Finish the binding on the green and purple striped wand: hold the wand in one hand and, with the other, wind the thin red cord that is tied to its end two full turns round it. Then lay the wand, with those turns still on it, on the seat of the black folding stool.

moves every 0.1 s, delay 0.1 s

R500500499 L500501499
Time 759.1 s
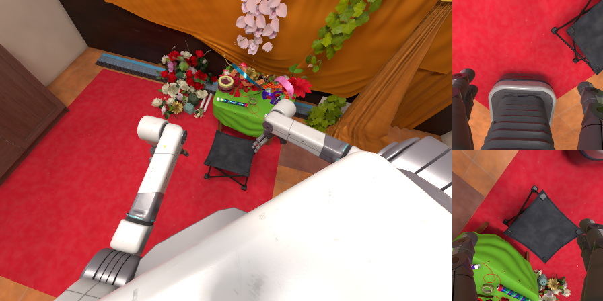C562 R563694365500600500412500452126t500425646i512574647m488574647e613607288 L452679330500600500588500548126t500575645i512426647m488426647e446625235 E471557

hold
R500499500e502501501 L500504499e500503501
Re503503501 L500508499e500508501
Re505505501 L500511498e499512501
R499499499e506506501 L500512499e499515501
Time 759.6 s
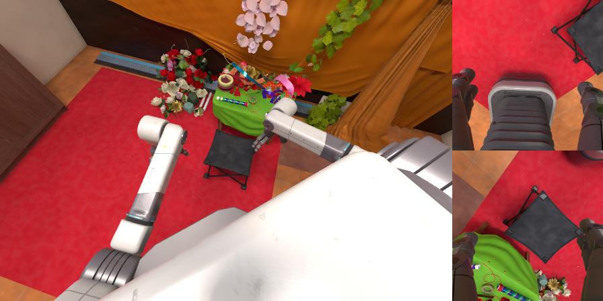C563 R564692364500600500412500452126t500425646i512574647m488574647e614605288 L453679329500600500588500548126t500575645i512426647m488426647e446625234 E471557

Re507508501 L499515499e499518501
Re508509502 L499517499e499521501
Re508509503 L499519499e499523501
Re508510503 L500520499e499524502
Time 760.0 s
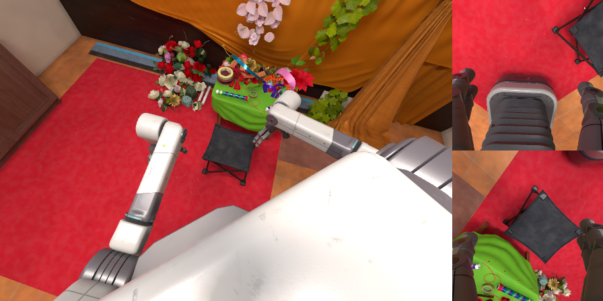C564 R566684360500600500412500452126t500425646i512574647m488574647e619601285 L455679325500600500588500548126t500575645i512426647m488426647e448625231 E471557

Re508511503 L500522499e499525502
Re508511503 L500522499e499526502
Re507511503 L500522499500500500500e499527502
Re506512502 L500521499e499527502
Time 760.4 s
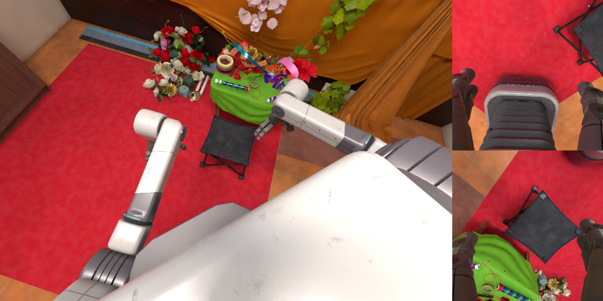C566 R569673355500600500412500452126t500425646i512574647m488574647e625595280 L458677320500600500588500548126t500575645i512426647m488426647e450625226 E471557

Re505514502 L499521499e499527502
Re505514501 L499518499e499526502
Re504514501 L500517500e499525503
Re502513501 L500515500e499521503
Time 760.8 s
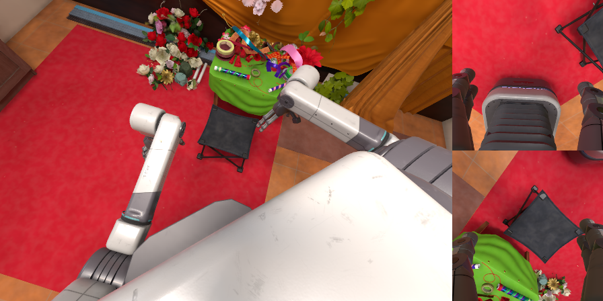C568 R573661348500600500412500453126t500425646i512574647m488574647e631589274 L462674314500600499588500547126t500575645i512426647m488426647e453624220 E471557

R500501499e501511501 L500512500e499517502
Re501509501 L500510499e499514502
L500508499e500510501
Le500506501
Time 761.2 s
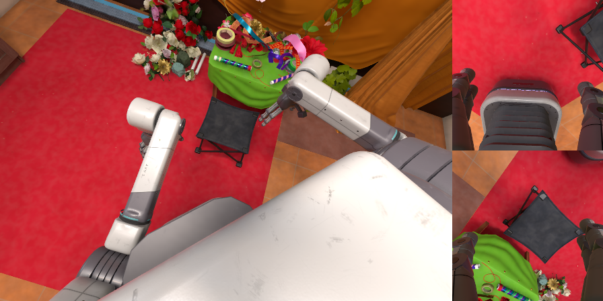C570 R575654344500600500412500453126t500425646i512574647m488574647e634587269 L464671311500600500588500547126t500575645i512426647m488426647e454626217 E471557

R500501499 L499501500
hold
hold
hold
hold
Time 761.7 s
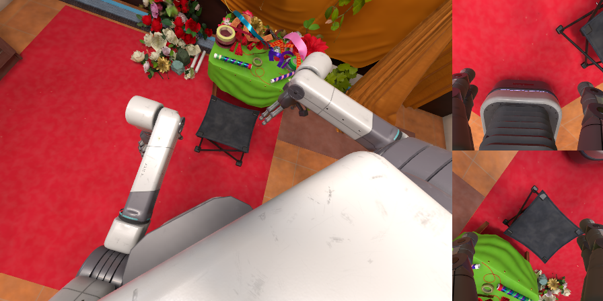C570 R576653344500600500412500453126t500425646i512574647m488574647e635586268 L464670311500600500588500547126t500575645i512426647m488426647e454625217 E471557

hold
L499502500501500501500
L496503501502501502500
L491504502504502504500e497501497
L486505503505504506500e496502495
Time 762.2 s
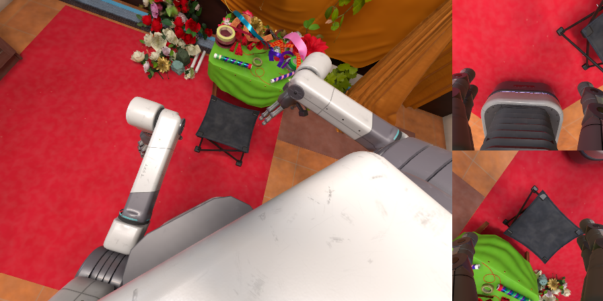C570 R576653344500600500412500453126t500425646i512574647m488574647e635586268 L463671311498600502589501546126t500575645i512426647m488426647e454626217 E471557

L483507504506505508500e495502494
L478507507508507511500e492502492
L474506508510509514500e490503490
L472505509511511516500e489503488
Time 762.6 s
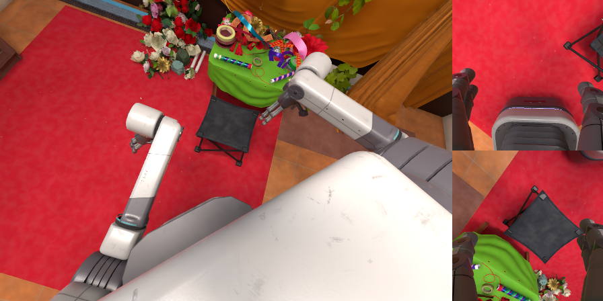C570 R576653344500600500412500453126t500425646i512574647m488574647e635586268 L455673314485598512592509538126t500575645i512426647m488426647e451626214 E471557

L470503509511513519500e487503486
L467499510512516521500e485503484
L468497510512519523500e483503480
L468495508512522526500e479502476
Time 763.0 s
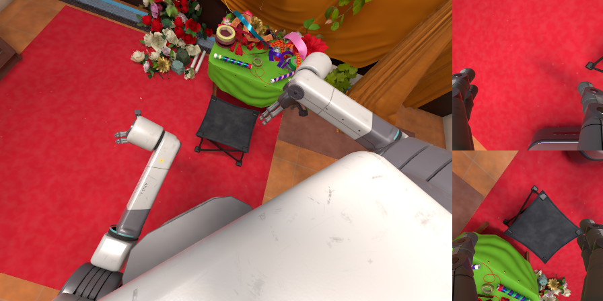C570 R576653344500600500412500453126t500425646i512574647m488574647e635586268 L441673319463587533593531522126t500575645i512426647m488426647e446628208 E471557

L472492505512524527500e477501472
L477490502511527527500e474499468
L485490498509529527500e473497466
L492489495508531528500e471494465
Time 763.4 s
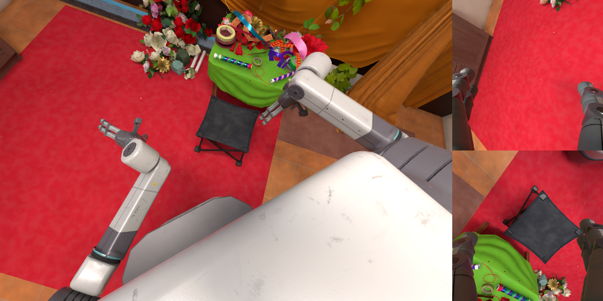C570 R576653344500600500412500453126t500425646i512574647m488574647e635586268 L430669322451565559580560500126t500575645i512426647m488426647e436628196 E471557

L499490491507534527500e469491463
L505489488506534524500e468487464
L511489483505535523500e467484465
L516491478504537522500e466480466
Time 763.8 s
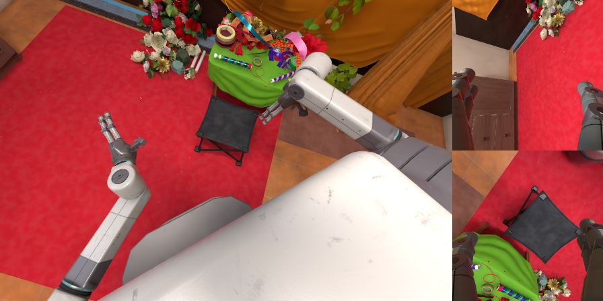C570 R576653344500600500412500453126t500425646i512574647m488574647e635586268 L431663319469539587540588475126t500575645i512426647m488426647e424625181 E471557

L521496471501538521500e466477467
L525499466499538521500e468475471
L529500463498540522500e470475476
L531495469499540523500e473479486
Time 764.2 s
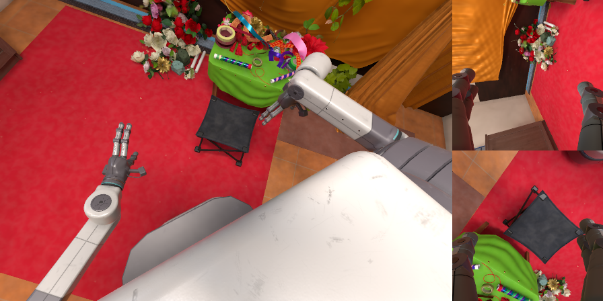C570 R576653344500600500412500453126t500425646i512574647m488574647e635586268 L441661306509535593492594466126t500575645i512426647m488426647e410615167 E471557

L532485481502539524500e478486499
L530475495506538526500e484494511
L526468505510537528500e488499519
L520467509512535529500e490502525
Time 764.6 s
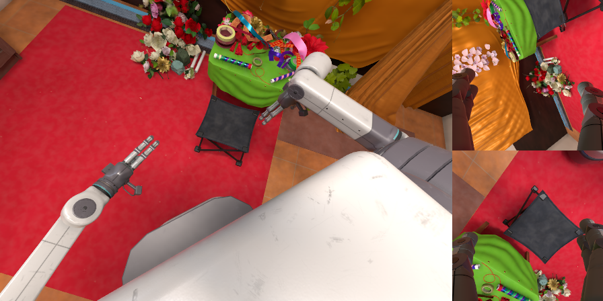C570 R576653344500600500412500453126t500425646i512574647m488574647e635586268 L456654299545542579443581489126t500575645i512426647m488426647e401609165 E471557

L513469509511532530500e491503527
L505475507510529531500e491502527
L497480505508526531500e492500526
L489483504506523532500e492499526
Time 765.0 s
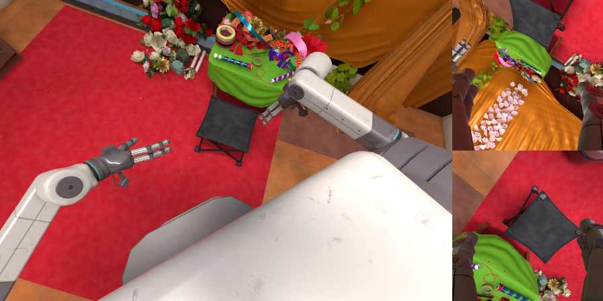C570 R576653344500600500412500453126t500425646i512574647m488574647e635586268 L460642302556554563418547533126t500575645i512426647m488426647e397609175 E471557

L483485504505520531500e492499525
L478486504503517530500e493499524
L476486503502514528500e494498522
L473485503501512526500e494496520
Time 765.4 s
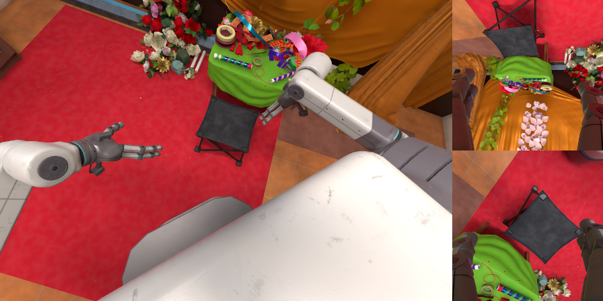C570 R576653344500600500412500453126t500425646i512574647m488574647e635586268 L452636303543573553419506558126t500575645i512426647m488426647e394609185 E471557

L472485502500510524500e494496519
L473485502500507522500e495496517
L475486502500505519500e496497515
L478486501499504516500e496497514
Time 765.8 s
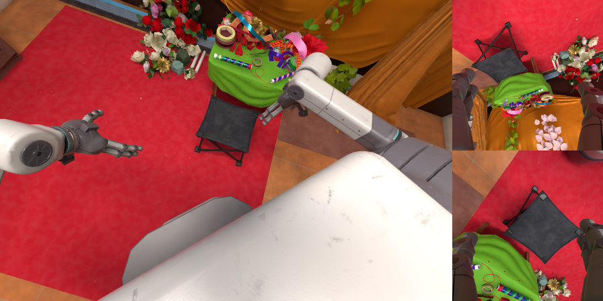C570 R576653344500600500412500453126t500425646i512574647m488574647e635586268 L441631305525583549429481567126t500575645i512426647m488426647e391607192 E471557

L481487500499503514500e497497512
L483489500499501512500e498497510
L487492499499501509500e498498508
L491495499500501506500e498499506
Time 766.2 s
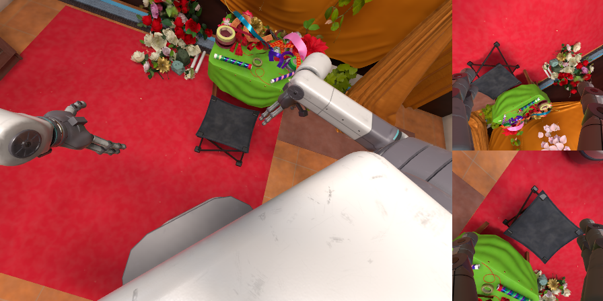C570 R576653344500600500412500453126t500425646i512574647m488574647e635586268 L431625305507588547438467571126t500575645i512426647m488426647e390606197 E471557

L495497499500500503500e499500504
hold
hold
hold
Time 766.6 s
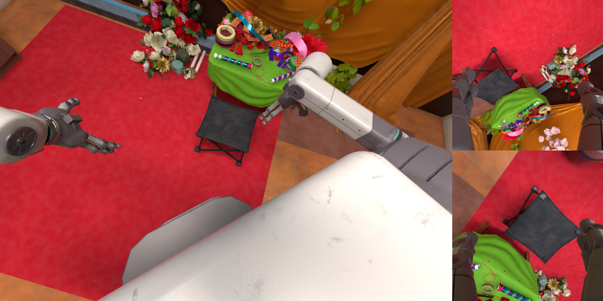C570 R576653344500600500412500453126t500425646i512574647m488574647e635586268 L430623305504588547439465571126t500575645i512426647m488426647e390606198 E471557

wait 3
L500502498
hold
L500501499
hold
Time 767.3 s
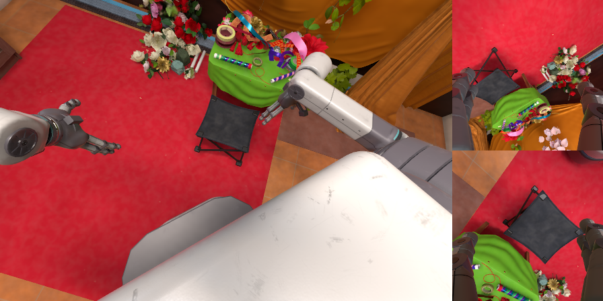C570 R576653343500600500412500453126t500425646i512574647m488574647e635586268 L430624305504588547439465571126t500575645i512426647m488426647e390606197 E471557

hold
R500500500
R499500504502501500500
R498500510505502500500
R496500518508504501500
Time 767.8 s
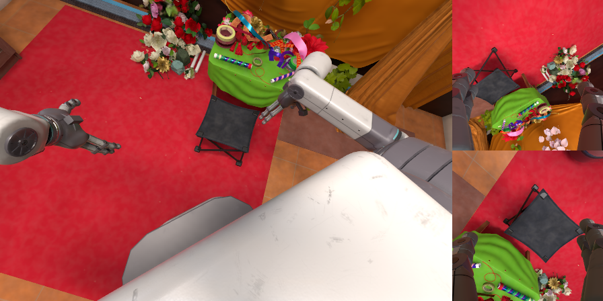C570 R576653345500600502411501454126t500425646i512574647m488574647e635586268 L430624305504588547439465571126t500575645i512426647m488426647e390606197 E471557

R495499526510505502500
R494498534513506502500e497501511
R492494542517507503500e496500513
R490490547520508504500e495502513
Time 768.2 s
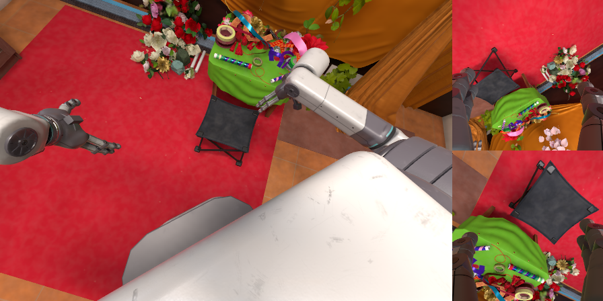C570 R573652358498598518408506462126t500425646i512574647m488574647e633587271 L430624305504588547439465571126t500575645i512426647m488426647e390606197 E471557

R488486551522508505500e494503514
R485481557525506506500e493503516
R481473560527504508500e493502518
R476466559529502510500e492502519
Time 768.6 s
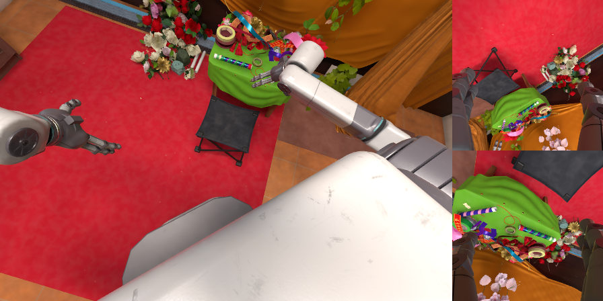C570 R567645382495587549404509474126t500425646i512574647m488574647e631588278 L430624305504588547439465571126t500575645i512426647m488426647e390606197 E471557

R471460556529500511500e491501520
R466454551529496511500e491499521
R459450544529491512500e490498522
R453452534527486511500e491497521
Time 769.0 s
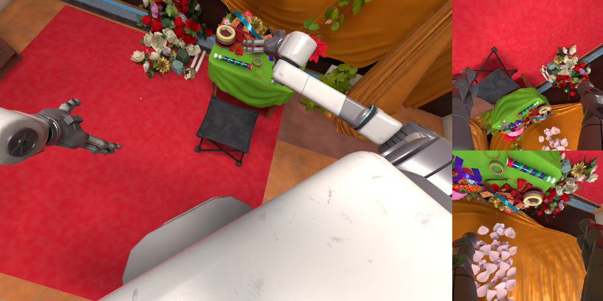C570 R554626406481558579403504474126t500425646i512574647m488574647e628588286 L430624305504588547439465571126t500575645i512426647m488426647e390606197 E471557

R449454523524482510500e491495522
R446461512520478507500e491493522
R444470501516474504500e491492521
R444481491512471500500e491490521
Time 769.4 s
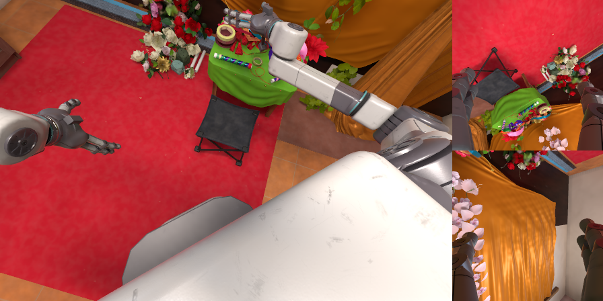C570 R531607415453527584414505450126t500425646i512574647m488574647e624585295 L430624305504588547439465571126t500575645i512426647m488426647e390606197 E471557

R451498481506471496500e491489520
R457510476502471491500e491488520
R465521472498473487500e491489518
R472527470496476484500e491491517
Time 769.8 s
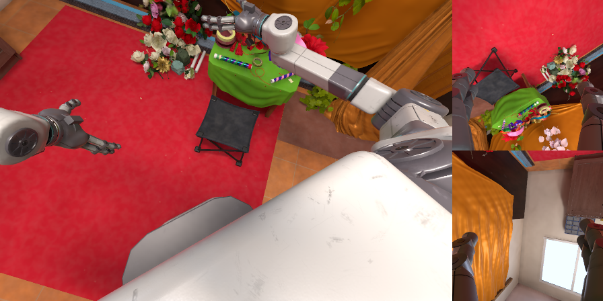C570 R511607407425527561441515421126t500425646i512574647m488574647e620581304 L430624305504588547439465571126t500575645i512426647m488426647e390606197 E471557

R481531472495479481500e490491516
R490534476494483479500e489492516
R499534481494487478500e490492515
R508536486494492476500e490492514
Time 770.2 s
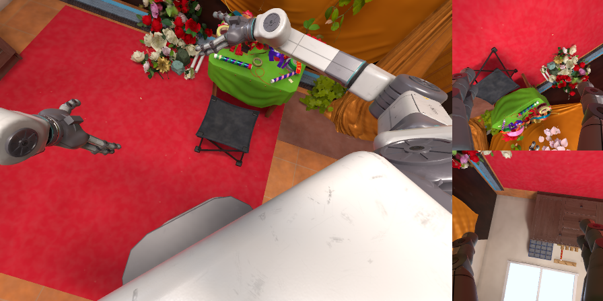C570 R504619397422549539467521408126t500425646i512574647m488574647e617577310 L430624305504588547439465571126t500575645i512426647m488426647e390606197 E471557

R517533494495496475500e490491513
R525530500496499474500
R531527505497502475500
R535522510499504476500
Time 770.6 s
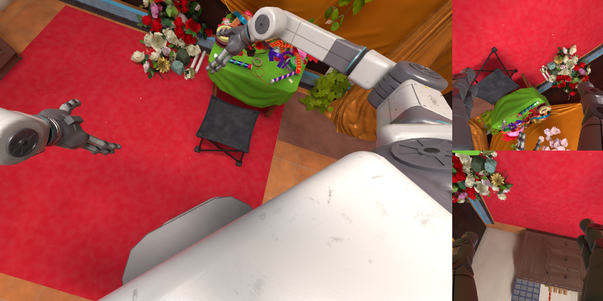C570 R511635394442576529482522404126t500425646i512574647m488574647e614573315 L430624305504588547439465571126t500575645i512426647m488426647e390606197 E471557

R536516512500506478500
R538511514501508479500
R535506514502508481500
R533503514502508483500e494492508
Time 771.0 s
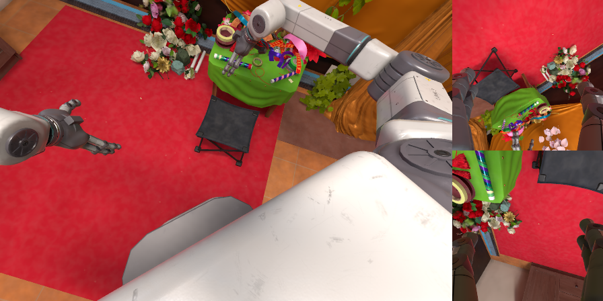C570 R529643400475591533482529406126t500425646i512574647m488574647e611570318 L430624305504588547439465571126t500575645i512426647m488426647e390606197 E471557

R529500513503508486500e495492507
R525498510503507489500e496495505
R520497508502505491500e496497504
R514498506502504493500e496498504
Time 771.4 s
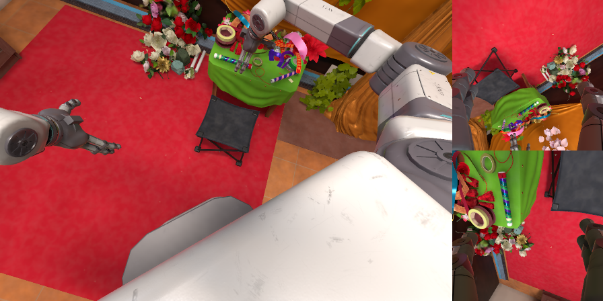C570 R541642405497593538478536409126t500425646i512574647m488574647e610567320 L430624305504588547439465571126t500575645i512426647m488426647e390606197 E471557

R507499503
hold
hold
hold
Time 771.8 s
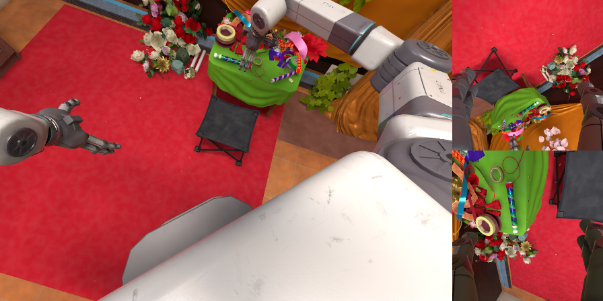C570 R544642407502592539477538410126t500425646i512574647m488574647e610566321 L430623304504588547439465571126t500575645i512426647m488426647e390606197 E471557

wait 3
R500501498
hold
R500500499500500499500
hold
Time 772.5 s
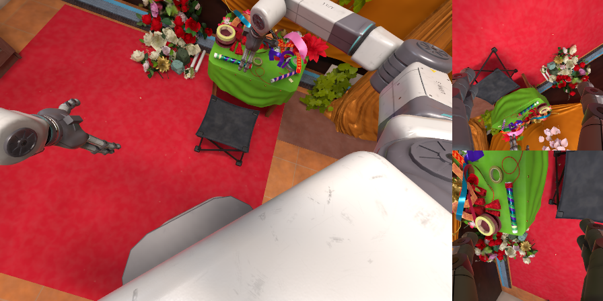C570 R544642406502592539477538410126t500425646i512574647m488574647e610566321 L430624304504588547439465571126t500575645i512426647m488426647e390606197 E471557

R500500499
L500500499
R500502499 L500499499
R500506499e499509500 Le499504504
R500510499e499516500 Le497508507
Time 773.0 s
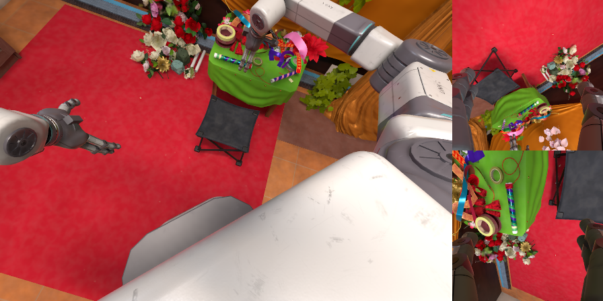C570 R544642406503592539478538410126t500425646i512574647m488574647e610566321 L430623304504588547439465571126t500575645i512426647m488426647e390605197 E471557

R500514499e500519501 L500500499e496513510
R500514499500500500500e501520502 Le495516513
R500516499e502523503 Le494519515
R500518499e502525503 Le494521518
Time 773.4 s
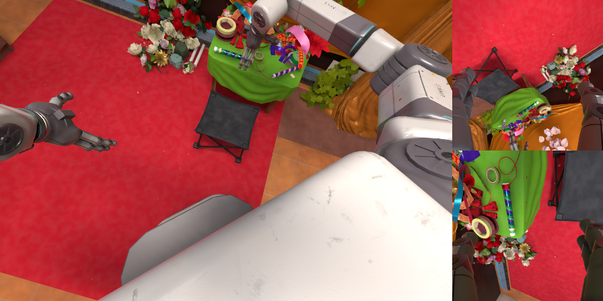C571 R547642403503592538477538410126t500425646i512574647m488574647e612567318 L432617302504588547440465571126t500575645i512426647m488426647e390604197 E471557

R500520499500500500500e502527504 Le494523521
R500521499e502527504 Le494525524
R500521499e502528504 L501499499e494526526
R500519500e502527504 Le494524527
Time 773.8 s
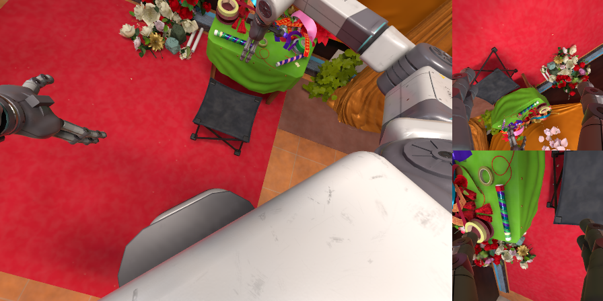C573 R552639396504593538477538410126t500425646i512574647m488574647e618566311 L435605296505588547440465572126t500575645i512426647m488426647e390602200 E471557

R500519500e502526504 L500499499e494523528
R500519499e502526504 Le495524529
R500518499e503525504 L500501499e496524531
R500515499e502523504 Le497521530
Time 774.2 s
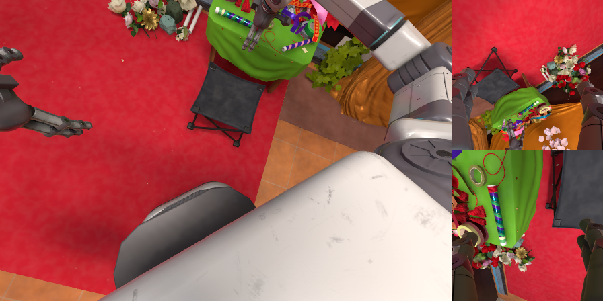C574 R557633388504592538475538411126t500425646i512574647m488574647e624563304 L440590289505588547441465573126t500575645i512426647m488426647e390598205 E471557

R499512499e501520503 L500501499e497517526
R500508500e501516502 Le497511520
R500506499e500513502 L500502499e495505514
Re500510501 Le494501508
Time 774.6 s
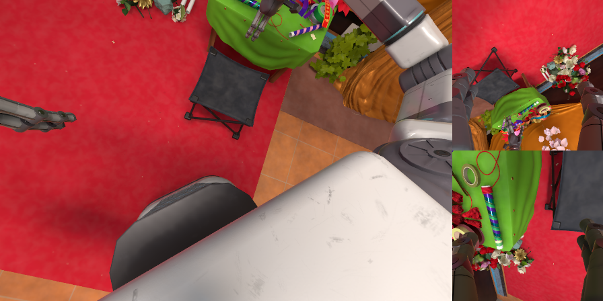C575 R561627382504592538474538411126t500425646i512574647m488574647e628560297 L443580284506588547442465573126t500575645i512426647m488426647e391595211 E471557

R500501500501500500500
L500501499
hold
hold
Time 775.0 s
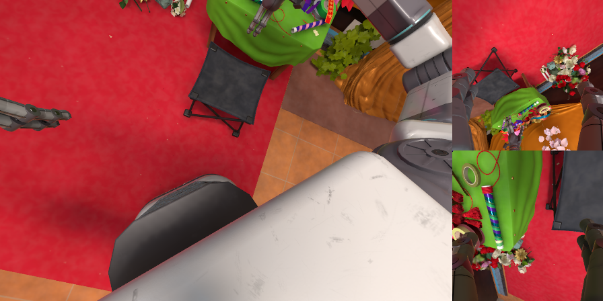C575 R562624380504592539474538411126t500425646i512574647m488574647e630558295 L444576283506588547443464574126t500575645i512426647m488426647e390592212 E471557

hold
R502502506499500501500t500502500i500498500m500498500 Lt500498500i500502500m500502500e496497499
R505503515498500501500t500508500i500492500m500492500 L500502499t500492500i500508500m500508500
R508505525497500501500t500512500i500488500m500488500 Lt500488500i500512500m500512500e495496498
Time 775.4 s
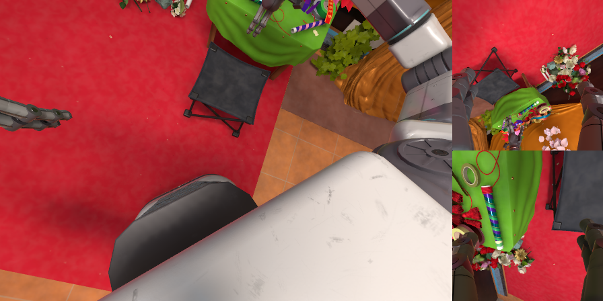C575 R563625381504592538474538411126t500425646i512573647m488573647e629559296 L444577283506588547442465574126t500575646i512426647m488426647e390591212 E471557

R509506532496500501500t500511500i500489500m500489500 Lt500489500i500511500m500511500
R511506535496500501500t500508499i500489499m500489499 Lt500491500i500511500m500511500
R511505536497500501500t500507500i500489500m500489500 Lt500493500i500511500m500511500
R511506536497500501500t500505500i500489500m500489500 Lt500495500i500511500m500511500
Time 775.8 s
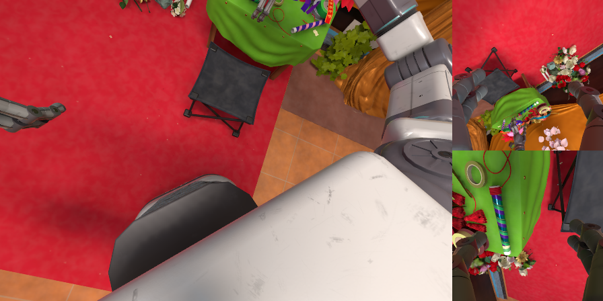C575 R567627394502594533473532409104t500439646i512559647m488559647e623564300 L444577283506588547442465574104t500561646i512440647m488440647e388590212 E471557

R511509535496500501500t500506500i500488500m500488500 Lt500495500i500511500m500511500
R510514532t500507500i500489500m500489500 Lt500494500i500511500m500511500
R509517529499500500500t500508500i500489500m500488500 Lt500492500i500511500m500511500
R507520523t500509500i500488500m500488500 Lt500491500i500512500m500512500
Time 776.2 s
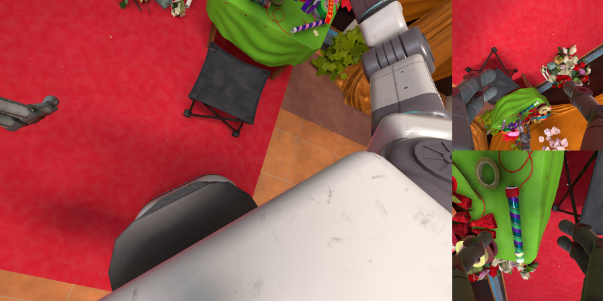C575 R571631409501596527473526408083t500446646i512546647m488546647e611568308 L444577283506588547442465574085t500555646i512453647m488453647e389590211 E471557

R505519516t500509500i500495500m500495500 Lt500491500i500510500m500510500
R504515511t500509500i500495500m500495500 Lt500491500i500505500m500505500
R503510507t500509500 Lt500492500i500504500m500504500
R501506502t500505500i500499500m500499500 Lt500492500
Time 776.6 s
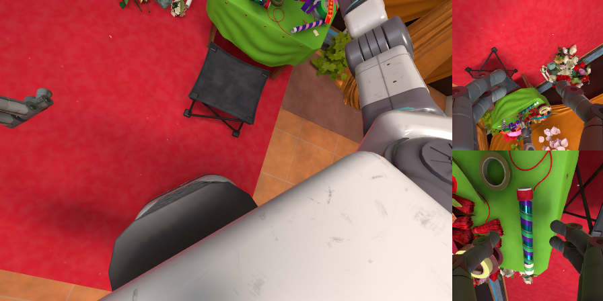C575 R574638417501596527473526407063t500456646i512537647m488536647e602570312 L444577283506588547442465574063t500544646i512465647m488465647e389590211 E471557

Rt500508499i500491499m500492499 Lt500497499i500504499m500504499
R500500499t500502500i500499500m500499500 Lt500486497i500513497m500513497
Rt500507499i500495499m500495499 Lt500496500i500500499m500500499
Rt500501500i500503500m500503500 Lt500490498i500505499m500505499 E501498
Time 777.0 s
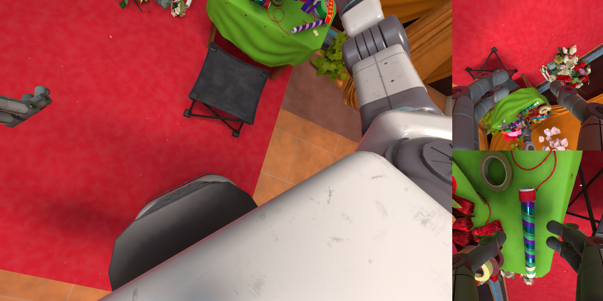C575 R574640418501596527473526407051t500463645i512532647m488532646e601570313 L444577283506588547442465574053t500538646i512468646m488468646e389590211 E471557

L499501499t500482495i500509498m500509498 E506481
Lt500474491i500518496m500518496 E516452
Li500515496m500515496 E527420
Lt500490497i500508498m500508498 E534401
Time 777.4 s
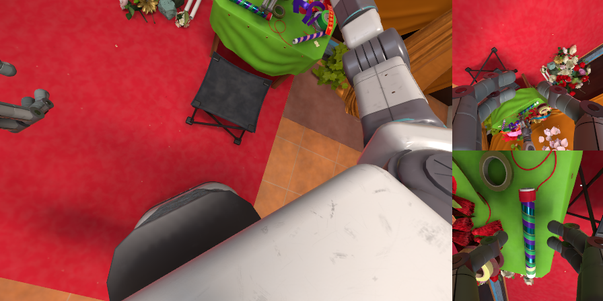C574 R578641415501596527471526408051t500466645i512533646m488533646e603571309 L445577283507588547444465575019t500516641i512480644m488480644e388591212 E472553

Lt500499500 E534403
E526426
hold
Lt500501501
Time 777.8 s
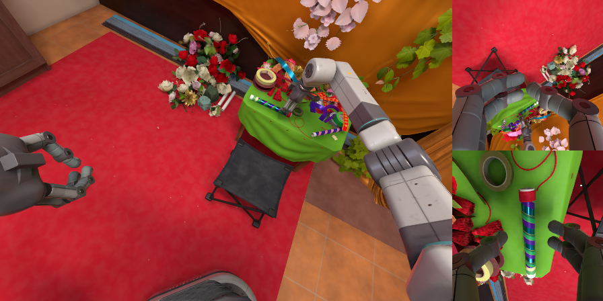C558 R601645396505596527460526412051t500465645i512534646m488534646e613575288 L453582281513588546454465581003t500507637i512488642m488488642e388595218 E480530

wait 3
Lt500499500
hold
Lt500516507i500488505m500488505
Lt500523507i500483505m500483505
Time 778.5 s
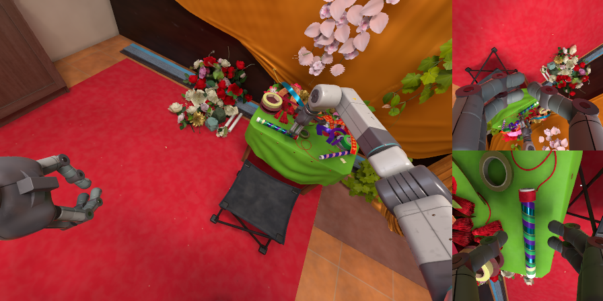C555 R605646393505596527458526413051t500465645i512534646m488534646e614576284 L454583281513588545455465582003t500508638i512488642m488488642e388596219 E481526

Lt500524506i500481504m500481504
hold
hold
R500509502500501500500t500505500i500495500m500495500 Lt500502500
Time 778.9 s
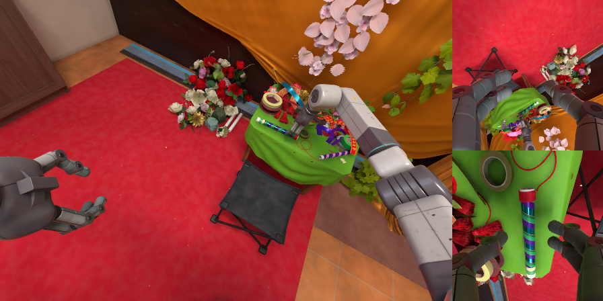C555 R605646393505596527458526413051t500465645i512534646m488534646e614576284 L454583281513588545455465582042t500530646i512472647m488472647e388596219 E481526

R501519505
R501526506500501501500t500505500
R501526506t500505500i500495500m500495500
R501523505500500500500t500505500i500495500m500495500
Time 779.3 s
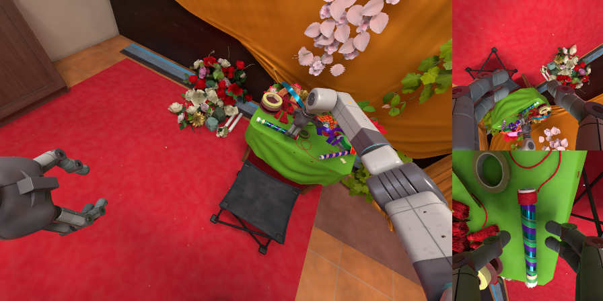C555 R605651395505596526457526414044t500469645i512530646m488530646e609577287 L454583281513588545455465582049t500534646i512468647m488468647e388596219 E481526

R501518504t500505500i500495500m500495500
R500513503t500505500i500495500m500495500
R500508501t500505500i500495500m500495500
R500504499t500505500i500495500m500495500
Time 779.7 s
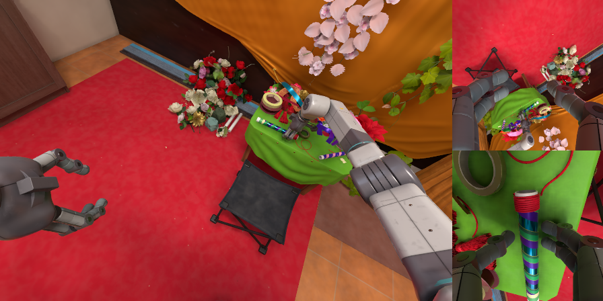C555 R605661397505596526457525414032t500475645i512524646m488524646e601577291 L454583281513588545455465582049t500534646i512468647m488468647e388596219 E481526

Rt500505500i500496500m500495500
Rt500505500i500496500m500495500
Rt500499500i500497501m500495500
Rt500507497i500497499m500495498
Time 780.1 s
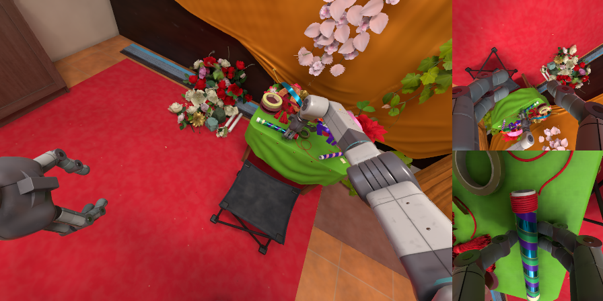C555 R605662398505596526457525414022t500480646i512519646m488520647e600577292 L454583281513588545455465582049t500534646i512468647m488468647e388596219 E481526

Rt500520491i500487495m500486494
Rt500533483i500479491m500478490
Rt500534481i500476489m500475489
R500500498i500476489
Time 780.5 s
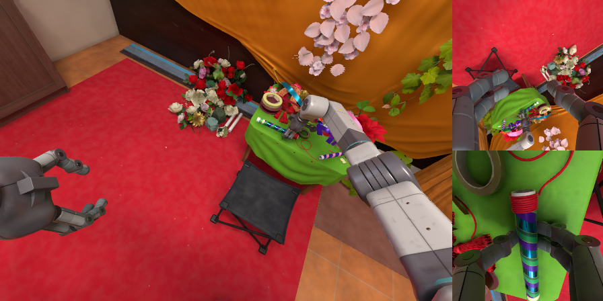C555 R606662398505596526457526414018t500482645i512518646m488518646e600577292 L454583281513588545455465582049t500534646i512468647m488468647e388596219 E481526

Rm500475489
Ri500475489
hold
R500499498
R500493497 L500502500e497497500
R499484495 L499503501e494494499
R497473493500499500500 L499502501e493493498
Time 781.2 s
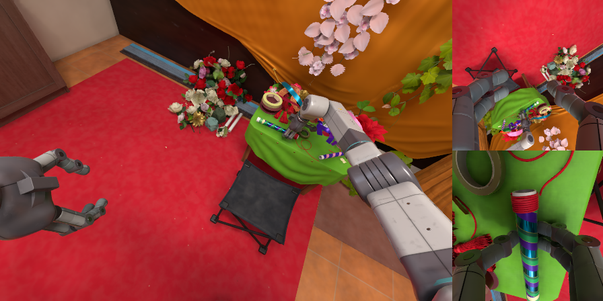C555 R606661397505596526457526414018t500483644i512518646m488518646e601577291 L454583281514588545455465582049t500534646i512468647m488468647e387596219 E481526

R493466490500498500500 L499502502e493492498
R484462484501496499500 L499503503e493492498
R474463477501494499500 L499503503e493493499
R468464473500492499500 L499503502e493493499
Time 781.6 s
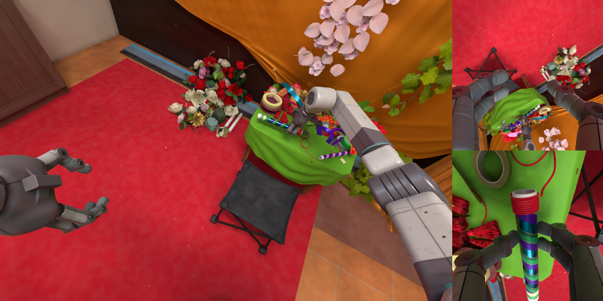C555 R603650395505596527458526413018t500483644i512518646m488518646e613577285 L454584282513588545455465582049t500534646i512468647m488468647e384593218 E481526

R466467473500490498500 L499503502e493493499
R465468473501489498500 L499503503e493492499
R464469474501490499500 L499502503e494492499
R464469473500491499500 L500502502500500499500e494493499
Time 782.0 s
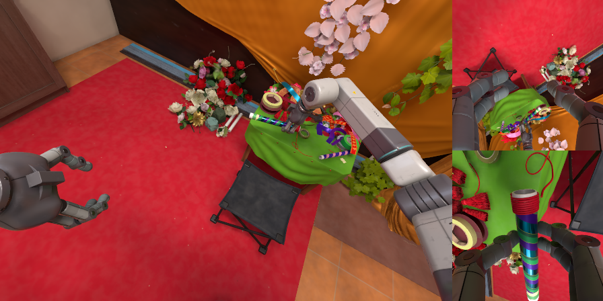C555 R588634382504596529473529408018t500483644i512518646m488518646e623574278 L454585284513588545455465582049t500534646i512468647m488468647e381589218 E481526

R463470473500491499500 L499503502e494493499
R463471472500491499500 L499504503e494493500
R462471472501490499500t500531482i500475488m500474488 L499502503e495492500
R462474472501491498500 L499502502500501500500e495492499
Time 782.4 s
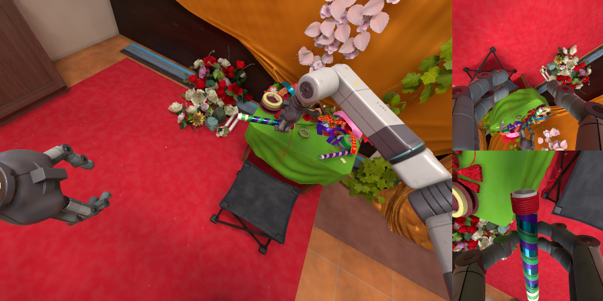C555 R574622372502595530484530406018t500483644i512518646m488518646e627571276 L453586285514588545455465582049t500534646i512468647m488468647e379586217 E481526

R460476472500491498500 L499502502e496493499
R458479471500491499500 L499503503e498496500
R459482472501491499500 L500503503
R458484471501491498500 L500503503
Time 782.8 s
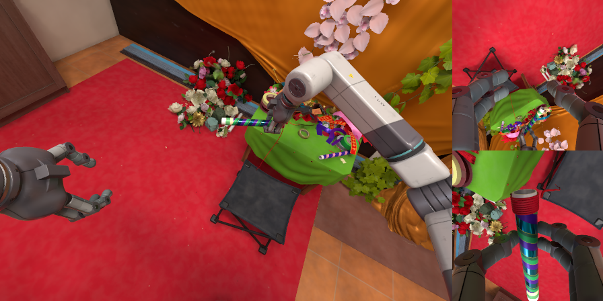C555 R558611360501595531498531405018t500483644i512518645m488518646e625570279 L453587287514588545456465583049t500534646i512468647m488468647e377583217 E481526

R456486470500491498500 L500503503500500499500
R456488471500492499500 L499503502
R455491471501492499500 L499502502
R456493471501492499500 L499502503
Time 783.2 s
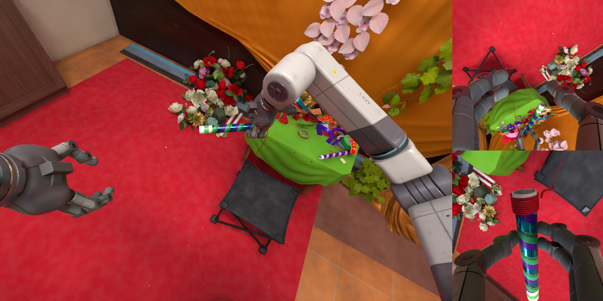C555 R537604347498595533513533406018t500483644i512518645m488518646e618572284 L453588288515588545455466583049t500534646i512468647m488468647e377584217 E481526

R453494470500491499500 L500503503
R455494471500492499500 L500503502
R454494470501492499500e465502517 L500503502
R454493470501491499500e466493519 L500503503
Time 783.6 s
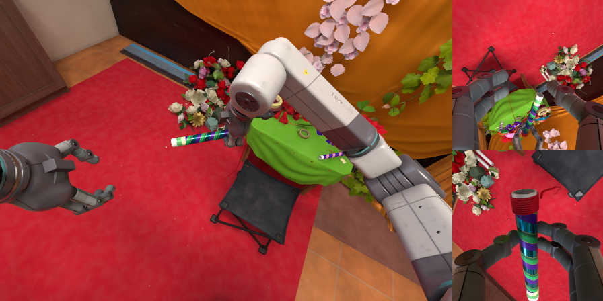C555 R518601335496594533524533409018t500483644i512518645m488518646e606575290 L453589290515588545455466583049t500534646i512468647m488468647e377584217 E481526

R457494472501492498500e467484520 L499502503
R459495473500492499500e467483518 L499502503
R462495475500493499500e469483515 L500502503
R468496479500494499500e472488511 L501503503
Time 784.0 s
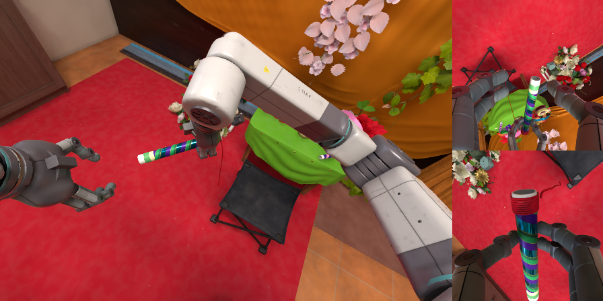C555 R499598323494594534536534413018t500483644i512518645m488518646e592570298 L453589291515588545455466583049t500534646i512468647m488468647e378584217 E481526

R474496482501495500500e476488508 L500503502500500499500
R481498487500496500500t500531483i500474488e483487507 L500503502
R485498490500497500500e486490505
R490499493500498500500 L500501501
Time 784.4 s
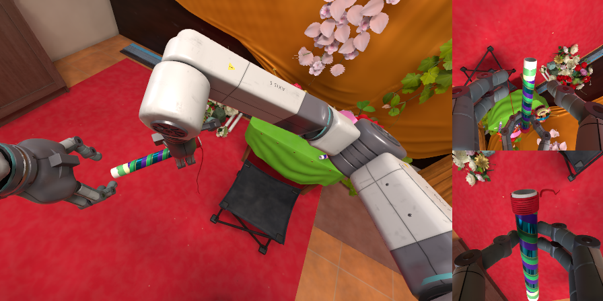C555 R487597315493594534543534416018t500483644i512518645m488518646e582564302 L453590293516588544455466583049t500534646i512468647m488468647e378585217 E481526

R494499495
R498500497 L500501500
hold
R500500499
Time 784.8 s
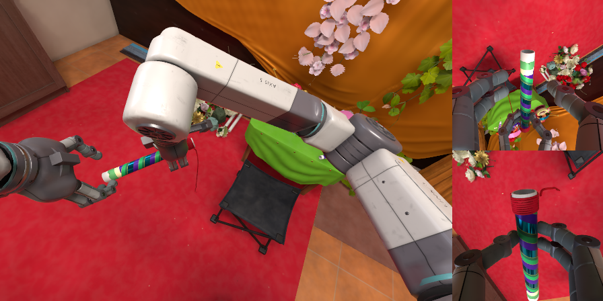C555 R484596313493594534545534417018t500483644i512518645m488518646e579563303 L452591293516588545455466583049t500534646i512468647m488468647e378585217 E481526

hold
hold
hold
R501501500 L501500499
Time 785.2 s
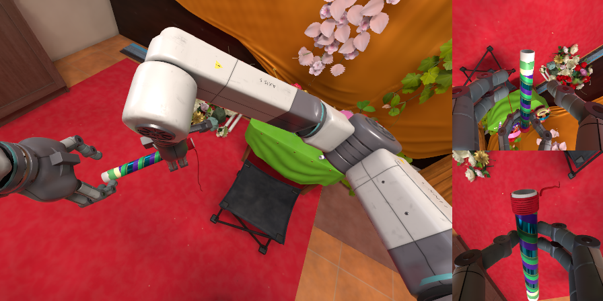C555 R484596313493594534545534417018t500483644i512518645m488518646e579563303 L452591293516588545455466583049t500534646i512468647m488468647e378585217 E481526

hold
hold
R501500499 L501500500
hold
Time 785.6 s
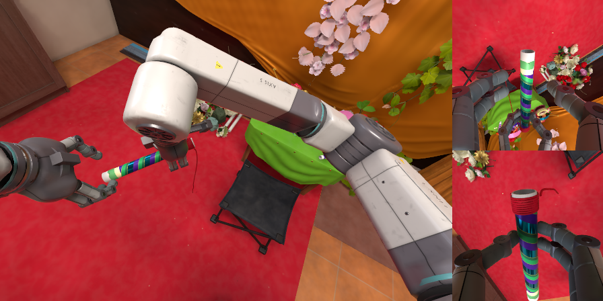C555 R484596313493594534545534417018t500483644i512518645m488518646e579563303 L452591293516588545455466583049t500534646i512468647m488468647e378585217 E481526

hold
hold
hold
hold
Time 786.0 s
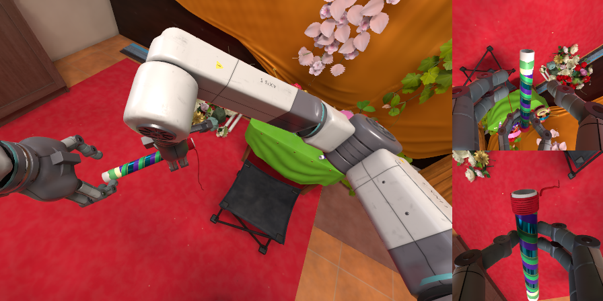C555 R484596313493594534545534417018t500483644i512518645m488518646e579563303 L453590293516588545455466583049t500534646i512468647m488468647e378585217 E481526

hold
hold
hold
hold
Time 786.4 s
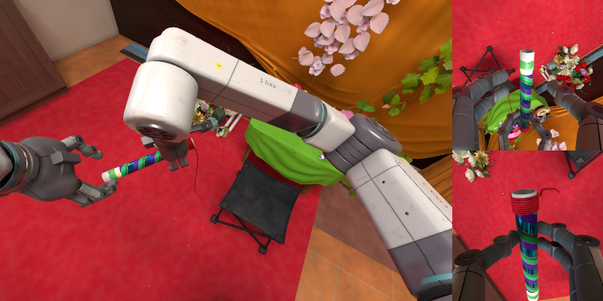C555 R484596313493594534545534417018t500483644i512518645m488518646e579563303 L453590293516588545455466583049t500534646i512468647m488468647e378585217 E481526

hold
hold
hold
hold
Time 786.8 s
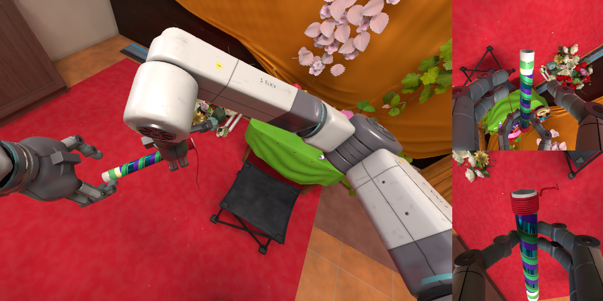C555 R484596313493594534545534417018t500483644i512518645m488518646e579563303 L453590293516588545455466583049t500534646i512468647m488468647e378585217 E481526

hold
hold
Rt500530484i500474487
hold
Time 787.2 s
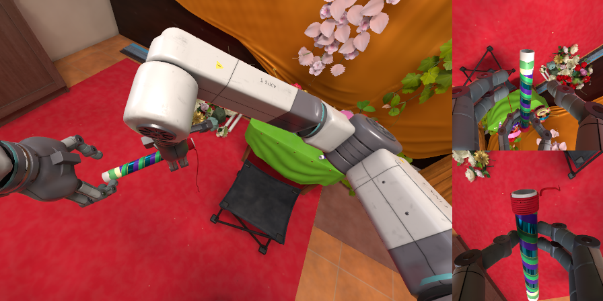C555 R484596313493594534545534417018t500483644i512518645m488518646e579563303 L453590293516588545455466583049t500534646i512468647m488468647e378585217 E481526

hold
hold
hold
hold
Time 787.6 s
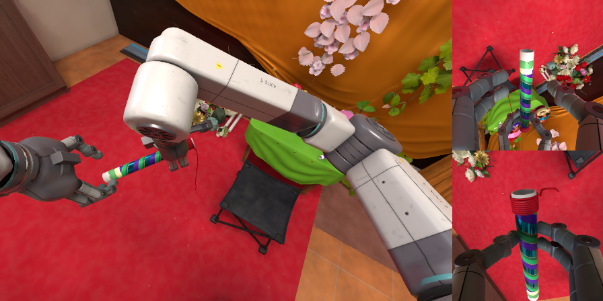C555 R484596313493594534545534417018t500483644i512517645m488518646e579563303 L453590293516588545455466583049t500534646i512468647m488468647e378585217 E481526

hold
hold
hold
hold
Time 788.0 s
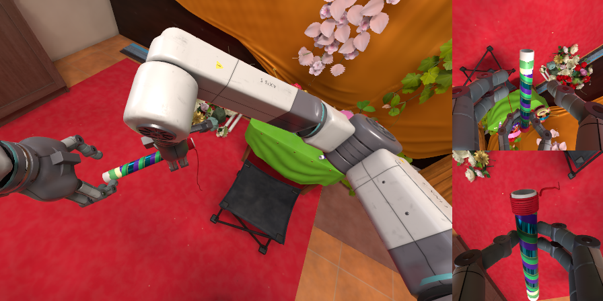C555 R484596313493594534545534417018t500483644i512517645m488518646e579563303 L453591293516588545455466583049t500534646i512468647m488468647e378585217 E481526

hold
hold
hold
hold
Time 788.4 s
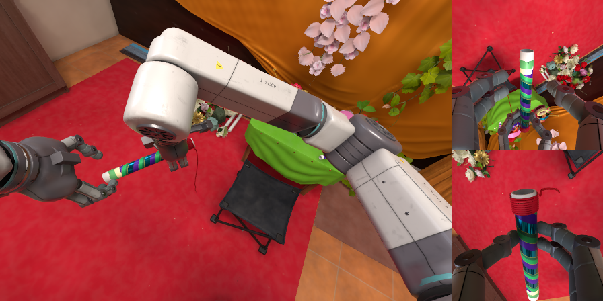C555 R484596313493594534545534417018t500483644i512517645m488518646e579563303 L453591293516588545455466583049t500534646i512468647m488468647e378585217 E481526

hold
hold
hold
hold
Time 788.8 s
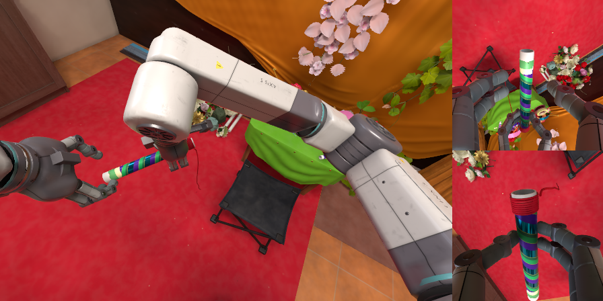C555 R484596313493594534545534417018t500483644i512517645m488518646e579563303 L453590293516588545455466583049t500534646i512468647m488468647e378585217 E481526

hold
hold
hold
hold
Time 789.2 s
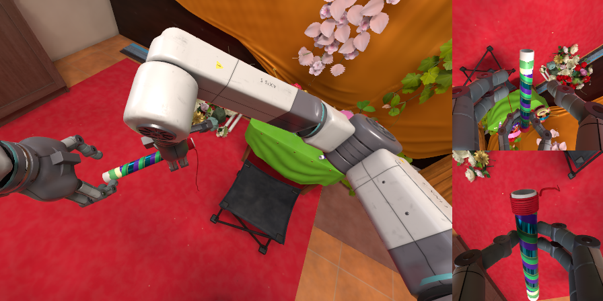C555 R484596313493594534545534417018t500483644i512517645m488518646e579563303 L453590293516588545455466583049t500534646i512468647m488468647e378585217 E481526

L501509502502501497500t500498500i500502500m500502500
L502518506503501493500t500495500i500505500m500505500
L502524508504501492500t500495500
L504524510504501493500t500494500i500505500m500505500
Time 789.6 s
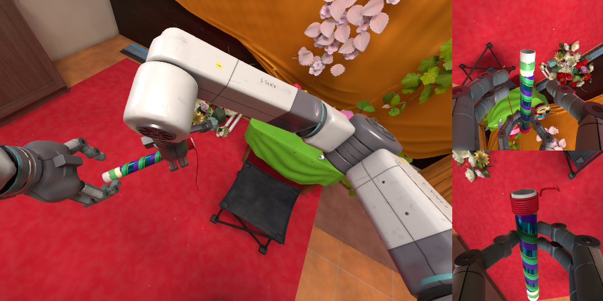C555 R484596313493594534545534417018t500483644i512517645m488518646e579563303 L453593294519587546455466583048t500533646i512468647m488468647e378587213 E481526

L505520509t500494500i500505500m500505500
L505516508t500494500i500505500m500505500
L504511506t500494500i500505500m500505500
L503508503t500494500i500505500m500505500
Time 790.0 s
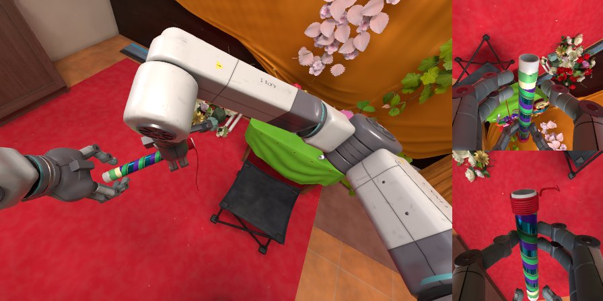C555 R484596313493594534545534417018t500483644i512517645m488518646e579563303 L455602299526583549453467582033t500525646i512475647m488475647e379591209 E481526

L501504501t500494500i500505500m500505500
Lt500494500i500505500m500505500
Lt500497500i500505500m500505500
Lt500493497i500505498m500505498
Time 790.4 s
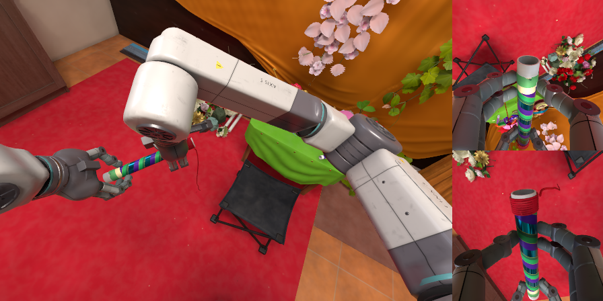C555 R484596313493594534545534417018t500483644i512517645m488518646e579563303 L455605300526583549453467582022t500519646i512480647m488480647e379591209 E481526

Lt500480490i500515494m500515494
Lt500468482i500523489m500524489
Lt500466480i500526488m500527488
Li500527488
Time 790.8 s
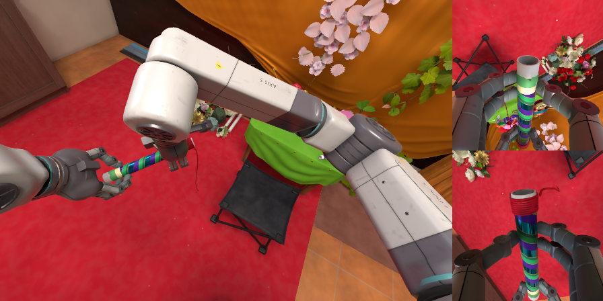C555 R484596313493594534545534417018t500483644i512517645m488518646e579563303 L455604300526583549453467582018t500517645i512482646m488481646e379591209 E481526

hold
Lm500527488
Rt500523489i500480491m500480491
Rt500508497i500493498m500493498
Rt500499500i500501500m500501500 L500501499
Rt500499500
R501499499t500499500i500502500m500502500
R501495498t500499500i500502500m500502500e500494501
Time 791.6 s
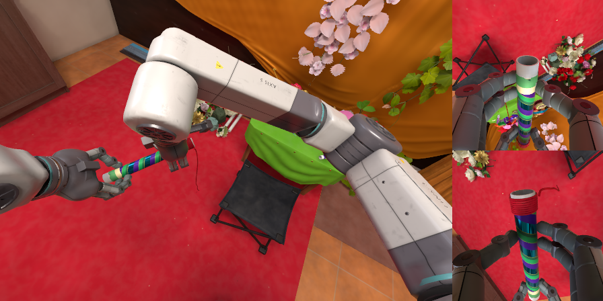C555 R484596313493594534545534417022t500480645i512519646m488520646e579563303 L455605300526583549453467582018t500516644i512482646m488482646e379591209 E481526

R502491496t500495500i500505500m500505500e501489502
R506485495t500494500m500505500
R513484497499499501500i500504501m500504500
R524486503496499505500t500497500i500503501
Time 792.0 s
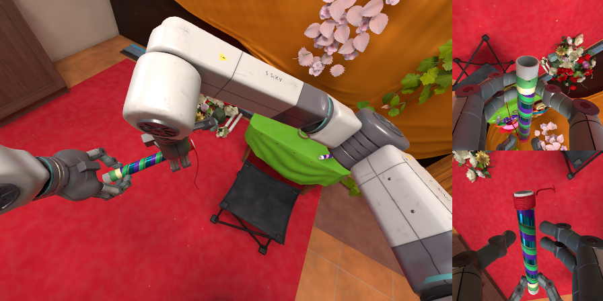C555 R486592312492594534545534417031t500475645i512523646m488524646e580560304 L455605300526583549453467582018t500516644i512482646m488482646e379591209 E481526

R535492508492498510500
R544497513490498513500m500501500
R549501516489497515500 Lt500469482i500527487
R548505515489497515500
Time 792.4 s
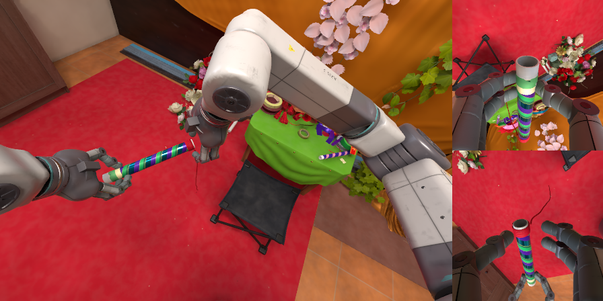C555 R501588316477595523542530415035t500473645i512525647m488526646e599562298 L455605300526583549453467582018t500516644i512482646m488482646e379591209 E481526

R546511513488497515500
R537517507488497515500 L501500499499501499500
R530522502488497516500
R521527497488497516500 L500499498498501498500
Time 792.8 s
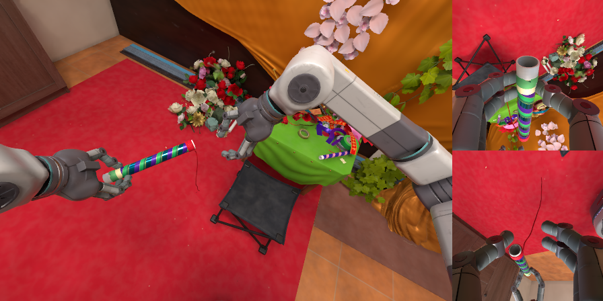C555 R518594320456589505540525412035t500473645i512525647m488526646e625564282 L455605300527584548453468582018t500516644i512482646m488482646e379591209 E481526

R515530493489498515500 L500499496498501496500
R510534490489498515500 L500499495497501495500
R507537487488497515500 L501498494496502494500
R506539486488497516500 L502497494495503493500
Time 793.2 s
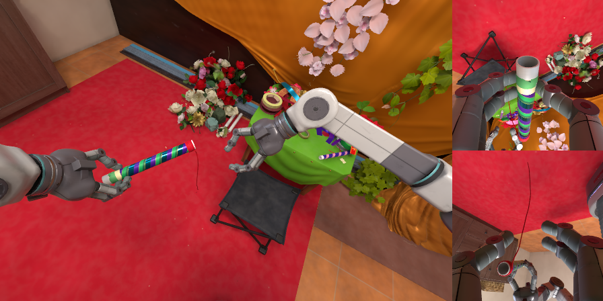C555 R523606317437577488538518409035t500473645i512525647m488526646e635566269 L456604299532584544453474584018t500516644i512482646m488482646e379592208 E481526

R505539486489498515500e504513486 L502498494495503493500
R505539486489498515500e500517489 L501498494495502493500
R504539486489497515500e496523490 L501497494495502493500
R504541485489497516500 L501497494496502493500
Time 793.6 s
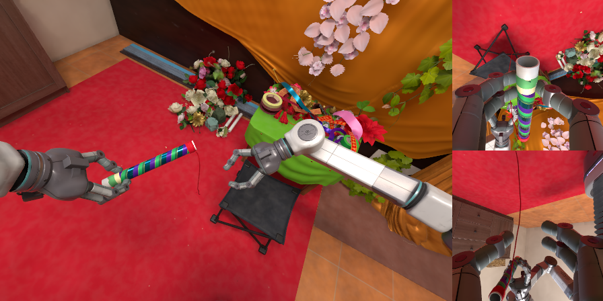C555 R525622311422557474538511408035t500473645i512525647m488526646e638571262 L456603296543583536454485588018t500516644i512482646m488482646e379592207 E481526

R505539485489497516500 L502498494496502494500
R505540484489497515500 L501499494496502494500
R504539485489497515500 L501498496496502495500
R503533487490498513500 L500498496497502496500
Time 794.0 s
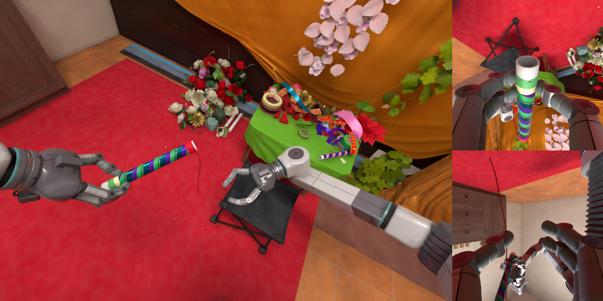C555 R527639304413533463541504409035t500473645i512525647m488526646e634584257 L457602294551581530456495590018t500516644i512482646m488482646e379593206 E481526

R503528489492498511500 L501499497498502497500
R502519493495499507500 L501500497499501498500
R501514494496499505500 L501500498499500498500
R500508497
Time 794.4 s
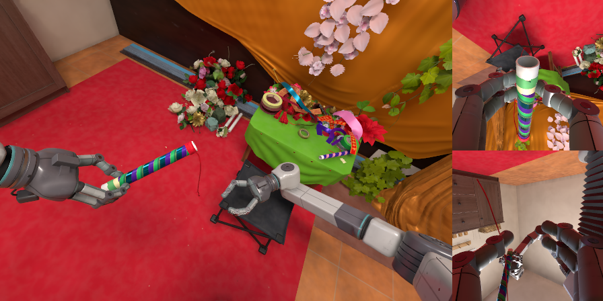C555 R528649300410516458542500409035t500473645i512526647m488526646e627595254 L458601293555580526458499591018t500516644i512482646m488482646e380594205 E481526

hold
hold
R500500499
hold
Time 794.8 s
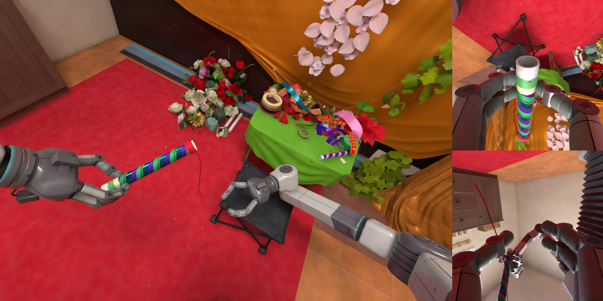C555 R528650300410514458543500410035t500473645i512526647m488526646e625597254 L458601293555579526457500590018t500516644i512482646m488482646e380594205 E481526

hold
hold
hold
hold
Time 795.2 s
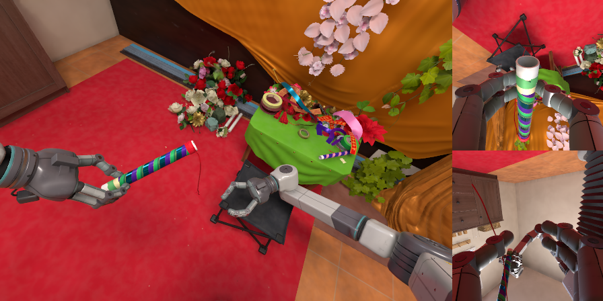C555 R528650300410514458543500410035t500473645i512526647m488526646e625597254 L458601293555579526457500590018t500516644i512482646m488482646e380594205 E481526

hold
hold
hold
hold
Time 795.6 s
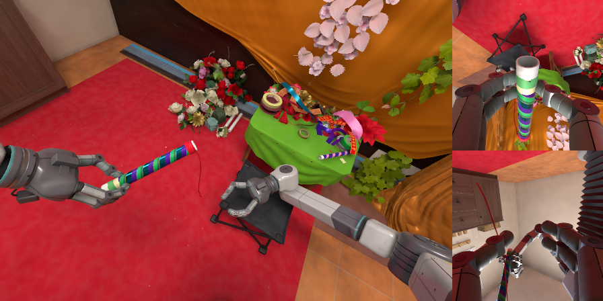C555 R528650300410514458543500410035t500473645i512526647m488526646e625597254 L458601293555579526457500590018t500516644i512482646m488482646e380594205 E481526

hold
hold
hold
hold
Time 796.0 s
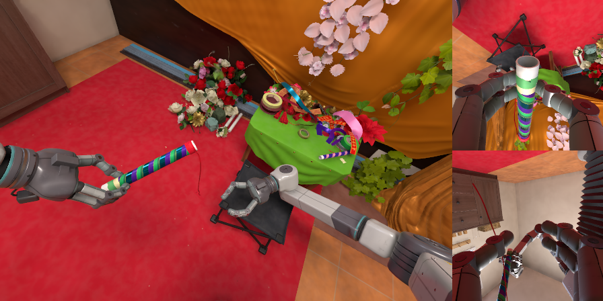C555 R528650300410514458543500410035t500473645i512526647m488526646e625597254 L458601293555579526457500590018t500516644i512482646m488482646e380594205 E481526

Lt500469483m500527487
hold
R497503504501500501500t500504500i500495500m500496500
R490507511503500501500
R483512518505500502500i500495500m500496500
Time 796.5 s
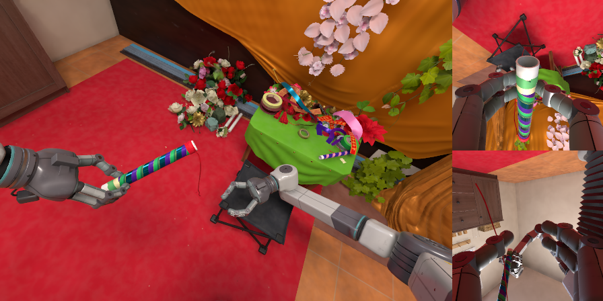C555 R528650301410514458543501410034t500474645i512525647m488525646e624597255 L458601293555579526457500590018t500516645i512482646m488482646e380594205 E481526

R477516524507499502500t500502500
R473517524508499502500t500513496i500490497m500490497
R468517522509500502500t500501500i500498500m500499500
R469515512507500501500t500511496i500491497m500491497
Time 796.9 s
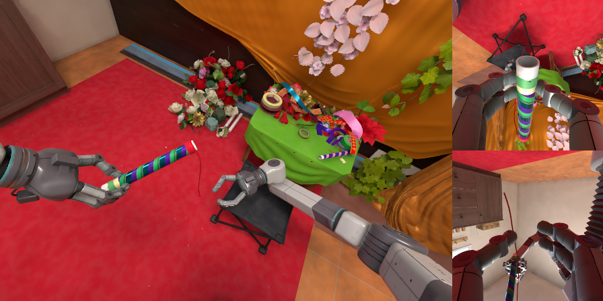C555 R519656310410515458544510411023t500480644i512519646m488520646e612604261 L458601293555579526457500590018t500516645i512482646m488482646e380594205 E481526

R471510501t500495502i500504501m500503501
R477506494m500503501
R484504493500501500500i500506502
R490503495m500502501
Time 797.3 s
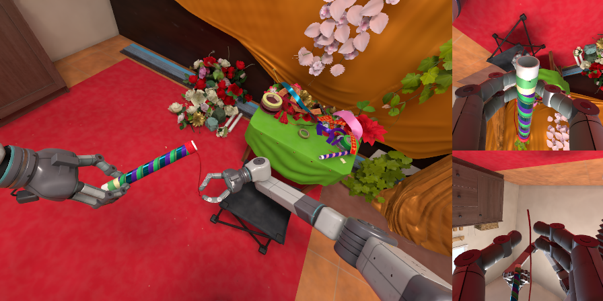C555 R507661312410516459544516412018t500482644i512517646m488518645e602608264 L458601293555579526457500590018t500516645i512482646m488482646e380594205 E481526

hold
hold
hold
R502500499501500497500t500504500i500495500m500496500
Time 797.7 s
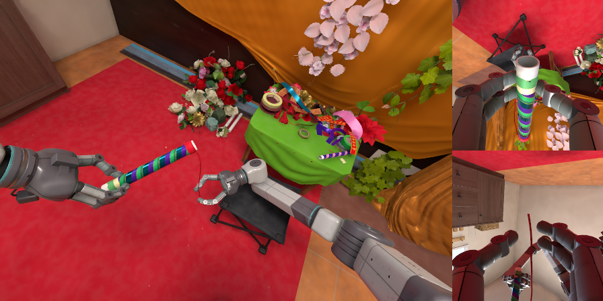C555 R504661311410516459543516411024t500479645i512520647m488520646e601609264 L458601293555579526457500590018t500516645i512482646m488482646e380594205 E481526

R502501499501501494500
Rt500504500i500495500m500496500 L500500499
R501501499t500504500i500495500m500496500
Rt500504500i500495500m500496500
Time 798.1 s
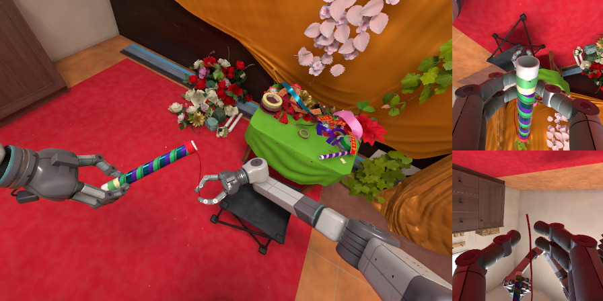C555 R504662311411521460543515411016t500483645i512515647m488517646e604607264 L458601293555579526457500590018t500516645i512482646m488482646e380594205 E481526

Rt500504500i500495500m500496500
Rt500504500i500495500m500496500
Rt500504500i500495500m500496500
Rt500504500i500494499m500496500
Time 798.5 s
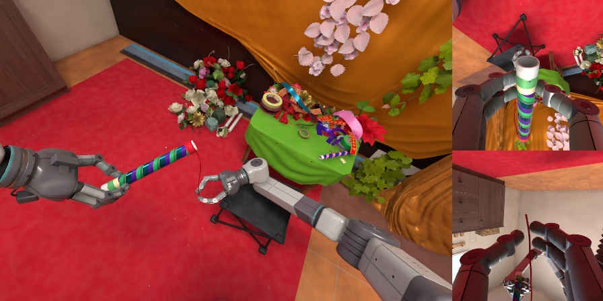C555 R505662311411521460543515411008t500487645i512511647m488513646e604607264 L458601293555579526457500590018t500516645i512482646m488482646e380594205 E481526

Rt500504500i500495499m500496500
Rt500504500i500495500m500495500
Rt500504500i500496500m500495500
Rt500504500i500495500m500495500
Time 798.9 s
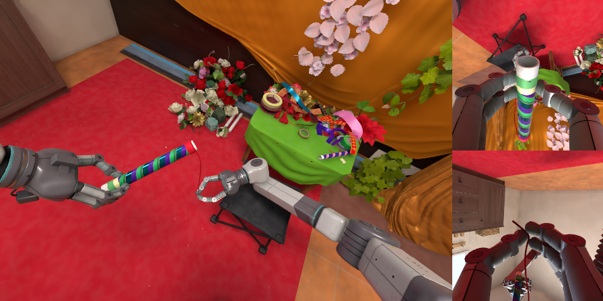C555 R505662311411521460543515411000t500492645i512505646m488508646e604607264 L458601293555579526457500590018t500516645i512482646m488482646e380594205 E481526

Rt500505500m500495500
Rt500506500m500494500
Rt500507497i500493497m500494498
Rt500521488i500482491m500483491
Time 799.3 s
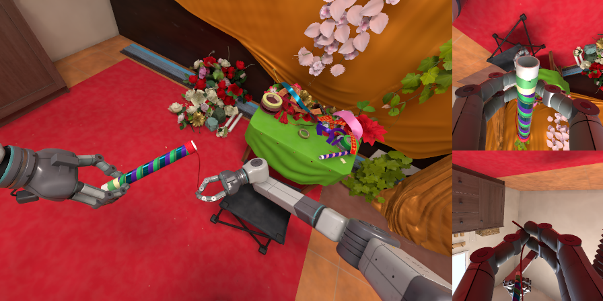C555 R505662311411521460543515411000t500493647i512504648m488505648e604607264 L458601293555579526457500590018t500516645i512482646m488482646e380594205 E481526

Rt500532478i500473484m500474484
Rt500532476i500473483m500473483
Rt500530478
Rt500527480i500477485 Lt500470484i500527487m500528486
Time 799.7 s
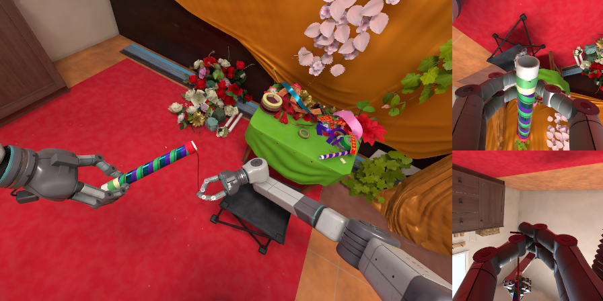C555 R505662311411521460543515411000t500502643i512496645m488499645e604607264 L458601293555579526457500590018t500516645i512482646m488482646e380594205 E481526

Ri500478485
hold
Rm500478486
hold
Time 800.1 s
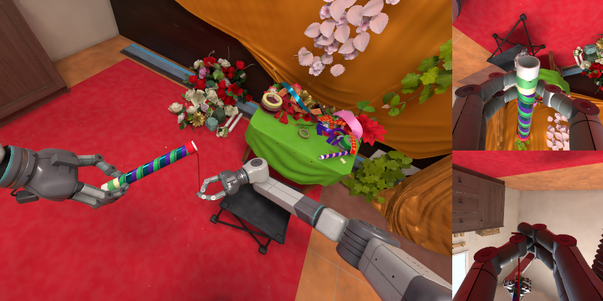C555 R505662311411521460543515411000t500503642i512496644m488498645e604607264 L458601293555579526457500590018t500517645i512482646m488482646e380594205 E481526

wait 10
R490499510501496500500 L503507498502499496500
R480496521502492500500 L506513495503498492500
R469485527503488498500 L507508491
R464476527504485496500 L509498487
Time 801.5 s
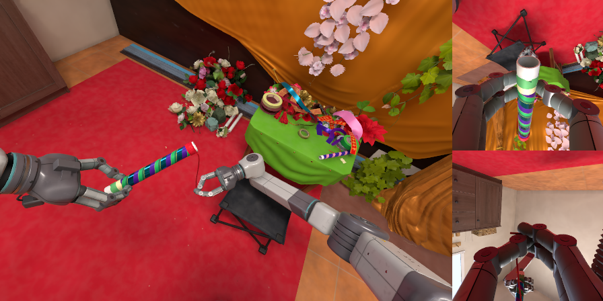C555 R502661314412521457546515413000t500503642i512496644m488498645e596607269 L459603292558577528457500590018t500517645i512482646m488482646e380596201 E481526

R465467523507483495500 L513492482
R469465516508483493500 L516493478
R472464512509484492500 L516495479499500501500
R472466511510485491500 L515500482
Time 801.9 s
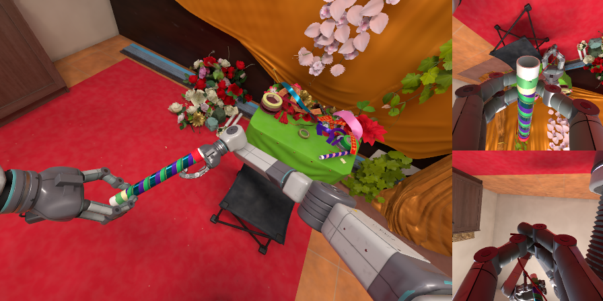C555 R487649325427531439568518429000t500503642i512496644m488498645e576598285 L464601285560575529456501590018t500517645i512482646m488482646e379596198 E481526

R473469510512486490500 L514506485499501502500
R474471508512488490500 L513510486499501503500
R476473505513489490500 L511514488498500504500
R477474503514490490500 L509518490498500504500
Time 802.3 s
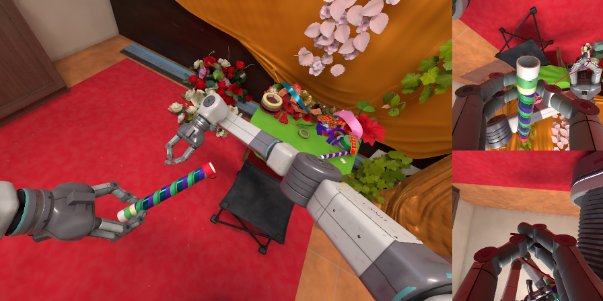C555 R475636329446550432583518447000t500503642i512496644m488498645e562584295 L470603278558577527456501590018t500517645i512482646m488482646e380596198 E481526

R477475501514491490500 L506522493498500504500
R477476500514492489500 L502526496498500505500
R477477499515494488500 L497529501498500505500
R479476499516497488500 L493529504498500505500
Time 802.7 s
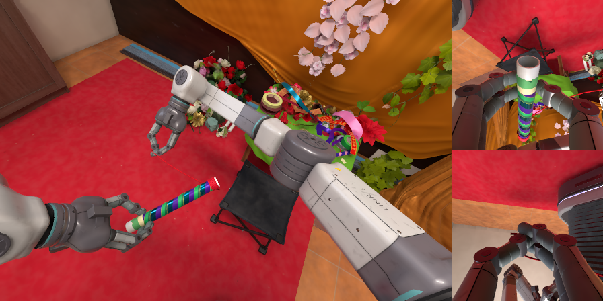C555 R467627330463568437591514461000t500503642i512496644m488498645e551572299 L473611275553581525456501590018t500517645i512482646m488482646e381598197 E481526

R483474498516499488500 L490529507497500506500
R488472497515500488500 L487529509497500506500
R495470494515503489500 L485528511497500506500
R502469491515507489500 L483527513497500506500
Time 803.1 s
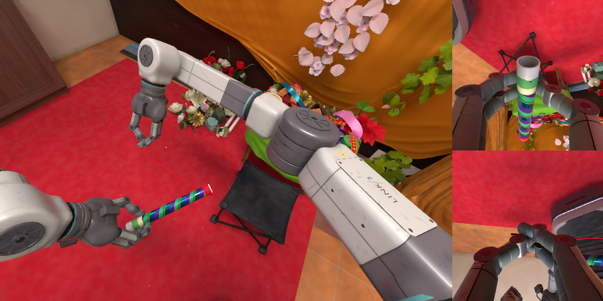C555 R459616330479586454594505467000t500503642i512496644m488498645e546560301 L469623278547586522456501590018t500517645i512482646m488482646e382598197 E481526

R511470487513511491500 L485522514498500506500
R518470482511513492500 L486519514498500506500
R524473477510515494500e535478507 L488513513498500506500
R526476473510516496500 L490508512498500505500
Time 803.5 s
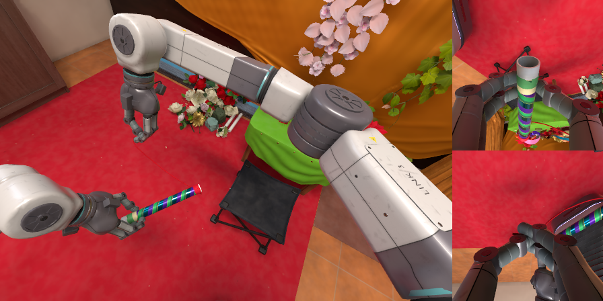C555 R462602326489597476589499454000t500503642i512496644m488498645e556550305 L461635284538591518456501590018t500517645i512482646m488482646e383599200 E481526

R527481467508518497500 L492503511
R526485463505519497500 L494499510500500502500
R523490460504519498500 L494498509
R521495459504519500500 L495497508500500501500
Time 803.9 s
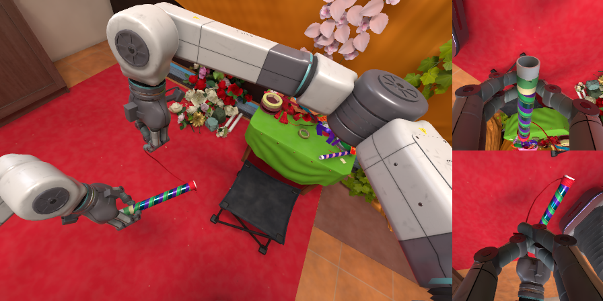C555 R473594313490599491574501433000t500503642i512496644m488498645e572543306 L457637289534593516456500590018t500517645i512482646m488482646e384599204 E481526

R520502459502519502500 L496498507
R518506461501519504500 L496499508
R518512462500519506500 L495500509
R517517465498518508500e528509494 L493500510
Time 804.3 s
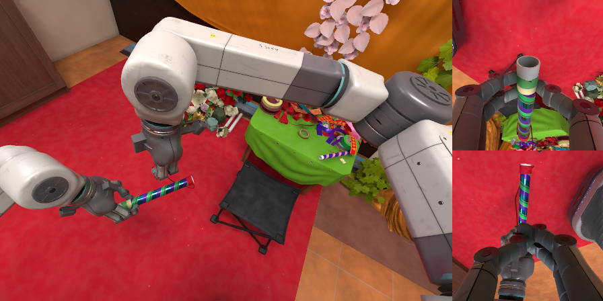C555 R481594296486599499553507415000t500503642i512496644m488498645e582542305 L455636293533593516456500590018t500517645i512482646m488482646e384598207 E481526

R516524468497516511500e531514492 L492501512
R514528471496515512500 L491501513
R514535474494513513500 L491501513
R513539478492511515500 L491498513
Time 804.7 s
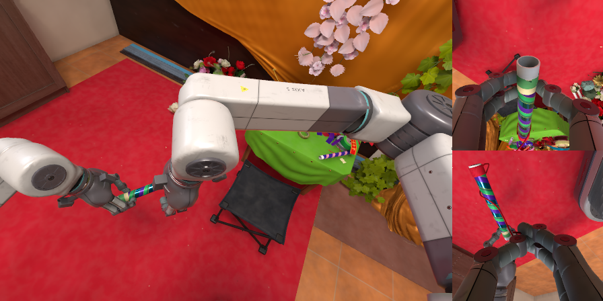C555 R487603283472596501530510405000t500503642i512496644m488498645e595547302 L452636298533593516456500590018t500517645i512482646m488482646e385598209 E481526

R513545481491509516500 L493496510
R513549484491506516500e542528471 L495494507
R513552487492503517500e540524469 L499492502
R513554491492500517500e535522468 L502490497
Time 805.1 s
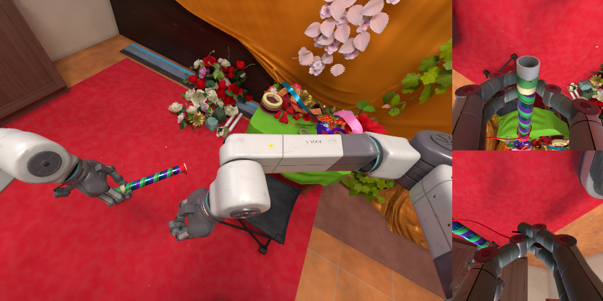C555 R492621274451587495515502401000t500503642i512496644m488498645e613560292 L449634302533593516456500590018t500517645i512482646m488482646e385597212 E481526

R510550497493498516500e525520473 L505489493
R507543502495496515500 L506487491
R505541507497494514500 L507489489
R502538513499493513500e504534478 L506491489
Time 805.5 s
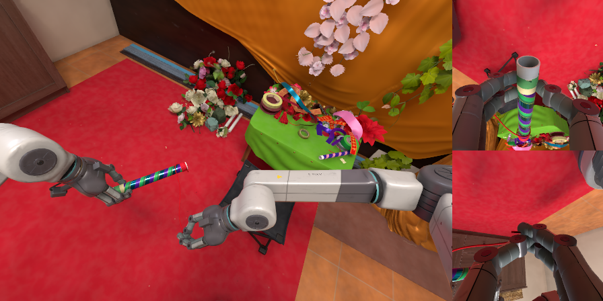C555 R496641272433572485518496402000t500503642i512496644m488498645e624569280 L450630300533593516456500590018t500517645i512482646m488482646e384596212 E481526

R499534517501492513500 L506492489
R496534522503490513500 L506492489
R491533531505488513500 L506492489
R487529537507486513500 L506494489
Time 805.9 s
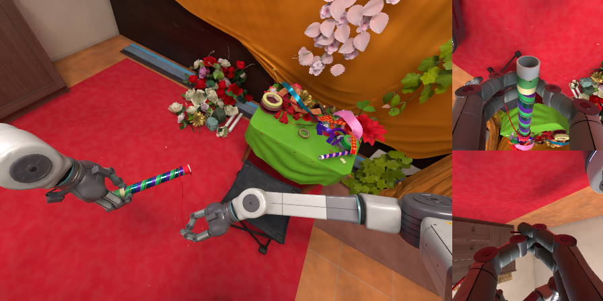C555 R496656279423559476530499404000t500503642i512496644m488498645e624584272 L453626296533593516456500590018t500517645i512482646m488482646e383595211 E481526

R484524540509485512500 L505497489
R483515541510486509500 L504499490
R481509543512486507500 L504500491
R480502545513485506500 L504501492
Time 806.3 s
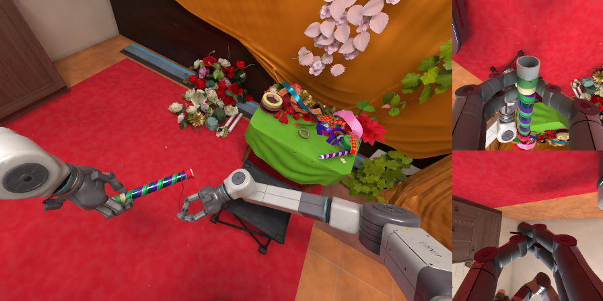C555 R490666295420549465548516414000t500503642i512496644m488498645e609597272 L455624291533593516456500590018t500517645i512482646m488482646e382595209 E481526

R480497542513485504500 L504502492
R480489543514486502500 L504504492
R480483541514486499500 L503505493
R480476538514487496500 L503506494
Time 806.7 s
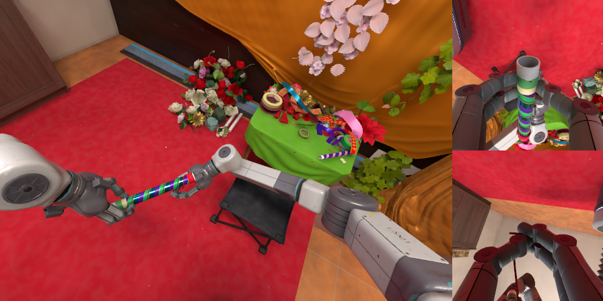C555 R482666312424550458562533428000t500503642i512496644m488498645e590598282 L456624289533593516456500590018t500517645i512482646m488482646e382596207 E481526

R480468535514487495500 L503507495
R482461530513488492500 L502508497
R484456524512489489500 L501509499
R486451517511492486500 L500509500
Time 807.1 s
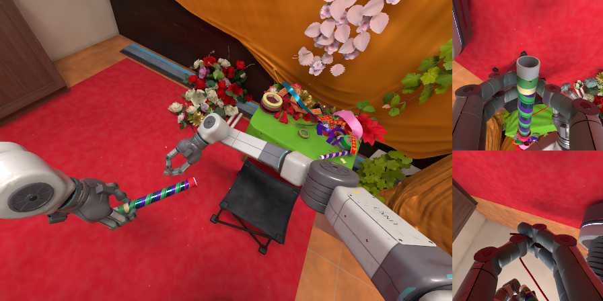C555 R473652329438564455578541452000t500503642i512496644m488498645e574587293 L458627286533593516456500590018t500517645i512482646m488482646e382596206 E481526

R490449509510494484500 L500508502
R495450500509498482500e490454517 L499505504
R497451494509501482500e494453515 L498504505
R501456487508504482500 L497502505
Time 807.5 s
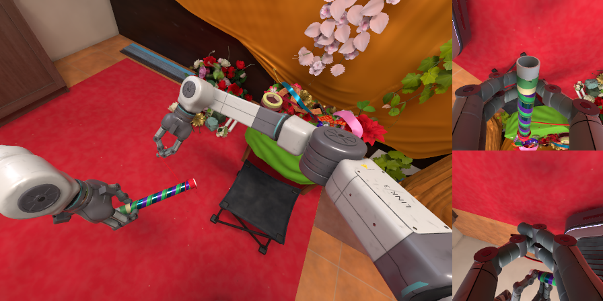C555 R469632334459582461589528465000t500503642i512496644m488498645e568568302 L458631287533593516456500590018t500517645i512482646m488482646e383597205 E481526

R504460482507506483500 L498501506
R507465477507509484500 L498498505
R509471473507512485500 L498498503
R511479470507514487500 L499499501
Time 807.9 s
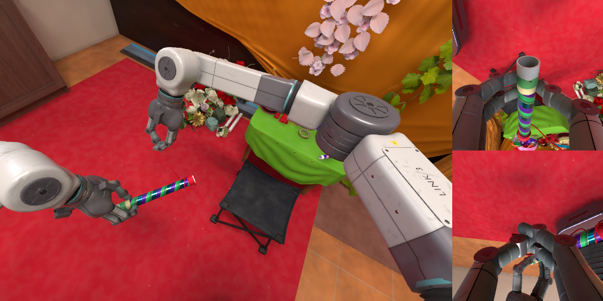C555 R471615328478594474591510459000t500503642i512496644m488498645e570551305 L456631290533593516456500590018t500517645i512482646m488482646e383597206 E481526

R512485469506515490500
R512490473505514493500
R509494479504511495500
R505498488502507497500
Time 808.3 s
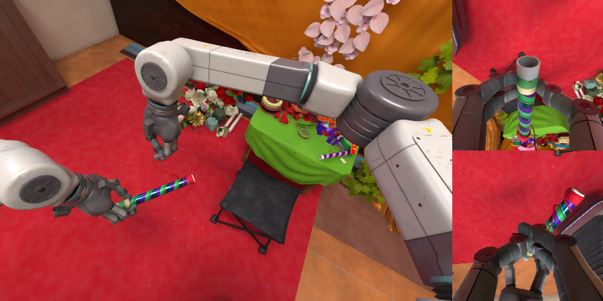C555 R476608316489598487581502441000t500503642i512496644m488498645e574542306 L456630290533593516456500590018t500517645i512482646m488482646e383597207 E481526

hold
hold
hold
R504501492501504499500 L500500500500499500500
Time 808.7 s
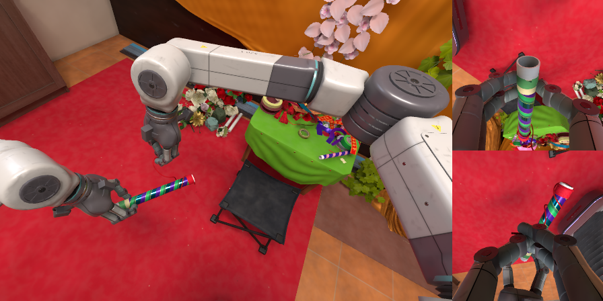C555 R477607313490599490577501436000t500503642i512496644m488498645e575540306 L456630290533593516456500590018t500517645i512482646m488482646e383597207 E481526

R507501484502510499500 L500499500
R510501479504515500500
R512501476504518501500
R513502474503519503500
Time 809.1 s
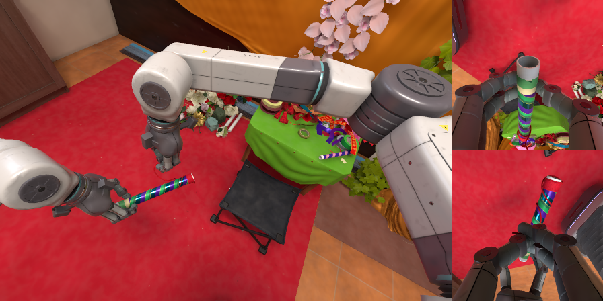C555 R479607309491599492571501429000t500503642i512496644m488498645e578539305 L456630291533593516455500589018t500517645i512482646m488482646e383597207 E481526

R513504475501519504500e519496497
R513505476500518507500
R512506476498517509500
R513508476496516511500
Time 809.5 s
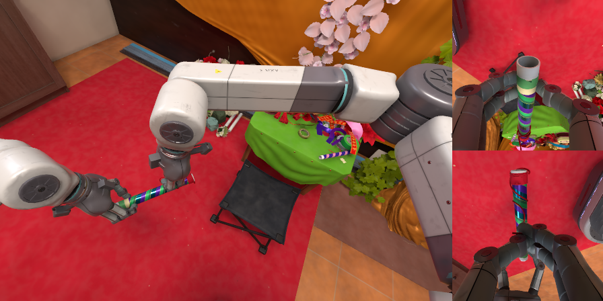C555 R484608298483599500546508411000t500503642i512496644m488498645e587537304 L456630291533593516455500589018t500517645i512482646m488482646e383597207 E481526

R513511477495514513500
R513514479494512514500
R512517480493510515500
R510520483492508516500
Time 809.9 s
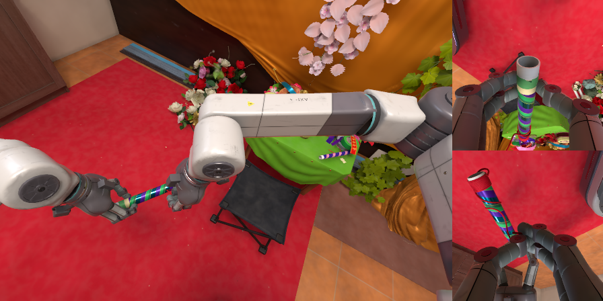C555 R489612289468595500526509404000t500503642i512496644m488498645e601543300 L456630291533593516455500589018t500517645i512482646m488482646e383597207 E481526

R509523485491506517500
R507525488490503517500e533522477
R505526490491501518500
R503527494492500518500
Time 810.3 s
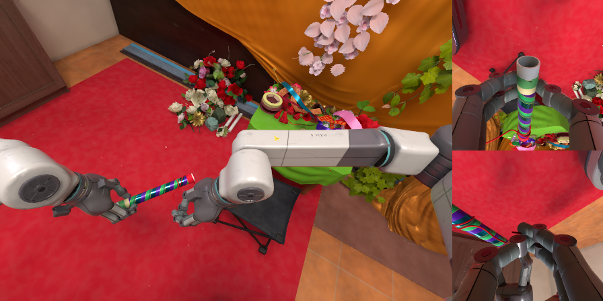C555 R492622282443582491514499401000t500503642i512496644m488498645e617553291 L456630291533593516455500589018t500517645i512482646m488482646e383597207 E481526

R502529497492498518500
R500528501495496518500
R499527504498495518500
R497526507502493517500
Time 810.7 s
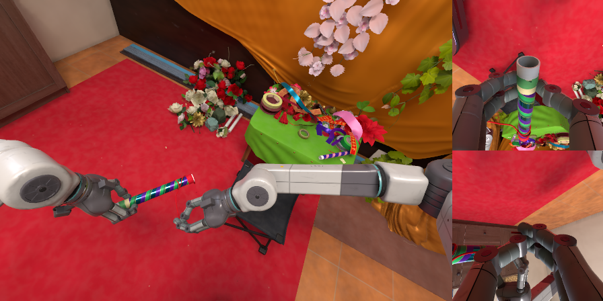C555 R492633280425563481518492402000t500503642i512496644m488498645e625566281 L456631291533593516455500589018t500517645i512482646m488482646e383597207 E481526

R496524508505491517500
R494520509508490516500
R494517510510490515500
R494514511512490514500
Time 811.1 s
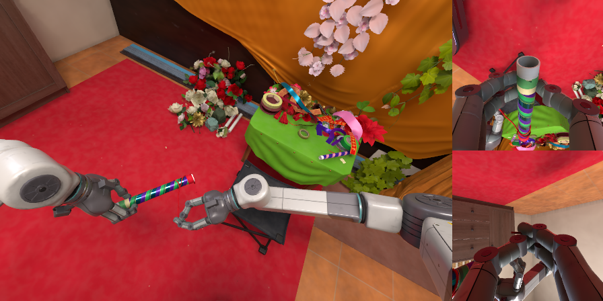C555 R491642283415547475529501404000t500503642i512496644m488498645e624583271 L456630291533593516455500589018t500517645i512482646m488482646e383597207 E481526

R494513510513490513500
R494512511514491512500
R494510512514491512500
R494509512514491511500
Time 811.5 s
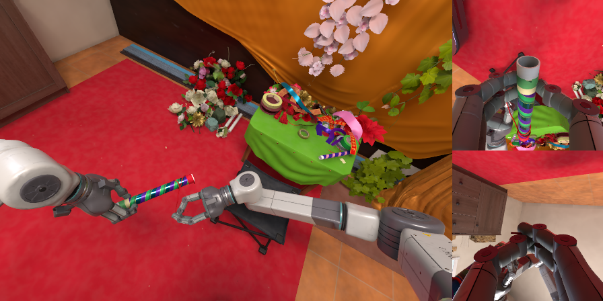C555 R488648289411533468541527413000t500503642i512496644m488498645e618594268 L456631291533593516455500589018t500517645i512482646m488482646e383597207 E481526

R493508512515491511500
R493507513515492510500
R494506513515492509500
R494504514516492509500
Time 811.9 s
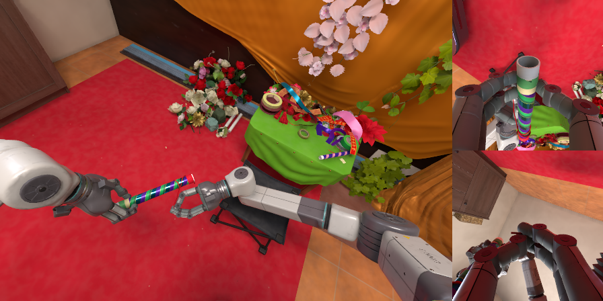C555 R485651294411526463545551427000t500503642i512496644m488498645e610600268 L456631291533593516455500589018t500517645i512482646m488482646e383597207 E481526

R494503514517492509500
R493502514517492508500
R493501514516492508500 L501501500
R495500514516492507500 L502501500
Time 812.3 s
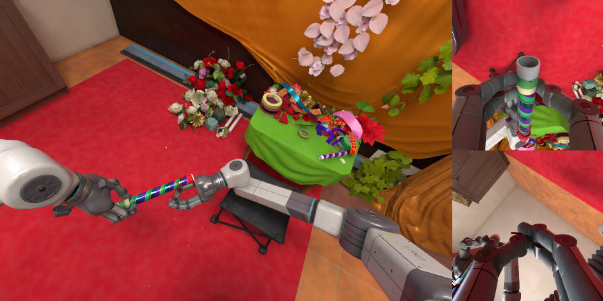C555 R483652300412524458545572447000t500503642i512496644m488498645e603603270 L456631291533593516455500589018t500517645i512482646m488482646e383597207 E481526

R496500514517493507500 L503501500
R498499514518493506500e489496512 L505502500
R500498513518493505500 L507503500
R501497513518493503500 L508503501501500500500
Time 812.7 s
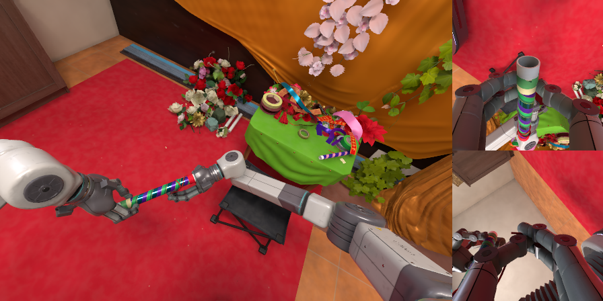C555 R481652305414525455542585469000t500503642i512496644m488498645e596603274 L457631291533593516455500589018t500517645i512482646m488482646e384598208 E481526

R502497512518493501500 L509503501
R504497513519494500500 L510504501
R506498512519494499500 L511505502
R507497512519493498500 L513505503
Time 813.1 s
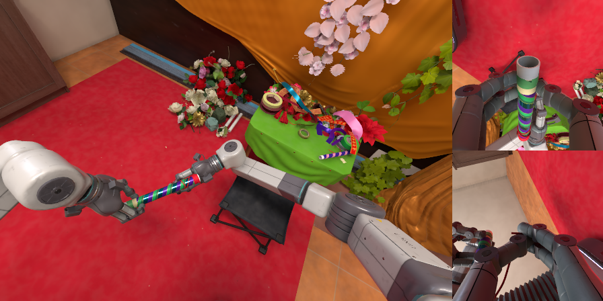C555 R481651311418534454540592497000t500503642i512496644m488498645e596600278 L460632291532593517455500589018t500517645i512482646m488482646e386599209 E481526

R508496511519493498500 L513505502501500501500
R509496510518493497500 L514505502
R510496510519493496500 L515506502501500501500
R511497509518493496500 L516506503
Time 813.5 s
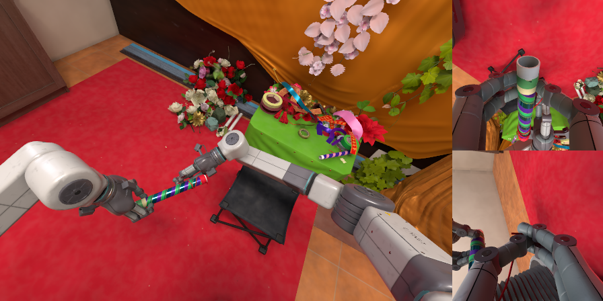C555 R485650317424551459541586530000t500503642i512496644m488498645e598594282 L467634293532593517455499590018t500517645i512482646m488482646e389601212 E481526

R513497509518493496500 L518507503
R515497508517492495500 L519507503501500500500
R516496509517492494500 L519508503502499501500
R519496509517492494500 L522509504
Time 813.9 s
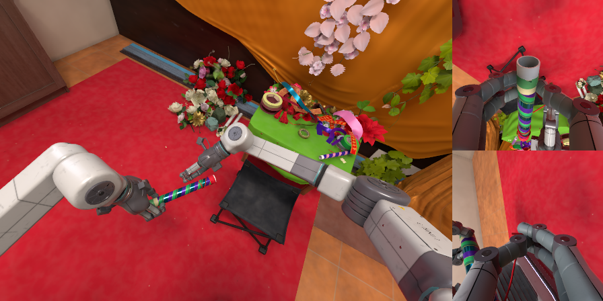C555 R490649321431564465542574553000t500503642i512496644m488498645e602588284 L473637294531593518455498589018t500517645i512482646m488482646e394603216 E481526

R521497508517492493500 L525510505501500501500
R527498509517493492500 L532512506501500501500
R533498510517493491500 L537514507502500502500
R541499510515495492500e524479496 L544517508502500502500
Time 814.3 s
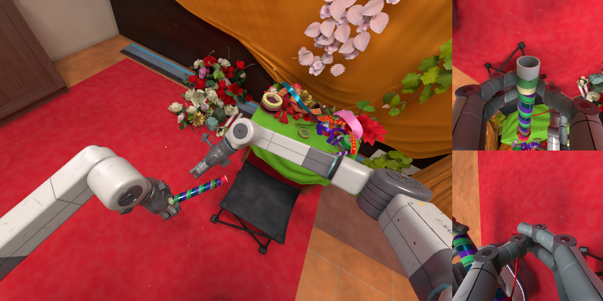C555 R498648325441577476540554574000t500503642i512496644m488498645e609581285 L483640296530594519455496589018t500517645i512482646m488482646e401606221 E481526

R546500509512496493500 L548518509502500502500
R552503509510498494500 L553521510502500502500
R551507507507499496500 L552521510503500502500
R552512507505500498500 L552524510503499502500
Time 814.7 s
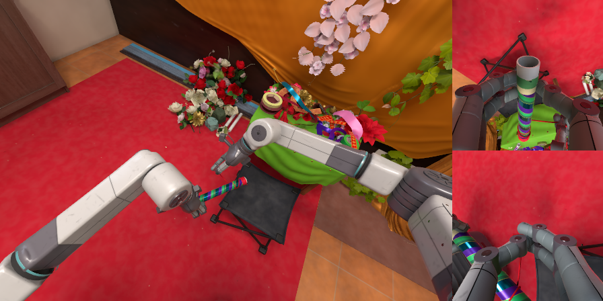C555 R519648330453588491540531586000t500503642i512496644m488498645e620573281 L504649301526594522455492589018t500517645i512482646m488482646e417609230 E481526

R551516507504500500500 L550525510503499502500
R548522507503499501500 L547529509e538493519
R546529507502499501500 L545534508502500501500e534485525
R541535507502500502500 L540538508502500501500e533480526
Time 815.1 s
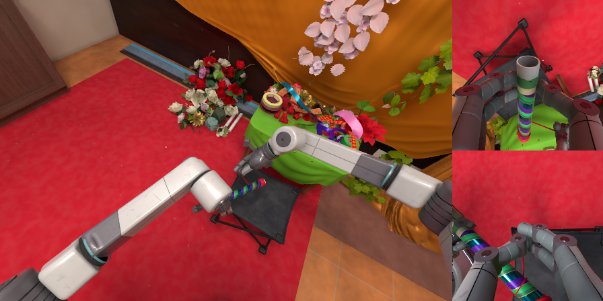C555 R541655334453588496539525588000t500503642i512496644m488498645e630570273 L526660306523594525455488588018t500517645i512482646m488482646e435609237 E481526

R536540507 L536541507502500501500e536480522
R531541507502500501500 L529541506502500501500e538486513
R523536505 L522536504e535492505
R517529503501500501500 L517530503501500500500e531492503
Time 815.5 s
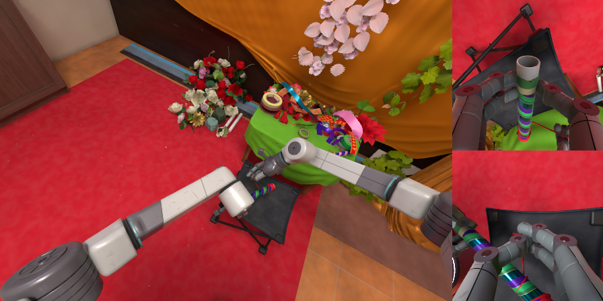C555 R557671337451587497539524589000t500503642i512496644m488498645e631575269 L542677309520594527455484588017t500517645i512482646m488482646e450602246 E481526

R514522502 L513522503e527492502
R510516501 L510516502501500500500
R507511501501500500500 L507512500501500500500
R503507500 L504507500
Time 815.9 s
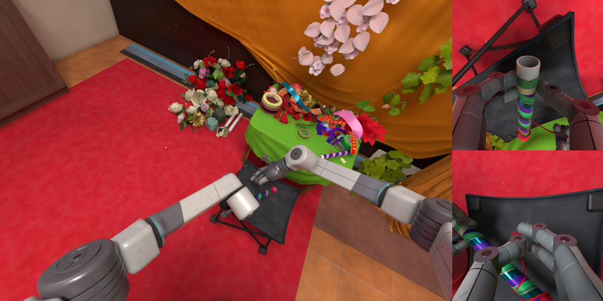C555 R563681338450587498538524589000t500503642i512496644m488498645e628580268 L548687310520594528455483588017t500517645i512482646m488482646e462599246 E481526

hold
L500500499
hold
hold
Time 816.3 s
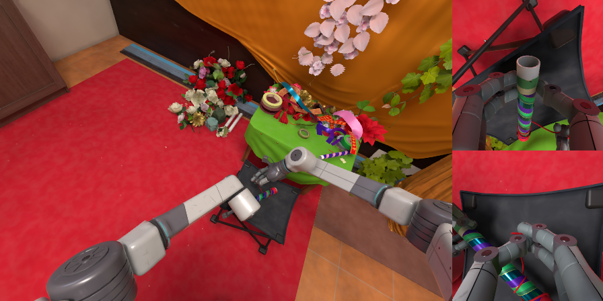C555 R564683338450587498538524589000t500503642i512496644m488498645e628581268 L549689311520594528455483588017t500517645i512482646m488482646e464599246 E481526

hold
hold
R499499500 L499499500
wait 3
R500501499 L500501499
R500503499 L500503499
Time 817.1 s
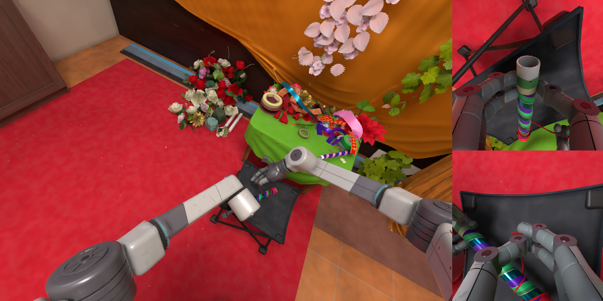C555 R564683338450587498538524589000t500503642i512496644m488498645e628581268 L549689311520594528455483588017t500517645i512482646m488482646e464599246 E481526

R500505499 L500505499500500501500
R500506500 L499505499
R500506500 L499505499
R499505499 L499506499
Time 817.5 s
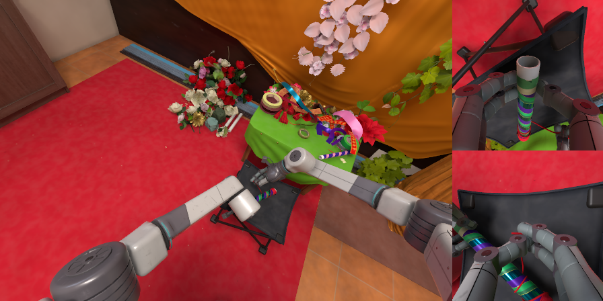C555 R564684338450587498538524589000t500503642i512496644m488498645e627582268 L549691311519594528455483588017t500517645i512482646m488482646e466599246 E481526

R499505499 L500506499500500501500
R500506500 L500504499
R500499500 L499500499500500500500
hold
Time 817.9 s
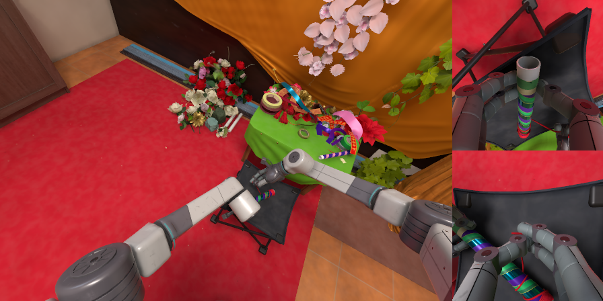C555 R564687339450587498538524589000t500503642i512496644m488498645e626583269 L549692311518594528456482588017t500517645i512483645m488483646e468598245 E481526

hold
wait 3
Rt500524481i500480486m500479486
Rt500511491i500492493m500491493
Rt500487500i500515500m500513500
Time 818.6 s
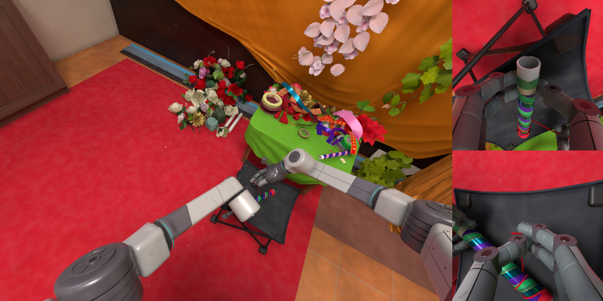C555 R564686338450587498538524589000t500503642i512496644m488498645e626583268 L549692311518594528456482588017t500517645i512483645m488483646e467598245 E481526

R499500499t500477503i500524502m500525502
Rt500468505i500525503m500528503
Rt500464506i500532504m500532504
Rt500483502i500516502m500514501
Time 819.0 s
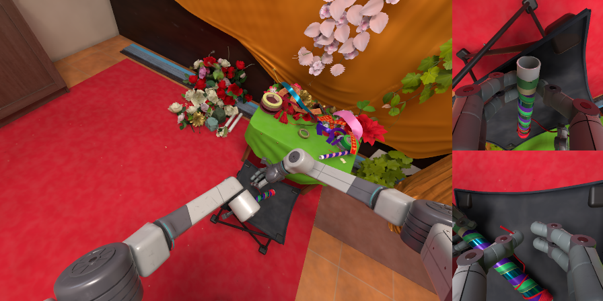C555 R564686338450587498538524589020t500480645i512516645m488519646e626583268 L549692311518594528456482588017t500517645i512483645m488483646e467598245 E481526

Rt500497501i500506501m500504501
Rt500503500m500498500
Rt500503500
R500499499t500502500i500499500
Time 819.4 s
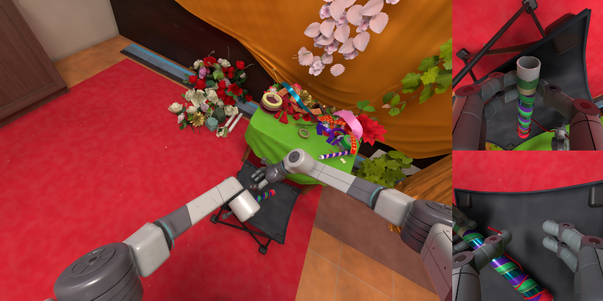C555 R564686338450587498538524589038t500471645i512527647m488527647e626583268 L549692311518594528456482588017t500517645i512483645m488483646e467598245 E481526

Rm500499500
R500499498
R500498497
R500496497
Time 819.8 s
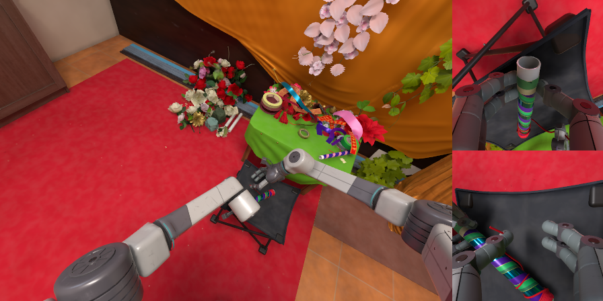C555 R564686338450587498538524589036t500473646i512527647m488526646e627583268 L549692310518594528456482588017t500517645i512483645m488483646e467598245 E481526

R501493495
R502490494
R504487493
R506484493
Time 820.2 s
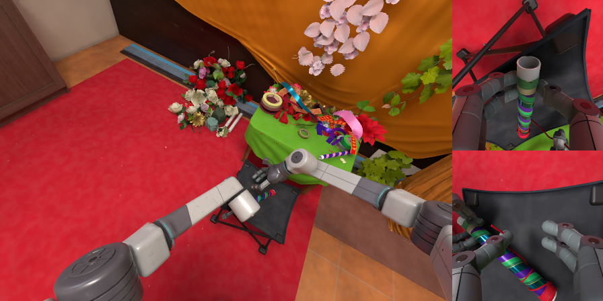C555 R565682336450587499538523589036t500473646i512526647m488526646e629580267 L549692311518594528456482588017t500517645i512483645m488483646e467598245 E481526

R508482495
R508482497
R506485498t500499500
R504488499
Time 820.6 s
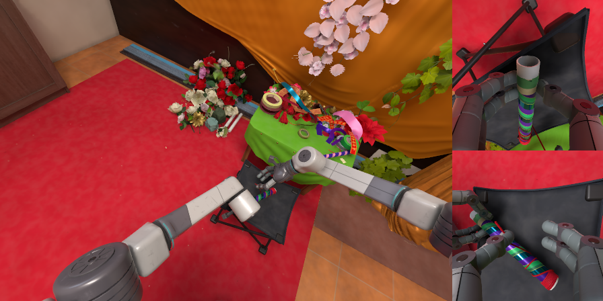C555 R568675334450587499538523589035t500474646i512526647m488526646e634575265 L549692311518594528455482588017t500517645i512483645m488483645e467598246 E481526

R503493500
hold
Rt500498500
R499499499
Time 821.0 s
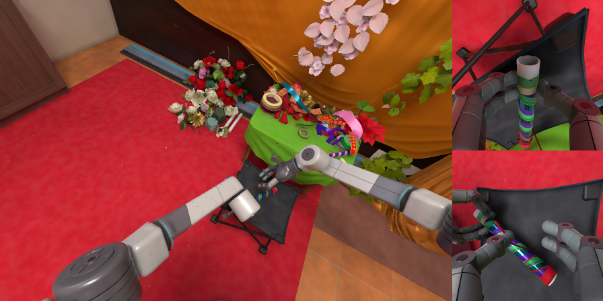C555 R569673334450587499538523589035t500474645i512526647m488526646e635573264 L549691311519594528455482588018t500517645i512483645m488483645e467599246 E481526

R499500499 Lm500526488
R500505499
R500511498
R500516498 L499503499
R501517498
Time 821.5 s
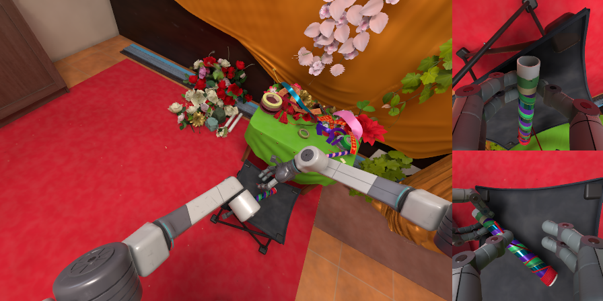C555 R569675334450587498538523590036t500473645i512526647m488526646e635574264 L549692311519594528455482588017t500517645i512483645m488483645e467598245 E481526

R501515498
R500511498
R500506498t500501500
hold
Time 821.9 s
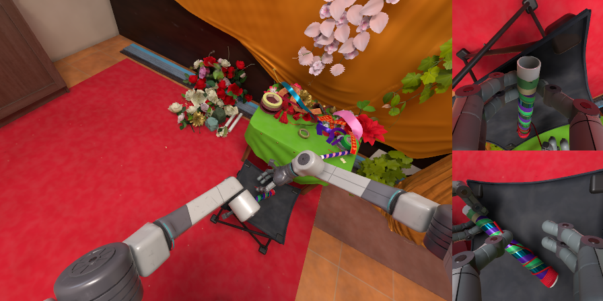C555 R569681333450587498538524589037t500472645i512526647m488526646e633578264 L549692311518594528456482588017t500517645i512483645m488483645e467598245 E481526

hold
R500500500500501500500i500499500
R501500499499505499500t500505500i500494500m500495500
R502500499498510498500
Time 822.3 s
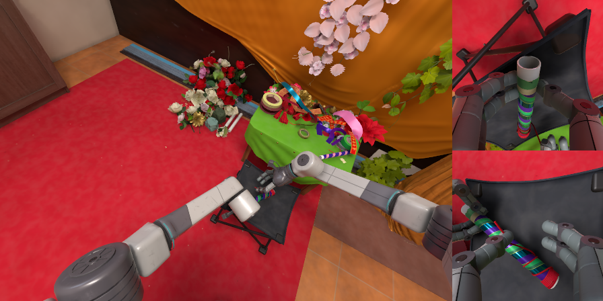C555 R569682333450587499538524589036t500473645i512526647m488526646e633578264 L549692311518594528456482588017t500517645i512483645m488483645e467598245 E481526

R503500498496515498500t500505500i500495500
R504500498494520497500t500504499i500496499m500497499
R505501497493524497500t500513496i500490497m500490498
R504500497492527497500t500503499i500497499m500498499
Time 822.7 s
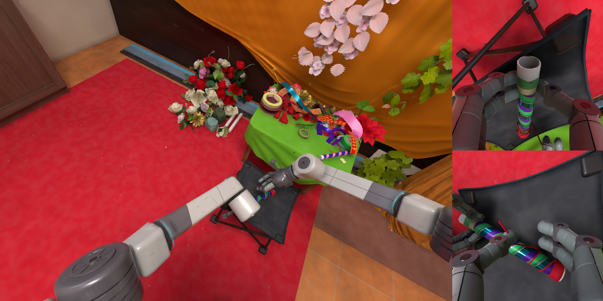C555 R571682333453588504557527577025t500478645i512520647m488521646e634576263 L549692311518594528456482588017t500517645i512483645m488483645e467598245 E481526

R504501497492528496500t500498501i500502501m500501501
R503500498492529496500
R503501497492529496500
R504501498491528496500e499492507
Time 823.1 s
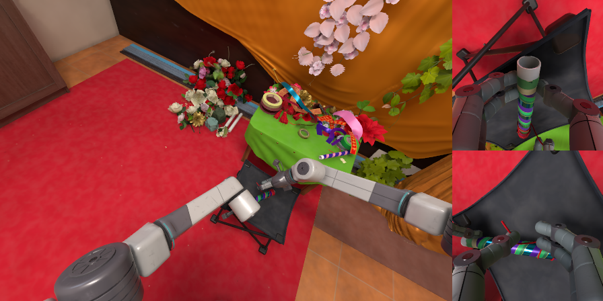C555 R572682332460591510581530550019t500482644i512518646m488519646e636572263 L549692311518594528456482588017t500517645i512483645m488483645e467598245 E481526

R502501499491528496500
R502501499492529496500
R501501497492528496500
R501501498492528496500
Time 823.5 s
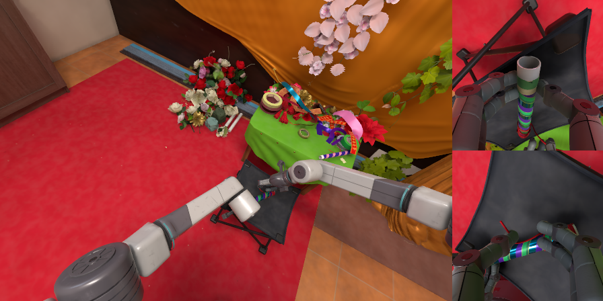C555 R574683332471595513596528503023t500480645i512520647m488520647e636569265 L549692310518594528456482588017t500517645i512483645m488483645e467598245 E481526

R500501499491528496500
R500502499491529496500
R500502499492529496500
R499501499492528496500
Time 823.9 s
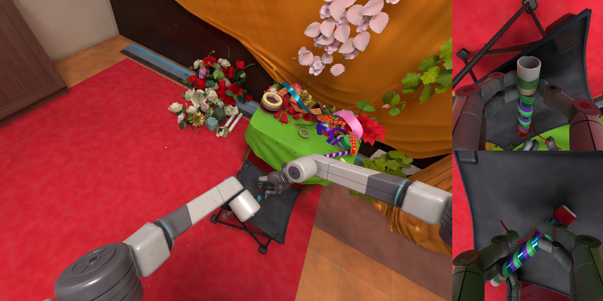C555 R575683331482598511590521461023t500480645i512520647m488520647e634570268 L549692311518594528456482588017t500517645i512483645m488483645e467598245 E481526

R499502500491528496500
R499502501492528496500
R498502501493526496500
R498501500494521496500
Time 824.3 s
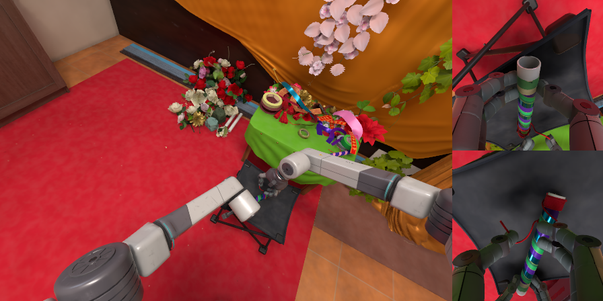C555 R575684331491599504566509426023t500480645i512520647m488520647e631572271 L549692310518594528456482588017t500517645i512483645m488483645e467598245 E481526

R498502500495517497500
R499501501496512498500
R499501500498506499500 Lt500468483
hold
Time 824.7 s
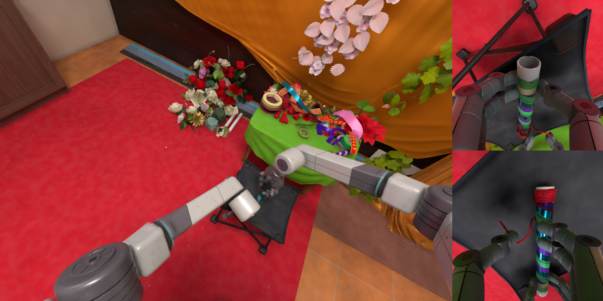C555 R574685331495600499547501412023t500480645i512520647m488520647e628574273 L549692310518594528456482588017t500517645i512483645m488483645e467598245 E481526

R500500499
hold
Rt500497500i500503500m500503500
R499501502t500491500i500508500m500508500
R498502503t500492500
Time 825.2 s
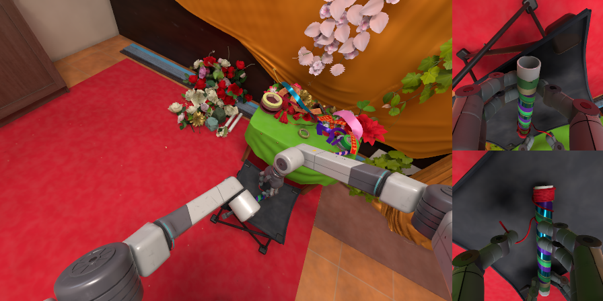C555 R574685331496600498544500410026t500478645i512521647m488521647e628574273 L549692310518594528456482588017t500517645i512483645m488483645e467598245 E481526

R497503504
R498503503
R498504502e495501505
R499506500
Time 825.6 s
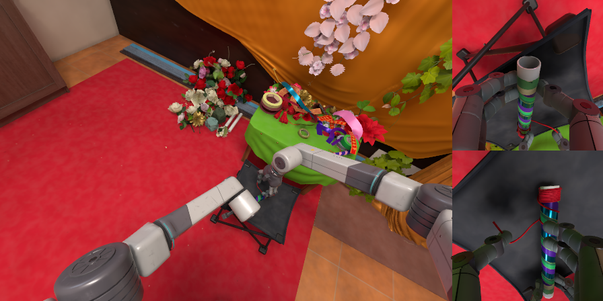C555 R574686333496600498544500410039t500471645i512528647m488528647e626575274 L549692310518594528456482588017t500517645i512483645m488483645e467598245 E481526

R500506500
R501506499
R500506499
R499506499
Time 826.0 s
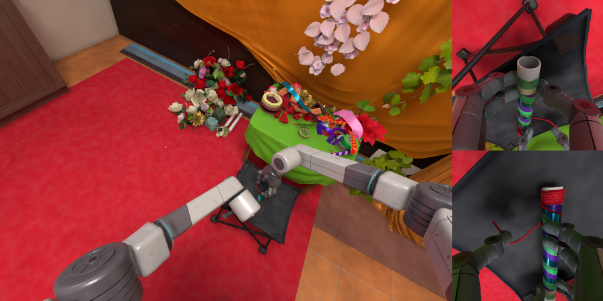C555 R574688333496600498544500410040t500471645i512528647m488528647e625576275 L549692310518594528456482588017t500517645i512483645m488483645e467598245 E481526

R499506499
R500507498
Ri500502500
R500500499i500503501m500503501
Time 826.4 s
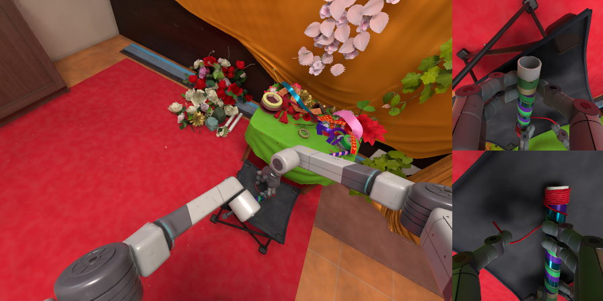C555 R573690334496600498544500410037t500471645i512525646m488525646e624577276 L549692310518594528456483588017t500517645i512483645m488483645e467598245 E481526

Ri500504501m500504501
R500500499i500504501m500504501
Rm500504501
Ri500504500
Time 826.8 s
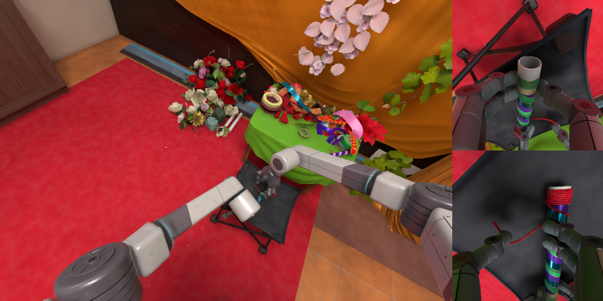C555 R573690334496600498544500410039t500471645i512527646m488527646e624577276 L549692310518594528456483588017t500517645i512483645m488483645e467598245 E481526

Rm500504501
Rt500498500i500504500m500505500
Rt500493500i500510500m500512500
R499501501t500487500i500517500m500519500 Lt500468482i500525489m500526488
R498501503t500487500i500521499m500523499
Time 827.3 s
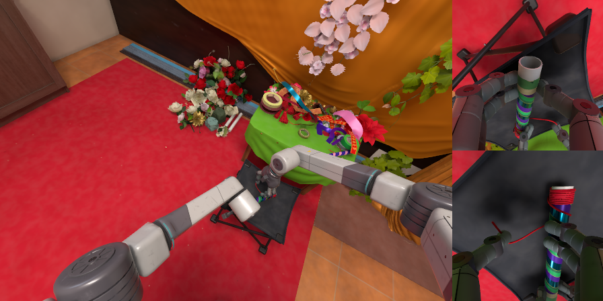C555 R573690334496600498544500410044t500469645i512531646m488529646e624577275 L549692310518594528456483588017t500517645i512483645m488483645e467598245 E481526

R498501504t500489500i500519499m500522499
R498502503t500489500i500517499m500520499
R498502502t500495500
R497502502t500499500i500506500 L499500500
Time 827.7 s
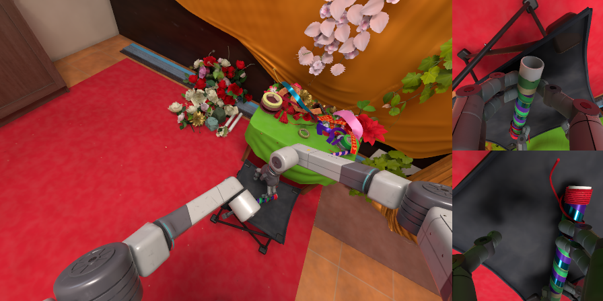C555 R573690336496600498544500410074t500456645i512549646m488546646e623577276 L549692310518594528456483588018t500517645i512484645m488482646e467598245 E481526

R497502503t500501500i500502501m500507500
Ri500499501m500505500
Rt500501500i500496501m500502501
Ri500492501m500500501
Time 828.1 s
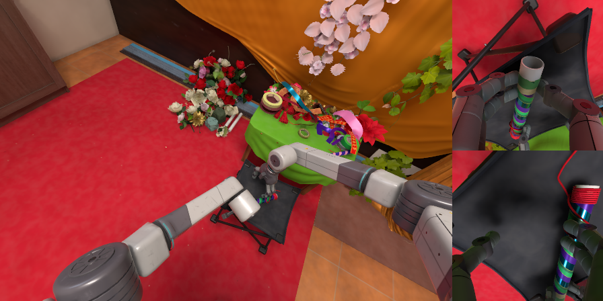C555 R572690337496600498544500410080t500455645i512553646m488551646e621578277 L549692310519594528457483588018t500517645i512484645m488482645e467598245 E481526

Ri500492500m500499501
Rm500498501
Ri500496500m500498501
Ri500498500m500498500
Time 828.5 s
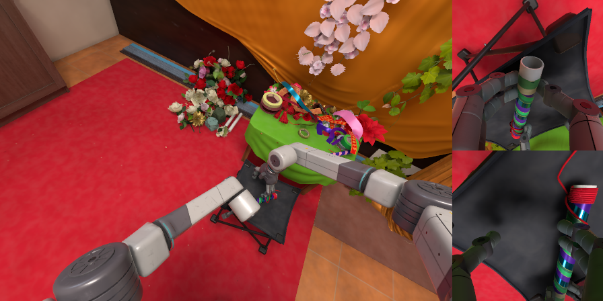C555 R572690337496600498544500410074t500456645i512546647m488549646e621578277 L549692310519594528456483588017t500517645i512484645m488482645e467598245 E481526

Rm500498500
hold
Rm500499500
hold
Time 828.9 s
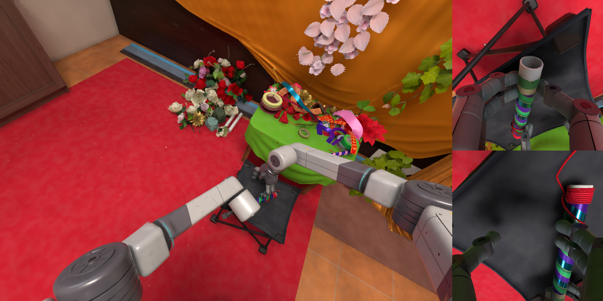C555 R572690337496600498544500410071t500456645i512543646m488544647e621578277 L549692310518594528456483588017t500517645i512484645m488482645e467598245 E481526

R500499500
R499498501
R498495503
R497492505
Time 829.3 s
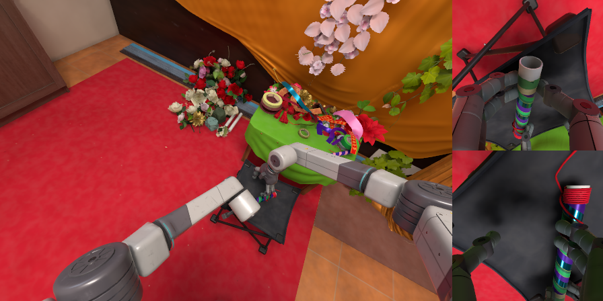C555 R572690337496600498544500410070t500456645i512543646m488543647e621578277 L549692310518594528456482588017t500517645i512484645m488482645e467598245 E481526

R499489506
R503485505
R507482502
R509481499
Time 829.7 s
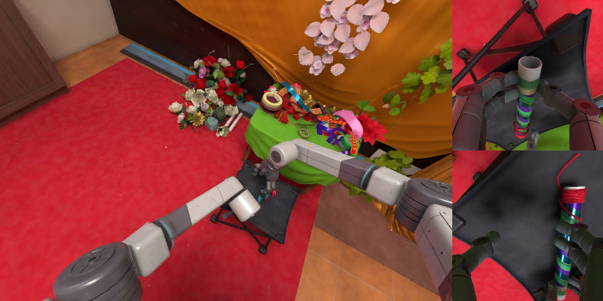C555 R572685339496600498544500410071t500456645i512543646m488543647e622576277 L549692310518594528456482588017t500517645i512483645m488483645e467598245 E481526

R510482497
R508484498
R505489499
R503495499
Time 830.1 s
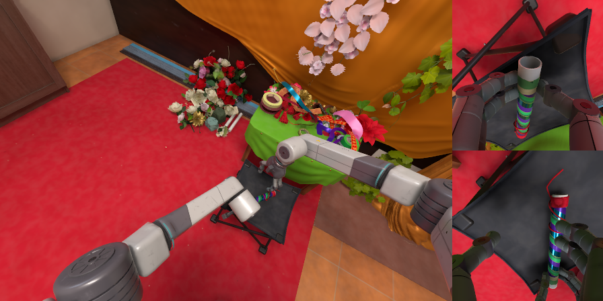C555 R576678339496600498544500410071t500456645i512543646m488543647e627572275 L549692310518594528456482588017t500517645i512483645m488483645e467598245 E481526

hold
hold
R499500500
R500499501 Lt500477489i500516493m500517493
R504495503 Lt500494498i500504499m500504499
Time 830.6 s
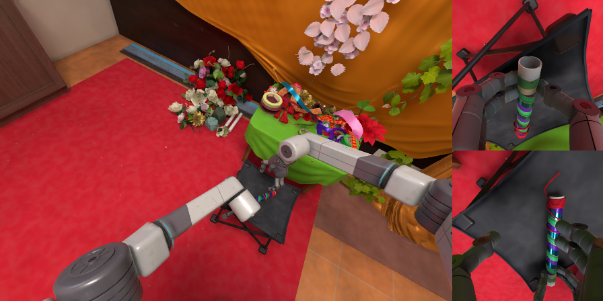C555 R576677339496600498544500410071t500456645i512543646m488543647e628571275 L549692310518594528456482588017t500517645i512483645m488483645e467598245 E481526

R509491506 Lt500501500i500499500m500499500
R514488509 Lt500501500i500499500m500499500
R516486510 Lt500502500i500499500m500498500
R517485511 Lt500502500i500498500m500498500
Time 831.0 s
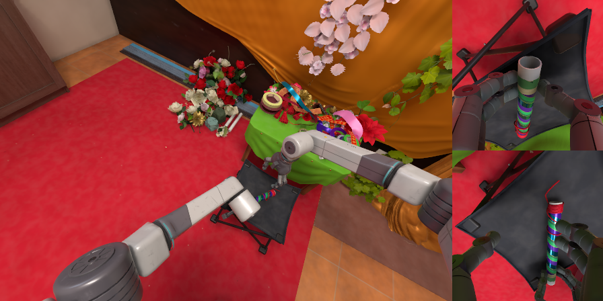C555 R580673341496600498544500410071t500456645i512543646m488543647e629569274 L549692310518594528456482588022t500520646i512481646m488481646e467598245 E481526

R515486511 Lt500506500i500495500m500495500
R513488509 Li500494500
R510491506 L500499499i500493501
R508493505 Li500493502m500498501
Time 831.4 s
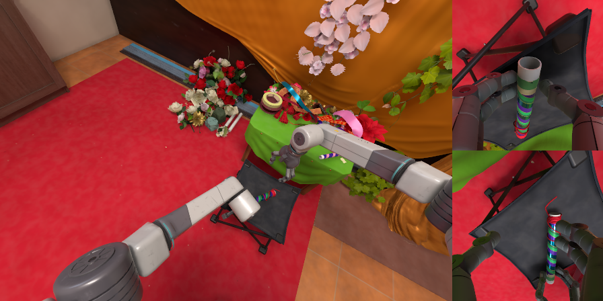C555 R586668346496600498544500410071t500456645i512543646m488543647e630567274 L549692310518594528456482588028t500524646i512479645m488478646e467598245 E481526

R505495503 Li500496501
hold
hold
hold
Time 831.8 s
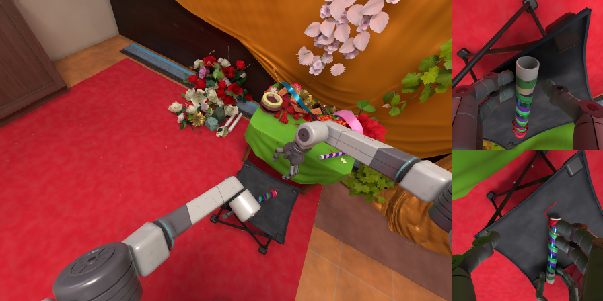C555 R589665348496600498544500410071t500456645i512543646m488543647e631566274 L549691310518594528456483588034t500526646i512475646m488475647e467598245 E481526

hold
R500498500 Lt500501500i500497501m500499500
R502496501 Lt500507500i500490501m500493500
R504493502 L499499499t500512500i500483500m500488500
R504492502 L499497499t500511500i500480500m500488500
R504491502 L499495499i500483500
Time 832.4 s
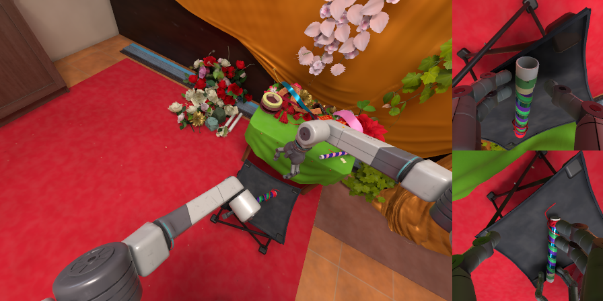C555 R590664348496600498544500410071t500456645i512543646m488543647e631566273 L549691310518594528456483588045t500532646i512469647m488470647e466598245 E481526

R505490502 L500491500i500492500
R505490502 L499484499i500503500
R505491501 L499477499t500501500i500507500
R505491501 L499466498i500507500
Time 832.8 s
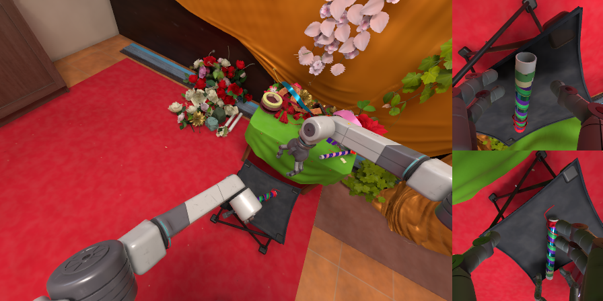C555 R592660349496600498544500410071t500456645i512543646m488543647e632564273 L549687310518594528456482588063t500538646i512455647m488462647e463598246 E481526

R505491502 L499459497
R504491502 L498454497
R504491502 L498456496
R504492501 L498460497
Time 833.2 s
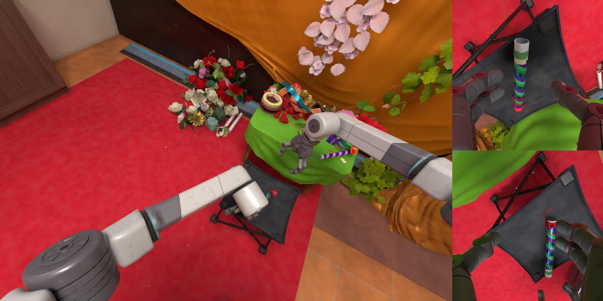C555 R594656350496600498544500410071t500456645i512543646m488543647e633563272 L548671309518594528456482588060t500539646i512461647m488462647e455596250 E481526

R504494501 L498468498
R502496501 L499478498
R501497500 L500485498
L499492498
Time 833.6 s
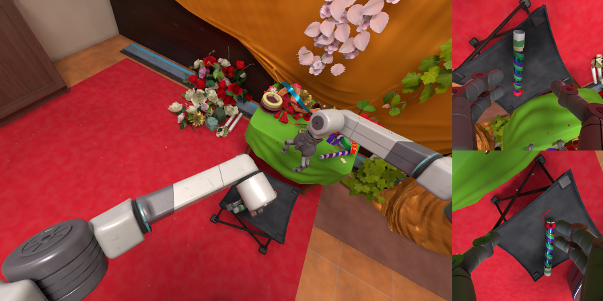C555 R595653351496600498544500410071t500456645i512543646m488543647e634562272 L548657308518594528456482588060t500539646i512462647m488462647e451593253 E481526

R500499499
hold
hold
L500500500
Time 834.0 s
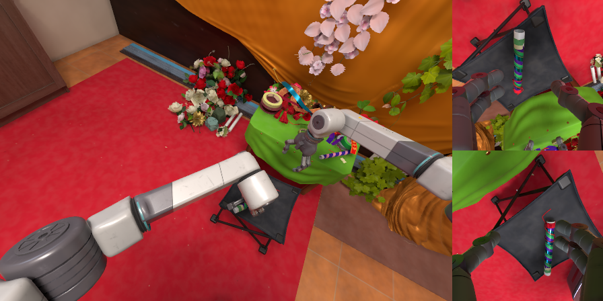C555 R596653351496600498544500410071t500456645i512543646m488543647e634561271 L548654308518594528456482588060t500539646i512462647m488462647e451592254 E481526

hold
hold
hold
hold
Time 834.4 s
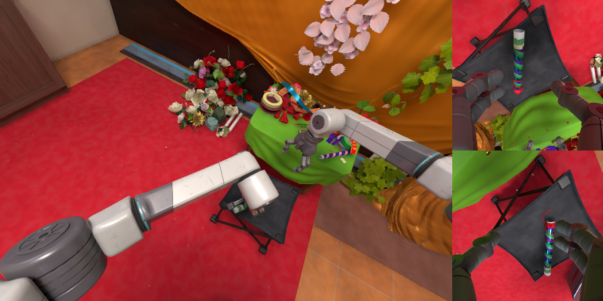C555 R596653351496600498544500410071t500456645i512543646m488543647e634561271 L548654308518594528456482588060t500539646i512462647m488462647e451592254 E481526

hold
hold
hold
hold
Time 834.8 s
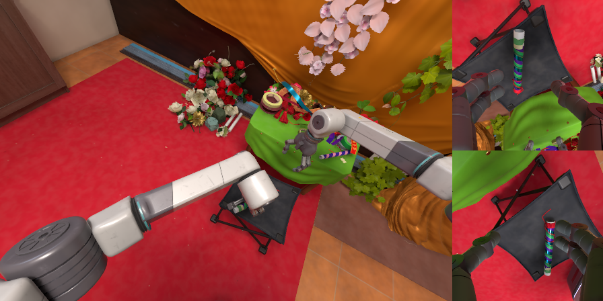C555 R596653351496600498544500410071t500456645i512543646m488543647e634561271 L548654308518594528456482588060t500539646i512462647m488462647e451592254 E481526

done
